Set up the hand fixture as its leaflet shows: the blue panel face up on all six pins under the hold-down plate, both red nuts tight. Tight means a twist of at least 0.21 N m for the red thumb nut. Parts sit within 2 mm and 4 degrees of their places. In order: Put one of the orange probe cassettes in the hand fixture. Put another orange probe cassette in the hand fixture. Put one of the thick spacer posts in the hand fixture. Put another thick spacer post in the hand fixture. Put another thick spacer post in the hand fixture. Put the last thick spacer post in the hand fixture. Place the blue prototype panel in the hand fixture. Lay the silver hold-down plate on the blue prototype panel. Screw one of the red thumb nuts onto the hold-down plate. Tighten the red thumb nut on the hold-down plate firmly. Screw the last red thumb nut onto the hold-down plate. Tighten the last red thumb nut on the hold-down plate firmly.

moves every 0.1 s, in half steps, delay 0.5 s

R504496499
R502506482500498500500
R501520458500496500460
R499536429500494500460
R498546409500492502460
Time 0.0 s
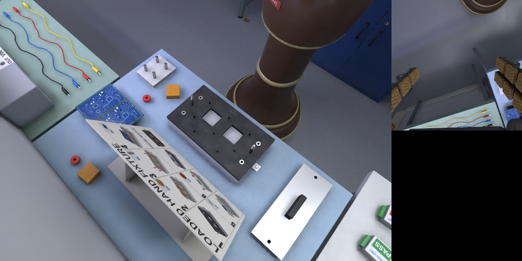C564 R489611495501600500543500410132e557462482

R499550401500490502460
R499550399500490502460
R499552401498490500460
R497550401498490502500
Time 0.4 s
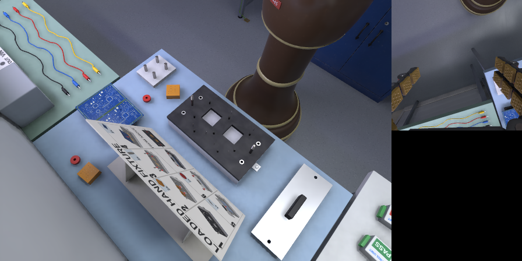C564 R488616485501600500546500411119e554464478

R499552401498490502500
R497552399498490502500
R497552399498490502500
R497550399498490502500
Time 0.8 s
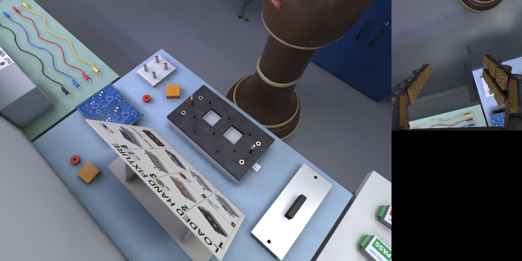C564 R487628464501600501552500415083e547470468

R499550401498490502500
R497552401498490502500
R497552401498490500500
R497552401498490500500
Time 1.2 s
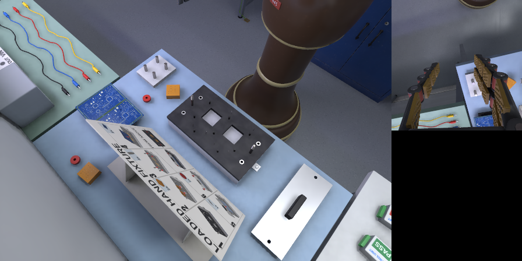C564 R485638445501600501557500418066e539479455

R497550401498490502500
R497552401498490502500
R494550402496490501500
R494550404496492501500
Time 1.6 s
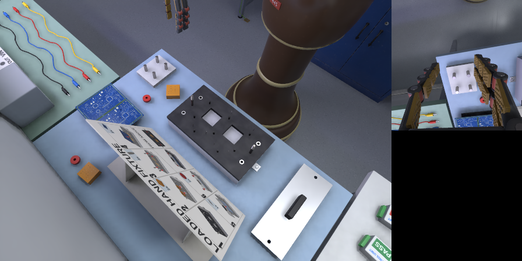C564 R484650424501600501563501423066e534490441

R495544415498492502500
R497536431498492502500
R497520457
hold
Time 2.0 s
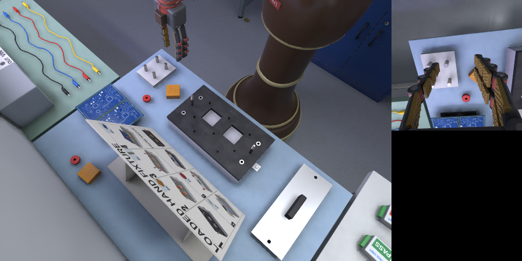C564 R483662402501600501569500427066e531502427

R500496500
hold
hold
hold
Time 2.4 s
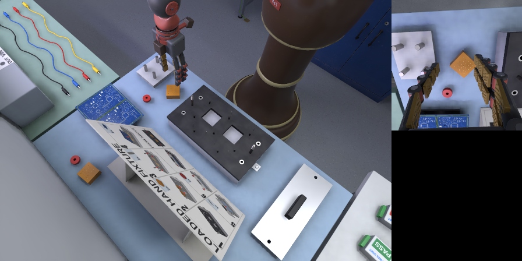C564 R482671387500600501572501431066e531512418

R500496502
R499494504
hold
hold
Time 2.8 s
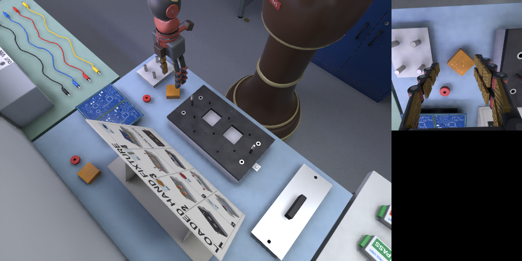C564 R482670387500600500572500431066e531512418

R502496502
hold
R502496500500496500500
R500500500500484500500
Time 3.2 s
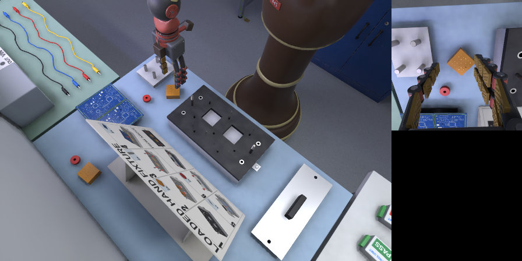C564 R482670387500600500572500431066e531512418

R500506498500472500500
R501508496500464500500
R501508494500462500500
R501506494500462500500
R502508496500464500500
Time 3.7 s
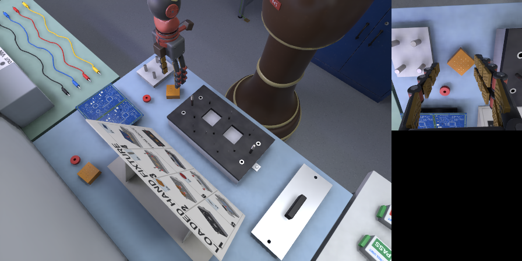C564 R482670387500600500575500434066e531512418

R501506496500464500500
R501508496500464500500
R501506496500462500500
R502510496500464500500
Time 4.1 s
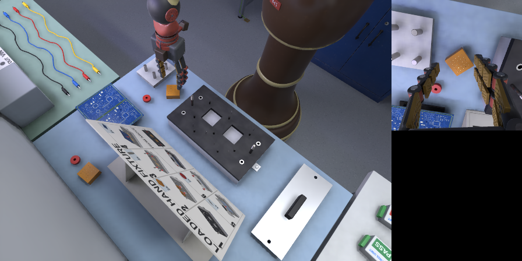C564 R481673385500600500589500454066e530514417

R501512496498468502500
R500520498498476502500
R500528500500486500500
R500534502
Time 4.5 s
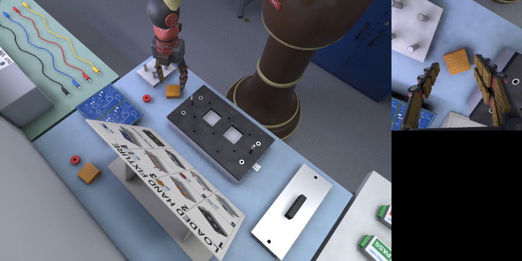C564 R481675384500600501598500479066e530517415

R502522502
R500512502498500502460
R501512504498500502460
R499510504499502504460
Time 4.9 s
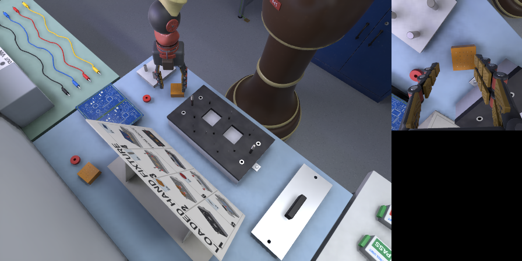C564 R481680383500600500600500501066e529521414

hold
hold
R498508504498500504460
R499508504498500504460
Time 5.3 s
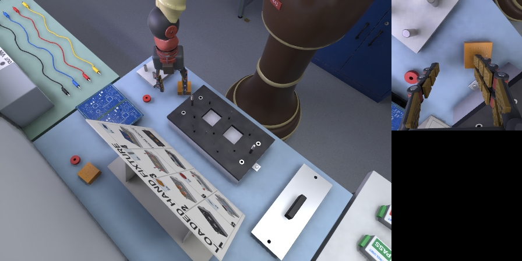C564 R482682383502600500600498502067e528524414

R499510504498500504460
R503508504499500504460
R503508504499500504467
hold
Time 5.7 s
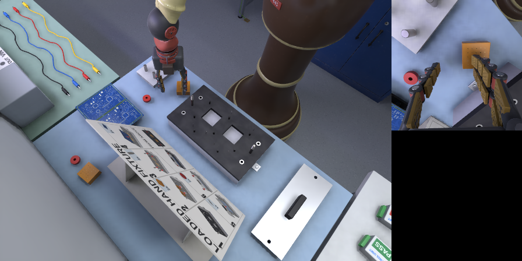C564 R481682383502600501600498501051e528524414

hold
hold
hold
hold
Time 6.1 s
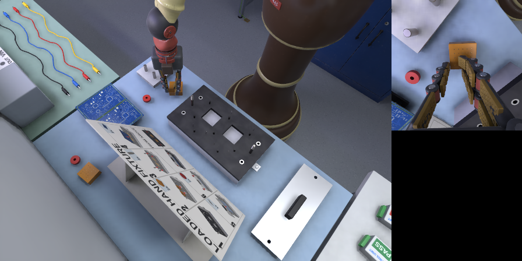C564 R481682382501600501600499501023e528523414

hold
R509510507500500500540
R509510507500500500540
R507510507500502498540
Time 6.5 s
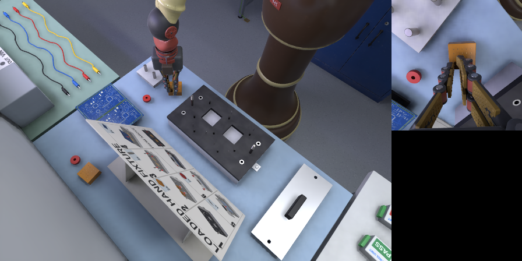C564 R480681382500600500600500501002e528523414

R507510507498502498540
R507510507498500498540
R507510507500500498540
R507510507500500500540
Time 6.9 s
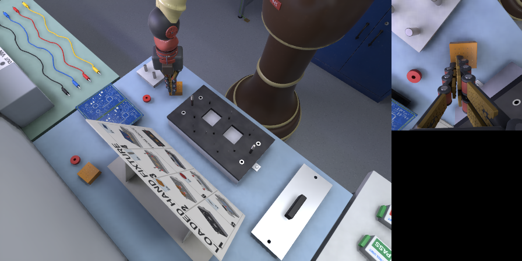C564 R480682382499600500600501502000e529523414

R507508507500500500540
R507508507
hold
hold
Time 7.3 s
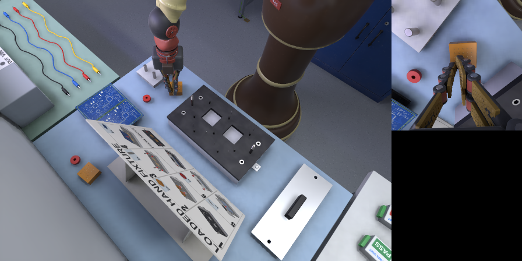C564 R481682382500600500600500502018e528523414

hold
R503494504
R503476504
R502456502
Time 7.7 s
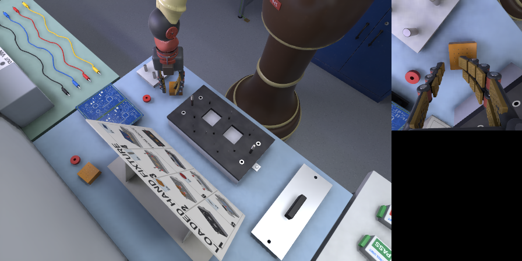C564 R481683382500600500600500502056e528524414

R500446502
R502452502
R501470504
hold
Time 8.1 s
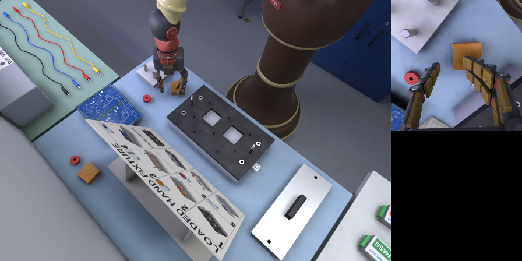C564 R481682383500600500600500502064e529522414

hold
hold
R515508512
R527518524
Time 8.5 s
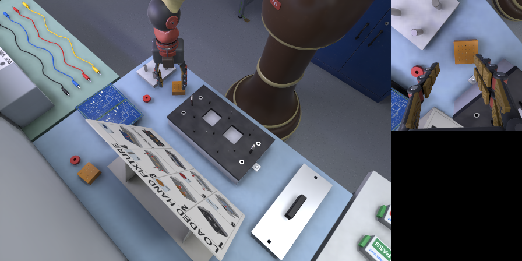C564 R481673383500600500600500502066e531515415

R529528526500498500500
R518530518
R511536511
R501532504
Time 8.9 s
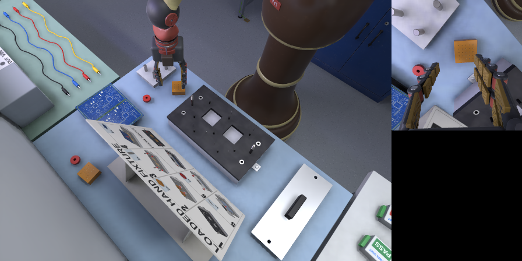C564 R481673383500600500600500502066e531515415

R500518502
hold
hold
R502494502498500500460
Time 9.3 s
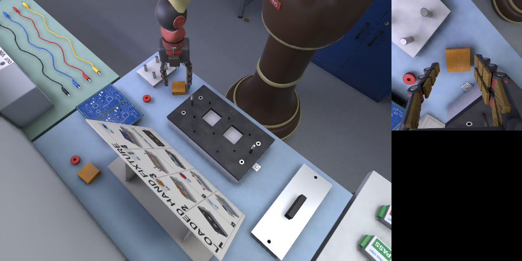C564 R487680387500600501600500502066e530519415

R502496502498500500460
R500498502500500500460
hold
hold
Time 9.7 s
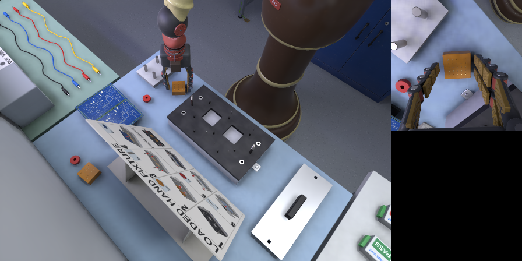C564 R486683387500600501600500502066e530521415

R502496502500500500460
R502496502500500500460
R502496502500500500460
R502496502500500500490
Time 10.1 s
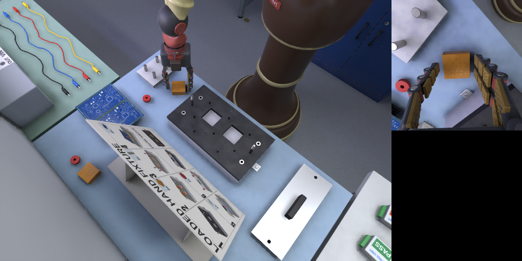C564 R486684387500600500600500503064e529521415

R502496502500500500490
R502496502498500500490
hold
hold
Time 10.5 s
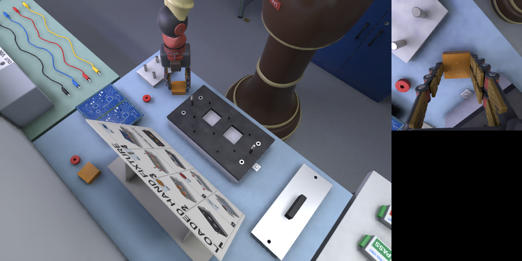C564 R486683387500600500600500503049e529521415

hold
hold
hold
hold
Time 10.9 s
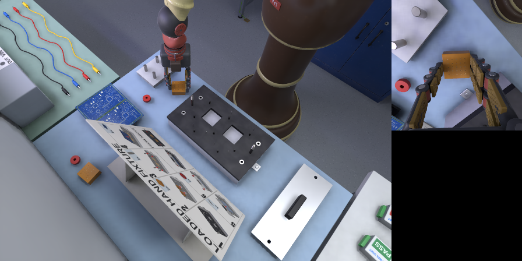C564 R486683387500600500600500502049e529521415

R501494504
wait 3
R504472497500494502500
R511444491500484502500
R524420483500476500500
R543416479502470498500
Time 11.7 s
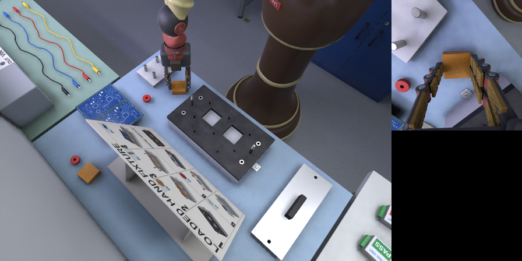C564 R487683387500600500600500502049e529521415

R556416475502466498500
R564422472500464498500
R571434465500464498500
R572450455500464498500
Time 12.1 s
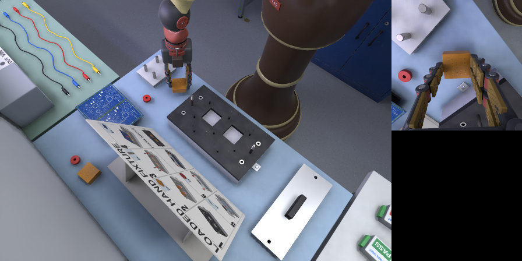C564 R489674385499600500599501513049e533512415

R568474438500464498500
R558494423500464498500
R545514415500466500500
R531526415498468500500
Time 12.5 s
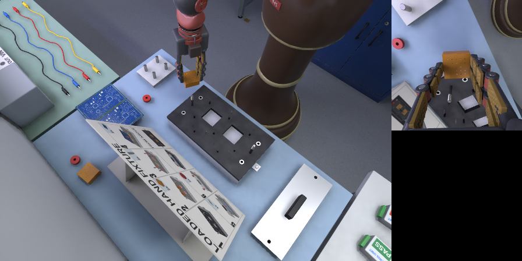C564 R501658378499600500593501537049e544498413

R521526432498472500500
R510520451498478500500
R505508474
hold
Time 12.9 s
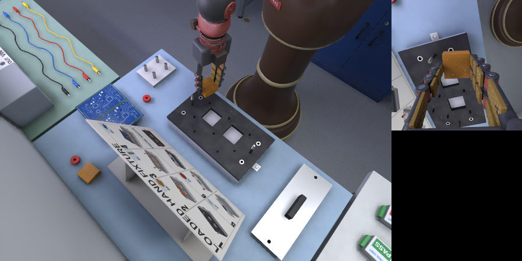C564 R513656362499600501580500560049e553498404

hold
hold
R500508500
R499520496
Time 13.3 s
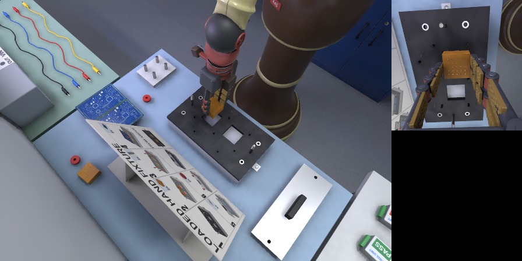C564 R516662350500600501570500572049e554505397

R499524496
R498520498
R500516500498500500500
R502512502
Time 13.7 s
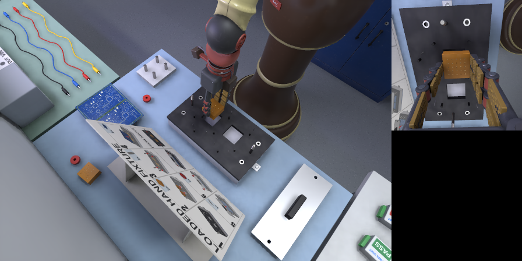C564 R516662350500600500570500572049e554505397

R502508502
R500506502500500500500
hold
R502500502
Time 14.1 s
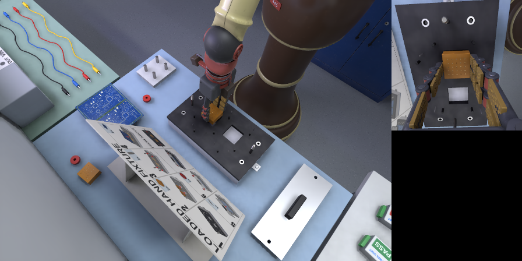C564 R516667349500600500570500572049e553510395

hold
hold
R501502504
R501508504500500500511
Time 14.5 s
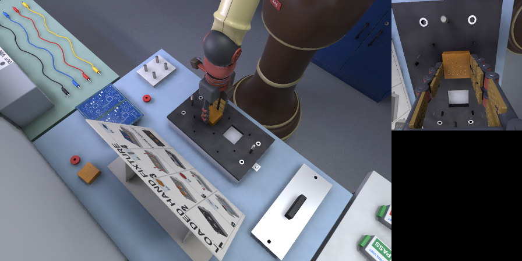C564 R515670349500600500570500572049e552512394

R502508502
hold
hold
hold
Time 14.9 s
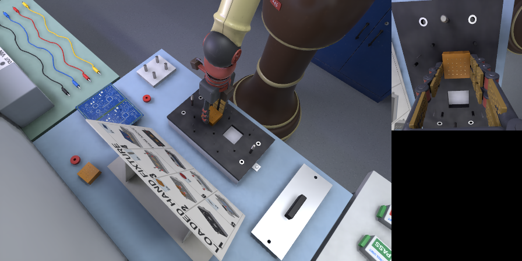C564 R516670349500600500570500572049e552512394

hold
R499490504
R499470504
R502444502
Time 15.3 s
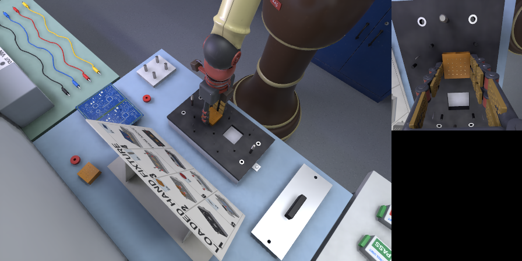C564 R516672349500600500570499572056e552513394

R504422502
R507410507
R517406522
R532416536
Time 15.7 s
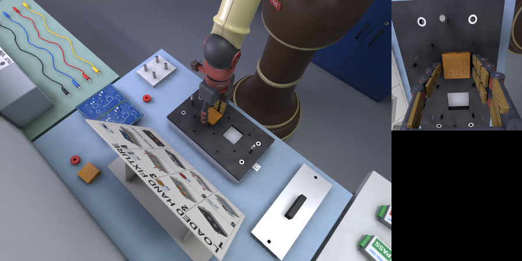C564 R515668349500600500570500572060e552512394

R539444543
R539474543
R523492527
R509496509
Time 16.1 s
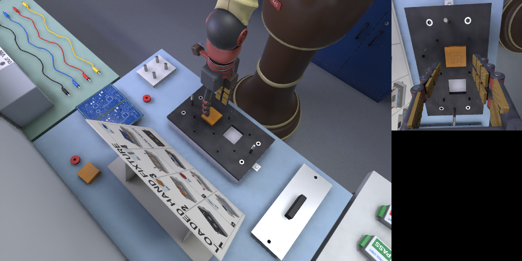C564 R518650351500600500570500572060e557497400

hold
hold
hold
B503500500
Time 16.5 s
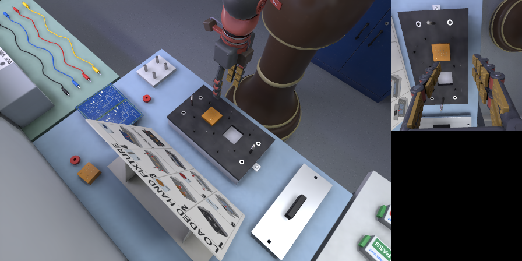C564 R524645358500600500570500572060e562488405

B507500500
B512500500
B517500500
R498498502 B522499500
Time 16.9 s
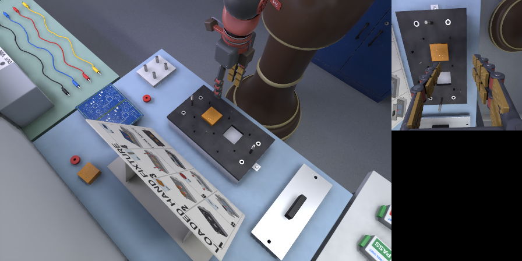C564 R524645357500600500570500572060e562488405

B526499500
B530499500
B533499499
B536499499
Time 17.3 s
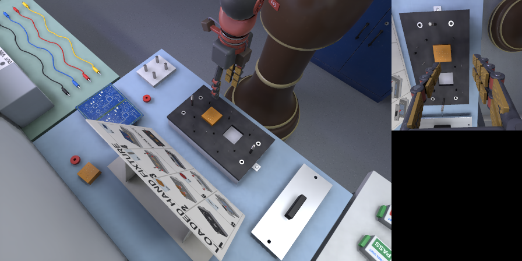C564 R519645355500600500570500572060e557489402

B537500500
B538500500
B538499500
B538499500
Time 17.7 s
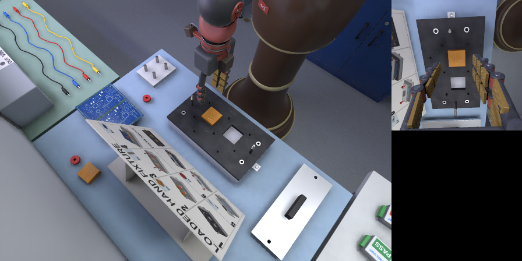C564 R509645351500600500570500572060e546489398

B537499500
B534499499
B531500499
B528500500
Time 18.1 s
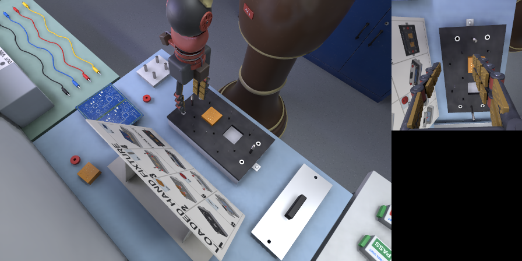C564 R492645343500600500570500572060e532488391

B525499500
B520499500
B515500500
B510500500
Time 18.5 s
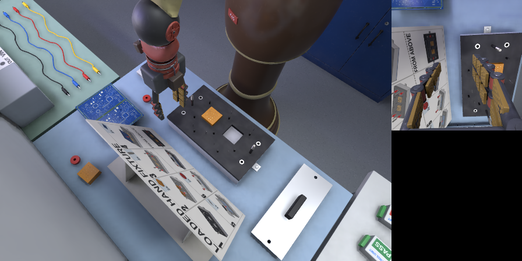C564 R481645338500600500570499572060e519488385

hold
hold
hold
R490474513
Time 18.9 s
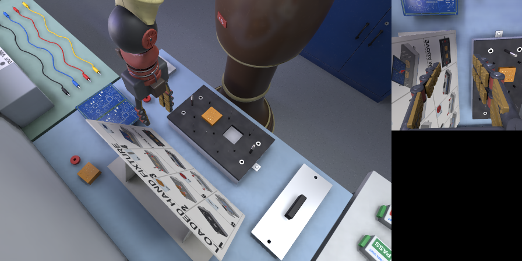C564 R473645335500600500570499572060e511488382

R475450525500500500506
R465424534
R461414537
R444416529
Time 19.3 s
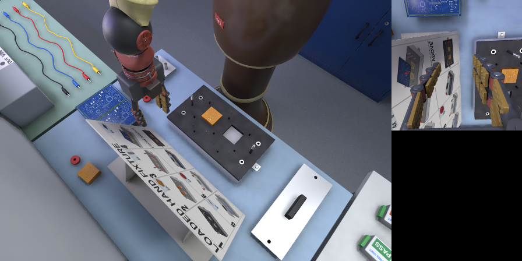C564 R472645335500600500570500572060e510488381

R427430517
R410456495
R400482477
R402508465
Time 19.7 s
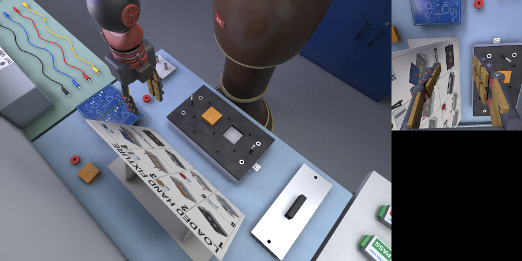C564 R464629341500600500570500572065e510479390

R409524458
R417536453
R423546452
R432556449
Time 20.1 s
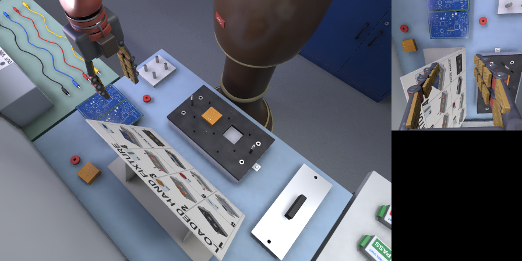C564 R448622340501600500570499572066e504480393

R438562446
R449570445
R458578446
R470584448
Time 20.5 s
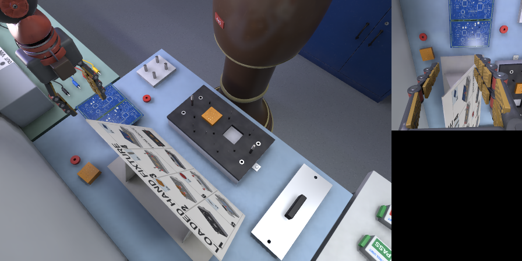C564 R429630330501600501570498572066e492496386

R483586447
R500590454
R513588459
R522574471
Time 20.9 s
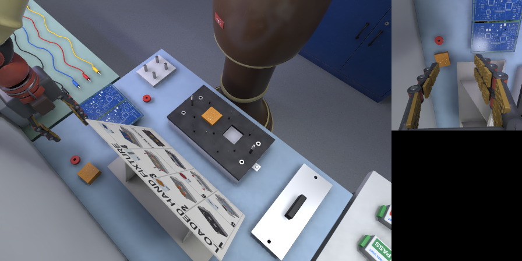C564 R416647317502600501570498572066e483518378

R525554481
R517526492
R508506499
R502496502498500502500
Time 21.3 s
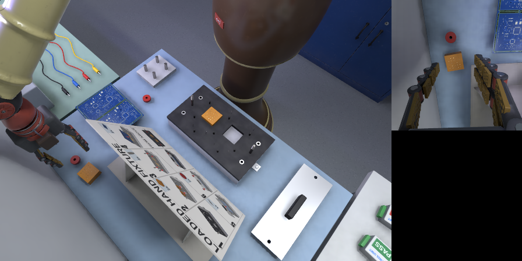C564 R415664309501600502570498572066e481542371

hold
hold
R504510501498490500500
R504524501498480500500
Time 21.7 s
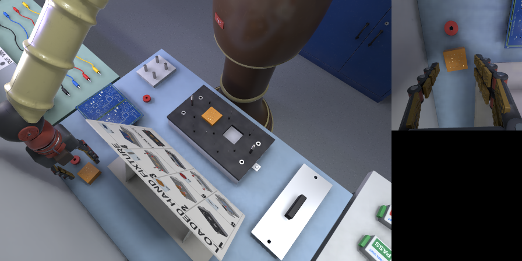C564 R418672306500600501570499572066e483548369

R506534501500480500500
R502530500500488502500
R502530502
R503526504
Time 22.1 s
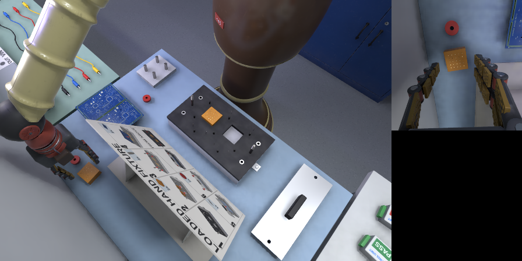C564 R418674305500600500566500575066e483548369

R503514504
R503502504
hold
R503496504500500500460
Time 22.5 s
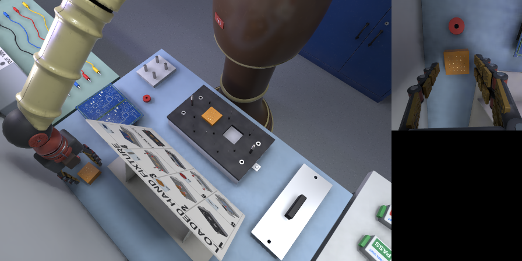C564 R418682305500600500560500580066e483556369

R501494504500500500460
R501494504500500500460
hold
R503496504
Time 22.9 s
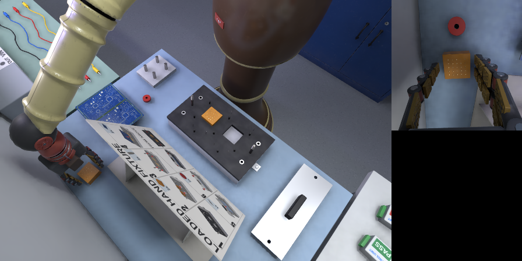C564 R418684305500600500560500580066e483558369

R503496504498500500460
R504496502498500500460
R503496504500500500490
R503496504500500500490
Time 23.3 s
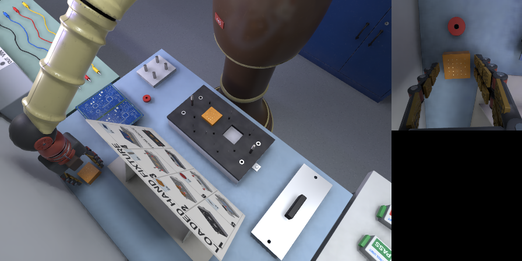C564 R418683305500600500560500580057e483559369

R501496504500500500490
hold
hold
R503496504
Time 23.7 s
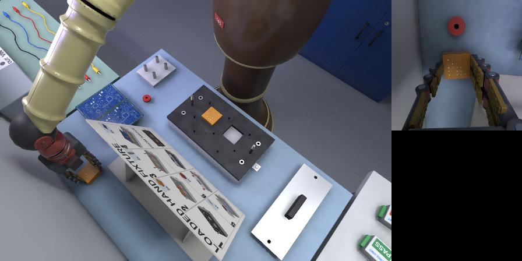C564 R418684305500600500560500580049e483559369

hold
hold
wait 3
R505496507
hold
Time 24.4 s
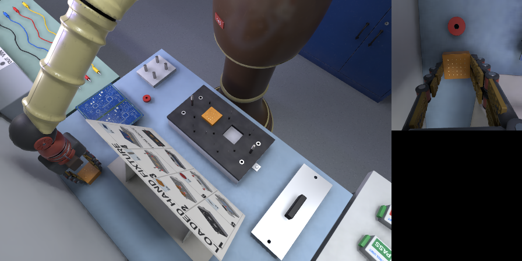C564 R418684305500600500560500580049e483559369

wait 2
R498466504
R493436507
R482404512
R481396526500502500500
R481394540
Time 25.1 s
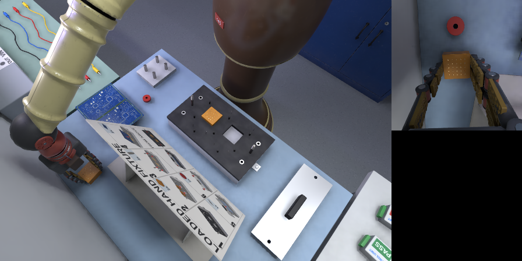C564 R418684305500600500560500580049e483558369

R485402555500502498500
R495412570500504498500
R507424584
R527440590502502500500
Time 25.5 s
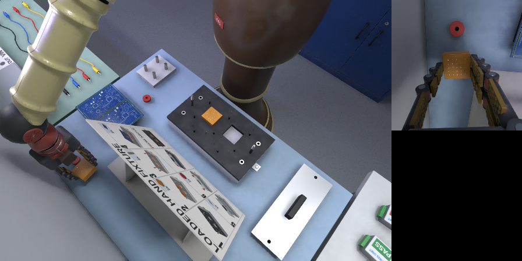C564 R415668307499600499561501579049e482543371

R543456592
R562472587502502498500
R574484580
R586498569502502498500
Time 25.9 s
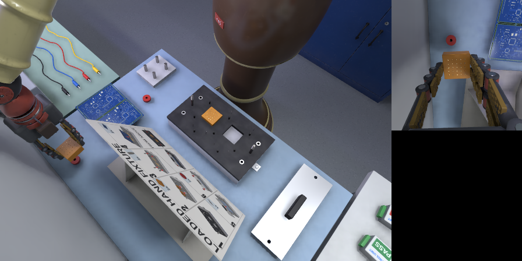C564 R413652318500600499563501578049e482520379

R594504556502502498500
R601510543502502498500
R605512534500504498500
R606516524
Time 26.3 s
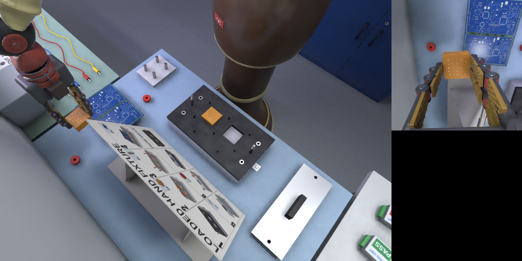C564 R424644336499600499564501577049e488502388

R607516518500502498500
R608516510
R606516504500502498500
R607516498
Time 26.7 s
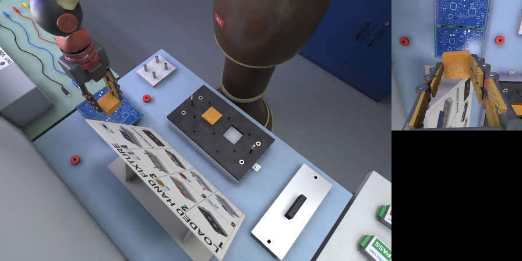C564 R444646347499600500565501576049e496493390

R608518494500502500500
R608516490500502500500
R607516485500502498500
R605514481498502498500
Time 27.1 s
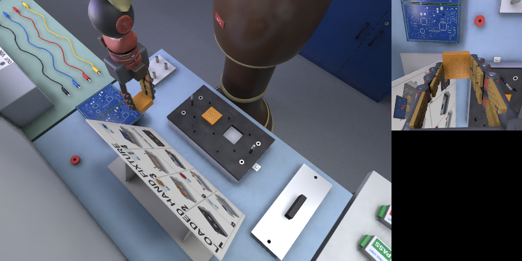C564 R467650349500600500566501575049e506489387

R604516479498502498500
R604516477498502498500
R604514475498502498500
R602514473500502498500
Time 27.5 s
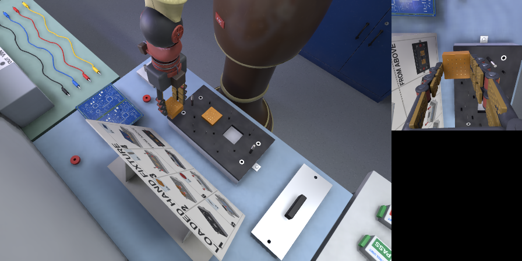C564 R489655346499600500567501574049e517489381

R599512470500502498500
R582510474498502498500
R561506480498502498500
R534502490
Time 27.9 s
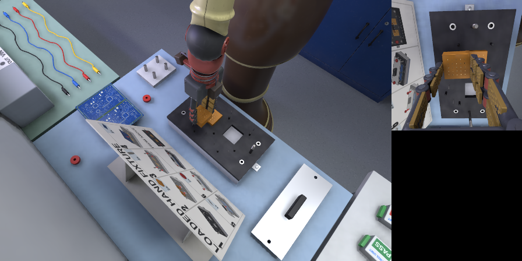C564 R514659340499600500569501573049e529491373

hold
hold
hold
hold
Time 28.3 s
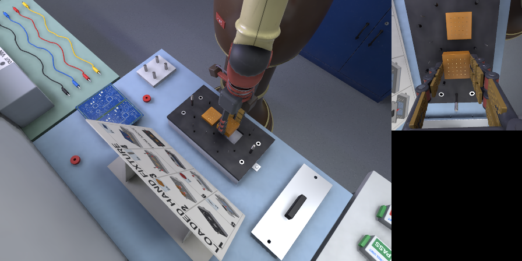C564 R530662334499600500570501572049e541493368

hold
hold
R500496500
hold
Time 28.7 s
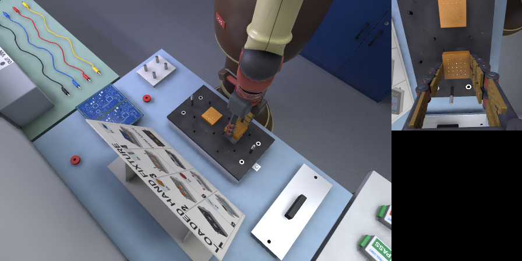C564 R532662333500600500570500572049e541493367

hold
hold
R499510504
R498522504
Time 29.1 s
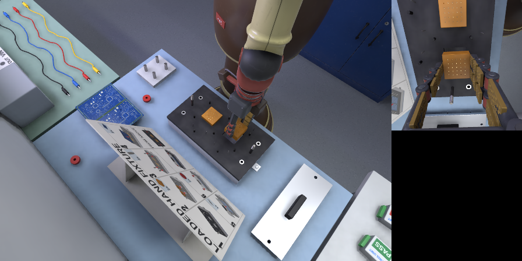C564 R533662333500600500570500572049e541493367

R498526504
R498518502
R500514502500500500500
R500510502
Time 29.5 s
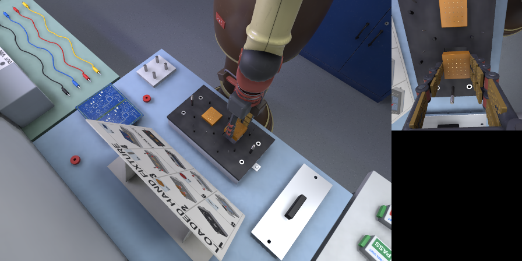C564 R532663333500600500570500572049e541494367

R502504502
hold
hold
hold
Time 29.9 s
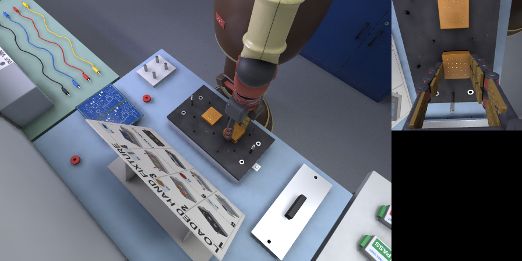C564 R532668333500600500570500572049e540499364

hold
R500504502
R500510502500500500511
R502508502
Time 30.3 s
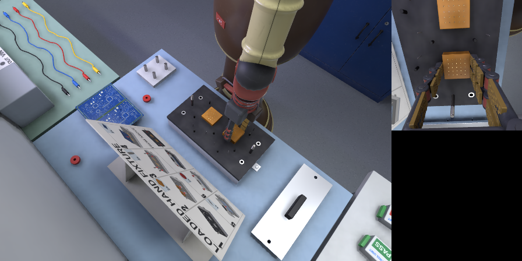C564 R532670333500600500570500572049e540500364

R502500502
hold
hold
hold
R500492502
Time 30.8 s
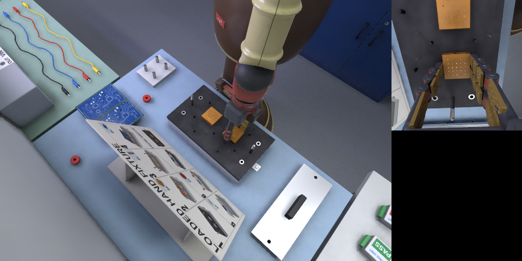C564 R532671333500600500570500572049e540501363

R499472504
R501452504
R502442502
R502448502
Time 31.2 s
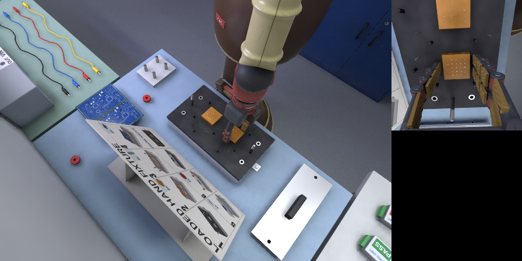C564 R532672333500600500570500572060e540501363

R502466502
hold
R500498502
hold
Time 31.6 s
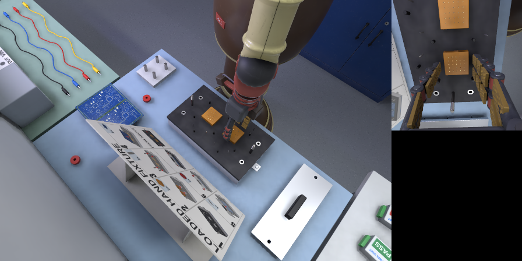C564 R532662333500600500570500572060e541495367

hold
hold
hold
R501496504
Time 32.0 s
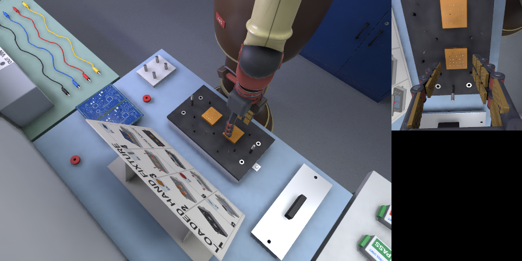C564 R532660333500600500570500572060e541492368

R499496504
hold
hold
hold
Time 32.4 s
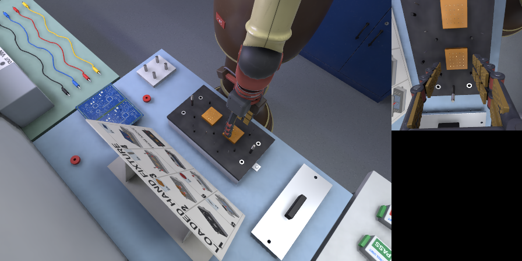C564 R532660333500600500570500572060e541492368

B497499500
B488495500
B474490500
B461486500
B452483500
B445480501
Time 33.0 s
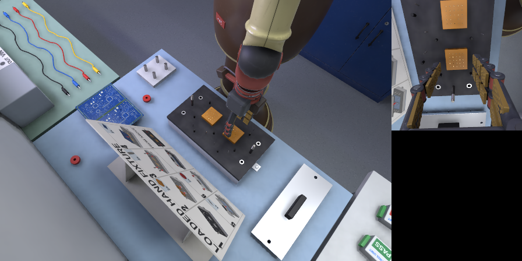C564 R532660333500600500570500572060e541492369

R500498500 B442479501
B444480500
B450482500
B458485500
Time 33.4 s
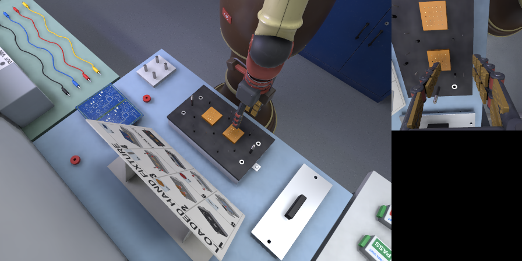C564 R543660345500600500570500572060e553491381

B470489500
B484494500
hold
hold
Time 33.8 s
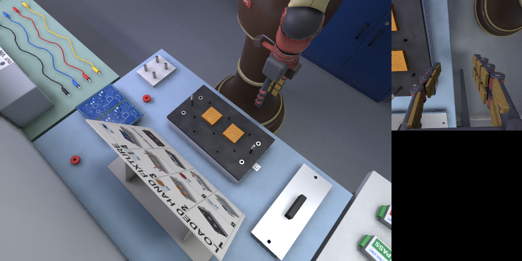C564 R563660364500600500570500572060e570492397

hold
hold
hold
hold
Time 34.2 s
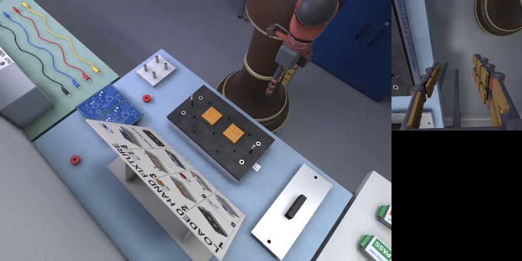C564 R567660369500600500570500572060e576492404

hold
hold
R496498503500502500500
R476500513500512500500
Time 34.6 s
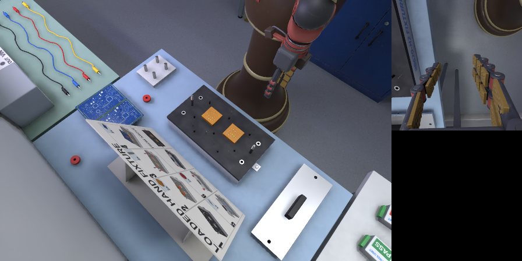C564 R567660368500600500570500572060e576491404

R453502524500524500470
R433502532500532500500
R425502533500536500500
R423504533500536500500
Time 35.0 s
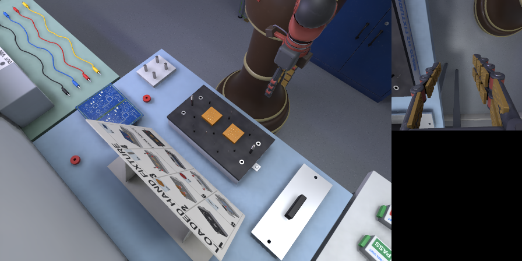C564 R566660368500600500570500571060e576492404

R425504533500536502500
R425504533500536502500
R425502533500538502500
R423502533500538502500
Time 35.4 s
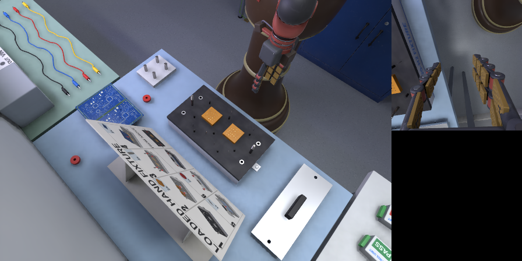C564 R554661374501600500584499555060e566492407

R423502533500536502500
R423502533500536502500
R423502533502538502500
R423502533502538502500
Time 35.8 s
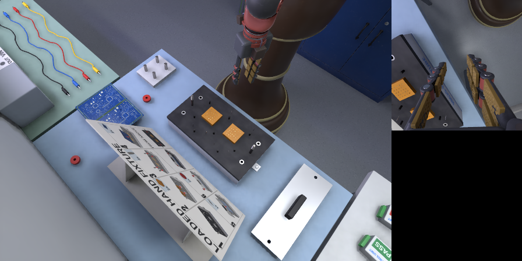C564 R538663381501600500595499530031e555494411

R425504533500536502500
R425504533500536502500
R423502533500536502500
R425502533500538500500
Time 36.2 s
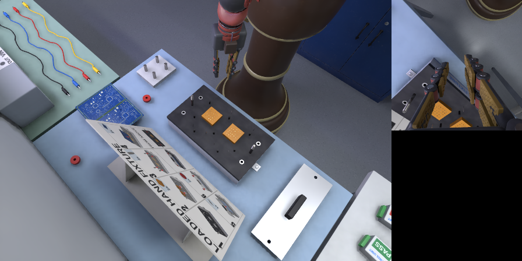C564 R521664388501600500600499503030e544496417

R425504533500538500500
R425504533500536502500
R425506535502536502500
R425508533502536502500
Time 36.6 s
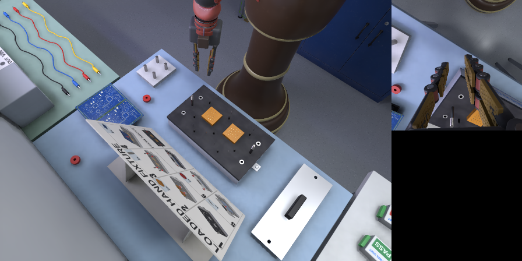C564 R503666395501600500596499473030e534498423

R427512531500536502500
R436514528500532502500
R447512523500526502500
R472506515500516502500
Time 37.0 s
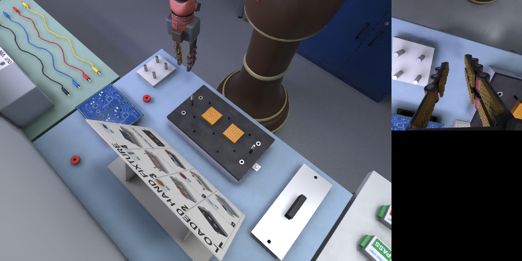C564 R489667401501600500587499451030e525502429

R493500507
R502496502
hold
hold
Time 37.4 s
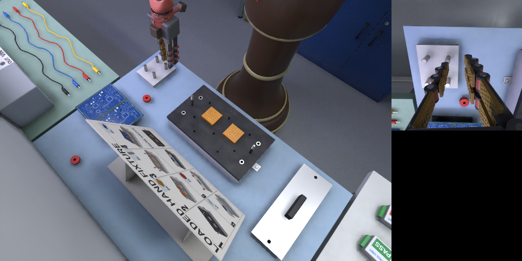C564 R475671407500600500573500432030e517508433

hold
hold
R502498502
hold
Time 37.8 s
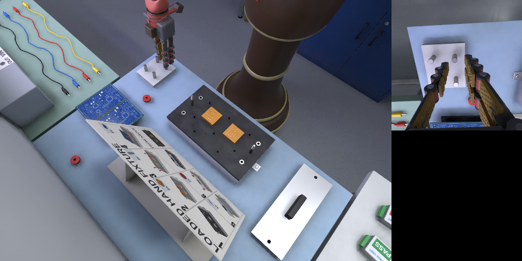C564 R474671407500600500571500430030e517508434

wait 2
R481496524
R462494546
R455496555
R462498548
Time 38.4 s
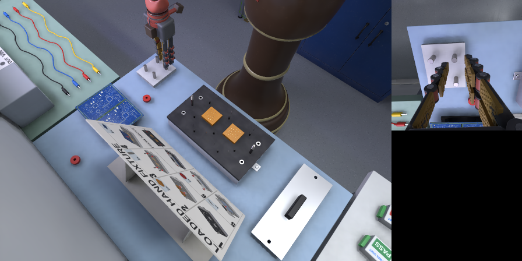C564 R474671407500600500571500430030e517508434

R478498529
R493496511
R502496502502500500500
R502496500
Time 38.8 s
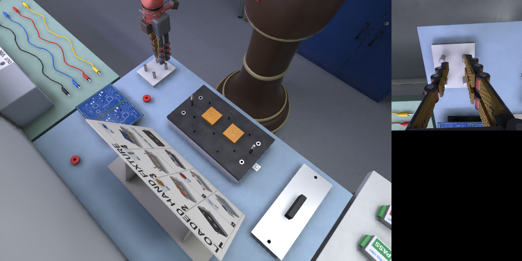C564 R467671414500600500571500430030e513509439

hold
R500500502
R500516502
R502532502
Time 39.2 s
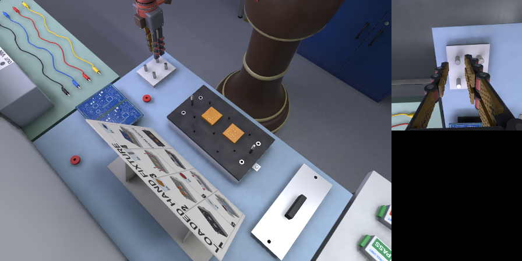C564 R465671418500600500571500430030e511509441

R502540502
R500534500
R500518502
R504504502
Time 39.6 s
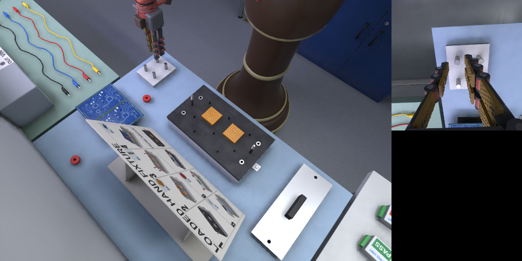C564 R464672418500600500571500430030e511511440

hold
R502496502498500500470
hold
hold
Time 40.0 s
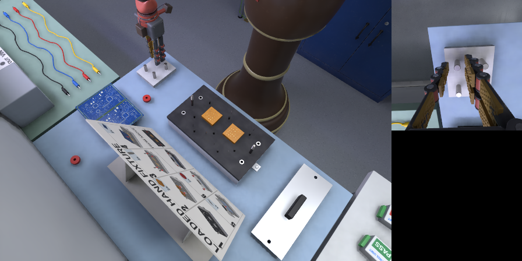C564 R464680418500600501571500430030e509517439

hold
hold
hold
hold
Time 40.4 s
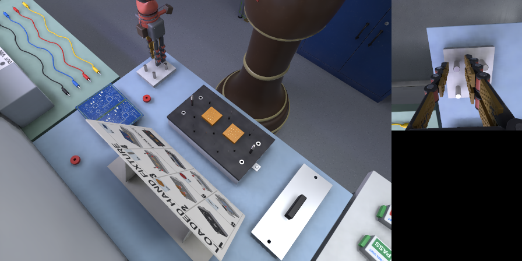C564 R464680418500600500571500430030e509517440

hold
hold
hold
R502480502
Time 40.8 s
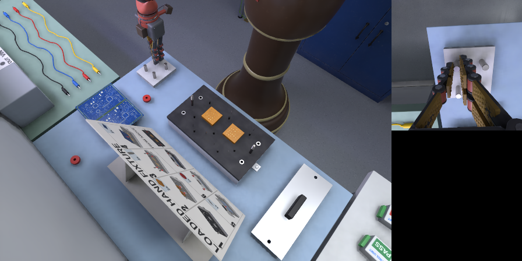C564 R464680418500600500571500430011e509517440

R506460499
R518444484
R532438468
R549440450
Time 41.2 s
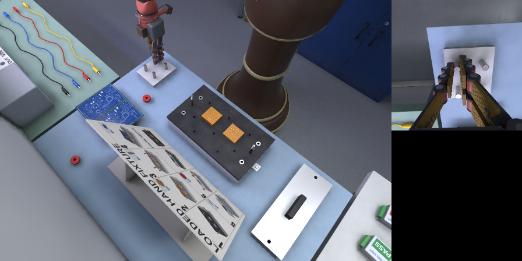C564 R464680418500600500571500430009e509517440

R563446435
R572456427
R574462425
R574470425
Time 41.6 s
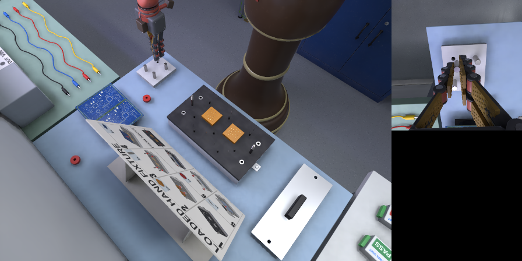C564 R468670414500600500571500430009e514508438

R574474425
R576478425
R578480423
R578484423
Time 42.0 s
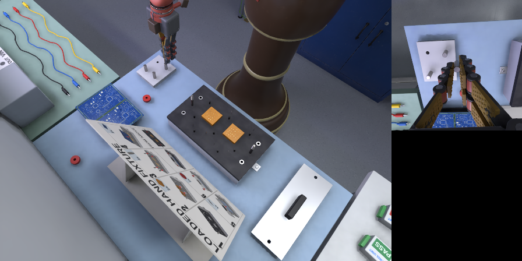C564 R481661399499600500571501430009e525500430

R578488423
R578490423
R578492423
R578492423
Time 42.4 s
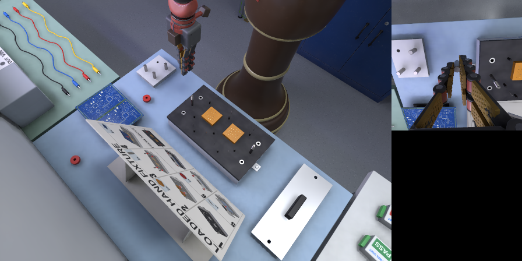C564 R497656382500600500571501430009e536496420

R577494421
R577496421
R578500423
R578504423
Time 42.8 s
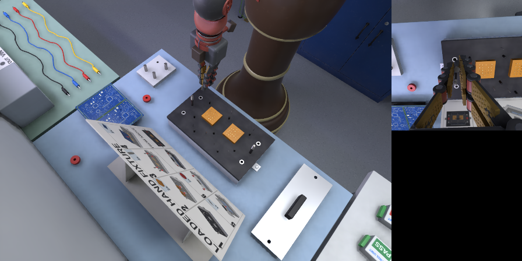C564 R513655365500600501571501430009e546496411

R577506421
R574510423
R572514429
R556520441
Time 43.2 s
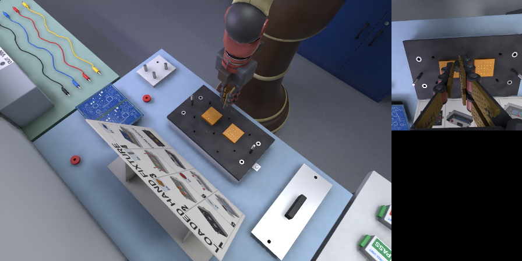C564 R529655347500600501571501430009e557499402

R540520457
R519512478
R505500495
R499496504
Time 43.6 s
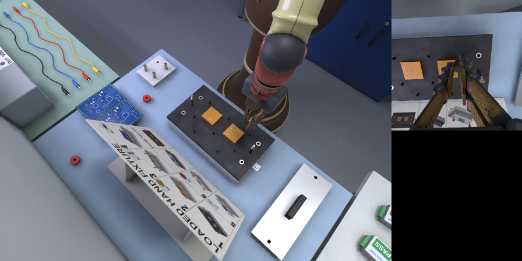C564 R545658330500600501571501430009e567505393

hold
hold
hold
hold
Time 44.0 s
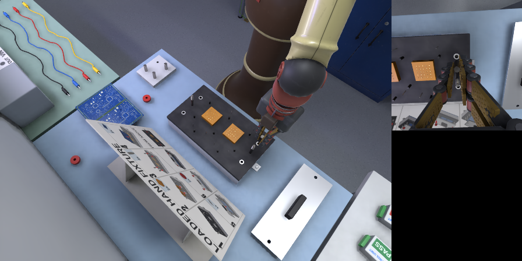C564 R550661323500600500571500430009e569510389

R502496502
hold
hold
R503506504
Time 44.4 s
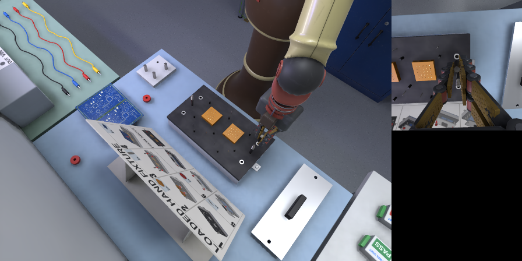C564 R550661324500600500571500430009e569510389

R505518507
R505522509
R503516504
R503512504
R503510504
R501510504
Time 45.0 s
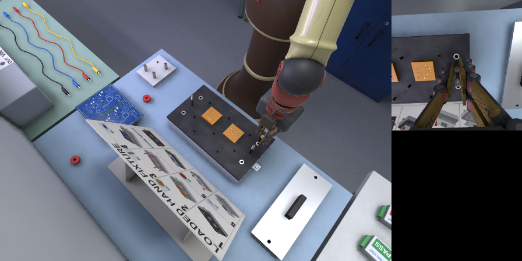C564 R550663324500600500571500430009e569512388

R501514504
hold
R501514504
hold
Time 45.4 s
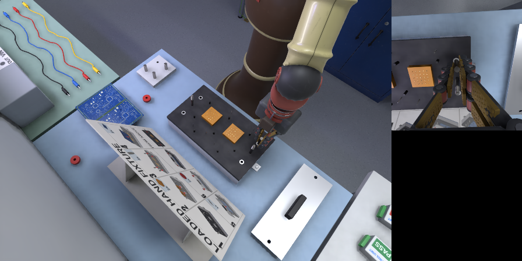C564 R551667324500600500571500430009e569514388

hold
R501508506
R501502508
R501496508
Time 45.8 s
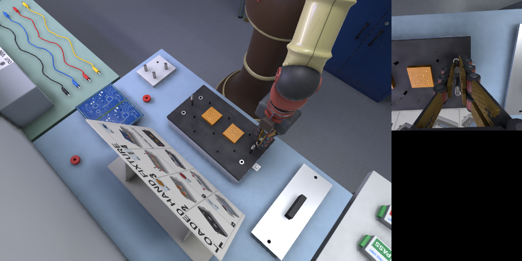C564 R551667324500600500571500430009e569515387

R501492508
R501490508
R501492506
R501498504
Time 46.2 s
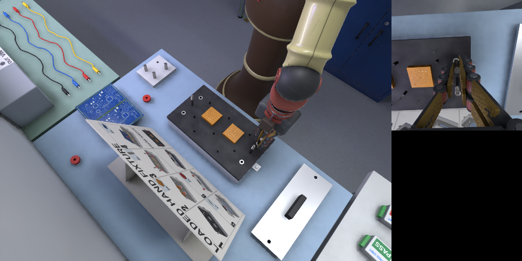C564 R551667324500600500571500430009e569514387

R500504502
R500506502
R500508502
R501510504
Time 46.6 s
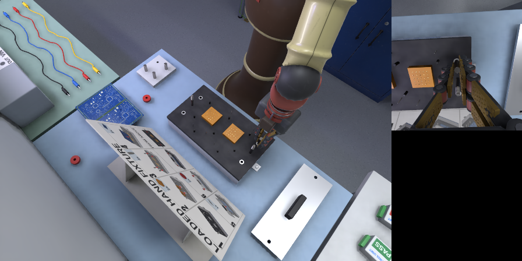C564 R551666325500600500571500430009e569513388

R501506504
hold
R501498504
hold
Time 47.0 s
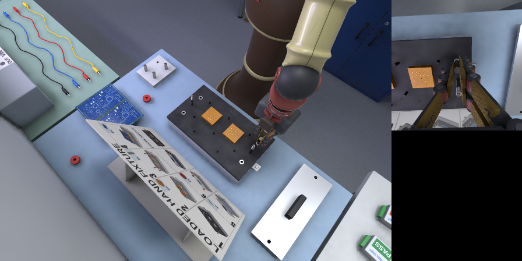C564 R551668325500600500571500430009e569515387

hold
R501498504500500500515
hold
hold
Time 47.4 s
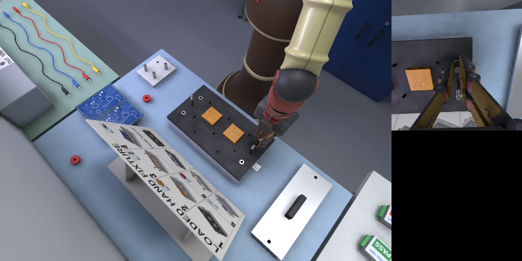C564 R551669325500600500571500430009e569515387

hold
hold
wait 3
R499482504
R499460506
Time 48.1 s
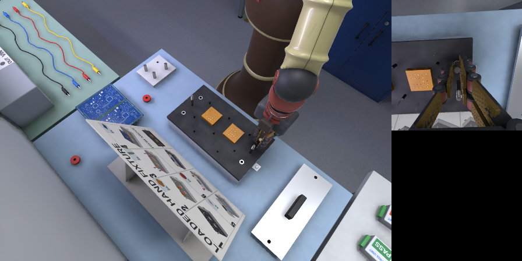C564 R551670325500600500571500430017e569516387

R485450524
R463462556
R443480581500500500505
R432490590
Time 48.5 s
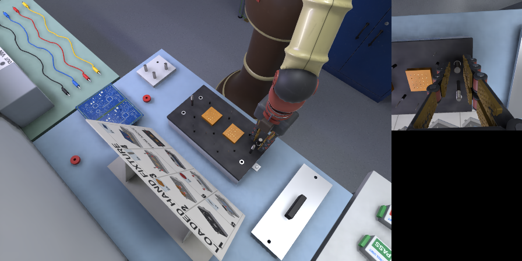C564 R551668325500600500571500430024e569515387

R430496592
R428500590502500500500
R426500587
R424500587
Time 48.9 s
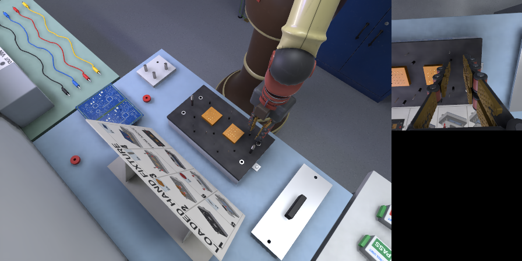C564 R544662335500600499571500430024e565506394

R423500585
R419500582
R417500580
R415502580
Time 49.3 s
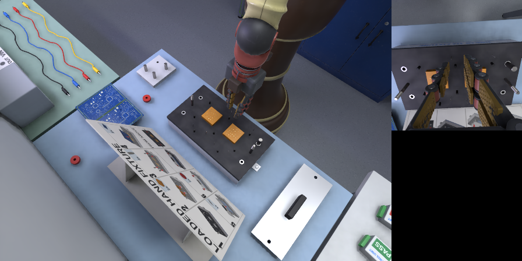C564 R527662356500600499571499430029e554501403

R415506578
R417508578
R417510580
R417512580
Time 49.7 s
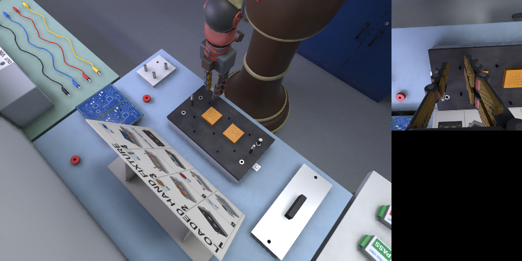C564 R512663371501600499571499430029e542500412

R419516580
R423520581
R434520574
R448516560
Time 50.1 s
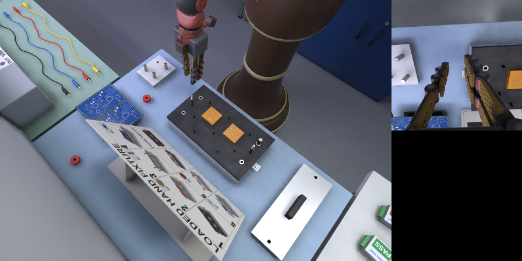C564 R492665390501600499571499430029e530502422

R467510540
R486502518
hold
hold
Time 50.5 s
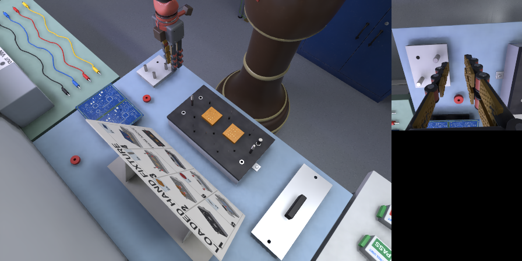C564 R478669404501600499571499430029e519506432

hold
R500516502
R499534504
R501542504
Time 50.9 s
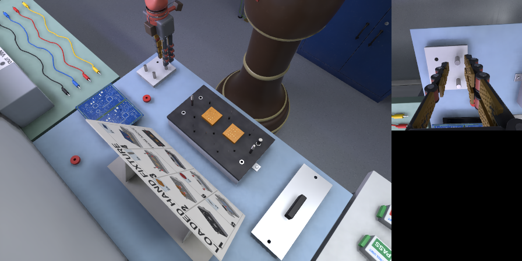C564 R474671410500600500571499430029e516508435

R498534500
R502518500
R502504502
hold
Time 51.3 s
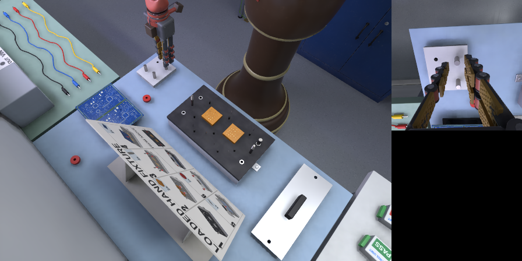C564 R474676410501600500571500430029e515511434

R501496504500500500470
hold
hold
hold
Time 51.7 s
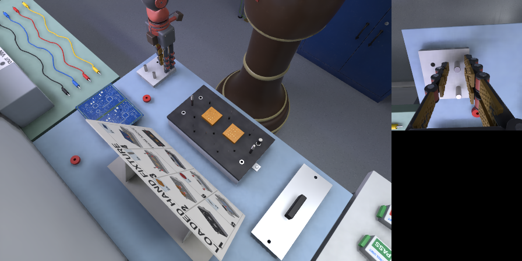C564 R473680409500600500571500430029e514516433

hold
hold
hold
hold
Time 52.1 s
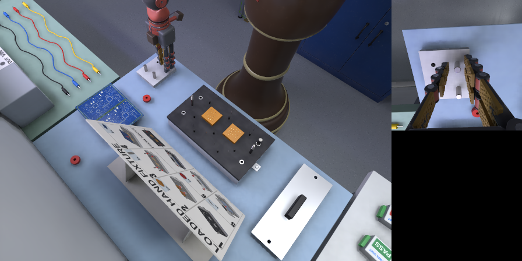C564 R473680410500600500571500430023e514516433

hold
hold
R504480501
R509462495
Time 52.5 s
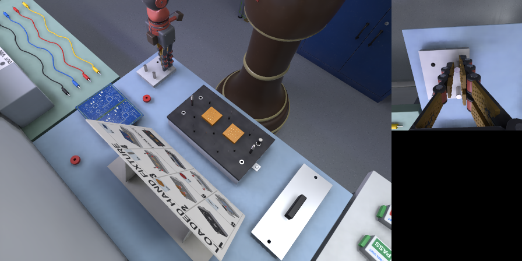C564 R474680409500600500571500430009e514516433

R527448481
R547444464
R561444445
R569446432
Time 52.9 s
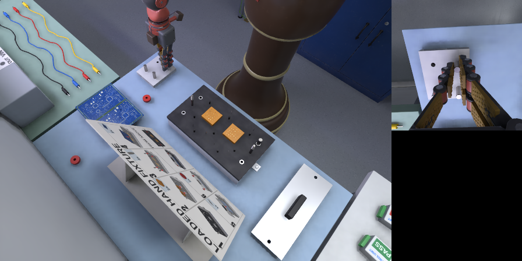C564 R474679409500600500571500430009e514515434

R572452427
R570456424
R569460420
R567462418
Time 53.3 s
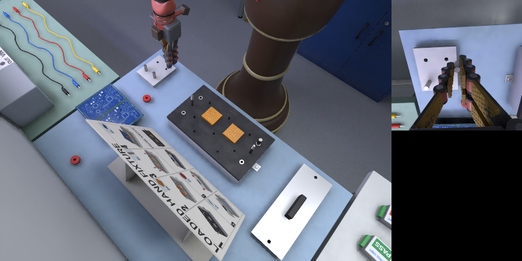C564 R482668402500600500571500430009e522505430

R565468416
R564472411
R562474407
R559478405
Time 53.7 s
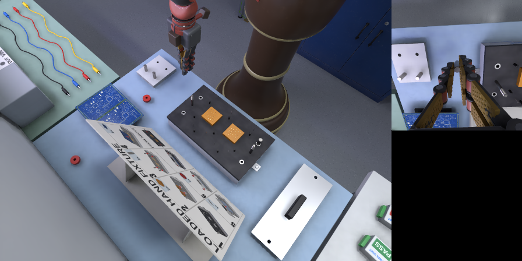C564 R498658382499600501571501430009e534498421

R557484404
R553488402
R551494402
R549500399
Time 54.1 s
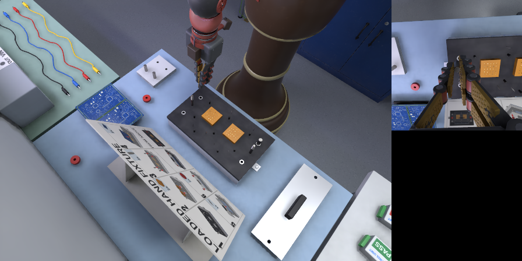C564 R511653363500600501571501430009e545496412

R547506399
R545512399
R543520401
R542526409
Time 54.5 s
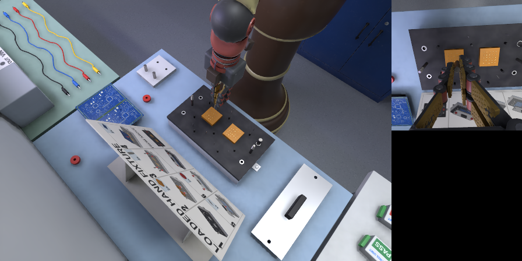C564 R522652341500600501571501430009e553500402

R537530428
R531526449
R517514476
hold
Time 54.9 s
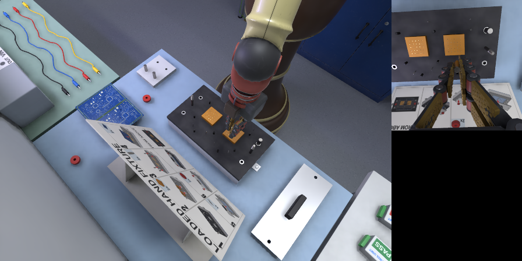C564 R530655321500600501571501430009e559511391

hold
R499494504498500500500
R500496502
hold
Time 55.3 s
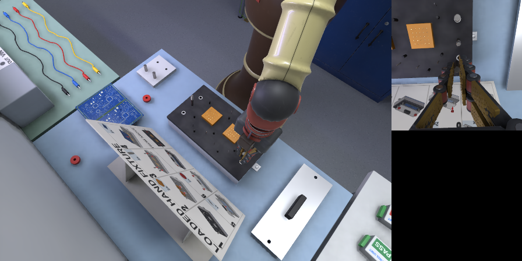C564 R536661309500600501571501430009e563521385

R500500502
R501508504
R503518504
R503522504
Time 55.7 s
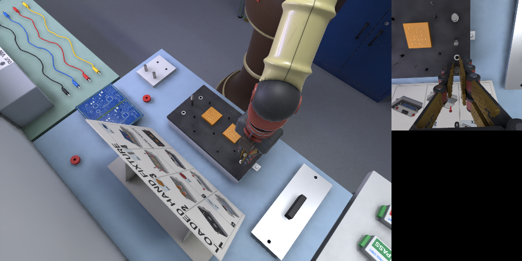C564 R536661309500600500571500430009e562521385

R501520504
R501514504
R501510504
R501512504
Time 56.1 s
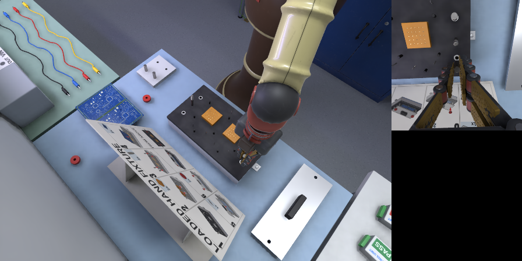C564 R536664309500600500571500430009e562523384

R501518504
hold
hold
R501512506
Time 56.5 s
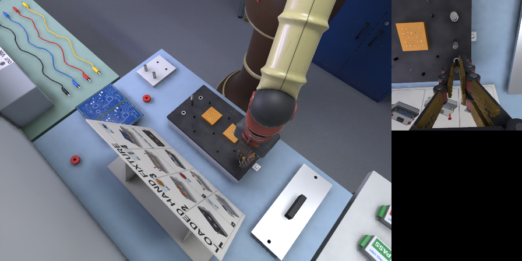C564 R536667309500600500571500430009e562525384

R503506506
R503500508
R503494508
R503492508
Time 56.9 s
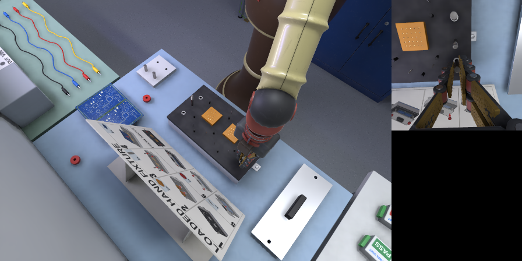C564 R536667309500600500571500430009e562527383

R503494508
R501498506
R501502504
R502504502
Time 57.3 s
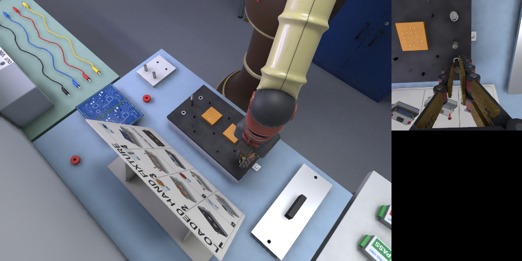C564 R536667309500600500571500430009e562525384

R502506502
R502506502
R501506504
hold
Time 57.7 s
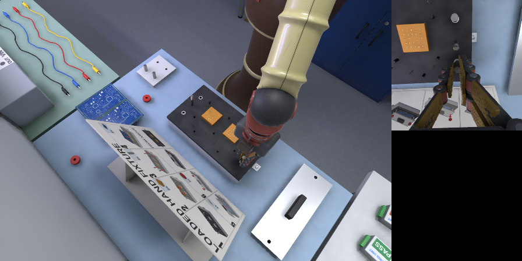C564 R536667310500600500571500430009e562525384

hold
R499500504500500500515
hold
hold
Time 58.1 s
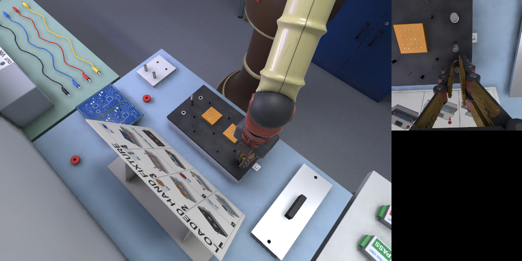C564 R536669310500600500571500430009e562527383

hold
hold
hold
hold
hold
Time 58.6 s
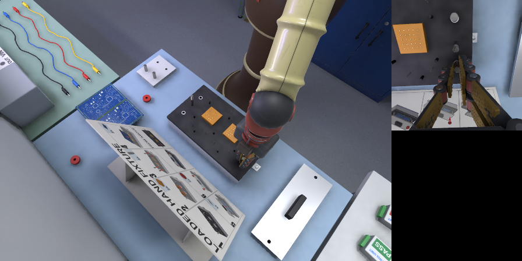C564 R536669310500600500571500430009e562527383

R502482502
R499460504
R484450516
R459458539
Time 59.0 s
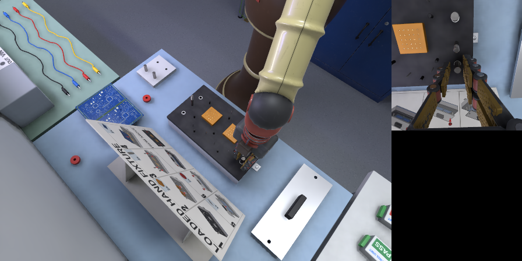C564 R536670310500600500571500430024e562527383

R436474560502500500506
R423486569
R420494570
R420496570
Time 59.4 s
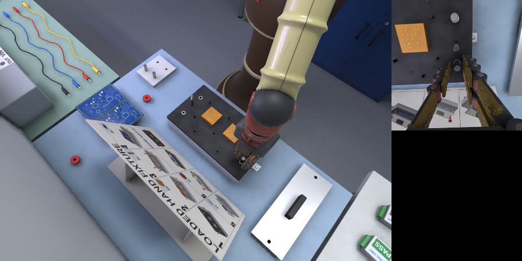C564 R536665310500600500572500430024e562522385

R424498573
R424498575
R424498575
R424500577
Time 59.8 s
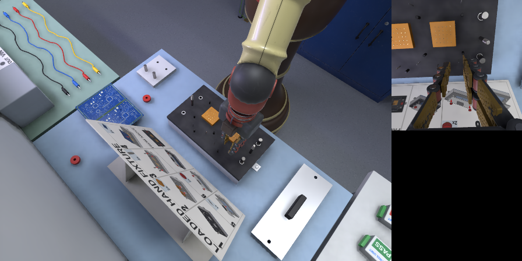C564 R522661322500600500572500430025e553516392

R426502577
R427504579
R431504582
R435504584
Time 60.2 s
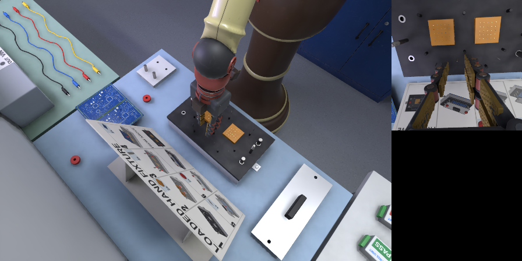C564 R506661337500600500572500430030e543513400

R436506587
R440510589
R444512590
R448514592
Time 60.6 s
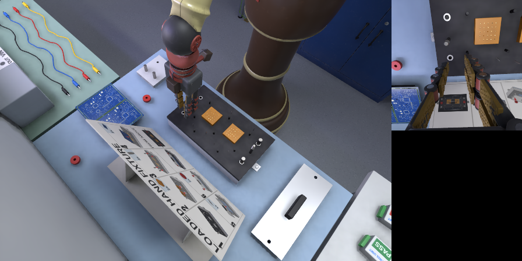C564 R488663356500600500572500430030e533512408

R450516592
R454518593
R461516584
R469514567
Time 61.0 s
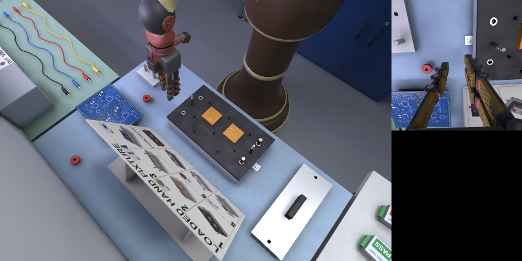C564 R477665372500600500572500430030e524512418

R480508544
hold
hold
R502496502
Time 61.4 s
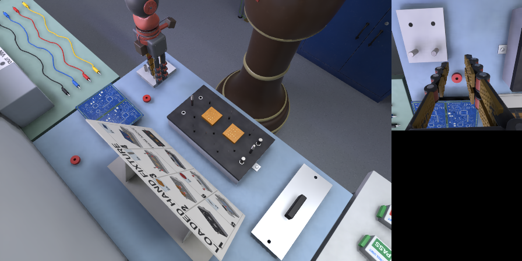C564 R466670393500600500572500430030e516513428

hold
hold
hold
R499496504
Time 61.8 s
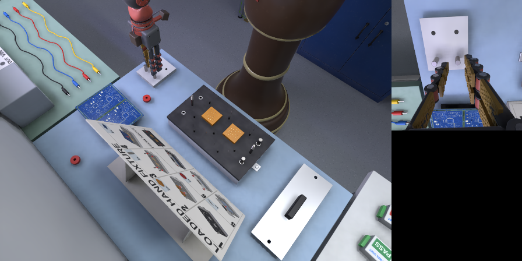C564 R463671399500600500572500430030e514514431

hold
hold
hold
R502516502
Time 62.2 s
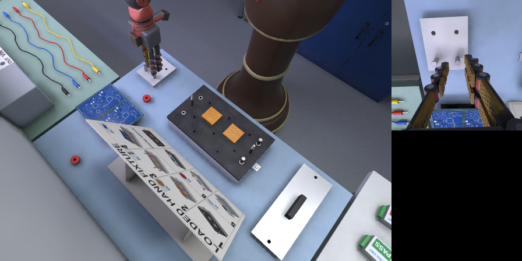C564 R463671399500600500572500430030e514514431

R502534500
R502542500
R500534498
R502518502
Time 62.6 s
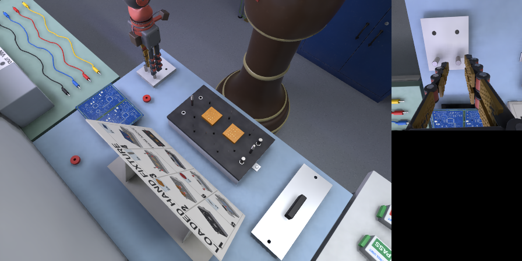C564 R463671399500600500572500430030e514514431

R503504504
hold
R502496502498500500470
hold
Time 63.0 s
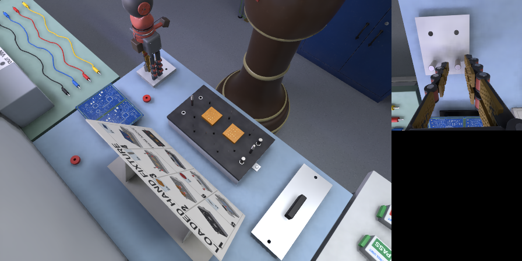C564 R463680398500600501572500430030e512521429

R500496502500500500500
hold
hold
hold
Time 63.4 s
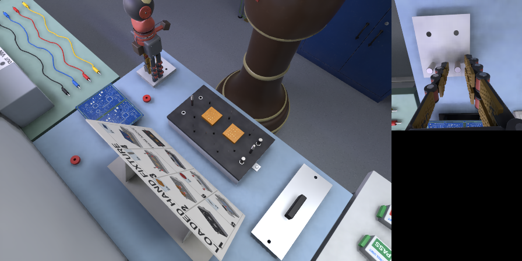C564 R463680399500600500572500430030e512521429

hold
hold
hold
hold
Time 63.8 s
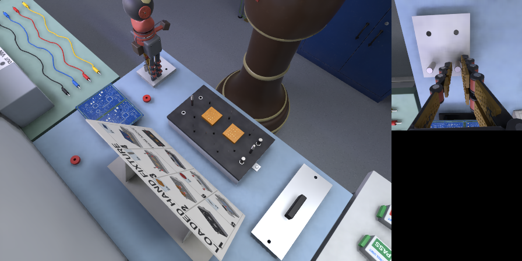C564 R463680399500600500572500430010e512521429

R502482502
R506466499
R524458489
R543460477
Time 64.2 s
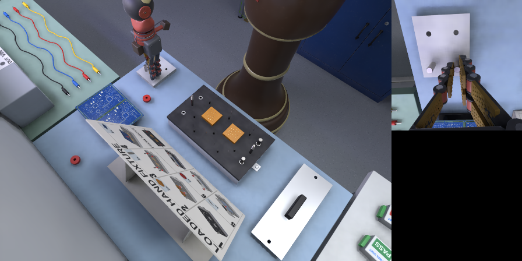C564 R463680399500600500572500430009e512521429

R563462464
R574464455
R581468450
R583468450
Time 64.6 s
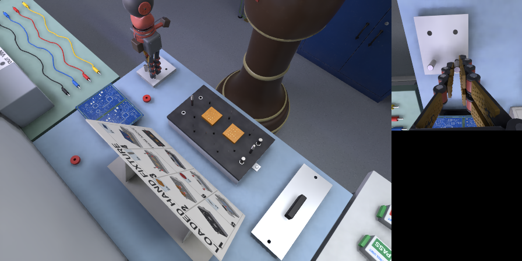C564 R465675397500600500572500430009e514517429

R583470452
R583472452
R581474450
R575476449
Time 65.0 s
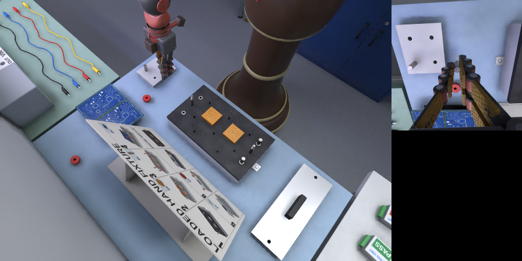C564 R479668388499600500572501430009e524509423

R560486453
R541496461
R519500478
R505498495
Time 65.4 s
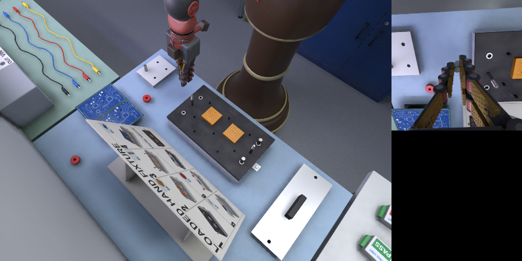C564 R497663376499600500571501430009e535502416

hold
hold
R503506504
R503518504
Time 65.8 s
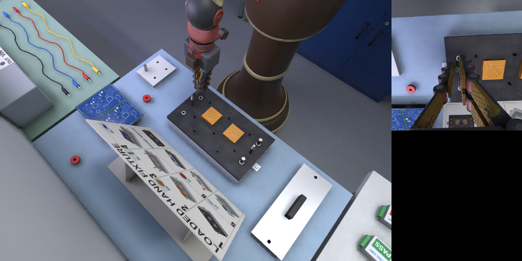C564 R506662368500600501572501430009e541502411

R503524504
R502518502
R501512504
R501510504
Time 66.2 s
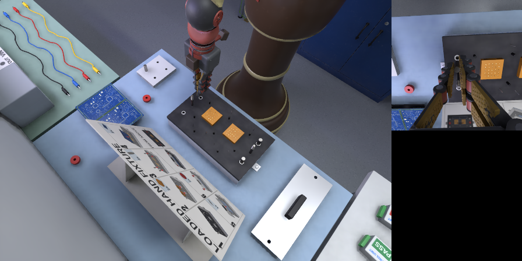C564 R506663368500600500571500430009e540502411

R502510502
R502508502
R502502502
hold
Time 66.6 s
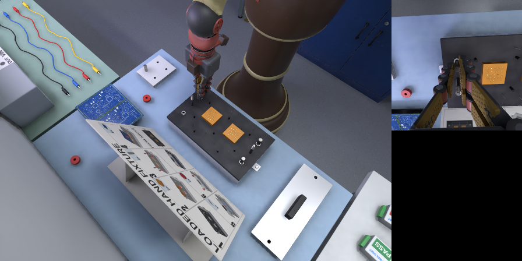C564 R506667368500600500572500430009e539506410

hold
R502498502498500500515
hold
R502498502500500500500
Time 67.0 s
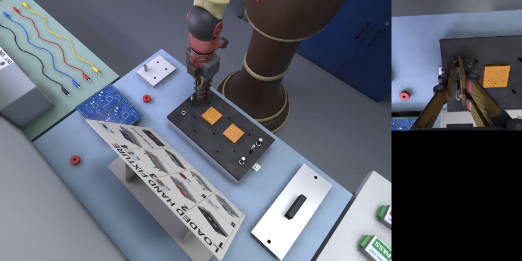C564 R506669368500600500572500430009e539508409

hold
hold
hold
R499496504
hold
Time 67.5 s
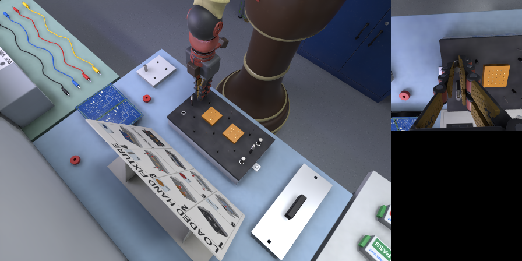C564 R506669368500600500571500430009e539508410

R501484504
R502462502
R490452515
R473460541
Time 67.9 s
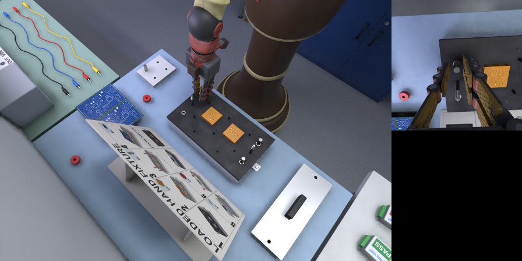C564 R506669368500600500572500430024e539508409

R452478562500500500506
R438492573
R430504574
R427508569
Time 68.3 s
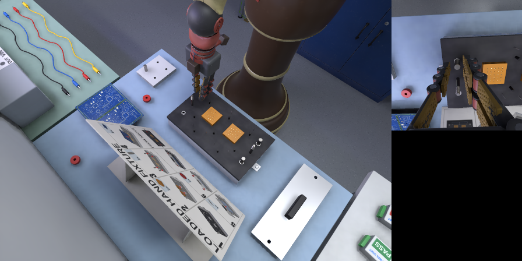C564 R506664369500600500572500430024e540503412

R423510563
R420512556
R415514552
R413516547
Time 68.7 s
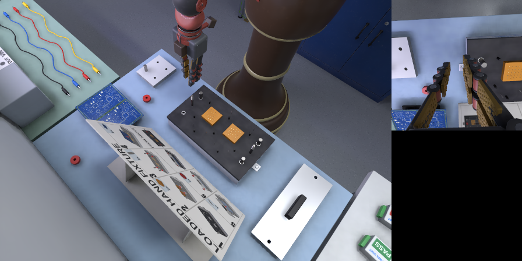C564 R491662385500600499571499430025e532501421

R412518543
R414518541
R426516539
R443512535
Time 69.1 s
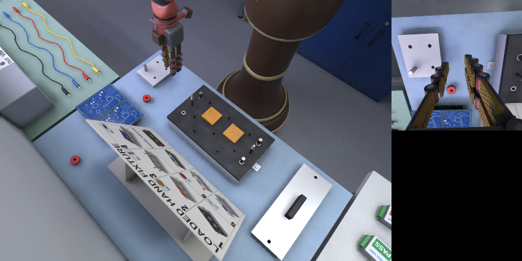C564 R477665395500600499572499430030e522506428

R466506528
R486500514
hold
hold
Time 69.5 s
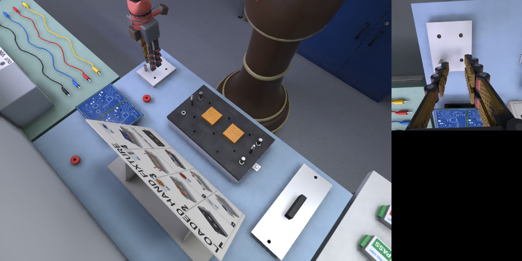C564 R457670405501600500572499430030e512514435

hold
hold
R500516502
R500534502
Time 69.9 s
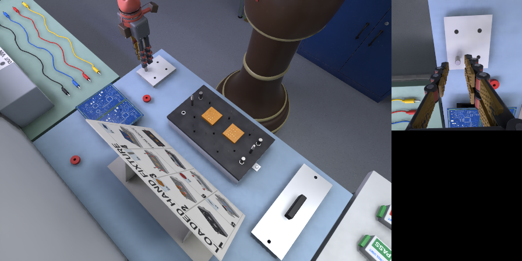C564 R454671408500600500572500430030e510516437

R502542502
R498532500
R502518500
hold
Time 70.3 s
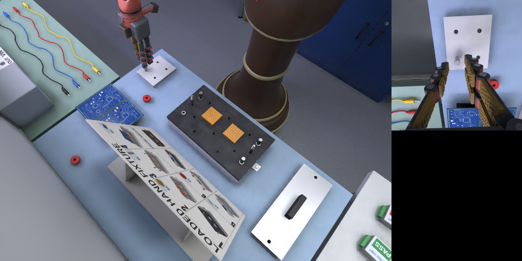C564 R454674407500600500572500430030e509517437

hold
R501496504500500500470
hold
hold
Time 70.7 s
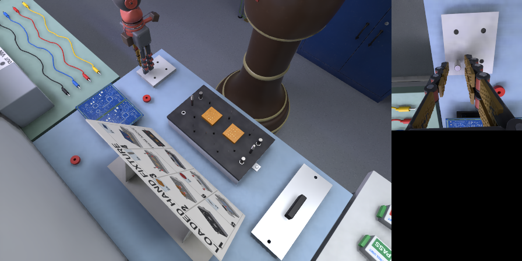C564 R454680407500600500572500430030e508523435

hold
hold
hold
hold
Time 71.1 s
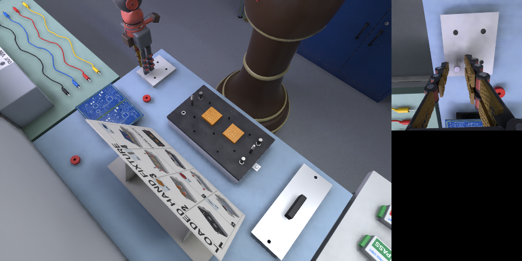C564 R454680407500600500572500430028e507523435

hold
hold
hold
R502480500
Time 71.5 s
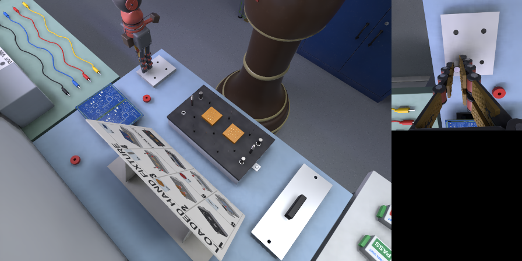C564 R454680407500600500572500430010e508523435

R504466497
R517458480
R533462460
R546466439
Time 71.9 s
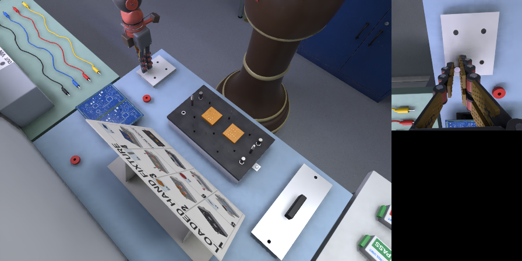C564 R454680407500600500572500430009e508523435

R554468426
R559470421
R559470419
R559472421
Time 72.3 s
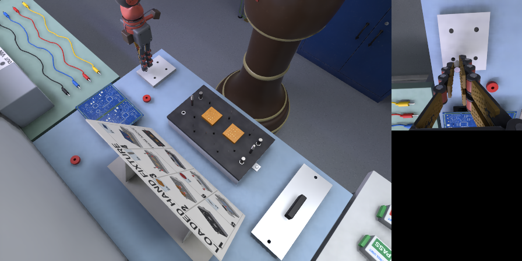C564 R458672401500600500572500430009e511517433

R558474423
R557474421
R559476421
R559478421
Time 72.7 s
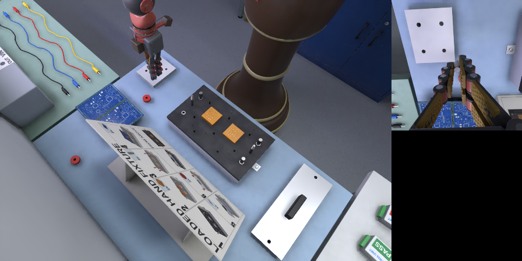C564 R469667385499600501572501430009e519513424

R556480426
R546488437
R534496456
R519500478
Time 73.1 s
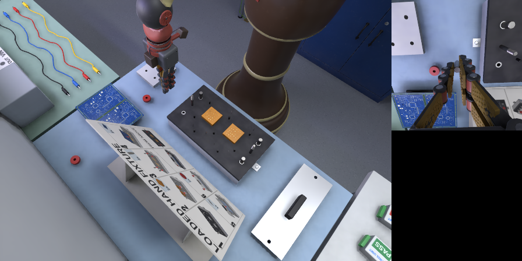C564 R480663368499600501572501430009e528510414

hold
hold
R501496504
hold
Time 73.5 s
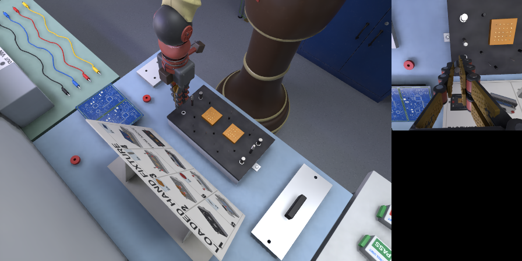C564 R490661354500600501572501430009e535511407

hold
hold
R502496500
hold
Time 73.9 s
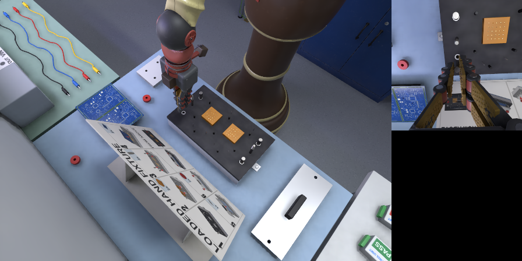C564 R491661353500600500572500430009e535511407

hold
R501496504
hold
R501502504
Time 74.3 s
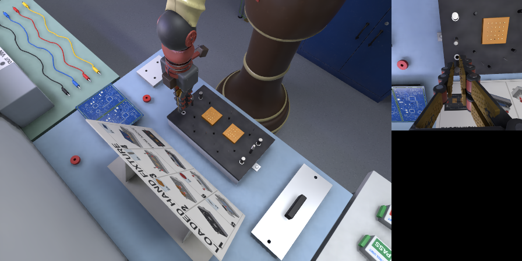C564 R491661352500600500572500430009e535511407

R503514504
R505522505
R503520504
R503516504
R501512504
R501510504
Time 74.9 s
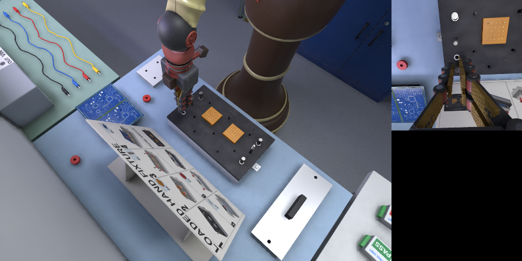C564 R491664353500600500572500430009e535513406

R502510502
R502506502
hold
hold
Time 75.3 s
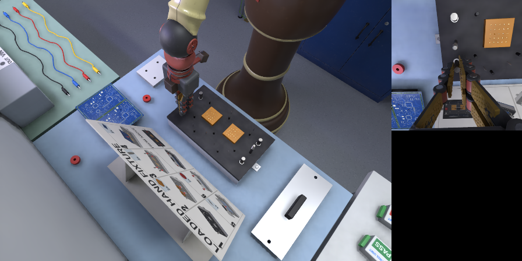C564 R492667353500600500572500430009e534516405

R500498502498500500515
hold
hold
R502498502
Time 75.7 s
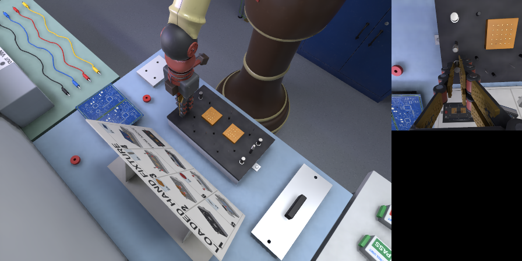C564 R492669353500600500572500430009e534517405

hold
hold
hold
hold
R501482504
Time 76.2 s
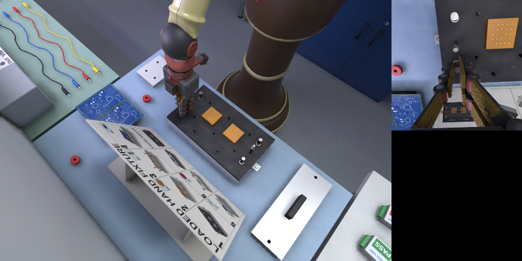C564 R492669353500600500572500430011e534517405

R499460504500502500500
R493450505496508503500
R486462512487520508500
R479480520482528512494
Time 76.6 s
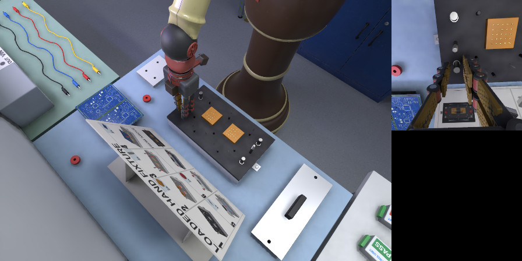C564 R492670353500600500572500430024e534517405

R475488521480530514500
R471492519480530514500
R471496521480530512500
R473498521479530509500
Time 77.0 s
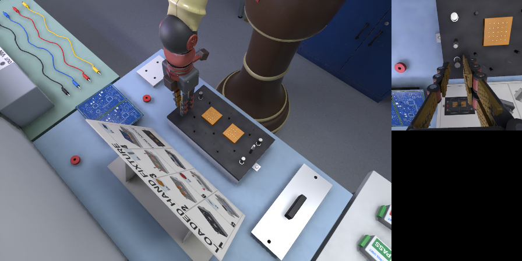C564 R490662354497600495566499425024e535510408

R473498521479530509500
R473500523479530509500
R473500521477530509500
R473502523477530509500
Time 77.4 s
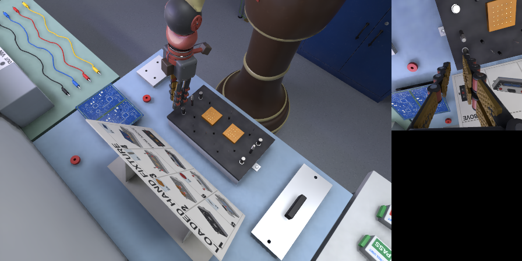C564 R485661357486598485551494414018e535506414

R471502522475528509500e484516512
R471504522473528507500e480520512
R473508523473528505500e479526509
R475508521473526505500
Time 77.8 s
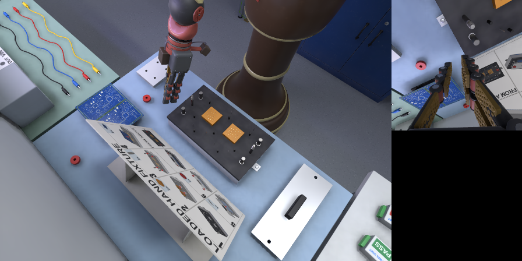C564 R479662361475593474532483407018e534506418

R476508517471526504500
R475510519469524502500
R476512517469524502500
R477512519470524500500
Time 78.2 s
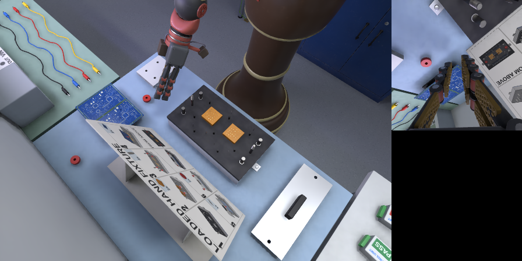C564 R473663365463586464513466407018e531508421

R478510517468522500500
R478508517468520500500
R477510519468520500500
R476508517466520502500
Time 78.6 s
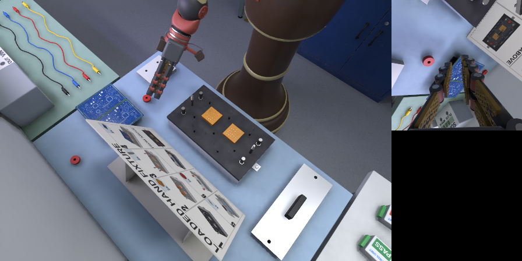C564 R467666369454576455497448415018e527515424

R477508519466520500500
R478506517466518500500
R478506517464516499500
R480506518464514499500
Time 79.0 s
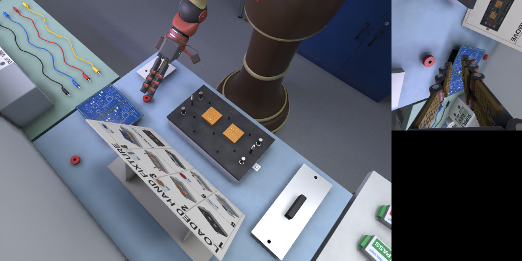C564 R462669372446565447484430431018e523523427

R480504518466512502500
R486502514474510501500
hold
hold
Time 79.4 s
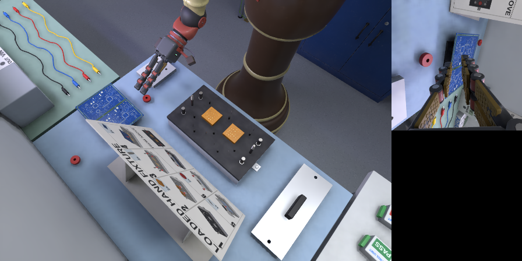C564 R457671376437549440475414456018e519534430

R502496502
hold
hold
hold
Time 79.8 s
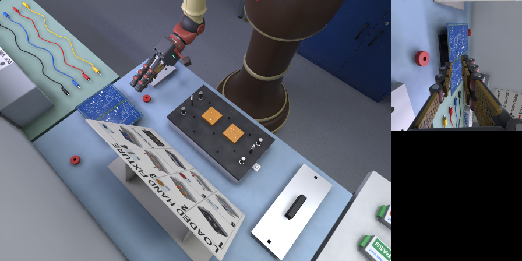C564 R454673378433538436472407474018e516543432

R498496504
hold
R498496502
hold
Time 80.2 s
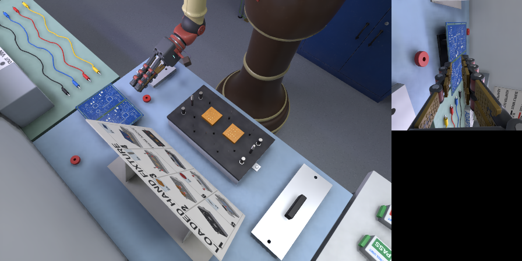C564 R454672378433538436473407474018e516543432

hold
R495514493505500495500
R486532482509498489500
R481536475512498485500
R479530477512500487500
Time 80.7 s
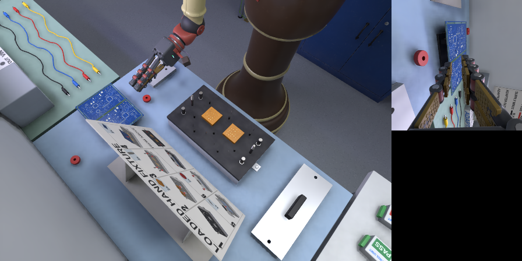C564 R453672378433538436473407474018e516543432

R482518480509500491500
R484508484
R484498484
R484496486
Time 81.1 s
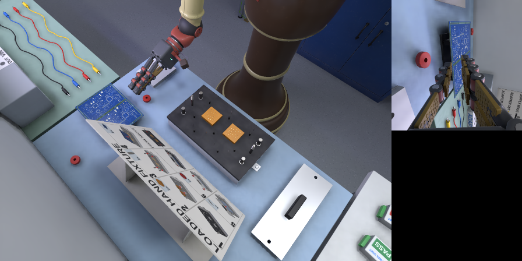C564 R451677375435544437468410470018e515544431

R489494491
hold
hold
R501496504500500500482
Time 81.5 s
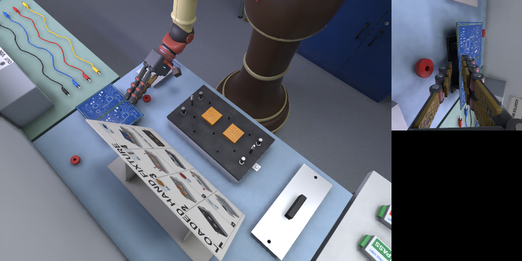C564 R447682370438550440464413466018e515546429

hold
hold
hold
hold
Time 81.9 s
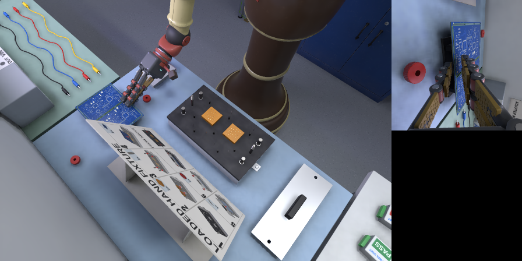C564 R445681369438550440463414465018e515546428

hold
hold
hold
hold
hold
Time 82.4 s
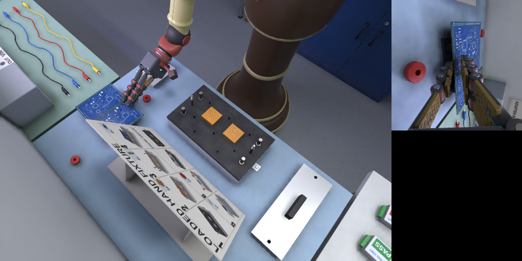C564 R445681369438550440463414465007e514546428

R501482504491500507500
R503466504484500516500
R503458504479500520500
R505458505480500518500
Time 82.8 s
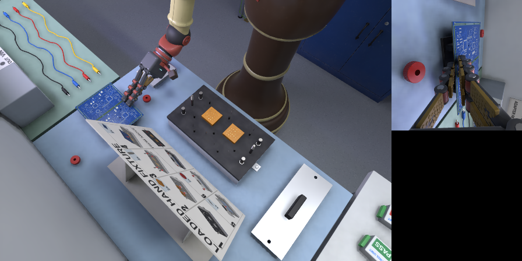C564 R445681369438550440464413466006e514546428

R505456507484500516500
R508456513488500513500
R520452535491500509500
R541454560491500507500
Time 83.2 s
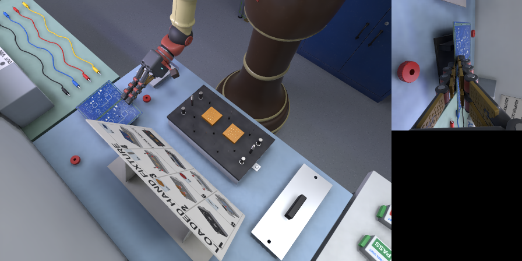C564 R445675369433535435474406476002e515548429

R562458570493500507500
R578462566493498507500
R593466544493498507500
R602468523493498507500
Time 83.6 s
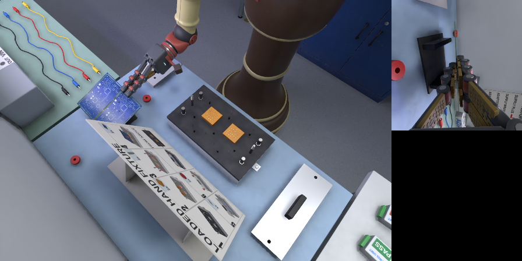C564 R448667374431526433481403482001e516547432

R605472497493500507500
R605476479493500507500
R606480463493498507500
R605482455491498507500
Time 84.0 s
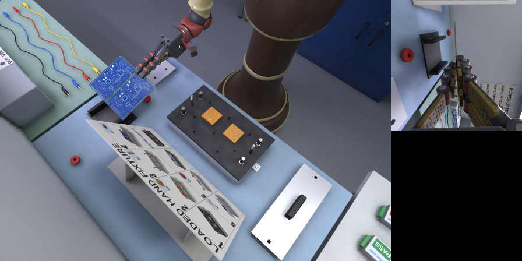C564 R466659385430520431485402486001e518541436

R600484446491498507500
R598490444493498507500
R596492442493498507500
R596496444493498507500
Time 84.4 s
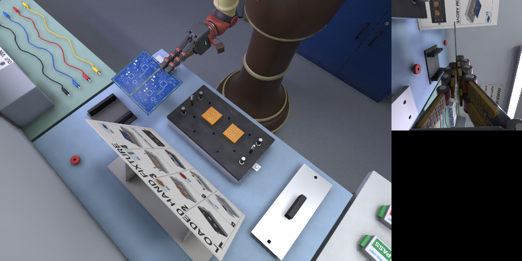C564 R485656381430515431489401489001e530540426

R596500444493498505500
R596504446495498505500
R595508448495498505500
R595512454493498505500
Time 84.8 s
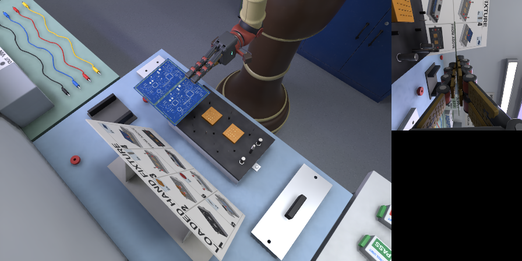C564 R505654368429508430494400494001e550543410

R581512464495498505500
R561510478498498504500
R534504490
R510498497498498500500
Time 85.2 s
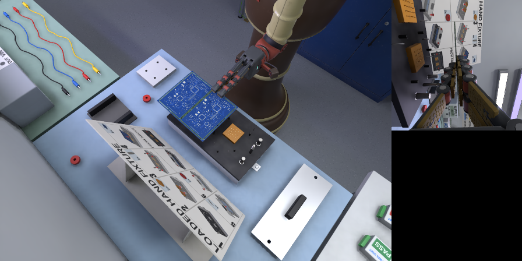C564 R525655356430503429498400498001e572549399

R500496502
hold
R501500504
R503516504502500500500
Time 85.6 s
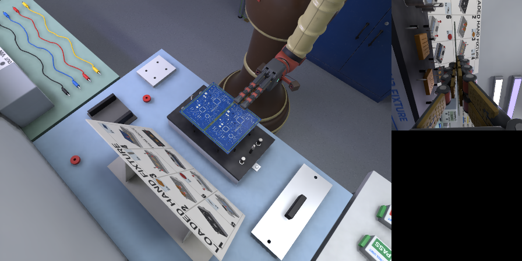C564 R538658350430499429501400500001e586554396

R503536504502500498500
R503544504502500498500
R501542506504500497500
R501532504
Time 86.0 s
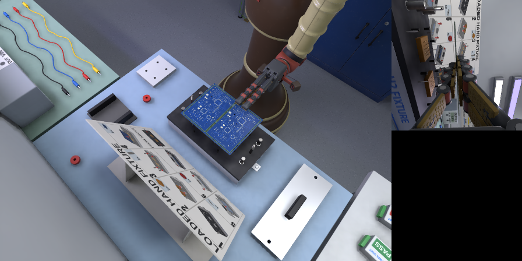C564 R538659350430499428501400501001e586554396

R501522504e499518492
R501514504504500497500
R501508504507500493500
R500504502509500491500
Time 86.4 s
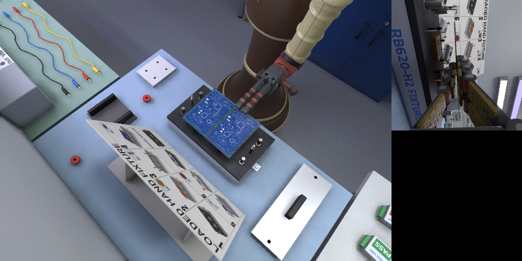C564 R539667350430502428499400498001e587561395

R500506502509500491500
R500504502507500493500
hold
R501498504502500498500
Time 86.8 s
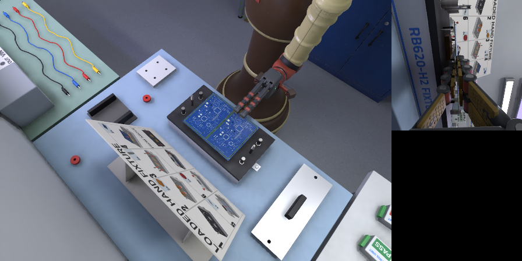C564 R539671350430506428496400496001e587562394

hold
R501496504502500500510
R501494504
R501490504
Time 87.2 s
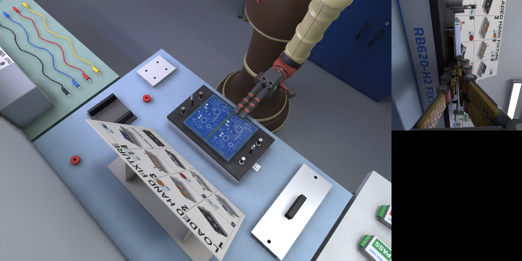C564 R539673350431512429492401492001e586560394

R501490504500500498500
R502492502500500498505
R509498509500500500495
R518498518
R523498525
R523492523502500498500
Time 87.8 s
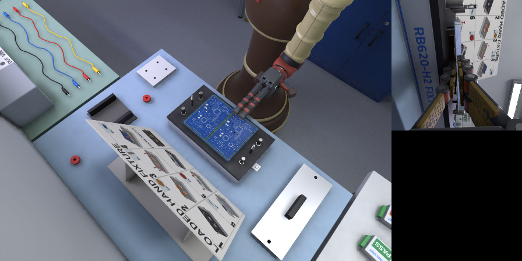C564 R539672351431512429492401491013e586558394

R526482505511496489500
R524470487523494481537
R522462473527492475500
R522460467528492473500
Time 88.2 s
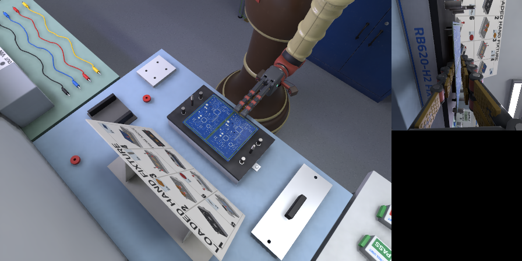C564 R542672353431512429492401491012e589559395

R523456461526490473500
R524452457526488473500
R522450454527486475500
R524448453527484477500
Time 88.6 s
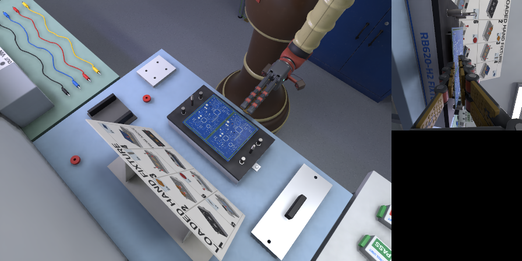C564 R547667351436530429481405477008e590542395

R525446449525480479500
R525444447525476481500
R523444448526472485500
R522446450526472487500
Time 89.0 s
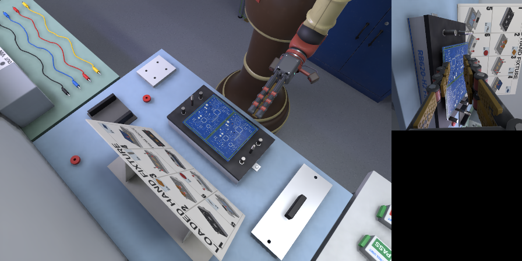C564 R551659342450554432466416458039e587517398

R520448450525470491500
R520450452525468497500
R518452454524468501500
R517454458522470503500
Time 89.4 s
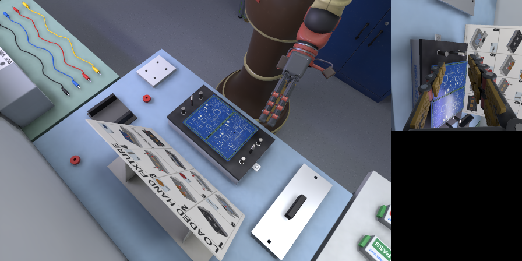C564 R556650332466569436464428441044e583498404

R512466469516476502500
R508478481510484501500
R505482489508490503500
R506480487506490503500
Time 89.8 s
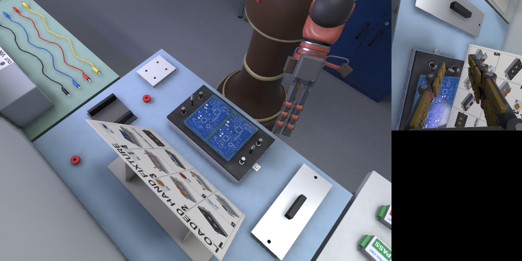C564 R560640322483581445476442422044e581488407

R506482487508490503500
R508484487508490503500
R508484487506490503500
R507488491506492503500
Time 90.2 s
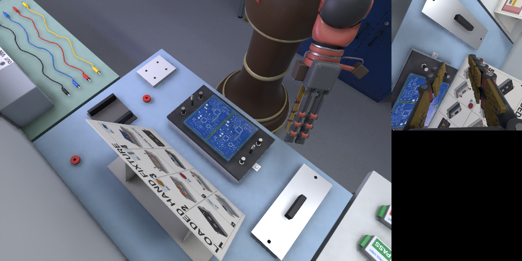C564 R562634315490587452490451413044e581485406

R505486493505492505500
R505488495505492505500
R505488493506490503500
R505486491506490503500
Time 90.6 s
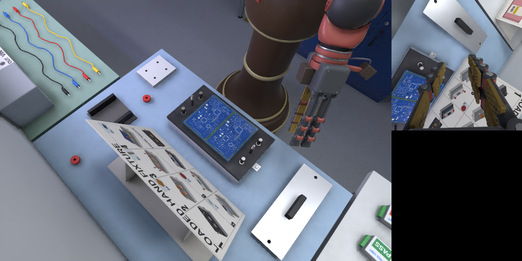C564 R563632312492589456497455411044e581483403

R506482487508490503500
R511474477514482504500
R514466466517472506500
R517462458519468507500
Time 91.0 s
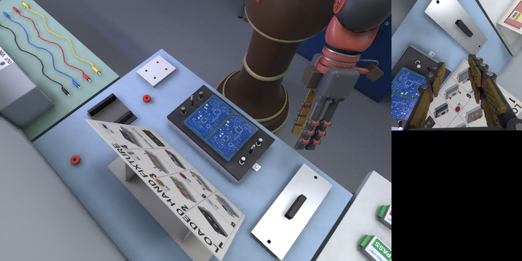C564 R564630310492591459504459409044e582483403

R517464458521468507500
R516462458520468505500
R516464458520468505500
R516466458520468503500
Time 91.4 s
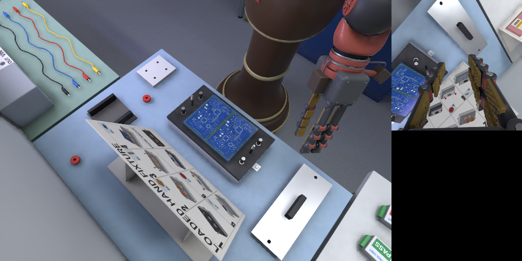C564 R566626305494594466515467407044e583484400

R516468456518466502500
R514470451516466502500
R515474449516466502500
R517482450514468500500
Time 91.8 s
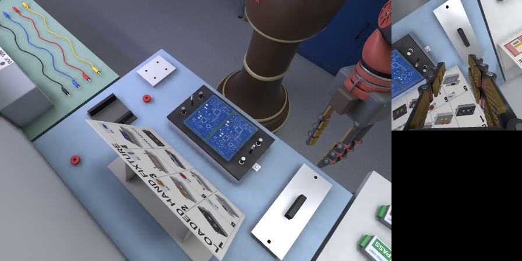C564 R569619296497598479539482410044e584489394

R516490458512472500500
R509496477506484499500
hold
R499494506498500500500
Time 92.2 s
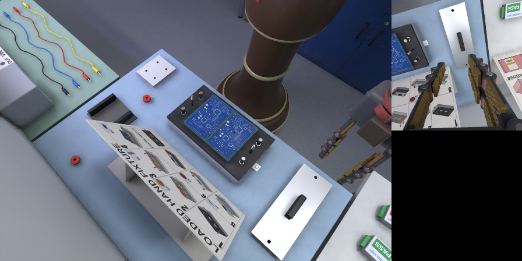C564 R572613285499600493560495420044e585500385

hold
hold
R502504502e500536488
R502514502e500544488
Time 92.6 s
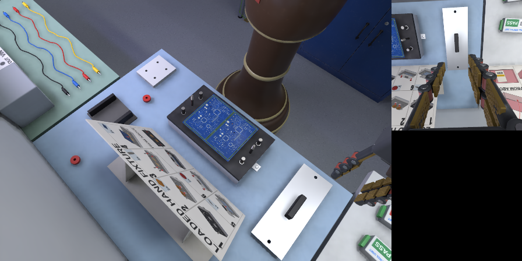C564 R574612277500600501573500431044e585511379

R501524504e499554490
R499532504e499562490
R499540506e500568488
R501546506e500570488
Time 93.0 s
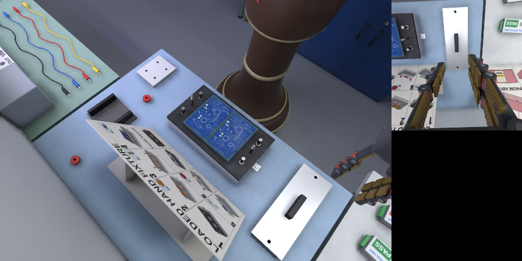C564 R574612277500600500573500431044e585512379

R501544504e502570488
R501538504e502566488
R501530504e499562490
R501530506e501564490
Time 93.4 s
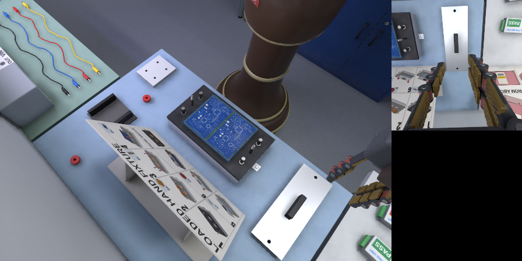C564 R574619277500600500572500431044e585519379

R501534504e499568490
R501536504e499568490
R501538504e499568490
R501540504e499568490
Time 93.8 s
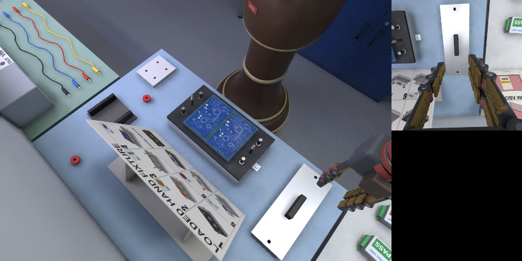C564 R574628277500600500572500431044e585527379

R501538504e499566490
R499534504e499564490
R499532504e499562490
R501530506e499560490
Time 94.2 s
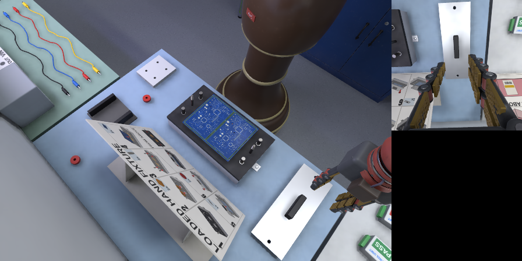C564 R574637277500600500572500431044e585536379

R501530504e501560490
R501532504e501562490
R501532504e499562490
R501532504e501562490
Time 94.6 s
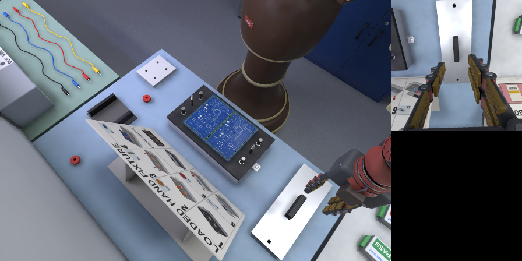C564 R574646277500600500572500431044e585545378

R501534504e499562490
R501532504e499560490
R501530504e499560490
R499528504e499560492
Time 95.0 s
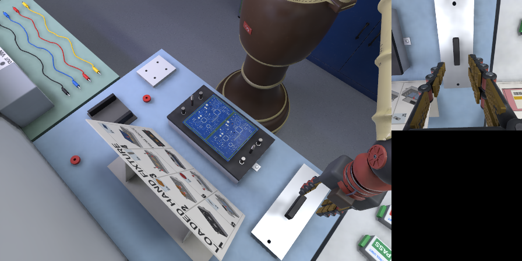C564 R574654277500600500572500431044e585552378

R499524504e501558492
R501514504e501550492
R501502504
hold
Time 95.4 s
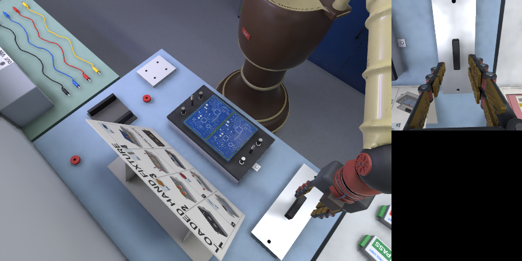C564 R574661277500600500572500431044e585560378

hold
hold
hold
R500520502
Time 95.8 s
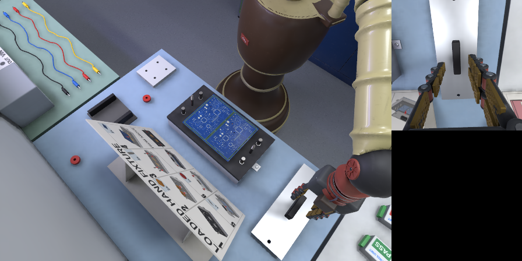C564 R574666277500600500572500431044e585565379

R499540504
R499552504
R500544502
R501538504
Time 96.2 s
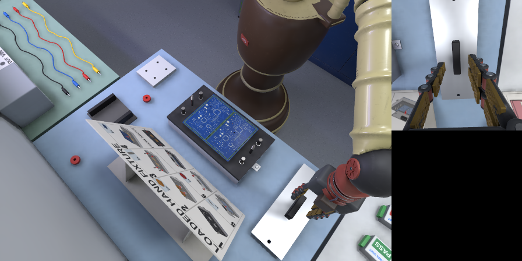C564 R574666277500600500572500431044e585565379

R501532504
R501520504
hold
hold
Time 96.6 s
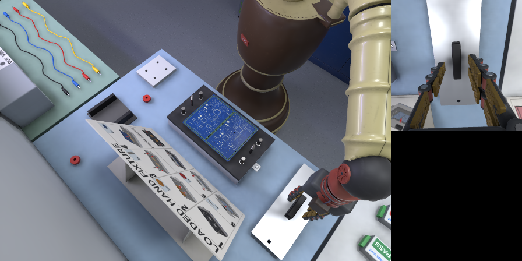C564 R573674277500600500572500431044e585571377

R499494504500502502460
R499496504500502502460
R501496504500500500460
hold
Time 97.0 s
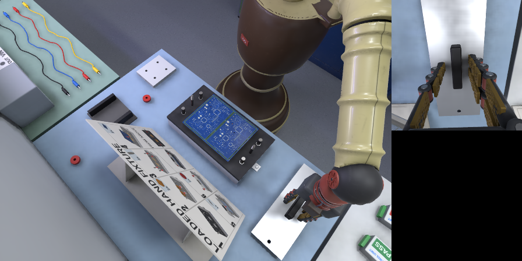C564 R573681277500600500572500431044e585573376

R501496504500500500460
hold
hold
hold
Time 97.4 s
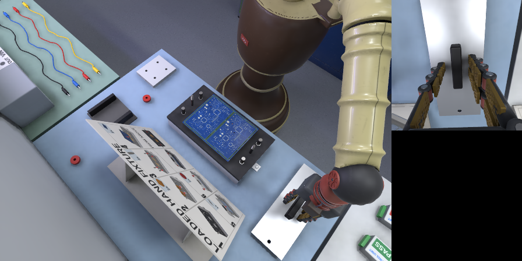C564 R573681277499600500572501430043e585573376

hold
hold
hold
hold
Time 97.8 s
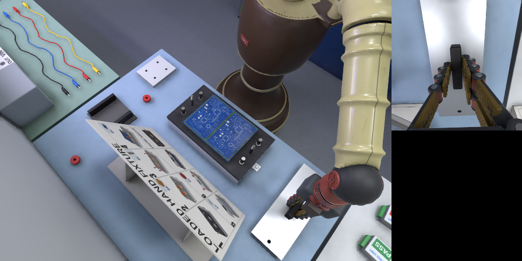C564 R573681277500600500572501431018e585574376

hold
hold
R501494504
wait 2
R501474508498496500500
R498454516498490500500
R491432525498478500500
R483422540500468500500
R476422547502462500500
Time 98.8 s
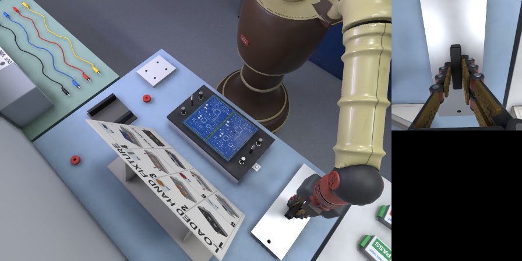C564 R573681277500600500572501431018e585573376

R472426549502462500500
R468436548502462500500
R462440548500462500500
R457442549500462500500
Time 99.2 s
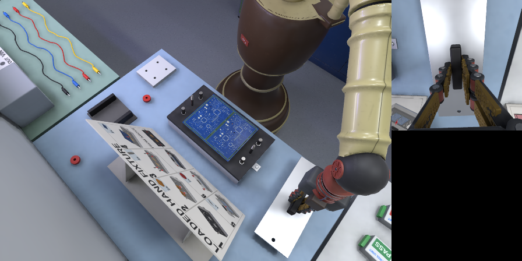C564 R571669283500600499584500446018e584561381

R455444553502462502500
R451450552502464502500
R449454552502464500500
R445462553500462500500
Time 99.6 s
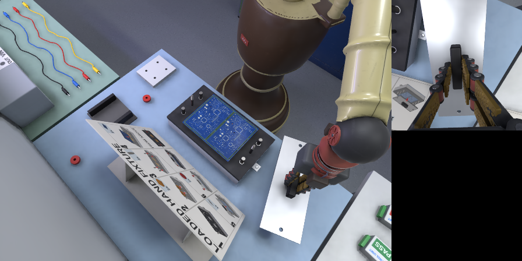C564 R565658292500600499595500468018e581547390

R443468553500462500500
R442476557502462502500
R442482557502462502500
R444490559500464500500
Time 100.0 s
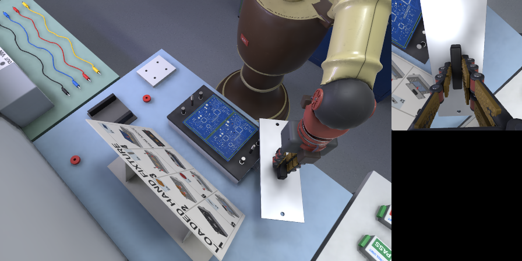C564 R555649302500600500600500496018e577537398

R446494562500464500500
R447502564502462502500
R450508562502462502500
R454514563502464500500
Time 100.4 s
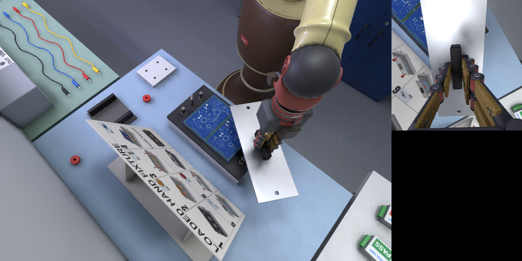C564 R542645314500600500597500525018e572530406

R456516563500464500500
R462516560500466502500
R469514551500472502500
R484506530502484500500
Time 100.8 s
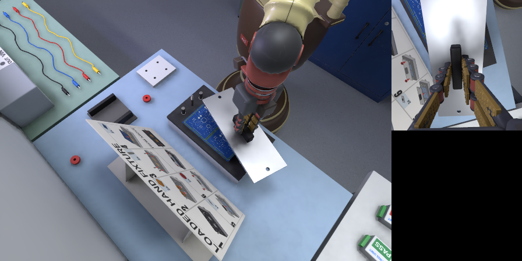C564 R531647327500600499586500551018e567526413

R496496512
hold
hold
R498494498
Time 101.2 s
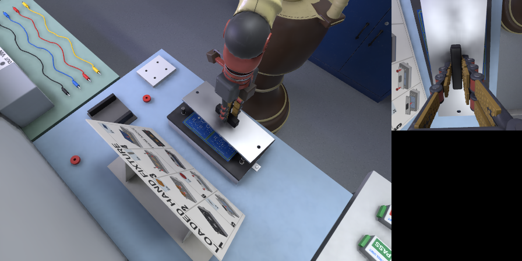C564 R523652339500600499571501571018e564524419

R495500493500502498500
R495504493
R498506498
R502506502
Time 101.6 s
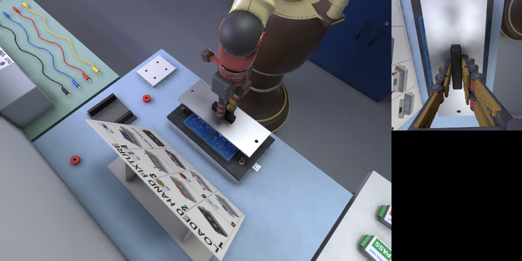C564 R522653340500600500569500572018e563524419

R503506504
hold
hold
hold
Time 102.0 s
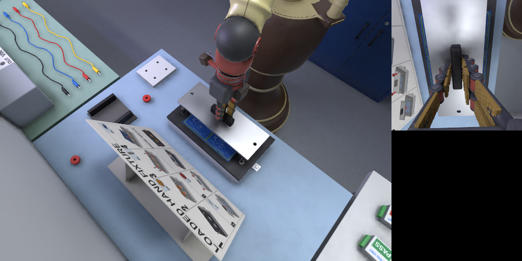C564 R521655338501600500570499572018e562526417

hold
R501502504
R501512504502500502500
R501512504
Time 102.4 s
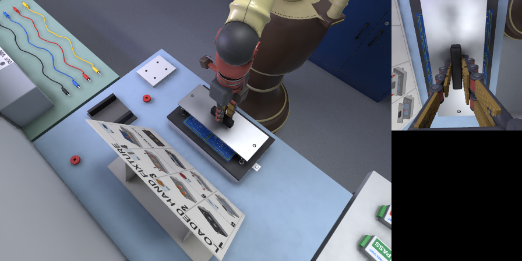C564 R521657338501600500570499572018e562527416

R502502500
hold
R501496504
R501500504
R501502504
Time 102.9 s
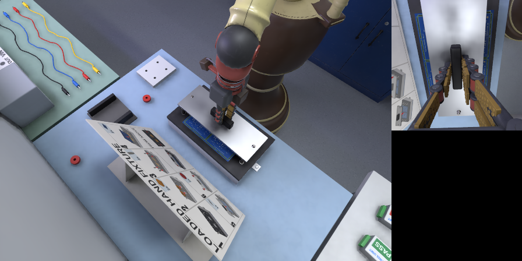C564 R521660338500600501570499572018e561528415

R500500502
hold
hold
hold
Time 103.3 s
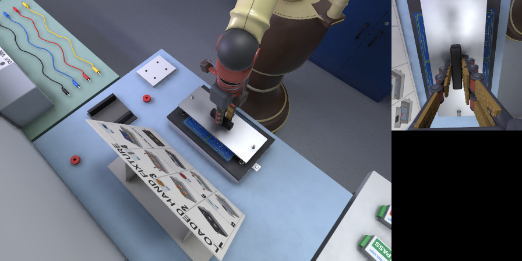C564 R522661338500600501570499572018e561529414

hold
hold
R502498502500500500516
hold
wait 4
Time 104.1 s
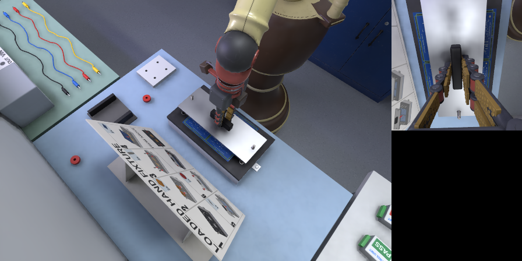C564 R521662338500600501569499572018e561529414

hold
hold
R501484504
R501460504
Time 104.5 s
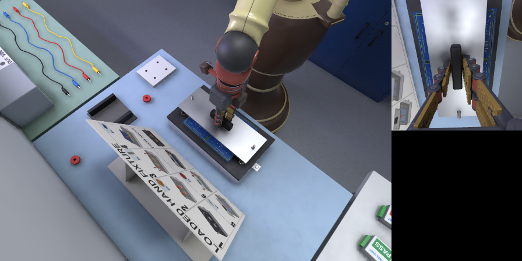C564 R521662338500600501569499572033e561529414

R485446510498498500500
R459452525500496500500
R431466538500494500514
R414480541500494500500
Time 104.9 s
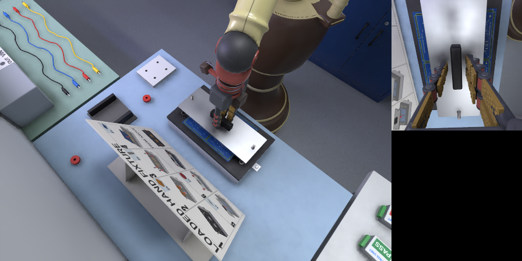C564 R522660338500600501569499572034e561529414

R408490545500494500500
R407500547500492500500
R409508549500492502500
R411520549500494502500
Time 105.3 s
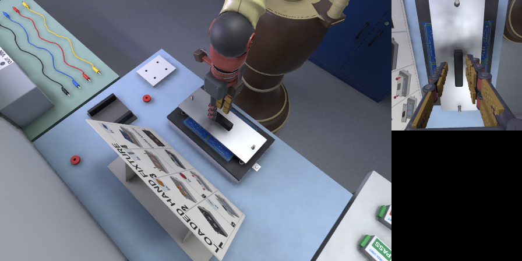C564 R514652343500600501567499574034e559525419

R415530548500494502500
R419542548500494502500
R423548549500494502500
R425552551500492502500
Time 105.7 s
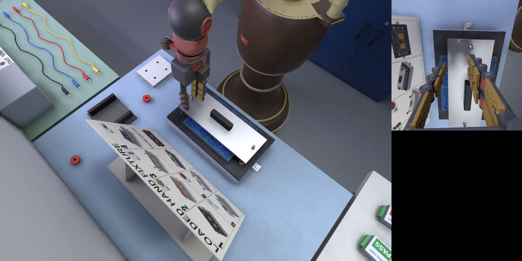C564 R494652352501600500563499577048e550527423

R427552551499492504500
R429552549499494504500
R438544546500494502500
R451536538
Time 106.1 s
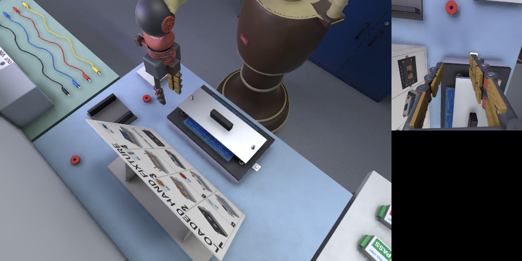C564 R474663364501600500559499580048e539533425

R468520526500498502500
R488508513
hold
hold
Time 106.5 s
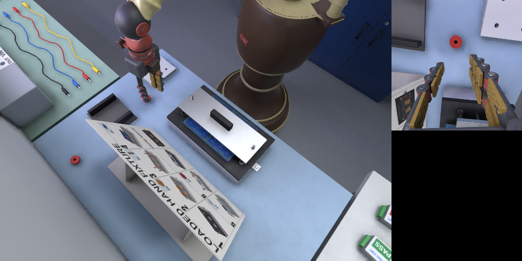C564 R461673373501600500556500583048e528541427

hold
hold
R500498500
R500496500
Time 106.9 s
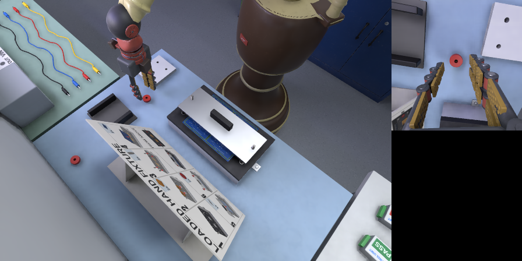C564 R457676376500600500555500584048e526544428

hold
hold
hold
R502518502
R502538502
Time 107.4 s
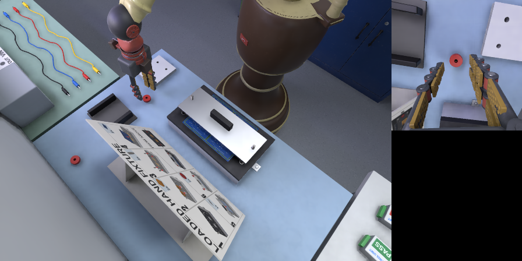C564 R457676376500600500555500584048e525544428

R502548502
R500538500
R502520502
hold
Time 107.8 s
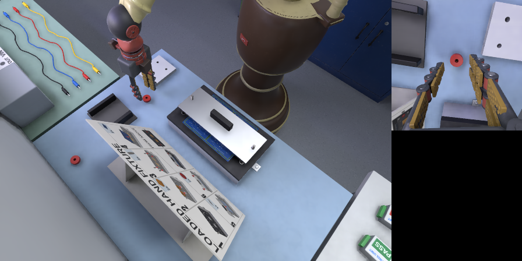C564 R457679376500600500555500584048e525545427

R502494502
R502496502498500500460
R502498502500500500460
R500496502500500500460
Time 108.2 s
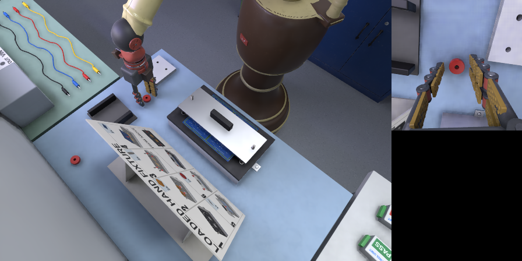C564 R457686375500600500555500584048e523550426

R502496502
hold
R501496504500500500460
R500496502500500500464
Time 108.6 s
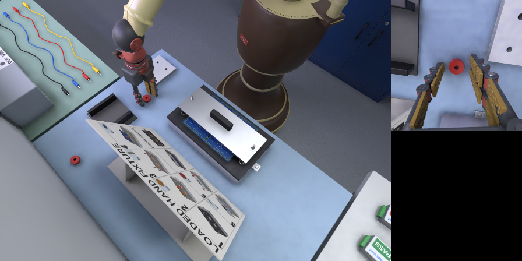C564 R457686375500600500555500584048e523550426

hold
hold
R502496502
hold
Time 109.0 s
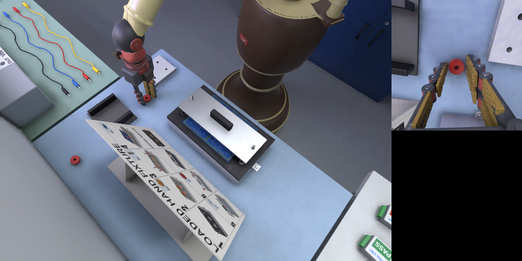C564 R457686375500600500555500584029e523550426

hold
R512470500500496500500
R527442495500494500500
R550422484500490500500
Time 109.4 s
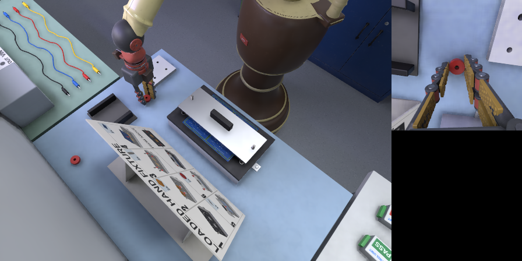C564 R457686375500600500555500584028e523550426

R573424479500488500500
R582426474500488500500
R586430473500486498500
R586432473500486498500
R588436473500486498500
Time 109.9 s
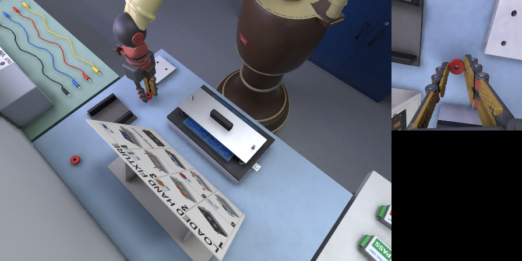C564 R463677373500600500551500586028e528542427

R594444472500486498500
R594456472500488498500
R584476476500490498500
R565494484500492498500
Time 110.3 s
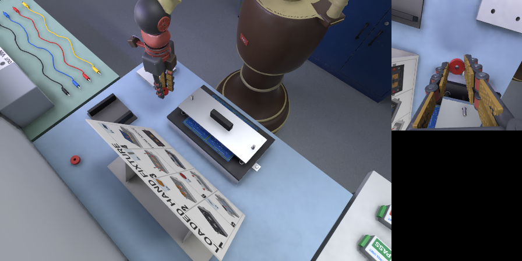C564 R482660366499600500542501591028e542530428

R535502492
hold
hold
hold
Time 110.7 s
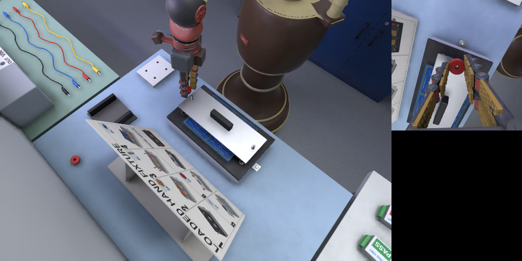C564 R499653360499600500534501594028e554522428

R487502508
R476506511
R479512509
R489514505
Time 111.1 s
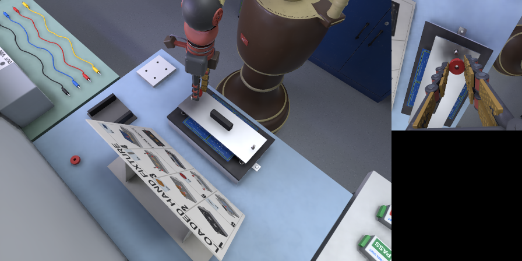C564 R503654359500600500533500595028e555522428

R499516504
R502512502
R501506504
hold
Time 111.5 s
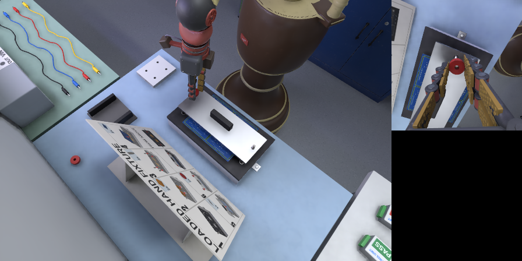C564 R500656360500600500533500595028e553524427

hold
hold
R502504502
R502510502500506500500
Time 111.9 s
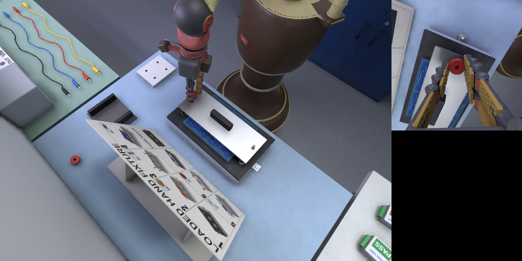C564 R499659360500600500533500595028e552525426

R502508502500544500500
R501502504498586500500
R501502504498606498500
R501502504498610498500
R503502504498610500500
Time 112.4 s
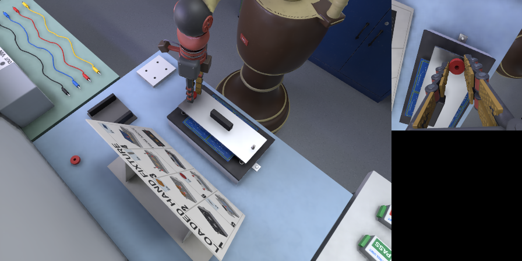C564 R499660360500600500533500594028e552526426

R503502504500612500500
R503502504500612498500
R503502504498612498500
R503502504498610498500
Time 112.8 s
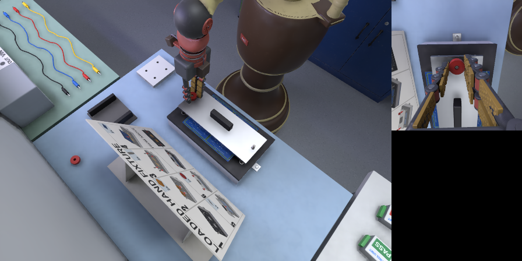C564 R499660360500600500581500559028e551526426

R505502505498610498500
R505502505500612498500
R506502503498612498500
R506502503498612498500
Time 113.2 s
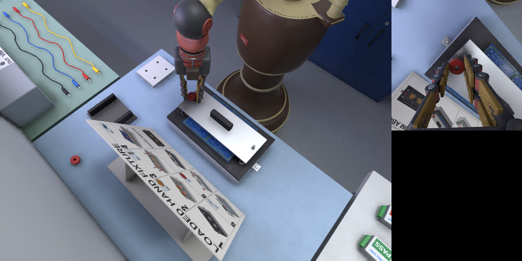C564 R499660360499600500598501482028e552526426

R506502503498610498500
R506502503498610498500
R506502503498612498500
R506502501496612498500
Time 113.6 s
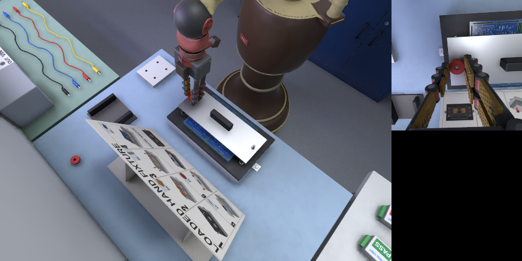C564 R499660360499600500547501412028e552526426

R506502501496610498500
R504502501498610498500
R504502501498612498500
R504502501498612500500
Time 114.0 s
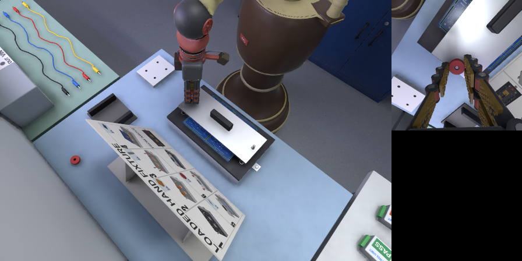C564 R499661360499600501478500402028e552526426

R504502501498612500510
R504502501498610500508
R504502501498604498500
R502502500498566500500
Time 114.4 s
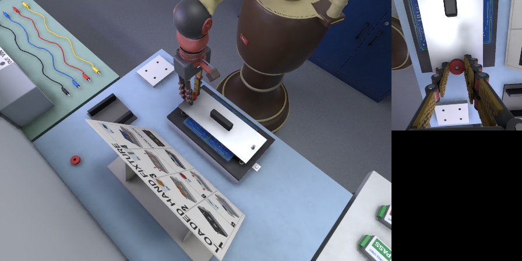C564 R499661361500600500415500448028e552526426

R502500502498526500500
hold
R501494504
hold
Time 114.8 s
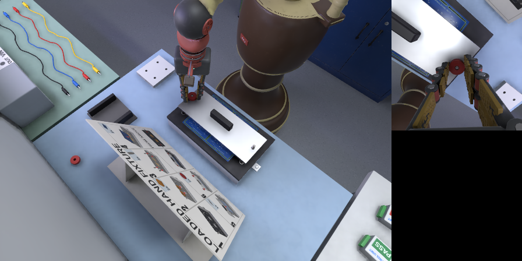C564 R499661360499600501403499525028e552526426

hold
hold
hold
hold
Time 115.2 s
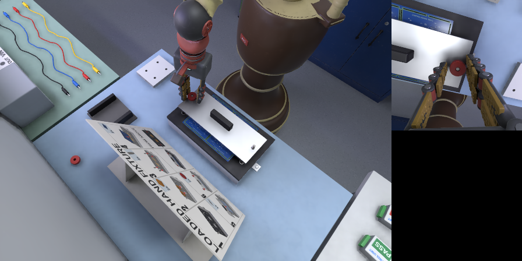C564 R499661360500600500410500544036e552526426

R501496504500454500500
R500496502500408500500
R500496502500388502500
R502496502500386502500
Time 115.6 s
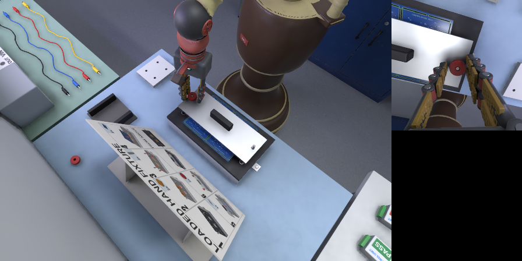C564 R499661360500600500410500544036e552526426

R501494504500386500500
R501494504500388500500
R499496504500388500500
R500498502502386502500
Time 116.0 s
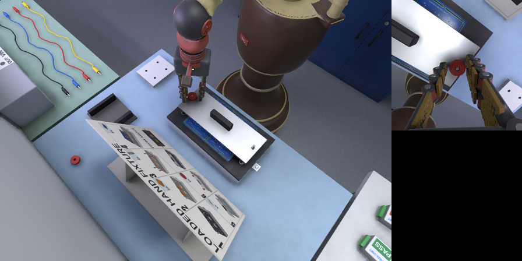C564 R499661360500600500400500493036e552526426

R500496502500386502500
R502496502500388500500
R501496504500388500500
R501496504500386502500
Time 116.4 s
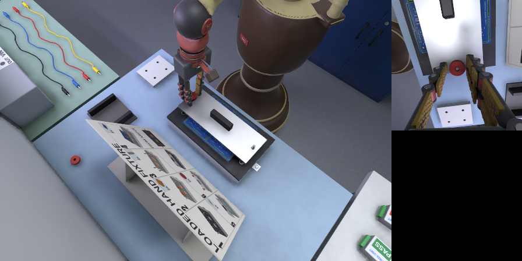C564 R499661360500600500438500421036e552526426

R500496502500386502500
R500496502502388502500
R500496502502388500500
R502496502500388500500
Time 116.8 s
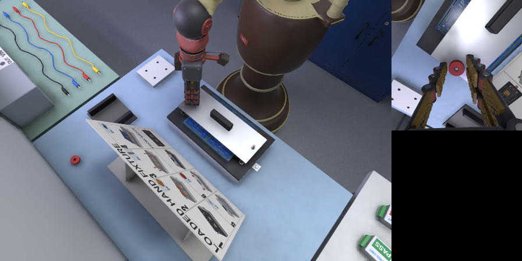C564 R499661360500600500516500401036e552526426

R502496502500386500500
R501496504500386502500
R499494504500388502500
R500494502500388502500
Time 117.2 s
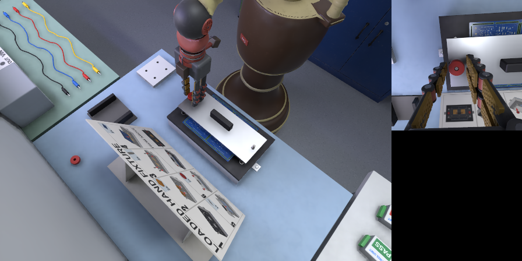C564 R499661360500600500584500446036e552527426

R500496502500386500500
R502496502500386500500
R502496502500388502500
R502496502500388502500
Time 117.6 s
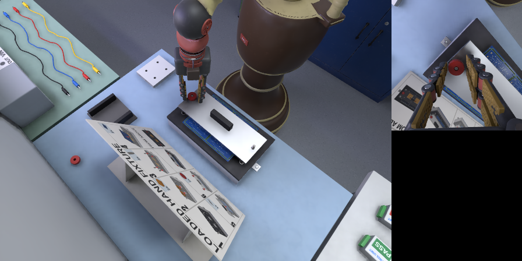C564 R499661360500600500597500526036e552526426

R501496504500386502500
R499496504500386502485
R500496502500388500500
R502496502502396500500
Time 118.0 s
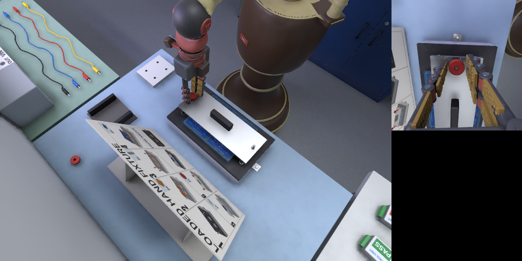C564 R499661360500600500546500589036e552526426

R502496502500434500500
R502496502500474500500
Re491494489
hold
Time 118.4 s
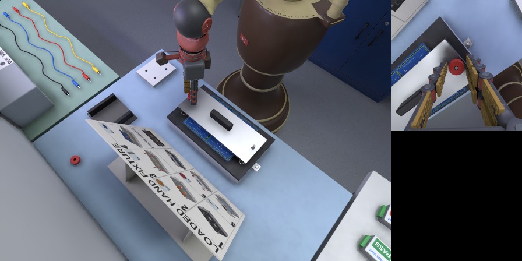C564 R499661360500600500466500594036e552527426

hold
R499494504498500500490
hold
hold
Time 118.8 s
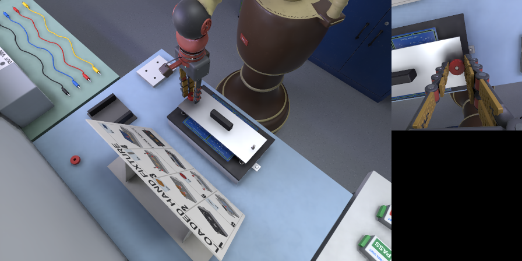C564 R499661360500600500439500579028e551526426

hold
hold
R502494502500546500500
R502494502500594500500
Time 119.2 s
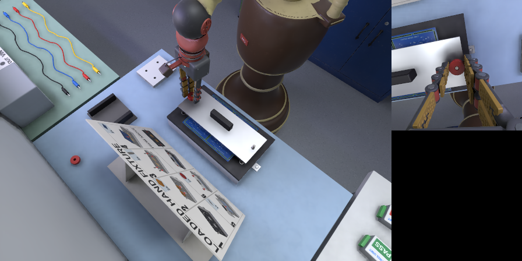C564 R499661360500600500439500579028e551526426

R502496502498612500500
R499496504498612500500
R499496504498614500500
R499496504498614500500
R501496504498614500500
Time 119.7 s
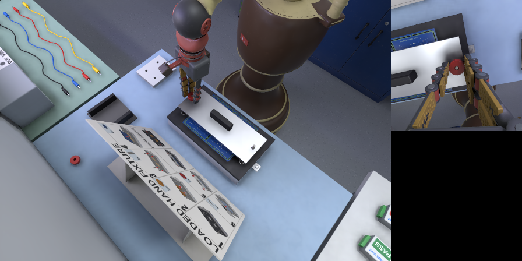C564 R499661360500600500458500591028e551526426

R501496504498614500500
R501496504498612500500
R501496504498612500500
R501496504498614500500
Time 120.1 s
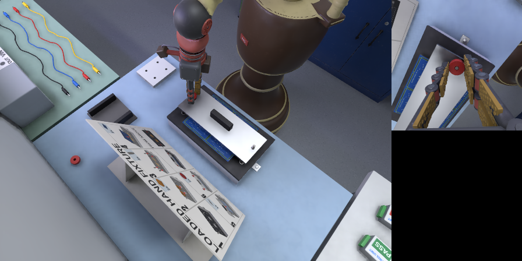C564 R499661360500600500539500592028e551526426

R501496504498614500500
R501496504498614500500
R501496504498612500500
R501496504498612498500
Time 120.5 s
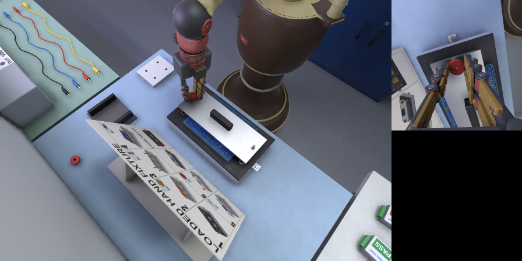C564 R499661360500600500594500533028e551526426

R501496504498614498500
R501496504498614498500
R502496502498614498500
R502496502498614498500
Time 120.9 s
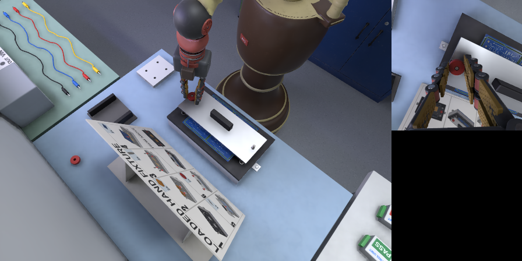C564 R499661360499600500588500452028e552526426

R502496502498612500500
R502496502498612500500
R502496502498614500500
R502496502498614500500
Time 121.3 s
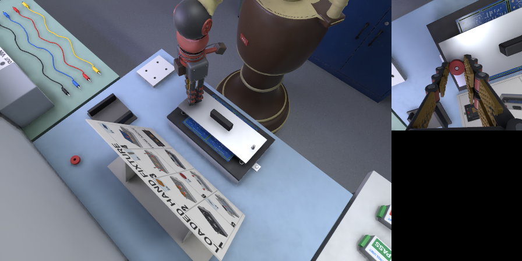C564 R499661360500600500524500403028e552526426

R502496502498612500500
R502496502498612500500
R502496502498614500510
R502496502498614500508
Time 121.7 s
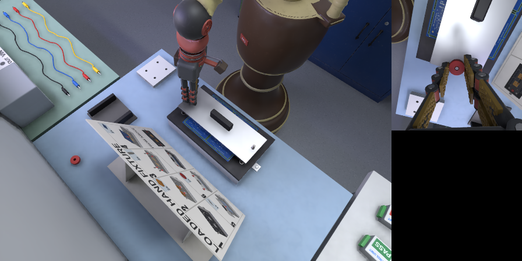C564 R499661360500600500445500417028e551526426

R502496502498606500500
R502496502498568500500
hold
hold
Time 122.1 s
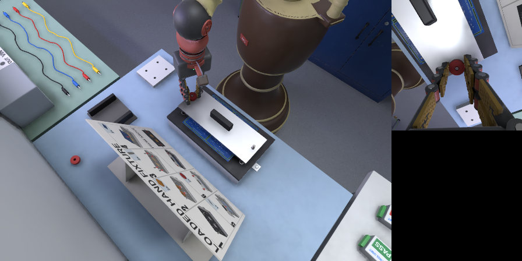C564 R499661360500600501401500485028e551527426

R499496504
R499496504
hold
Re493496489
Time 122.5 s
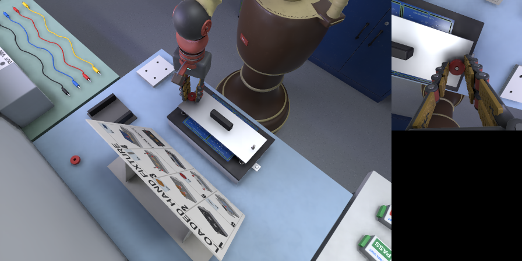C564 R499661360500600500410500545036e551526426

hold
hold
R502496502500454502500
R502496502500408502500
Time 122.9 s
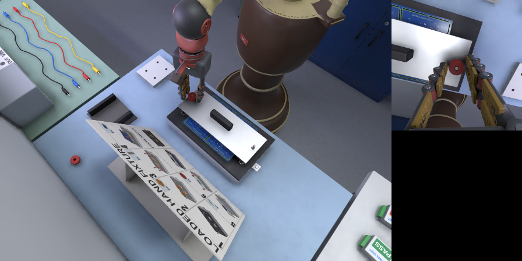C564 R499661360500600500410500544036e551526426

R502496502500388500500
R500496502500388500500
R499496504500388500500
R501496504500386500500
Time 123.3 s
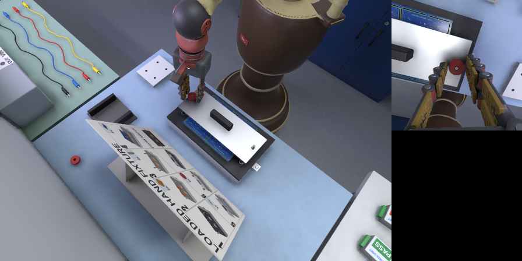C564 R499661360500600500409500541036e551526426

R502496502500386502500
R502496502500388502500
R501496504500388500500
R499496504502386500500
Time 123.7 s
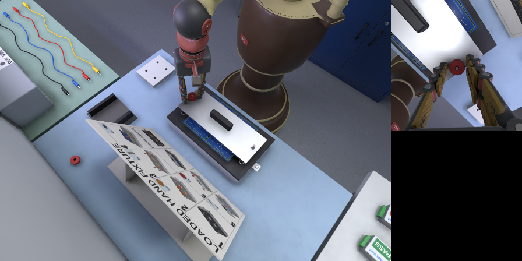C564 R499661360500600500412500453036e551526426

R500496502500386502500
R502496502500388502500
R502496502500388500500
R502496502502386500500
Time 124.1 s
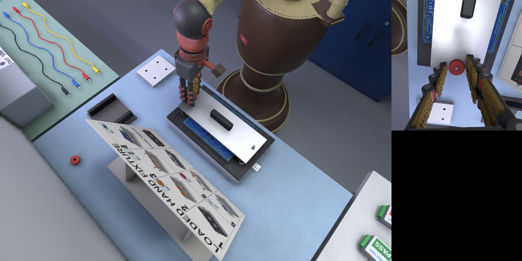C564 R499661360500600500475500403036e551526426

R500496502500386502500
R500496502500388502500
R501496504500388502500
R501496504500386500500
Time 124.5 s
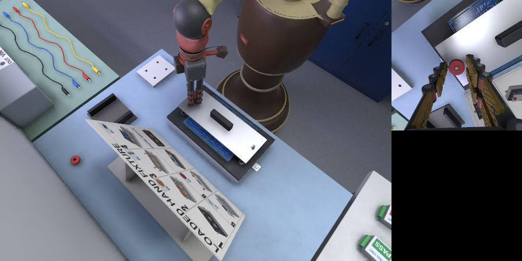C564 R499661360500600500546500411036e551526426

R502496502500386500500
R500496502500388502500
R500496502500388502500
R502494502502386502500
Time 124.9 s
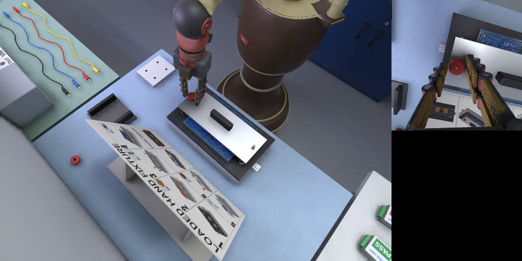C564 R499661360500600500599500484036e552526426

R502496502502386502500
R502496502500388500500
R500496502500388500500
R499496504500388500485
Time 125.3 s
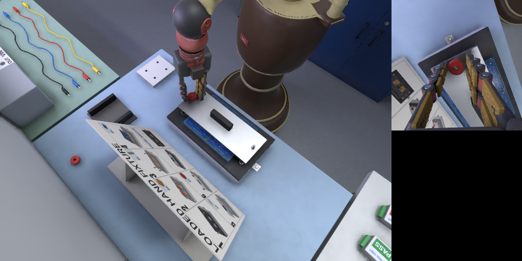C564 R499661360500600500578500562036e551526426

R501496504500386502500
R502496502500394502500
R502496502500434500500
R502496502500476500500
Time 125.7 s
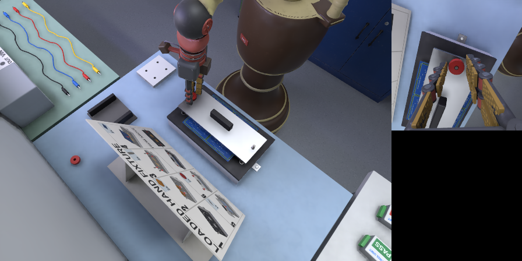C564 R499661360500600500517500599036e551526426

R501496504500496500500
hold
Re487502488
R502496502500500500490
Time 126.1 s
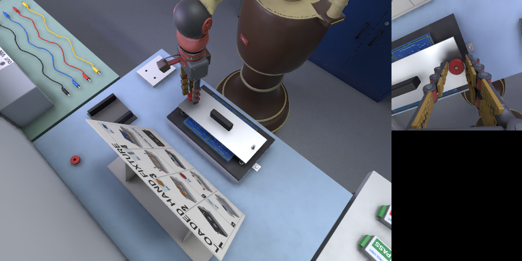C564 R499661360499600500443500582029e552526426

hold
hold
R501496504500546500500
R501498504498592498500
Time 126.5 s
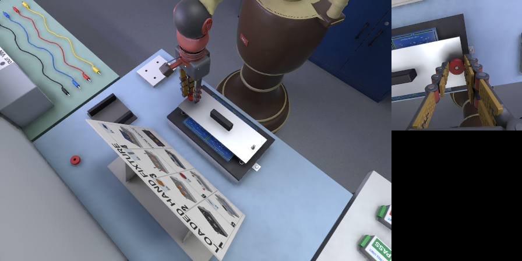C564 R499661360500600500439500579028e552526426

R499498504498612498500
R501498504498614498500
R501498504498614500500
R501498504498614500500
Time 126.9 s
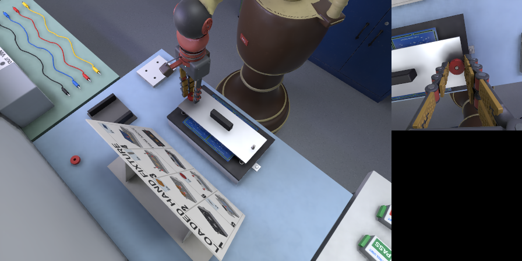C564 R499661360500600500442500581028e552525426

R501498504498612498500
R501498504498612498500
R501498504498614500500
R501498504500614500500
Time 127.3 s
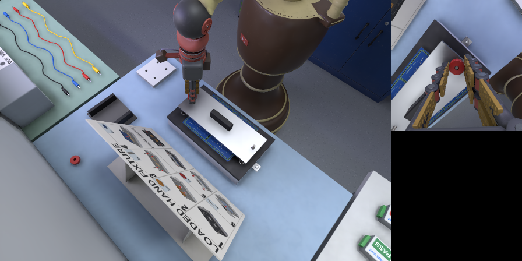C564 R499661360500600500519500598028e551526426

R501498504500614500500
R501498504498612500500
R501498504498612498500
R501498504498614498500
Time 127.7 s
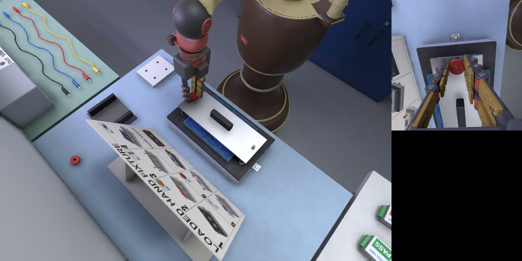C564 R499661360500600500590500543028e551526426

R501498504498614498500
R502498502498614498500
R502498502498614498500
R502498502498612498500
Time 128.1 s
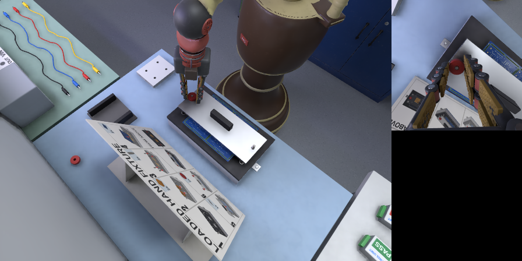C564 R499661360499600500596500472028e551526426

R502498502498612498500
R501498504498614500500
R501498504498614500500
R502498502498612500500
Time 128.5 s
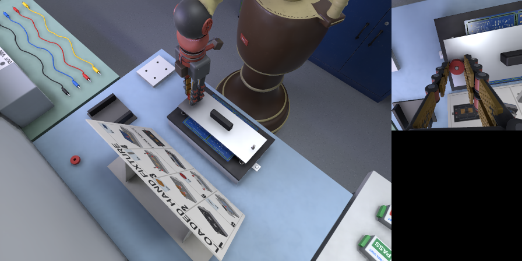C564 R499661360499600500543500410028e552526426

R502498502498612500500
R502498502498614500500
R502498502498614500500
R502498502498614500510
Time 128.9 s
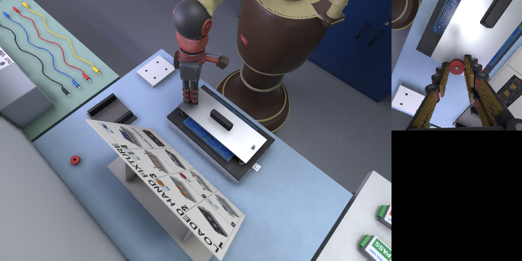C564 R499661360500600501463500407028e551526426

R501498504498614500508
R501498504498606500500
R501498504498566500500
R502496502500524500500
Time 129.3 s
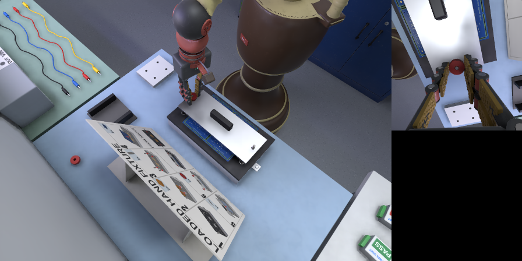C564 R499661360500600501403500475028e551526426

R500494502
hold
Re493498491
hold
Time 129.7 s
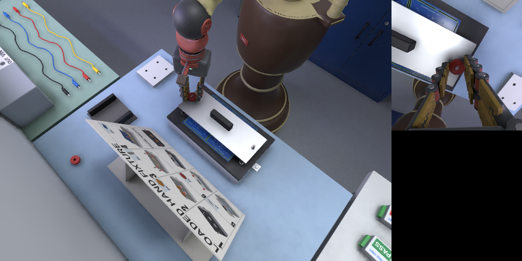C564 R499661360500600500409500540030e551526426

hold
hold
R502496502500454502500
R502496502500408502500
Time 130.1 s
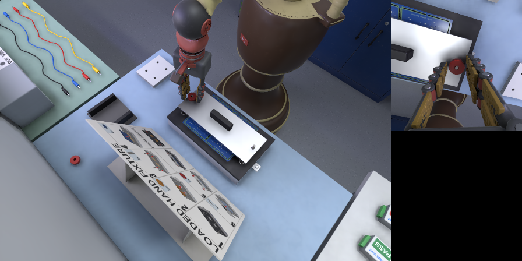C564 R499661360500600500410500544036e551526426

R502496502500388500500
R500496502500388500500
R500498502500388500500
R499498504500386500500
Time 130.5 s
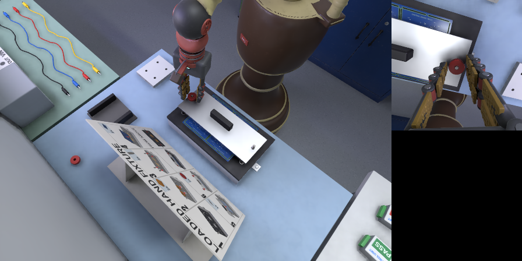C564 R499661360500600500406500533036e551526426

R501496504500386500500
R502496502500388502500
R502496502500388502500
R502496502500386500500
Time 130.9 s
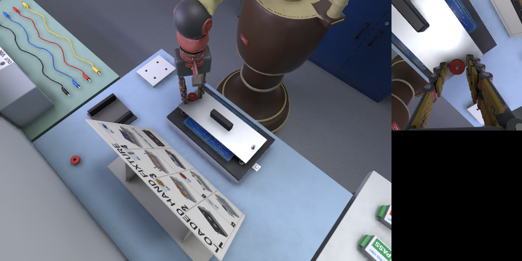C564 R499661360500600500412500453036e551526426

R499496504502386500500
R499496504502388502500
R502496502500388502500
R502496502500386500500
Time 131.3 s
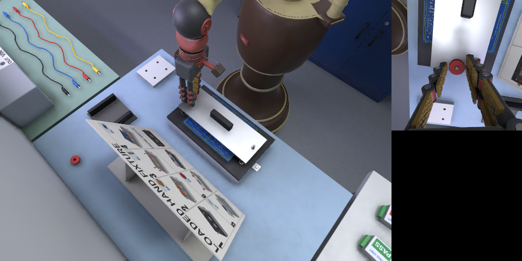C564 R499661360500600500465499406036e551526426

R501496504500386500500
R500496502500388500500
R500496502500388502500
R502498502500386502500
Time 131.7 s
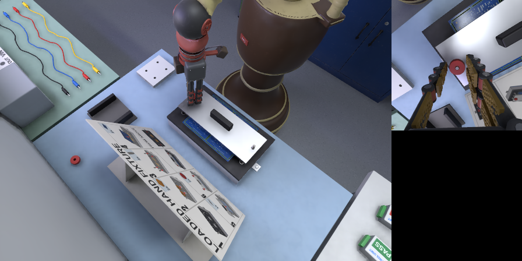C564 R499661360499600500555500416036e552526426

R502496502500386502500
R502496502502388502500
R500496502502388502500
R502496502500386500500
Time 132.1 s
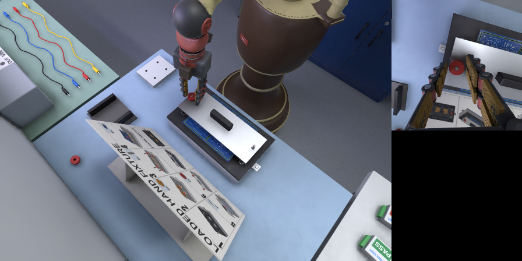C564 R499661360500600500597500474036e551526426

R500496502500386500500
R499496504500388500500
R502496502500388502500
R502496502500388502485
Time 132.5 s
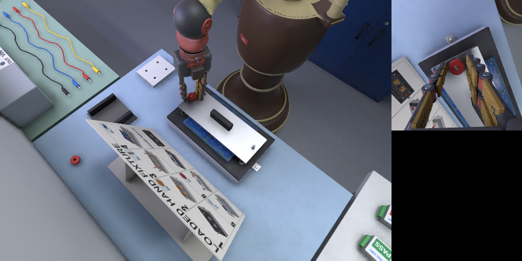C564 R499661360499600500578500562036e552526426

R502496502500386500500
R502496502500394500500
R500496502500434500500
R501496504500476500500
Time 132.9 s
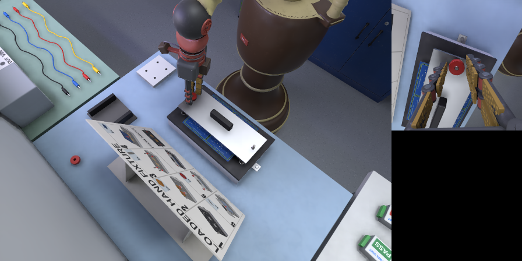C564 R499661360500600500517500599036e551526426

R501496504500496500500
hold
hold
hold
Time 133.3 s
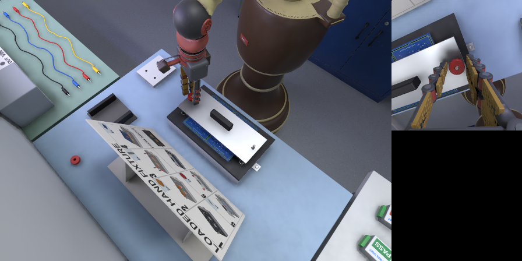C564 R499661360500600500443500582036e551526426

R501496504500546500490
R501496504500592500500
R502496502500612500500
R502496502500614500500
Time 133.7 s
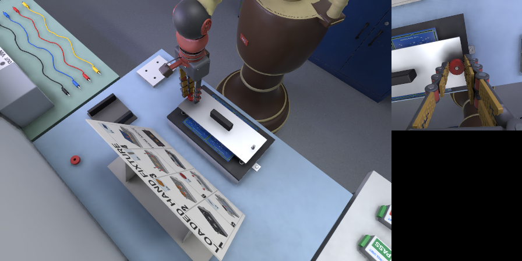C564 R499661360500600500439500579028e551526426

R501496504498614500500
R501496504498612500500
R501496504498612498500
R501496504498614498500
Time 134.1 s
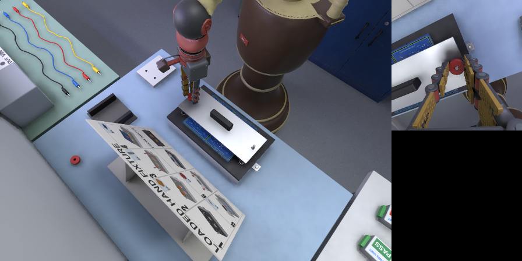C564 R499661360500600500478500597028e552526426

R501496504498614500500
R502496502500614500500
R502496502498614500500
R502496502498612500500
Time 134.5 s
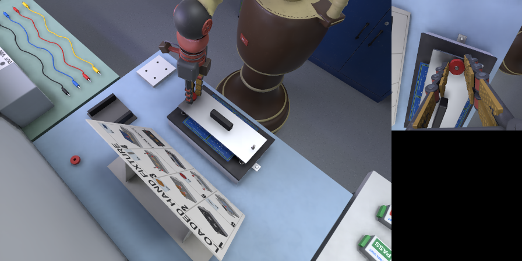C564 R499661360500600500557500582028e552526426

R501496504498612498500
R501496504498614498500
R501496504498614498500
R502496502498614498500
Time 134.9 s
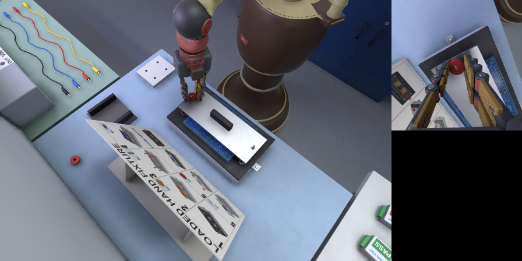C564 R499661360500600500599500513028e552526426

R502496502498614498500
R502496502498612498500
R501496504496612498500
R501496504496614499500
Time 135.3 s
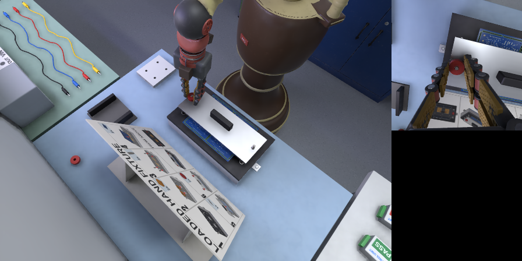C564 R499661360499600500569501428028e552526426

R501496504498614500500
R502496502498614500500
R502496502498614500500
R502496502498612500500
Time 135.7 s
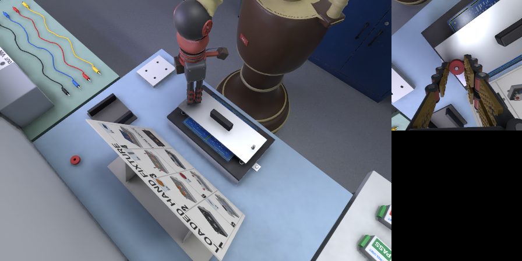C564 R499661360500600501504501400028e552527426

R502496502498612500500
R501496504498614500510
R501496504498614500508
R501496504498606500500
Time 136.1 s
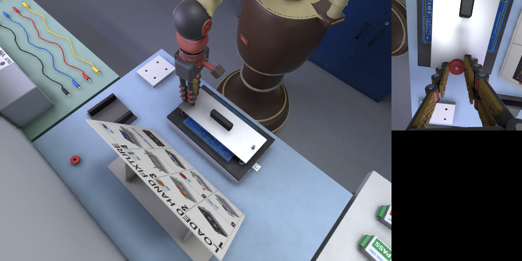C564 R499661360500600500428500430028e551527426

R501496504500566500500
R500496502500524500500
hold
hold
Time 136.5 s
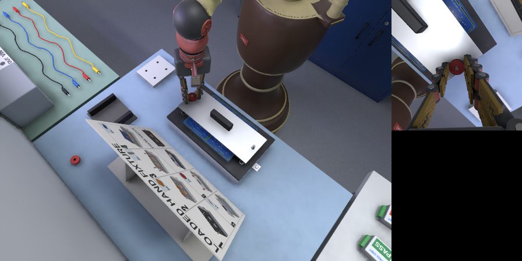C564 R499661360500600500400500506028e552527426

hold
hold
R502496502500454500500
R502496502500408500500
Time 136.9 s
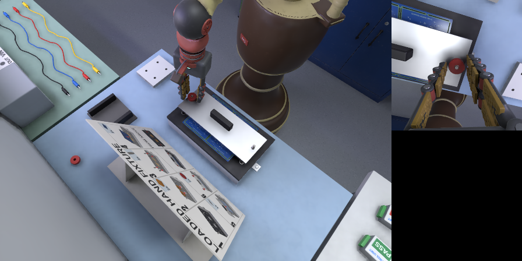C564 R499661360500600500410500544036e551527426

R502496502500388502500
R501496504500388502500
R501496504500388500500
R499496504500386500500
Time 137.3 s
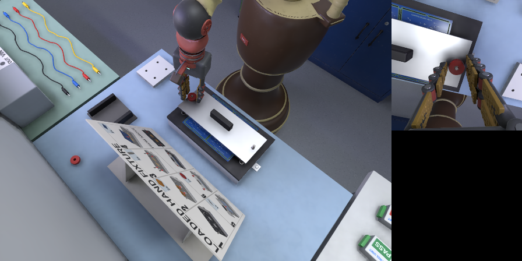C564 R499661360500600500406500533036e551527426

R500496502500386500500
R502496502500388502500
R502496502500388502500
R502496502502386500500
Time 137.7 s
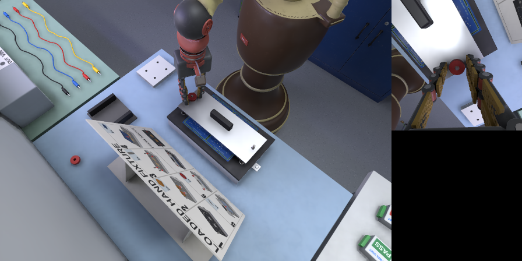C564 R499661360500600500412500453036e552527426

R500496502502386500500
R500496502500388500500
R501496504500388502500
R501496504500386502500
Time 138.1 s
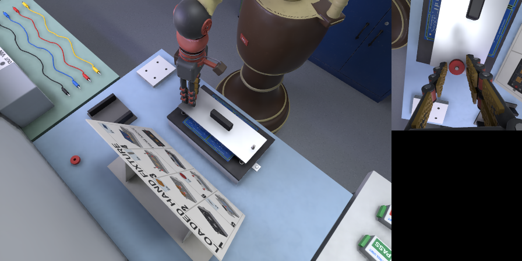C564 R499661360500600499475499403036e552527426

R502496502500386500500
R500496502500388500500
R500496502500388502500
R501496504500386502500
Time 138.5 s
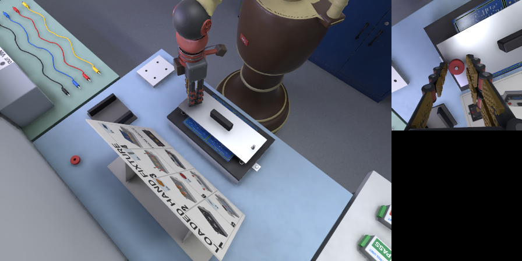C564 R499661360500600500555500416036e552527426

R502496502502386502500
R502496502502388502500
R500496502500388500500
R499496504500388500500
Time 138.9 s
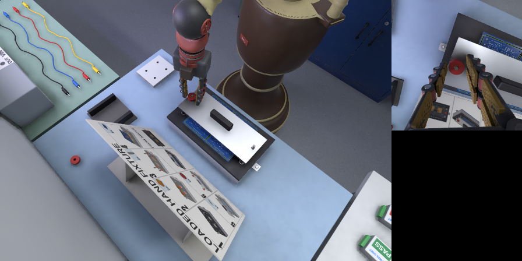C564 R499661360500600499600500495036e552527426

R499496504500386500500
R502496502500386502500
R502496502500388502500
R504496502500388500480
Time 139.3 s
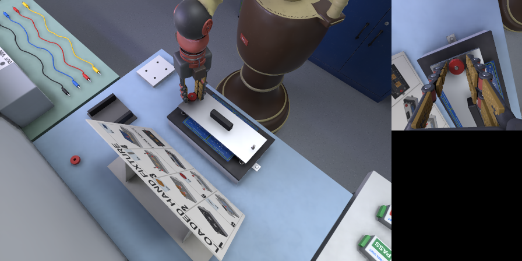C564 R499661360500600500578500562036e552527426

R502496502500386500500
R500496502500394502500
R499496504500434502500
R501496504500476500500
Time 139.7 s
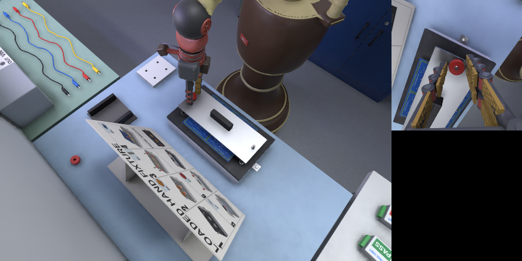C564 R499661360500600500507500600036e552527426

R502496502
R501496504500500500500
hold
hold
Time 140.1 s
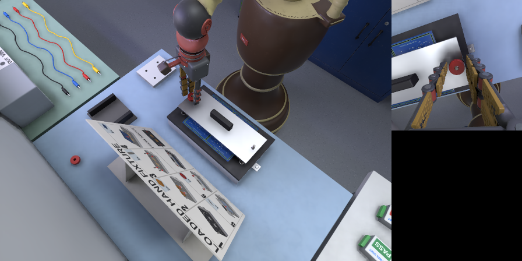C564 R499661360500600500440500580029e552527426

R501496504500546500500
R501496504500592500500
R501496504500610498500
R501496504498612498500
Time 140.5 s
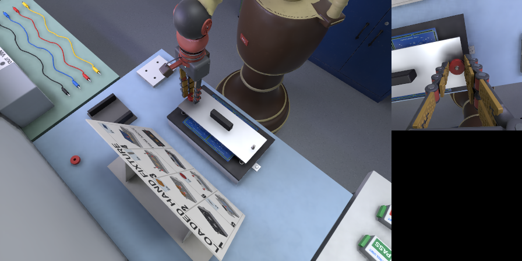C564 R499661360500600500439500579028e552527426

R501496504498612500500
R501496504498612500500
R501496504498612498500
R501496504498614498500
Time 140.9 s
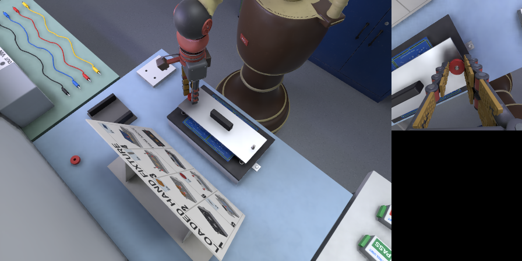C564 R499661360500600500497500600028e552527426

R501496504498614500500
R502496502500612500500
R502496502500612498500
R502496502498612498500
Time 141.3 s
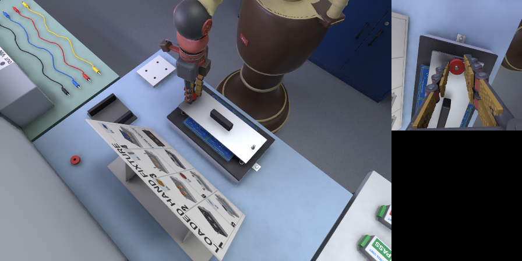C564 R499661360500600500571500571028e552527426

R502496502498610500500
R502496502498610498500
R502496502498612498500
R502496502498612498500
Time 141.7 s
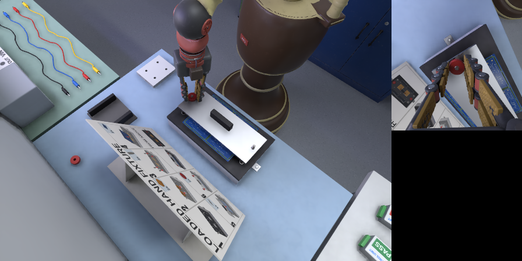C564 R499661360500600500600500496028e552527426

R502496502498612498500
R502496502498612498500
R502496502498610500500
R502496502498610500500
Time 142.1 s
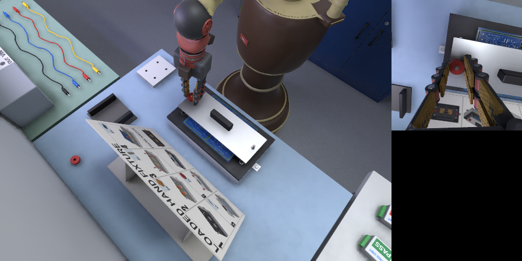C564 R499661360499600500573501432028e552527426

R502496502498612500500
R502496502496614499500
R500496502496612499500
R500496502498612500500
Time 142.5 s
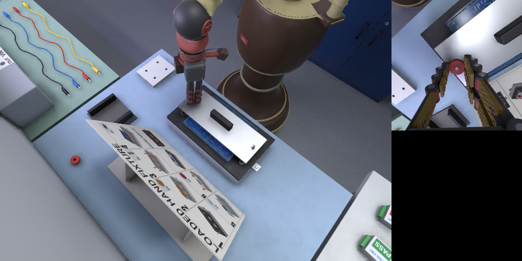C564 R499661360500600501501501400028e552527426

R500496502500614500500
R501498504498614500500
R501498504498614500500
R500498502500606500500
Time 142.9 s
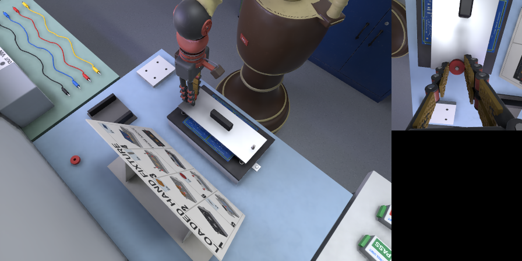C564 R499661360500600500428500431028e552527426

R502498502500578500500
R502496502500544500500
R499496504500518500500
R499496504500506500500
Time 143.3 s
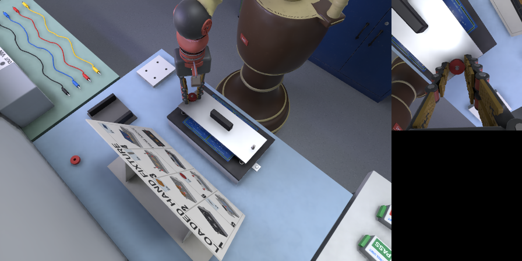C564 R499661360500600500401500515029e552527426

R499496504498506500500
hold
R499496504500504500500
hold
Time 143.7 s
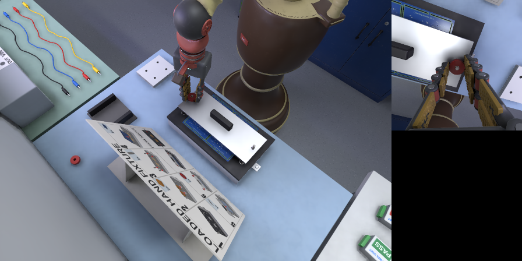C564 R499661360500600500409500541028e552527426

hold
R501496504500502502510
R499496504500502502508
hold
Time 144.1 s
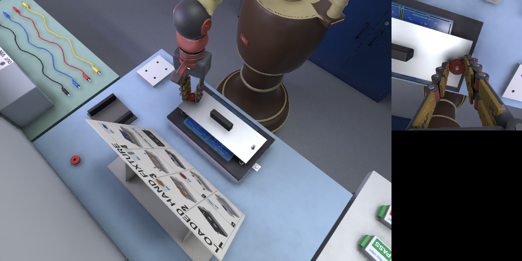C564 R499661360500600500410500543028e552527426

hold
R502498502
hold
R502496502500492500500
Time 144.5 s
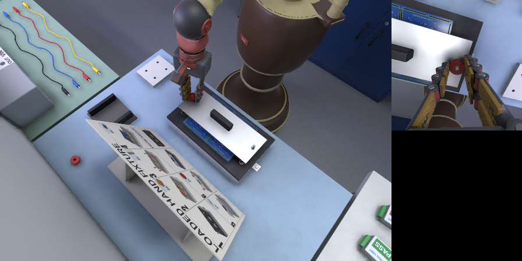C564 R499661360500600499410500544028e552527427

R502496502500454500500
R502496502500412500500
R502496502500392500500
R500496502500388500500
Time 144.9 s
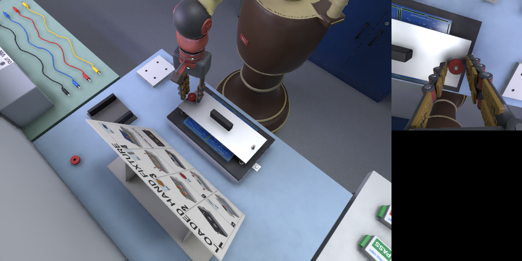C564 R499661360500600500410500544036e552527426

R499496504500388502500
R501496504500388502480
R501496504502386500500
R502496502502394500500
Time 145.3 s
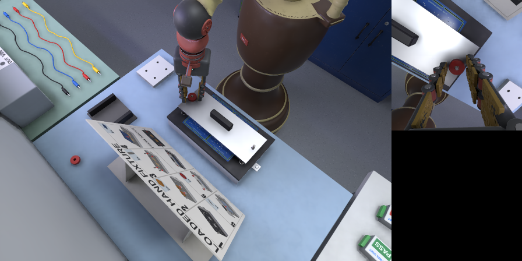C564 R499661360500600500401500483036e552527426

R502498502500434500500
R502496502500482500500
R501496504500538500500
R500496502498582500500
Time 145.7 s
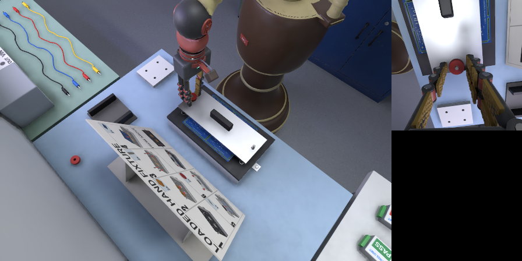C564 R499661360500600500438500422036e552527426

R500496502498604500500
R502496502500608500500
R502496502500608500500
R500496502498608500500
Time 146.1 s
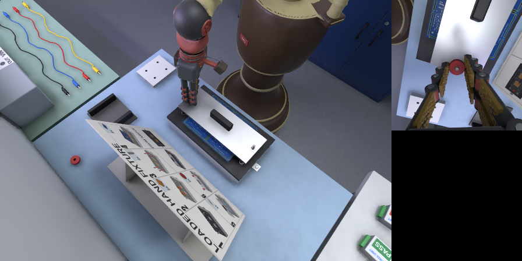C564 R499661360500600500453500412029e552527426

R501496504498608500500
R500496502498602500500
R499496504500574500500
R501498504500542500500
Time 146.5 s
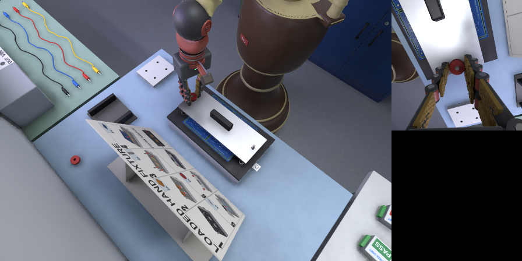C564 R499661360500600501405500468029e552528426

R500496502500518502500
hold
R500496502500506500500
R499496504500506500500
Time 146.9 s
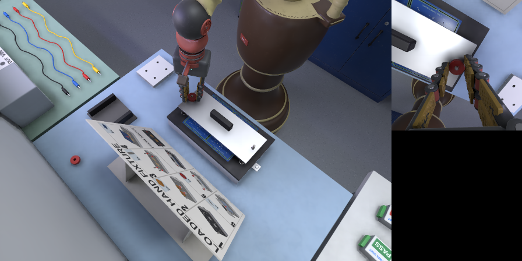C564 R499661360500600500406501535028e552527426

hold
hold
R499496504500502500510
hold
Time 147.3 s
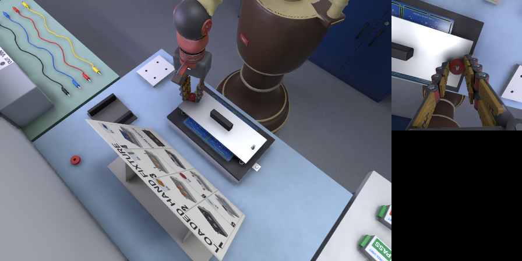C564 R499661360500600500410500543028e552527426

hold
hold
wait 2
R504484502
R504462502
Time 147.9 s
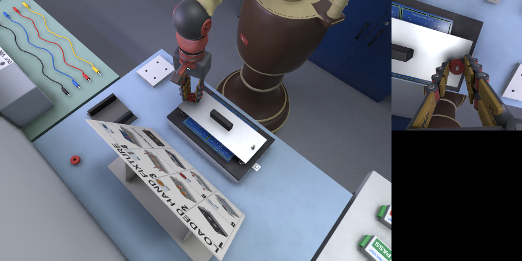C564 R499661360500600500410500544031e552527426

R512448514
R528450532
R539464543
R541480546
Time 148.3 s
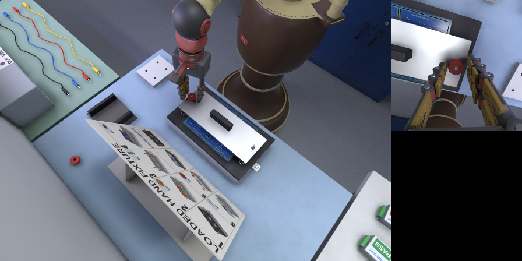C564 R499661360500600500410500544038e552527427

R530492534
R514498516
hold
hold
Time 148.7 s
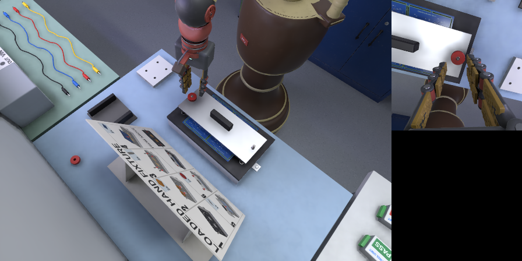C564 R504651365500600500410500544038e558520433

hold
R501494504 B501500500
B506501500
B513501500
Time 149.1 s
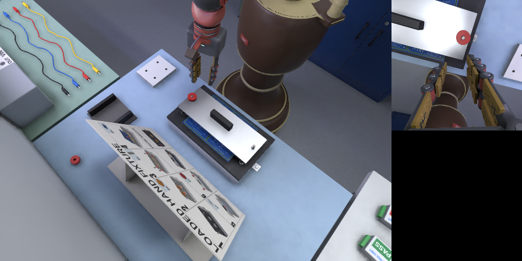C564 R508651369500600500410500544038e560518436

B519502500
B525503500
B531503500
B535503500
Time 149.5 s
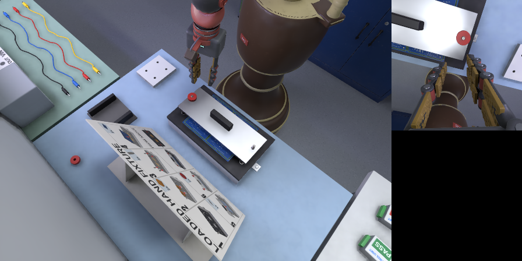C564 R508651369500600500410500544038e559518436

B538504500
B541504501
B542504501
B541504500
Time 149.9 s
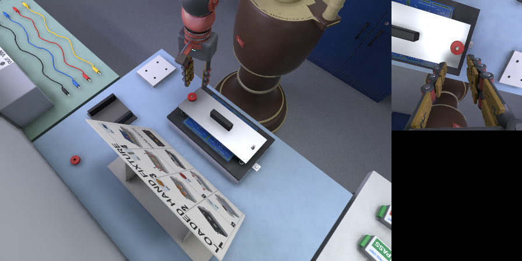C564 R498651363500600500410500544038e550518430

B538504500
B536504500
B532504500
B527503500
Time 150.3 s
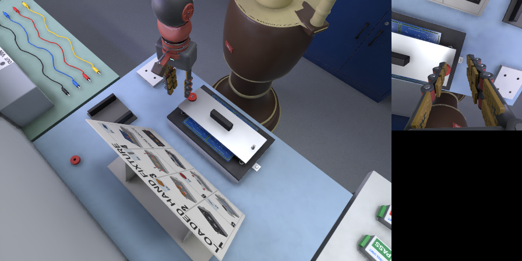C564 R484651355500600500410500544038e536518421

B521502500
B514501500
B507501500
hold
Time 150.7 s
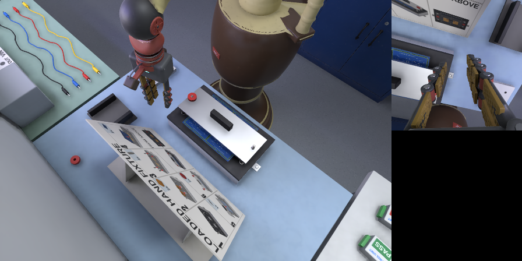C564 R472651347500600500410500544038e523518414

hold
hold
hold
R479494505500482500500
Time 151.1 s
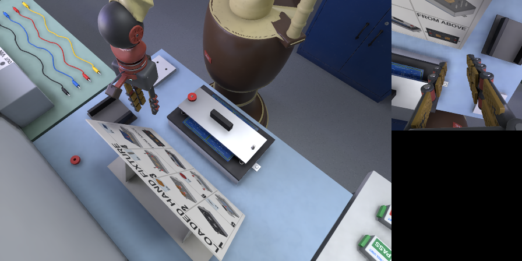C564 R465651343500600500410500544038e518518410

R459488509500462500510
R432482509500442500500
R415482505500428500500
R404488498500420502500
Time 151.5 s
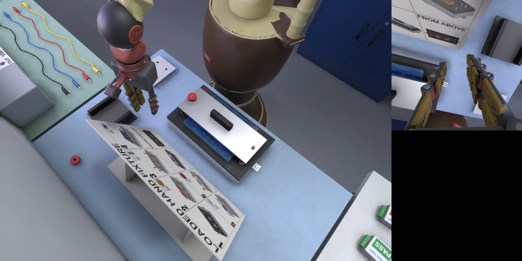C564 R465651343500600500410500544038e518518410

R399496489500416502500
R399504483500414502500
R400508477500414502500
R403514473500416502500
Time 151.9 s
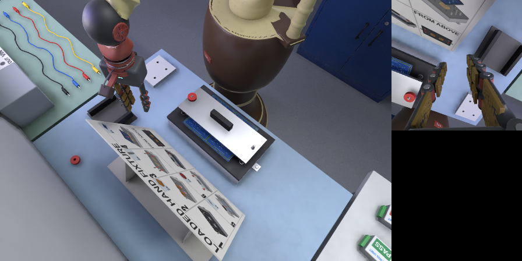C564 R452648344501600500400501506042e511520410

R405520468500416502500
R410530462500414502500
R419540455498414502500
R432552449498416502500
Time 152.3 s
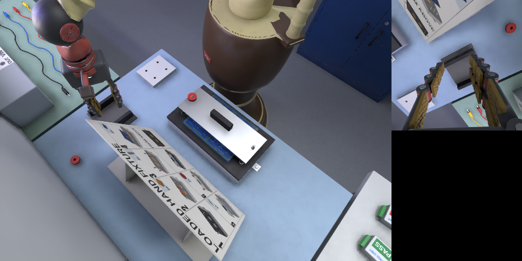C564 R433649342501600500411501454048e498529404

R445560445498416504500
R469566444498418504500
R492566449498426502500
R507554459498440502500
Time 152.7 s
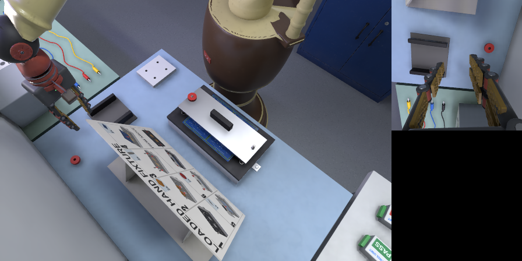C564 R413655334501600501456501410048e485546397

R514538470498456504500
R512516485498476504500
hold
hold
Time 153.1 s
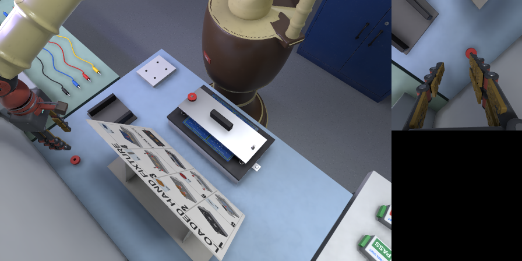C564 R403671321501600501520500402048e477566388

hold
R500520498
R499538494
R501548496
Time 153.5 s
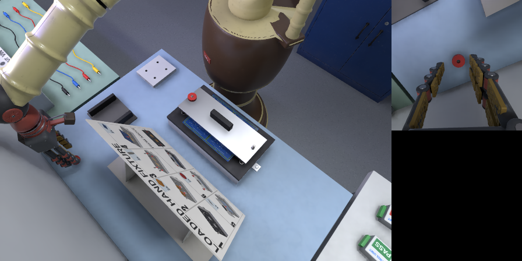C564 R404676317500600500541500409048e478570385

R500538500
R503520504
R503502504
hold
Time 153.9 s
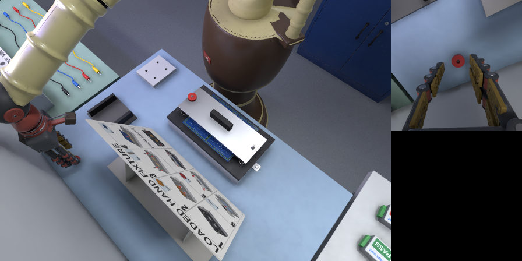C564 R404679316500600500540500408048e477574384

R501496504500500500460
R502498502500500500460
R502498502500500500460
hold
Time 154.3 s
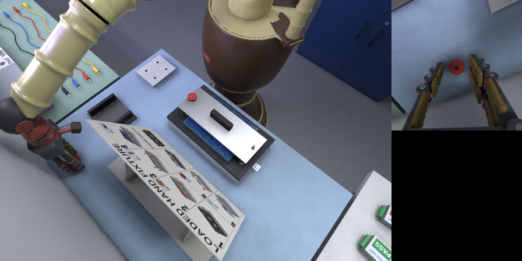C564 R404687316500600500540500408048e476577383

R501494504500500500460
R501494504500500500460
hold
hold
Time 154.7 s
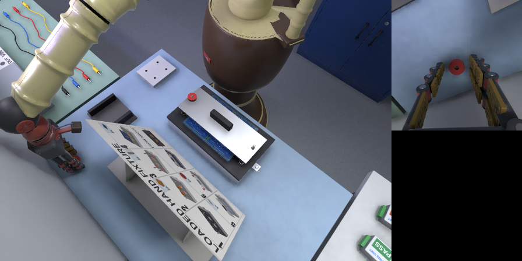C564 R404686316500600500540500408048e476577383

hold
hold
hold
hold
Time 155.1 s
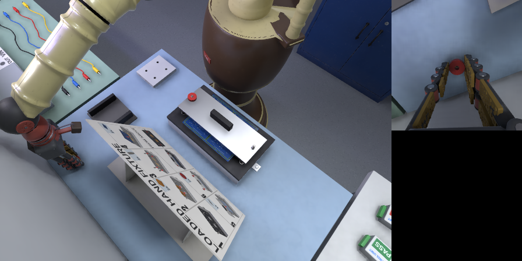C564 R404686316500600500540500408028e476577383

R510478519500488500500
R519458537500476500500
R533446561498464500500
R548450579500452500500
R558454586500446500500
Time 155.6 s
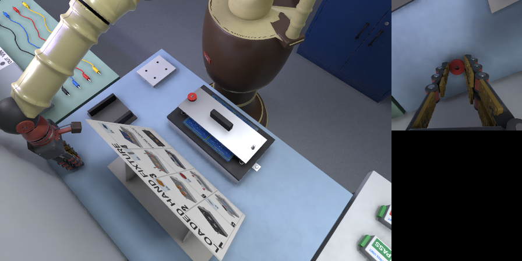C564 R404686316500600500540500408028e476577383

R562454583502446498500
R567456575504446499500
R574458568504446499500
R583458557502446498500
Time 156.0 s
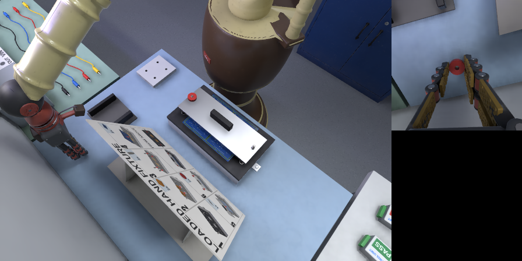C564 R412677329499600499566500425028e481559391

R589456548502446498500
R595456532502444498500
R599458517502444498500
R601462501502446498500
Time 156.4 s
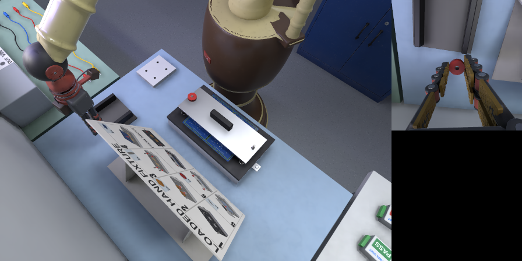C564 R427668344499600499590501456028e491539401

R602466489502446498500
R602470477500446498500
R601472467500444498500
R600476460500444498500
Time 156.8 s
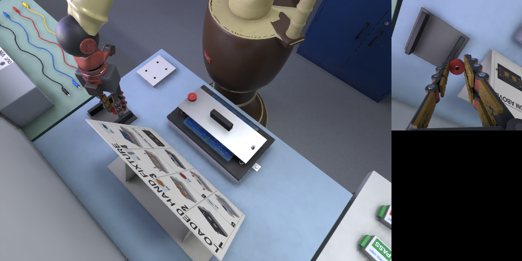C564 R444660349499600499600501490028e505526408

R598480456500446498500
R597484452500446498500
R597486450500446498500
R597490450500446498500
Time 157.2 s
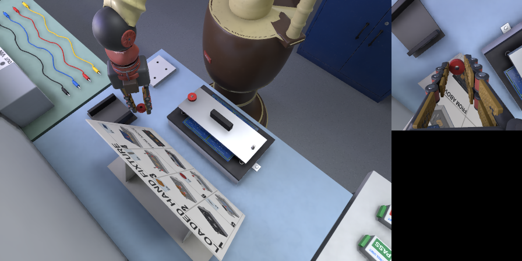C564 R468654343499600500594501535028e518519410

R599490452498444498500
R600492456498444498500
R600494458498446498500
R602498463500446500500
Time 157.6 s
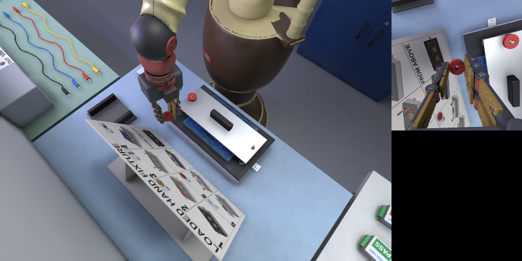C564 R488651332499600501573500568028e527517407

R605500469500446500500
R608502477498446498500
R607504485498446498500
R605506495498446498500
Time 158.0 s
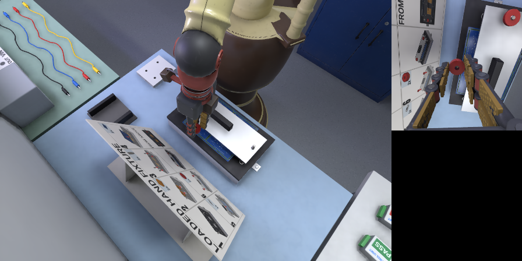C564 R506651324500600500545500589028e535517403

R600506503500448498500
R586506509500458498500
R563504510500468498500
R535502509500482498500
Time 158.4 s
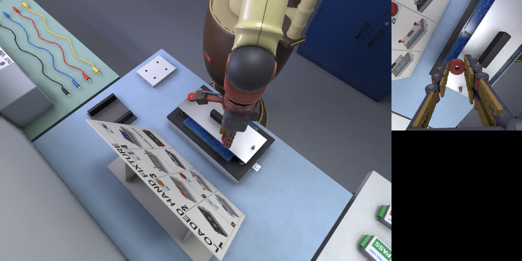C564 R531652318499600500501500600028e544517400

hold
hold
hold
R486500496
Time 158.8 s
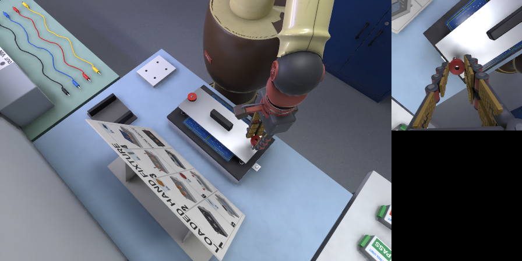C564 R548654318500600500473500596028e551517400

R475506491
R477512491
R490516499
R498514502498500502500
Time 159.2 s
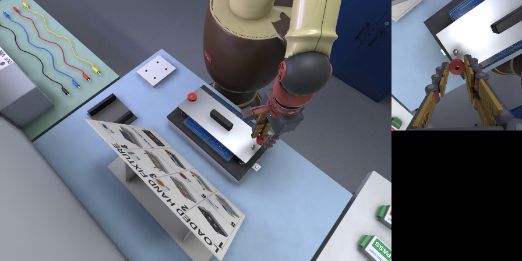C564 R548654318500600500472500596028e552517400

R501510504
R501504504
hold
hold
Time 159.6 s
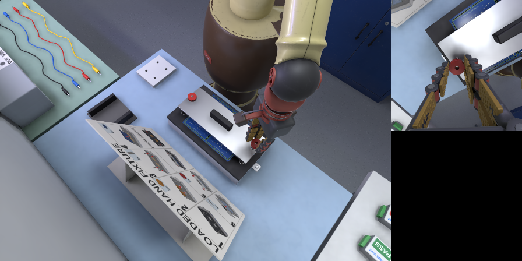C564 R544657317501600501472499596028e550519397

hold
R502504502
R502510502500508500500
R502508502500544500500
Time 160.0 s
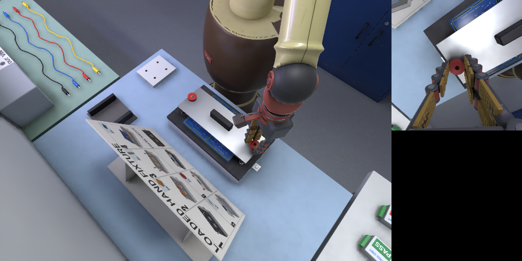C564 R544659317500600500472500596028e550520397

R502500502500584500500
R502500502498606498500
R502500502498612498500
R502502502500612498500
R501502504500612500500
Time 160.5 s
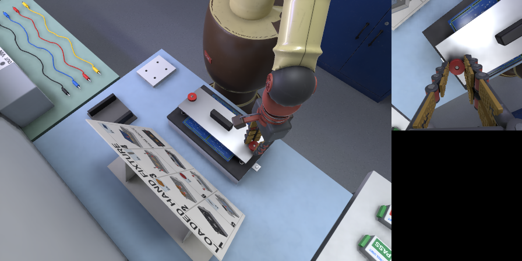C564 R544660317500600500485500599028e550521396

R501502504500612500500
R501502504500610498500
R503502504498610498500
R503502504498612498500
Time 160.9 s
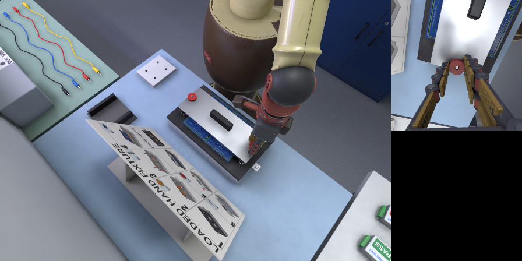C564 R544660317500600500567500574028e550521396

R504502502500612498500
R504502502500612498500
R504502502500610498500
R504502502498610498500
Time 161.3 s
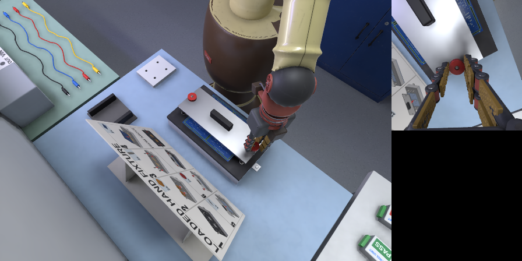C564 R544660317500600500599500513028e550521396

R504502502498612498500
R504502502498612498500
R504502502498612498500
R504502502498610498500
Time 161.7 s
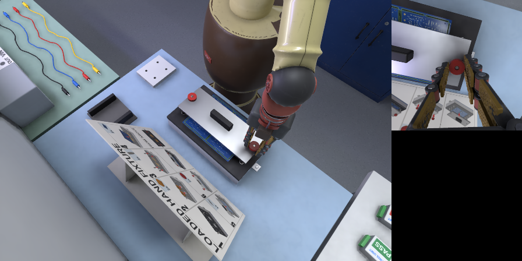C564 R544660317499600500571501430028e550521396

R504502501498610498500
R504502501498612498500
R504502501498612498500
R504502501498612500510
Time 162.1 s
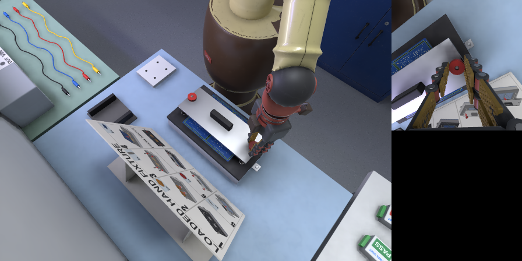C564 R544660317499600501508501400028e550521396

R504502501498612500508
R502502500498604498500
R502502500498566498500
R502502500498526500500
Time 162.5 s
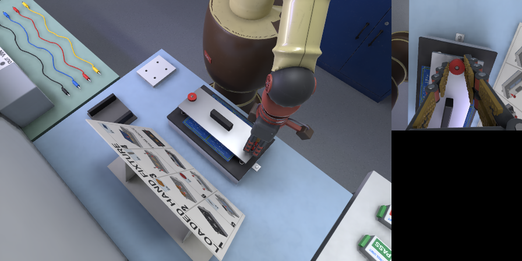C564 R544660317500600501426500433028e550521395

hold
hold
hold
hold
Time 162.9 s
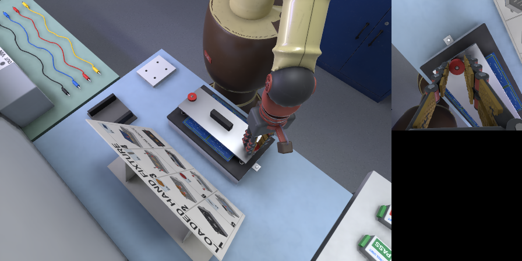C564 R544661317500600500401500484031e550521395

hold
hold
R502496502500454500500
R501494504500408500500
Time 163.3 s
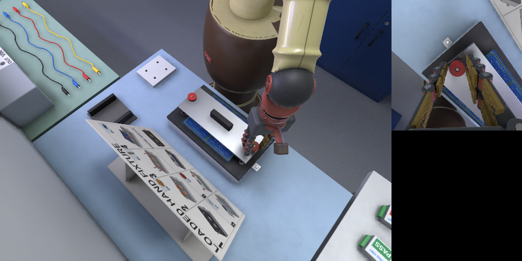C564 R544661317500600500401500486036e550521396

R499496504500388502500
R500496502500386502500
R502496502500386500500
R502496502500388500500
R499496504500388500500
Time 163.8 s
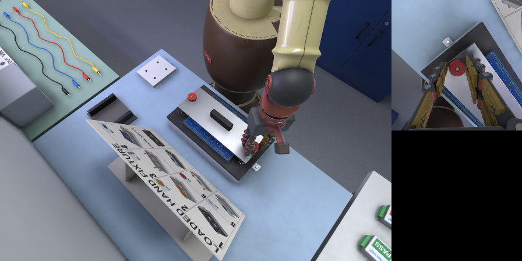C564 R544661317500600500406500465036e550521396

R499496504500386502500
R500496502500386502500
R502496502500388500500
R502496502500388500500
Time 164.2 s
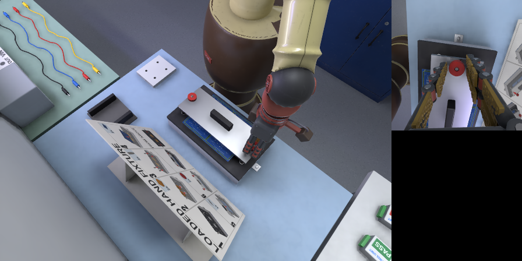C564 R544661317500600500473500404036e550521396

R500496502500386500500
R500496502500386502500
R502496502500388502500
R501496504500388500500
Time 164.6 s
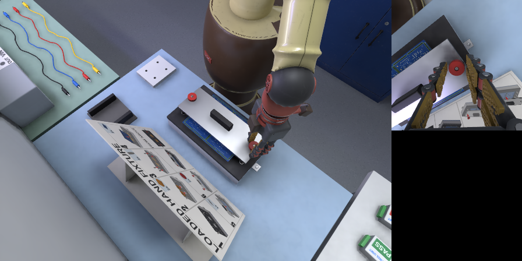C564 R544661317500600500544500410036e550521396

R501496504500386500500
R500496502500386500500
R500496502500388502500
R500496502498388502500
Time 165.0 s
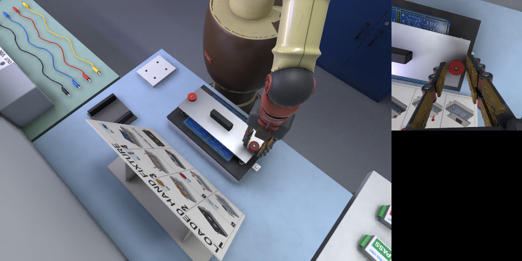C564 R544661317500600500598500482036e550521396

R502496502498386500500
R502496502500386500500
R502496502500388502500
R500496502500388502500
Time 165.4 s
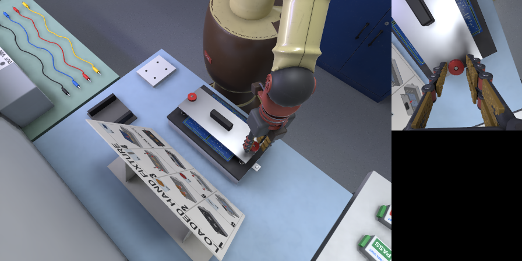C564 R544661317500600500585500552036e550521396

R499496504500388500500
R501496504500386500500
R502496502500386502485
R502496502498388502500
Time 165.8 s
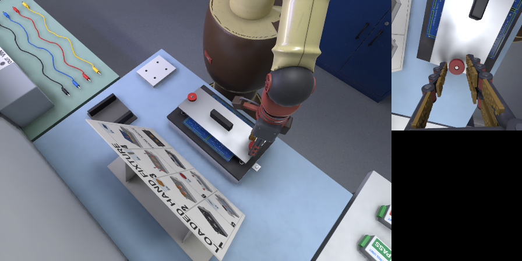C564 R544661317500600500509500600036e550521396

R502496502500396500500
R499496504500432500500
hold
hold
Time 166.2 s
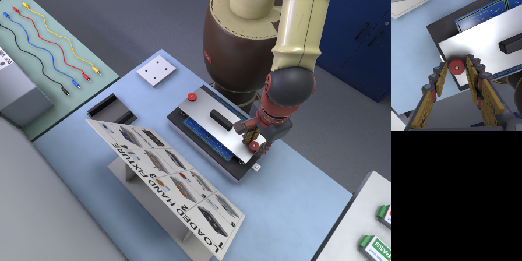C564 R544661317500600500440500580036e550521396

hold
hold
R502496500500500500490
hold
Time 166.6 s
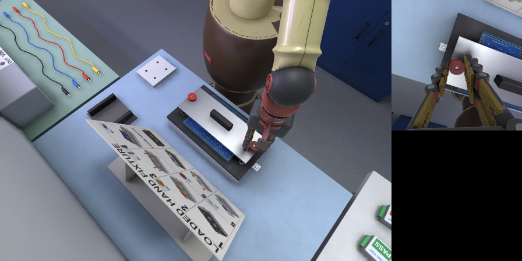C564 R544661317500600500405500532028e550521396

hold
R500496502498546500500
R500496502498592500500
R500496502500612500500
R500496502500614498500
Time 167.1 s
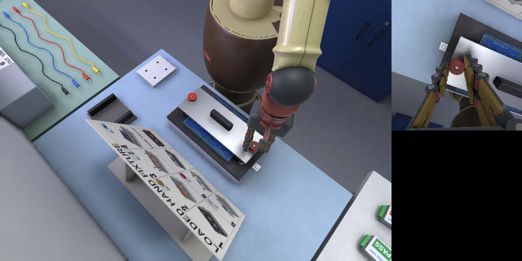C564 R544661317500600500405500532028e550521396

R500496502498614498500
R500496502498614500500
R502496502500612500500
R502496502500612500500
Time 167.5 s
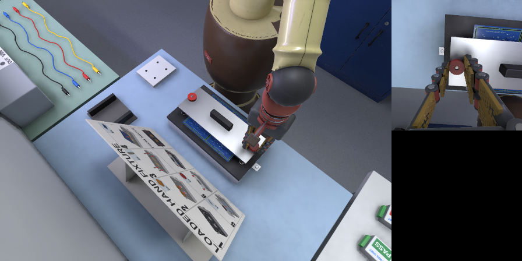C564 R544661317500600500434500575028e550521396

R502496502498614500500
R502496502498614500500
R501496504500612498500
R501496504498612498500
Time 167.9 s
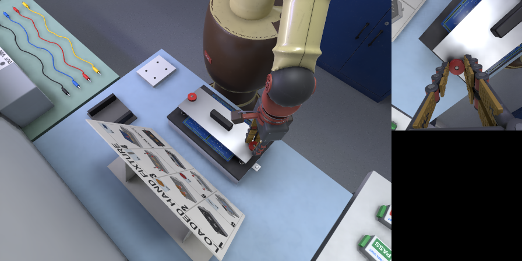C564 R544661317500600500512500599028e550521396

R501496504498614500500
R501496504500614498500
R502496502500614498500
R502496502500614498500
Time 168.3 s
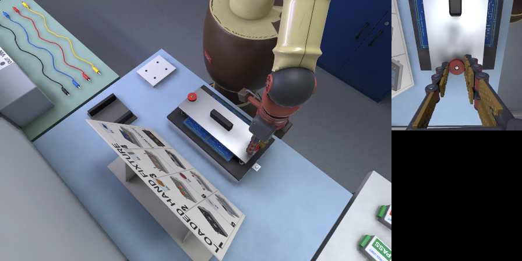C564 R544661317500600500581500558028e550521396

R502496502500612498500
R504496502500612498500
R504496502498614498500
R504496502498614498500
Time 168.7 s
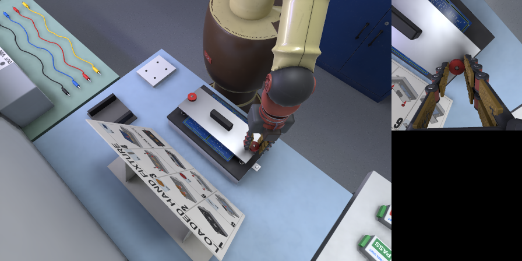C564 R544661317500600500598500479028e550521396

R504496502498614498500
R504496502498614498500
R502496502498612498500
R502496502498612498500
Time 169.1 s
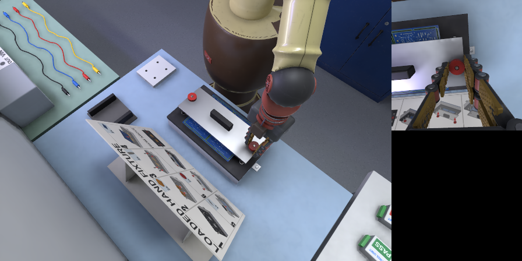C564 R544661317499600500541500409028e550521396

R502496500498614498500
R502496500498614498510
R502496500498614500508
R502496500498606500500
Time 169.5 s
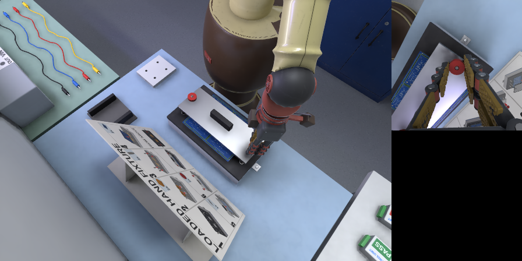C564 R544661317500600501471500404028e550521396

R502496500498568500500
hold
hold
hold
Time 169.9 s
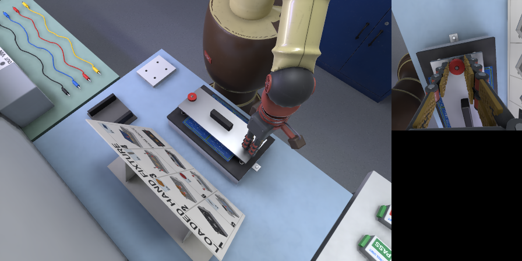C564 R544661317500600500409500458028e550521396

hold
hold
R501496504500454500500
R501496504500408500500
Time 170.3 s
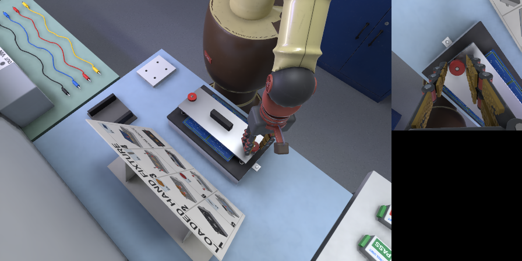C564 R544661317500600500401500486036e550521396

R500496502500388500500
R500496502500388500500
R500496502500388502500
R502496502500386502500
R501496504500386500500
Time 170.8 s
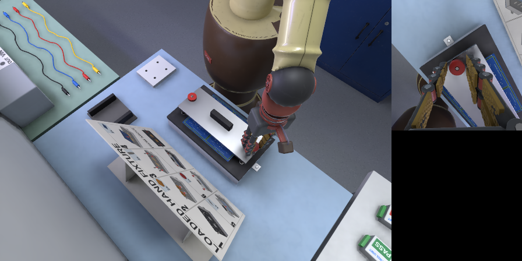C564 R544661317500600500416500446036e550521396

R501496504500386500500
R500496502500388500500
R500496502500388500500
R500498502500388502500
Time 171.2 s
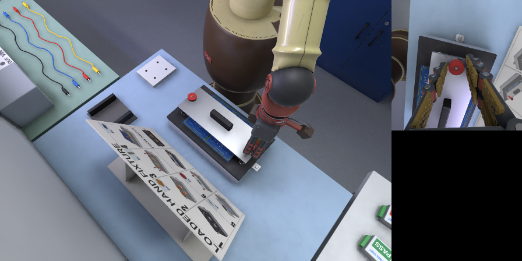C564 R544661317500600500473500404036e550521396

R502498502498386502500
R502496502500386500500
R501494504500388500500
R500496502500388502500
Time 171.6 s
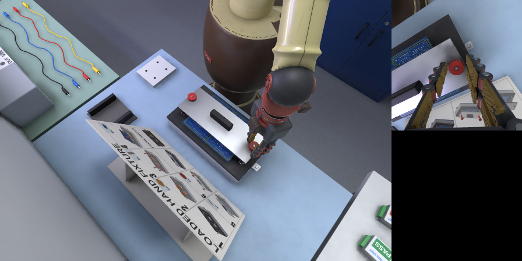C564 R544661317500600500561500421036e549521396

R500496502500386502500
R502496502500386500500
R502496502500388500500
R499496504500388502500
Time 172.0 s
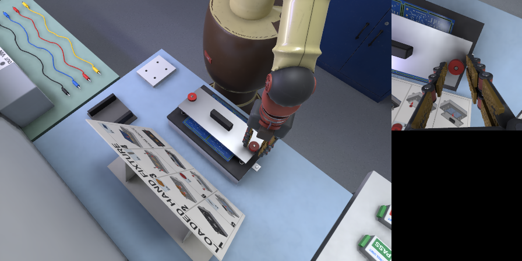C564 R544661317500600500598500482036e550521396

R499496504498386502500
R502496502498386500500
R502496502500388500500
R502496502500388502500
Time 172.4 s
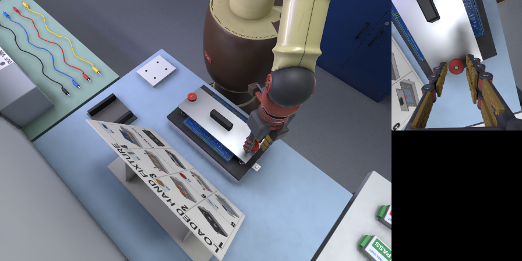C564 R544660317500600500580500560036e550521396

R500498502500386502500
R501496504500386502500
R501496504500388500485
R502496502500388500500
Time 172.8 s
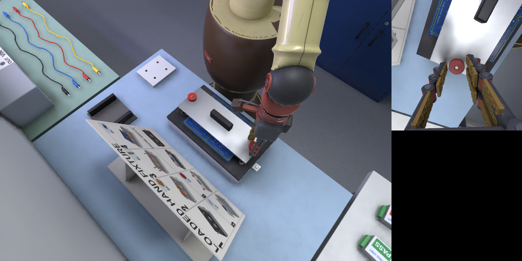C564 R544660317500600500499500600036e550521396

R500496502500394500500
R500496502500432500500
hold
hold
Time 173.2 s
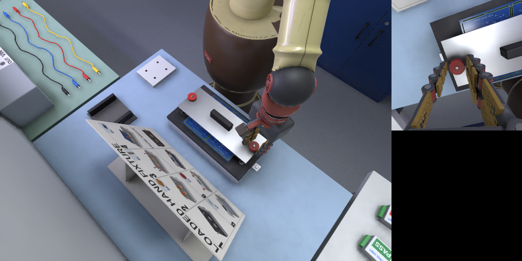C564 R544660317500600500433500574036e550521396

hold
R502496502498500500500
R502496502498500500490
hold
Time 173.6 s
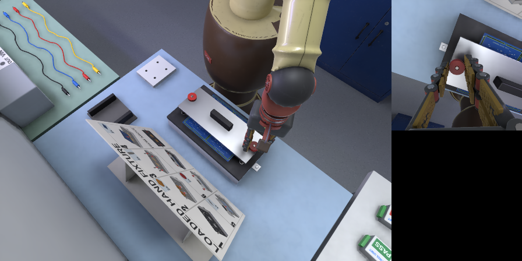C564 R544660317500600500405500532028e550521396

hold
R502496502500546500500
R502496502500592500500
R502496502500612498500
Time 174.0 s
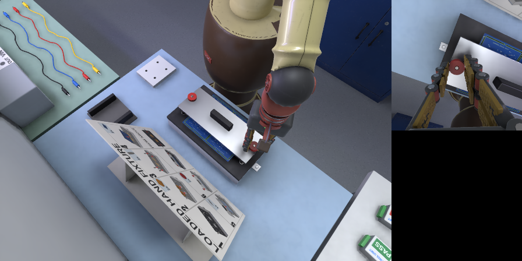C564 R544660317500600500405500532028e550521396

R502496502500614498500
R502496502500614500500
R502496502500612500500
R502496502498612498500
R502496502498614498500
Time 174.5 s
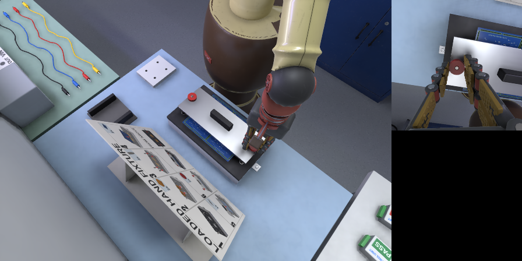C564 R544660317500600500427500568028e550521396

R502496502500614498500
R502496502500614500500
R502496502498614500500
R502498502498612498500
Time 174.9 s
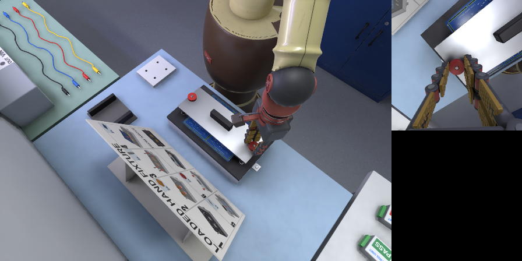C564 R544660317500600500501500600028e550521396

R502498502498612498500
R502498502500614498500
R502498502500614498500
R502498502498614498500
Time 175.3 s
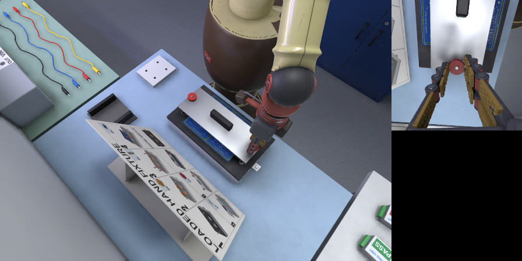C564 R544660317499600500575500566028e550521396

R502498502498612498500
R502498502498612498500
R502498502498614498500
R502498502498614498500
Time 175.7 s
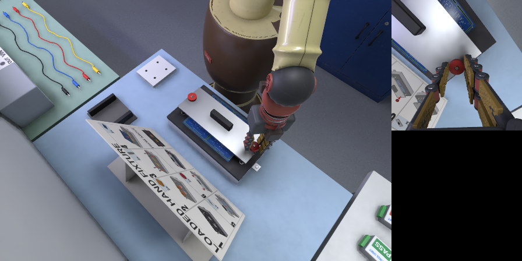C564 R544661317500600500599500489028e550521396

R502498502498614498500
R502498502498614498500
R502498502498612500500
R502498502498612500500
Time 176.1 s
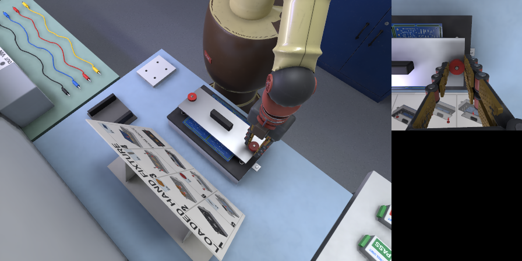C564 R544661317500600500560501420028e550521396

R502498502498614500500
R502498502498614500510
R502498502498612500508
R502498502498604500500
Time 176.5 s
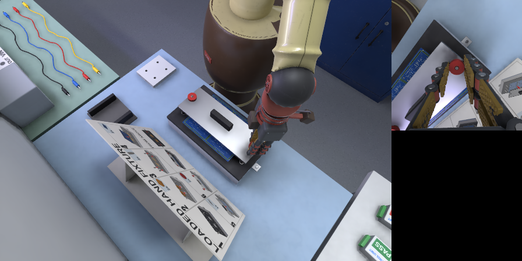C564 R544661317500600500480500402028e550521396

R502498502498568500500
hold
R500496502500504500500
hold
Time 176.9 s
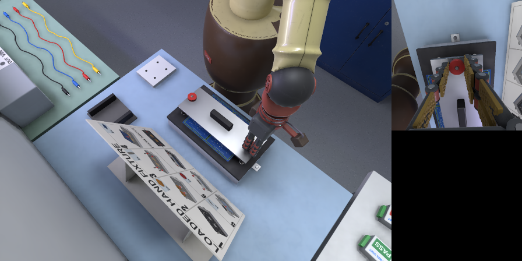C564 R544661317500600500414500448028e550521396

hold
hold
R501496504500454500500
R501496504500408500500
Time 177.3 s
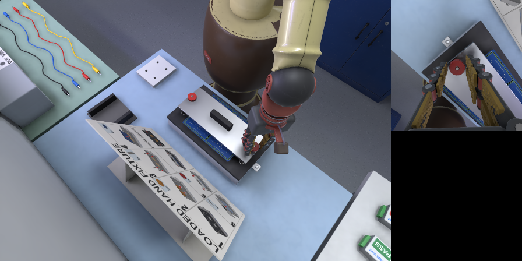C564 R544661317500600500401500486036e550521396

R502496502500388500500
R500496502498386500500
R500496502498386500500
R499496504500386502500
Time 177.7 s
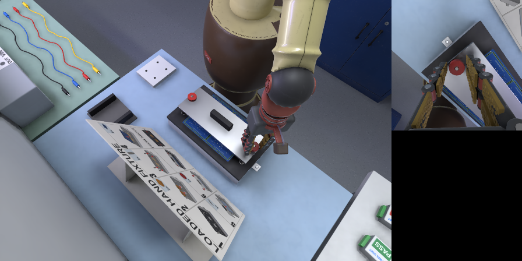C564 R544661317500600500403500474036e550521396

R502496502500388502500
R502496502500388502500
R502496502500388500500
R501496504500386500500
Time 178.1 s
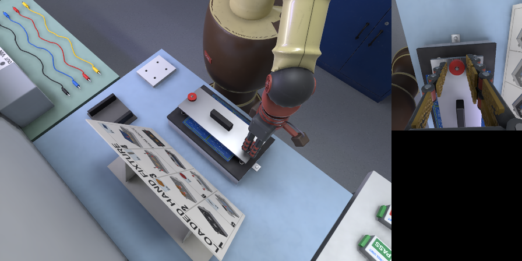C564 R544661317501600500445500417036e549521396

R500496502500386500500
R500496502500386502500
R500496502500388502500
R501496504500388500500
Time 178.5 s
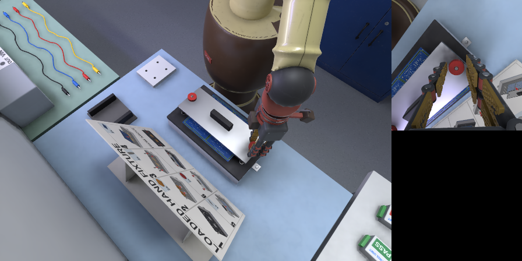C564 R544661317500600500524500403036e550521396

R501496504500388500500
R500496502500386502500
R500496502498386502500
R502496502500388500500
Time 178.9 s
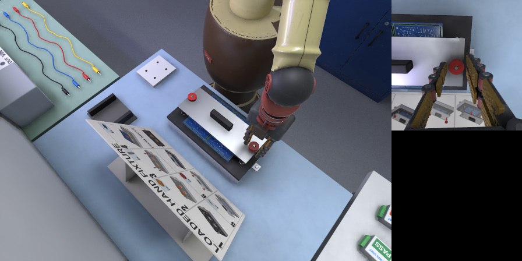C564 R544661317500600500588500453036e550521396

R502496502500388500500
R502496502500386502500
R499498504500386502500
R501496504500388500500
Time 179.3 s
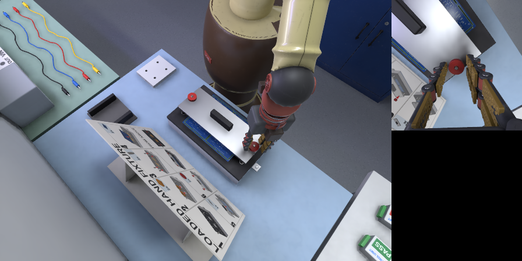C564 R544660317500600500594500533036e550521396

R502496502500388500500
R500496502498388500500
R500496502498386500500
R500496502500386502485
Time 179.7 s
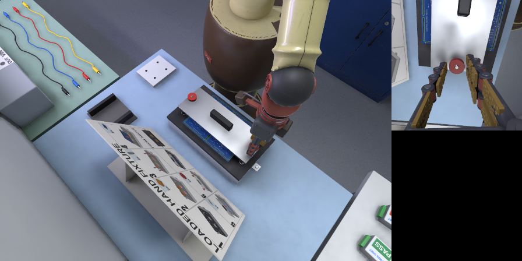C564 R544660317500600500529500596036e550521396

R502496502500388502500
R502496502500396500500
R501496504500432500500
hold
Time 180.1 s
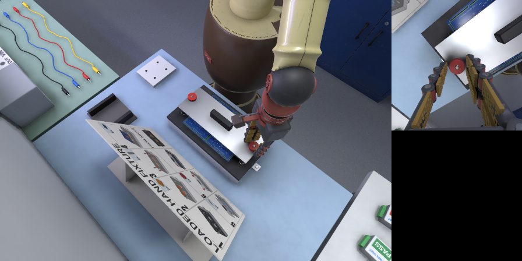C564 R544660317500600500459500591036e549521396

hold
hold
hold
R502496502500500500490
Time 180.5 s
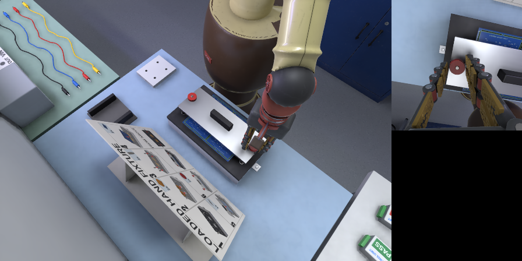C564 R544660317500600500407500536029e550521396

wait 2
R502496502500546500500
R502496502500592500500
R502496502500612500500
R502496502500614500500
R502496502498614500500
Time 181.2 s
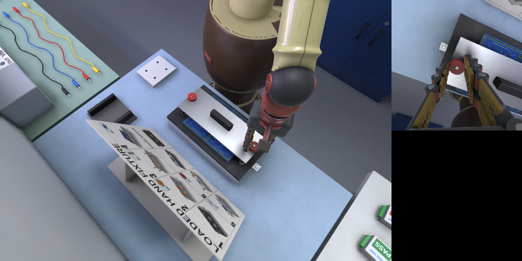C564 R544660317500600500405500532028e550521396

R502496502498614498500
R502498502498612498500
R502498502500612498500
R502498502500614498500
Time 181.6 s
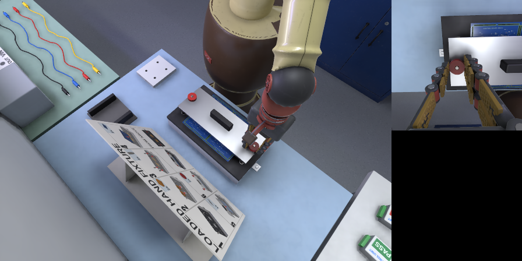C564 R544660317500600500451500587028e550521396

R502498502498614498500
R502498502498614498500
R502498502500614498500
R504498502500612498500
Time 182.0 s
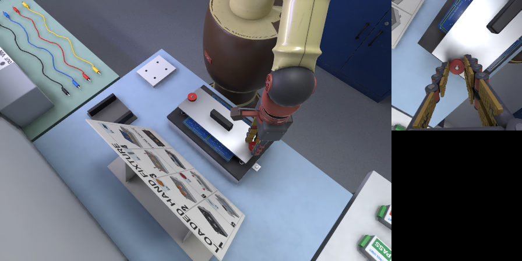C564 R544660317500600500532500595028e550521396

R504498502500612498500
R502498502500614498500
R502498502498614498500
R502498502498612498500
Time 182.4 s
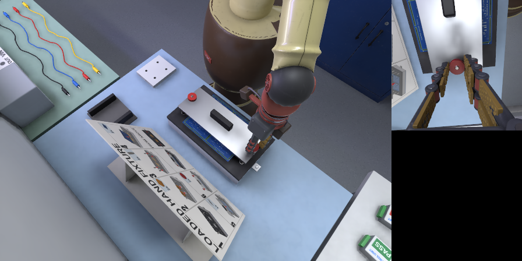C564 R544660317500600500592500540028e550521396

R502498502498612498500
R502498502498614498500
R502498502498614498500
R502498502498614498500
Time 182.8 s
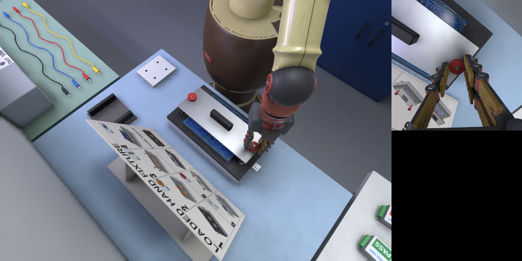C564 R544661317500600500595501469028e550521396

R502498502498614498500
R502498502498612500500
R502498502498612500500
R502498502498614500500
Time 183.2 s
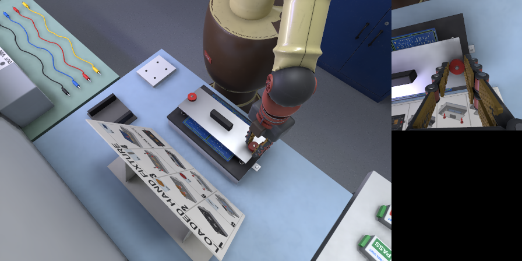C564 R544661317499600501541501409028e550521396

R502498502498614500510
R502498502498612500508
R502498502498604500500
R502498502498568500500
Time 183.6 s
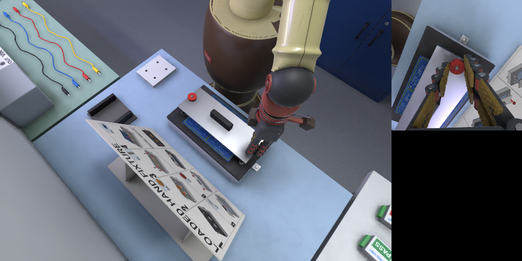C564 R544661317500600501461500408028e550521396

hold
R500496502500504500500
hold
hold
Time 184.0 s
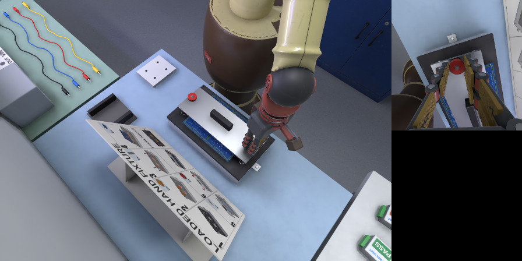C564 R544661317500600500406500466028e550521396

hold
R502496502500454500500
R502496502500408500500
R502496502500388500500
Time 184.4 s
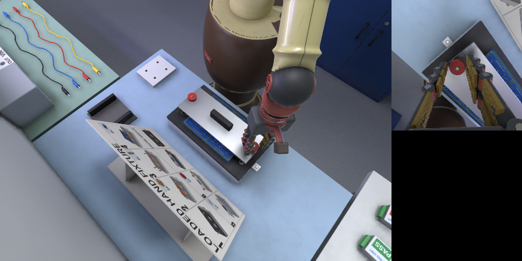C564 R544661317500600500401500487036e550521396

R499496504498386502500
R499496504498386502500
R501496504500386500500
R502496502502388500500
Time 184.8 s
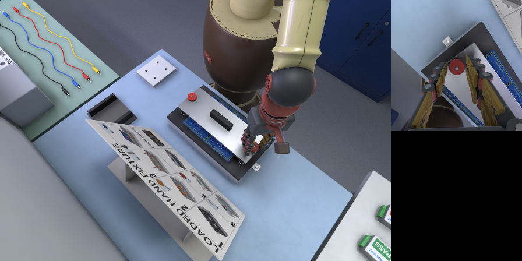C564 R544661317500600500406500465036e550521396

R500496502500388502500
R500496502500386502500
R501496504500386500500
R502496502500388500500
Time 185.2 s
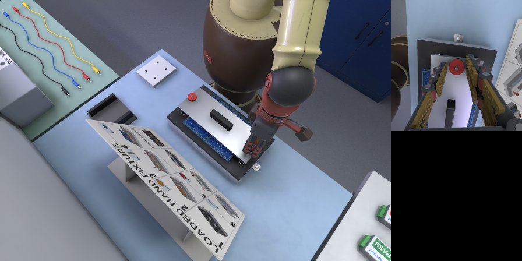C564 R544661317500600499463499407036e550521396

R500498502500388500500
R500498502500386502500
R500496502500386502500
R502496502500388500500
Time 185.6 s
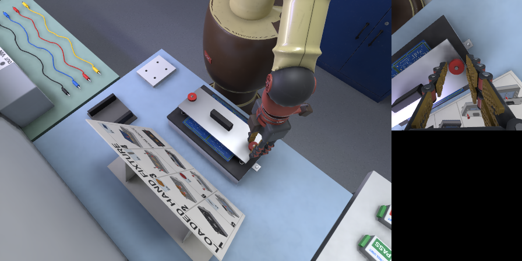C564 R544661317500600500553500415036e550521396

R502496502500388500500
R499498504500388500500
R499496504500386502500
R502496502498386502500
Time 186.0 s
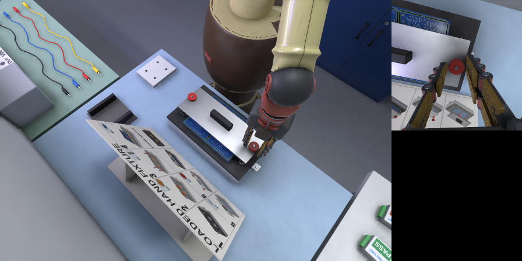C564 R544661317500600500596500472036e550521396

R502496502498388500500
R501496504500388500500
R500496502500386502500
R502496502500386502500
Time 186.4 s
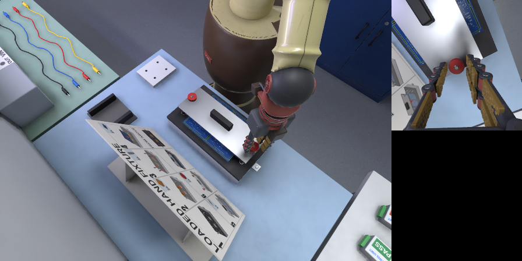C564 R544661317500600500580500560036e550521396

R502498502500388500500
R502496502500388500500
R500496502500388502480
R499496504498386502500
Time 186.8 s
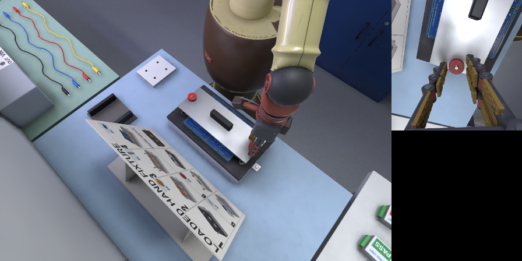C564 R544661317500600500519500598036e550521396

R501496504500394500500
R502496502500434500500
R502496502500476500500
hold
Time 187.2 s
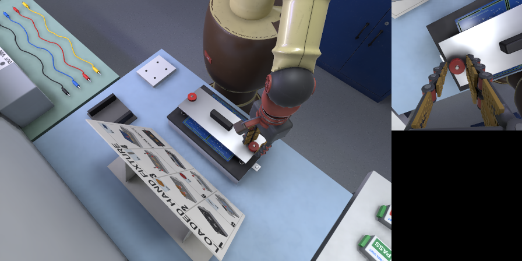C564 R544661317500600500433500574036e550521396

R502498502
hold
hold
R502498502500544500500
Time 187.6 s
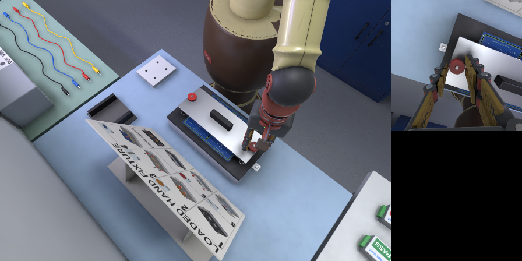C564 R544661317500600500405500532029e550521396

R502498502500590500500
R502498502498610498500
R502498502498612498500
R502498502500612498500
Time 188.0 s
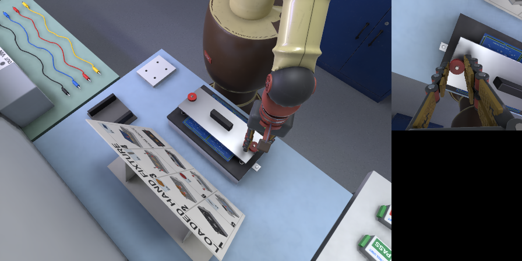C564 R544661317500600500405500532028e550521396

R502498502500610498500
R502498502498610498500
R502498502498612498500
R502498502500612498500
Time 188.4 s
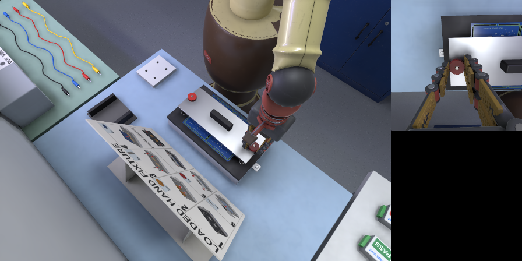C564 R544661317500600500442500581028e550521396

R502498502500612500500
R502498502500610500500
R502498502498610498500
R502498502498612498500
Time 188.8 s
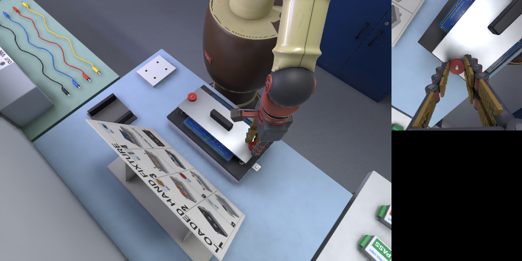C564 R544661317500600500529500596028e550521396

R502498502498612498500
R504498502500610498500
R504498502500610498500
R502498502498612498500
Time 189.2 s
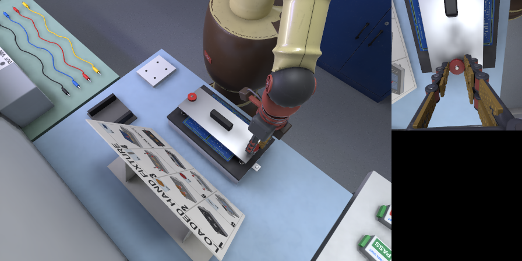C564 R544661317500600500584500553028e550521396

R502498502498612498500
R502498502498612498500
R502498502498612498500
R502498500498612498500
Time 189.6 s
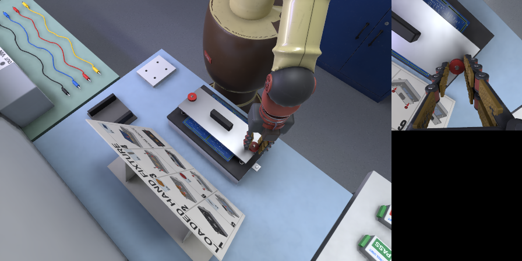C564 R544661317499600500594501466028e550521396

R502498502500614498500
R502498502498614500500
R502498502498614500500
R502496500500612500500
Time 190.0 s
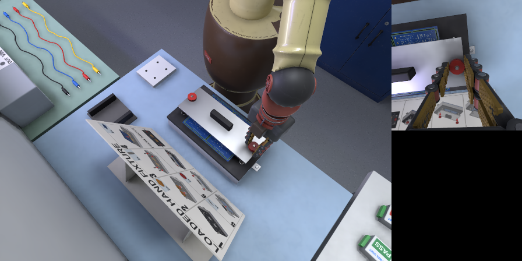C564 R544661317500600500540500408028e550521396

R502496502502612498500
R502496502498614498500
R502496502498608500500
R501496504500578500500
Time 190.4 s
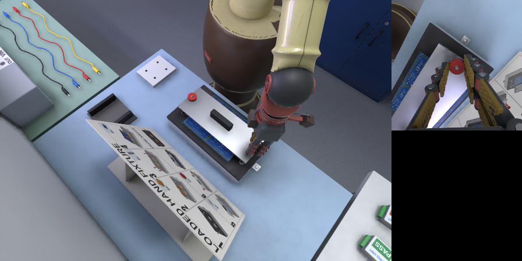C564 R544661317500600499460499408028e550521396

R502496502500544500500
hold
R500496502500506500500
R501496504500504500500
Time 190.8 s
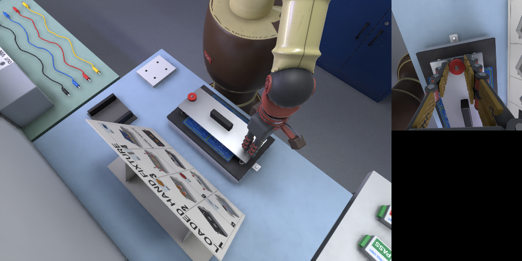C564 R544661317500600500410500456029e549521396

R501496504500506500500
hold
R501496504500504500500
hold
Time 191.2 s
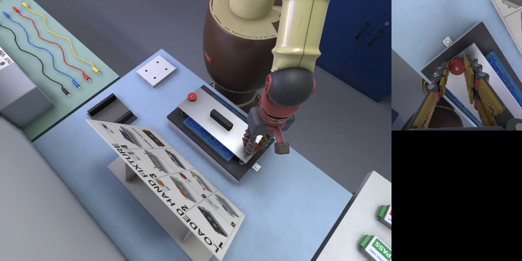C564 R544661317500600500401500483028e550521396

hold
R501496504500502500510
hold
hold
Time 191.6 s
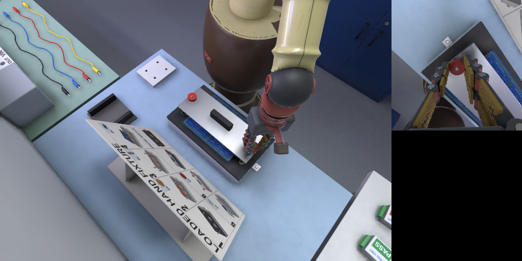C564 R544661317500600500401500485028e550521396

hold
hold
hold
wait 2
R500484502
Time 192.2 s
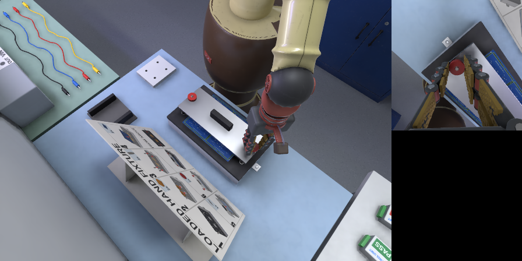C564 R544661317500600500401500486033e550521396

R499464504
R505440507500500500522
R510422513
R516412518
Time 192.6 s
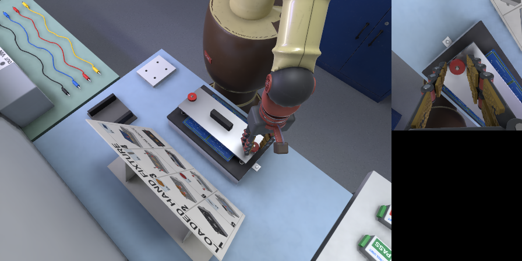C564 R544661317500600500401500486038e550521396

R518410520
R516418518
R512434514
R507458509
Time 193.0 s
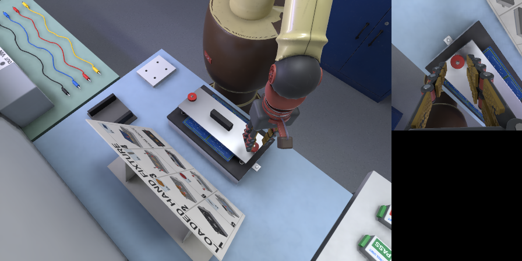C564 R545648318500600500401500486040e550516402

R503480504
hold
R501498504
hold
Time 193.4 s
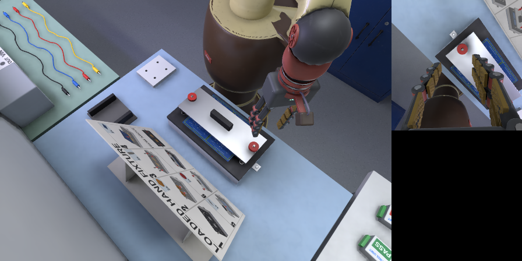C564 R548633321500600500401500486060e552510412

hold
hold
hold
hold
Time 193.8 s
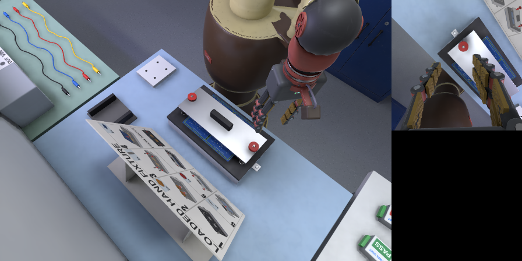C564 R548632321500600500401500486060e552509413

hold
hold
hold
hold
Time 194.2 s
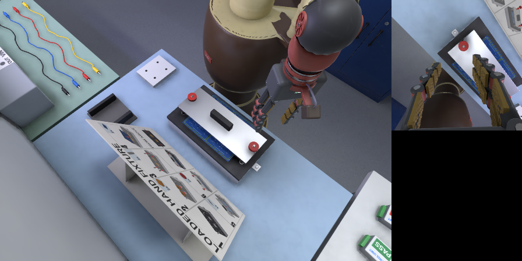C564 R548632321500600500401500486060e552509413

hold
hold
hold
hold
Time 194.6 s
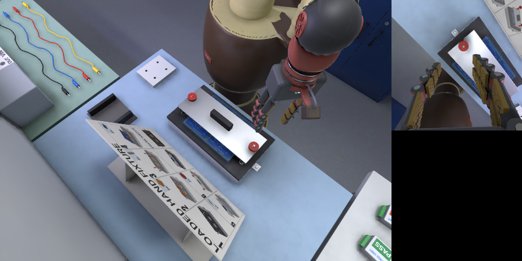C564 R548632321500600500401500486060e552509413

done
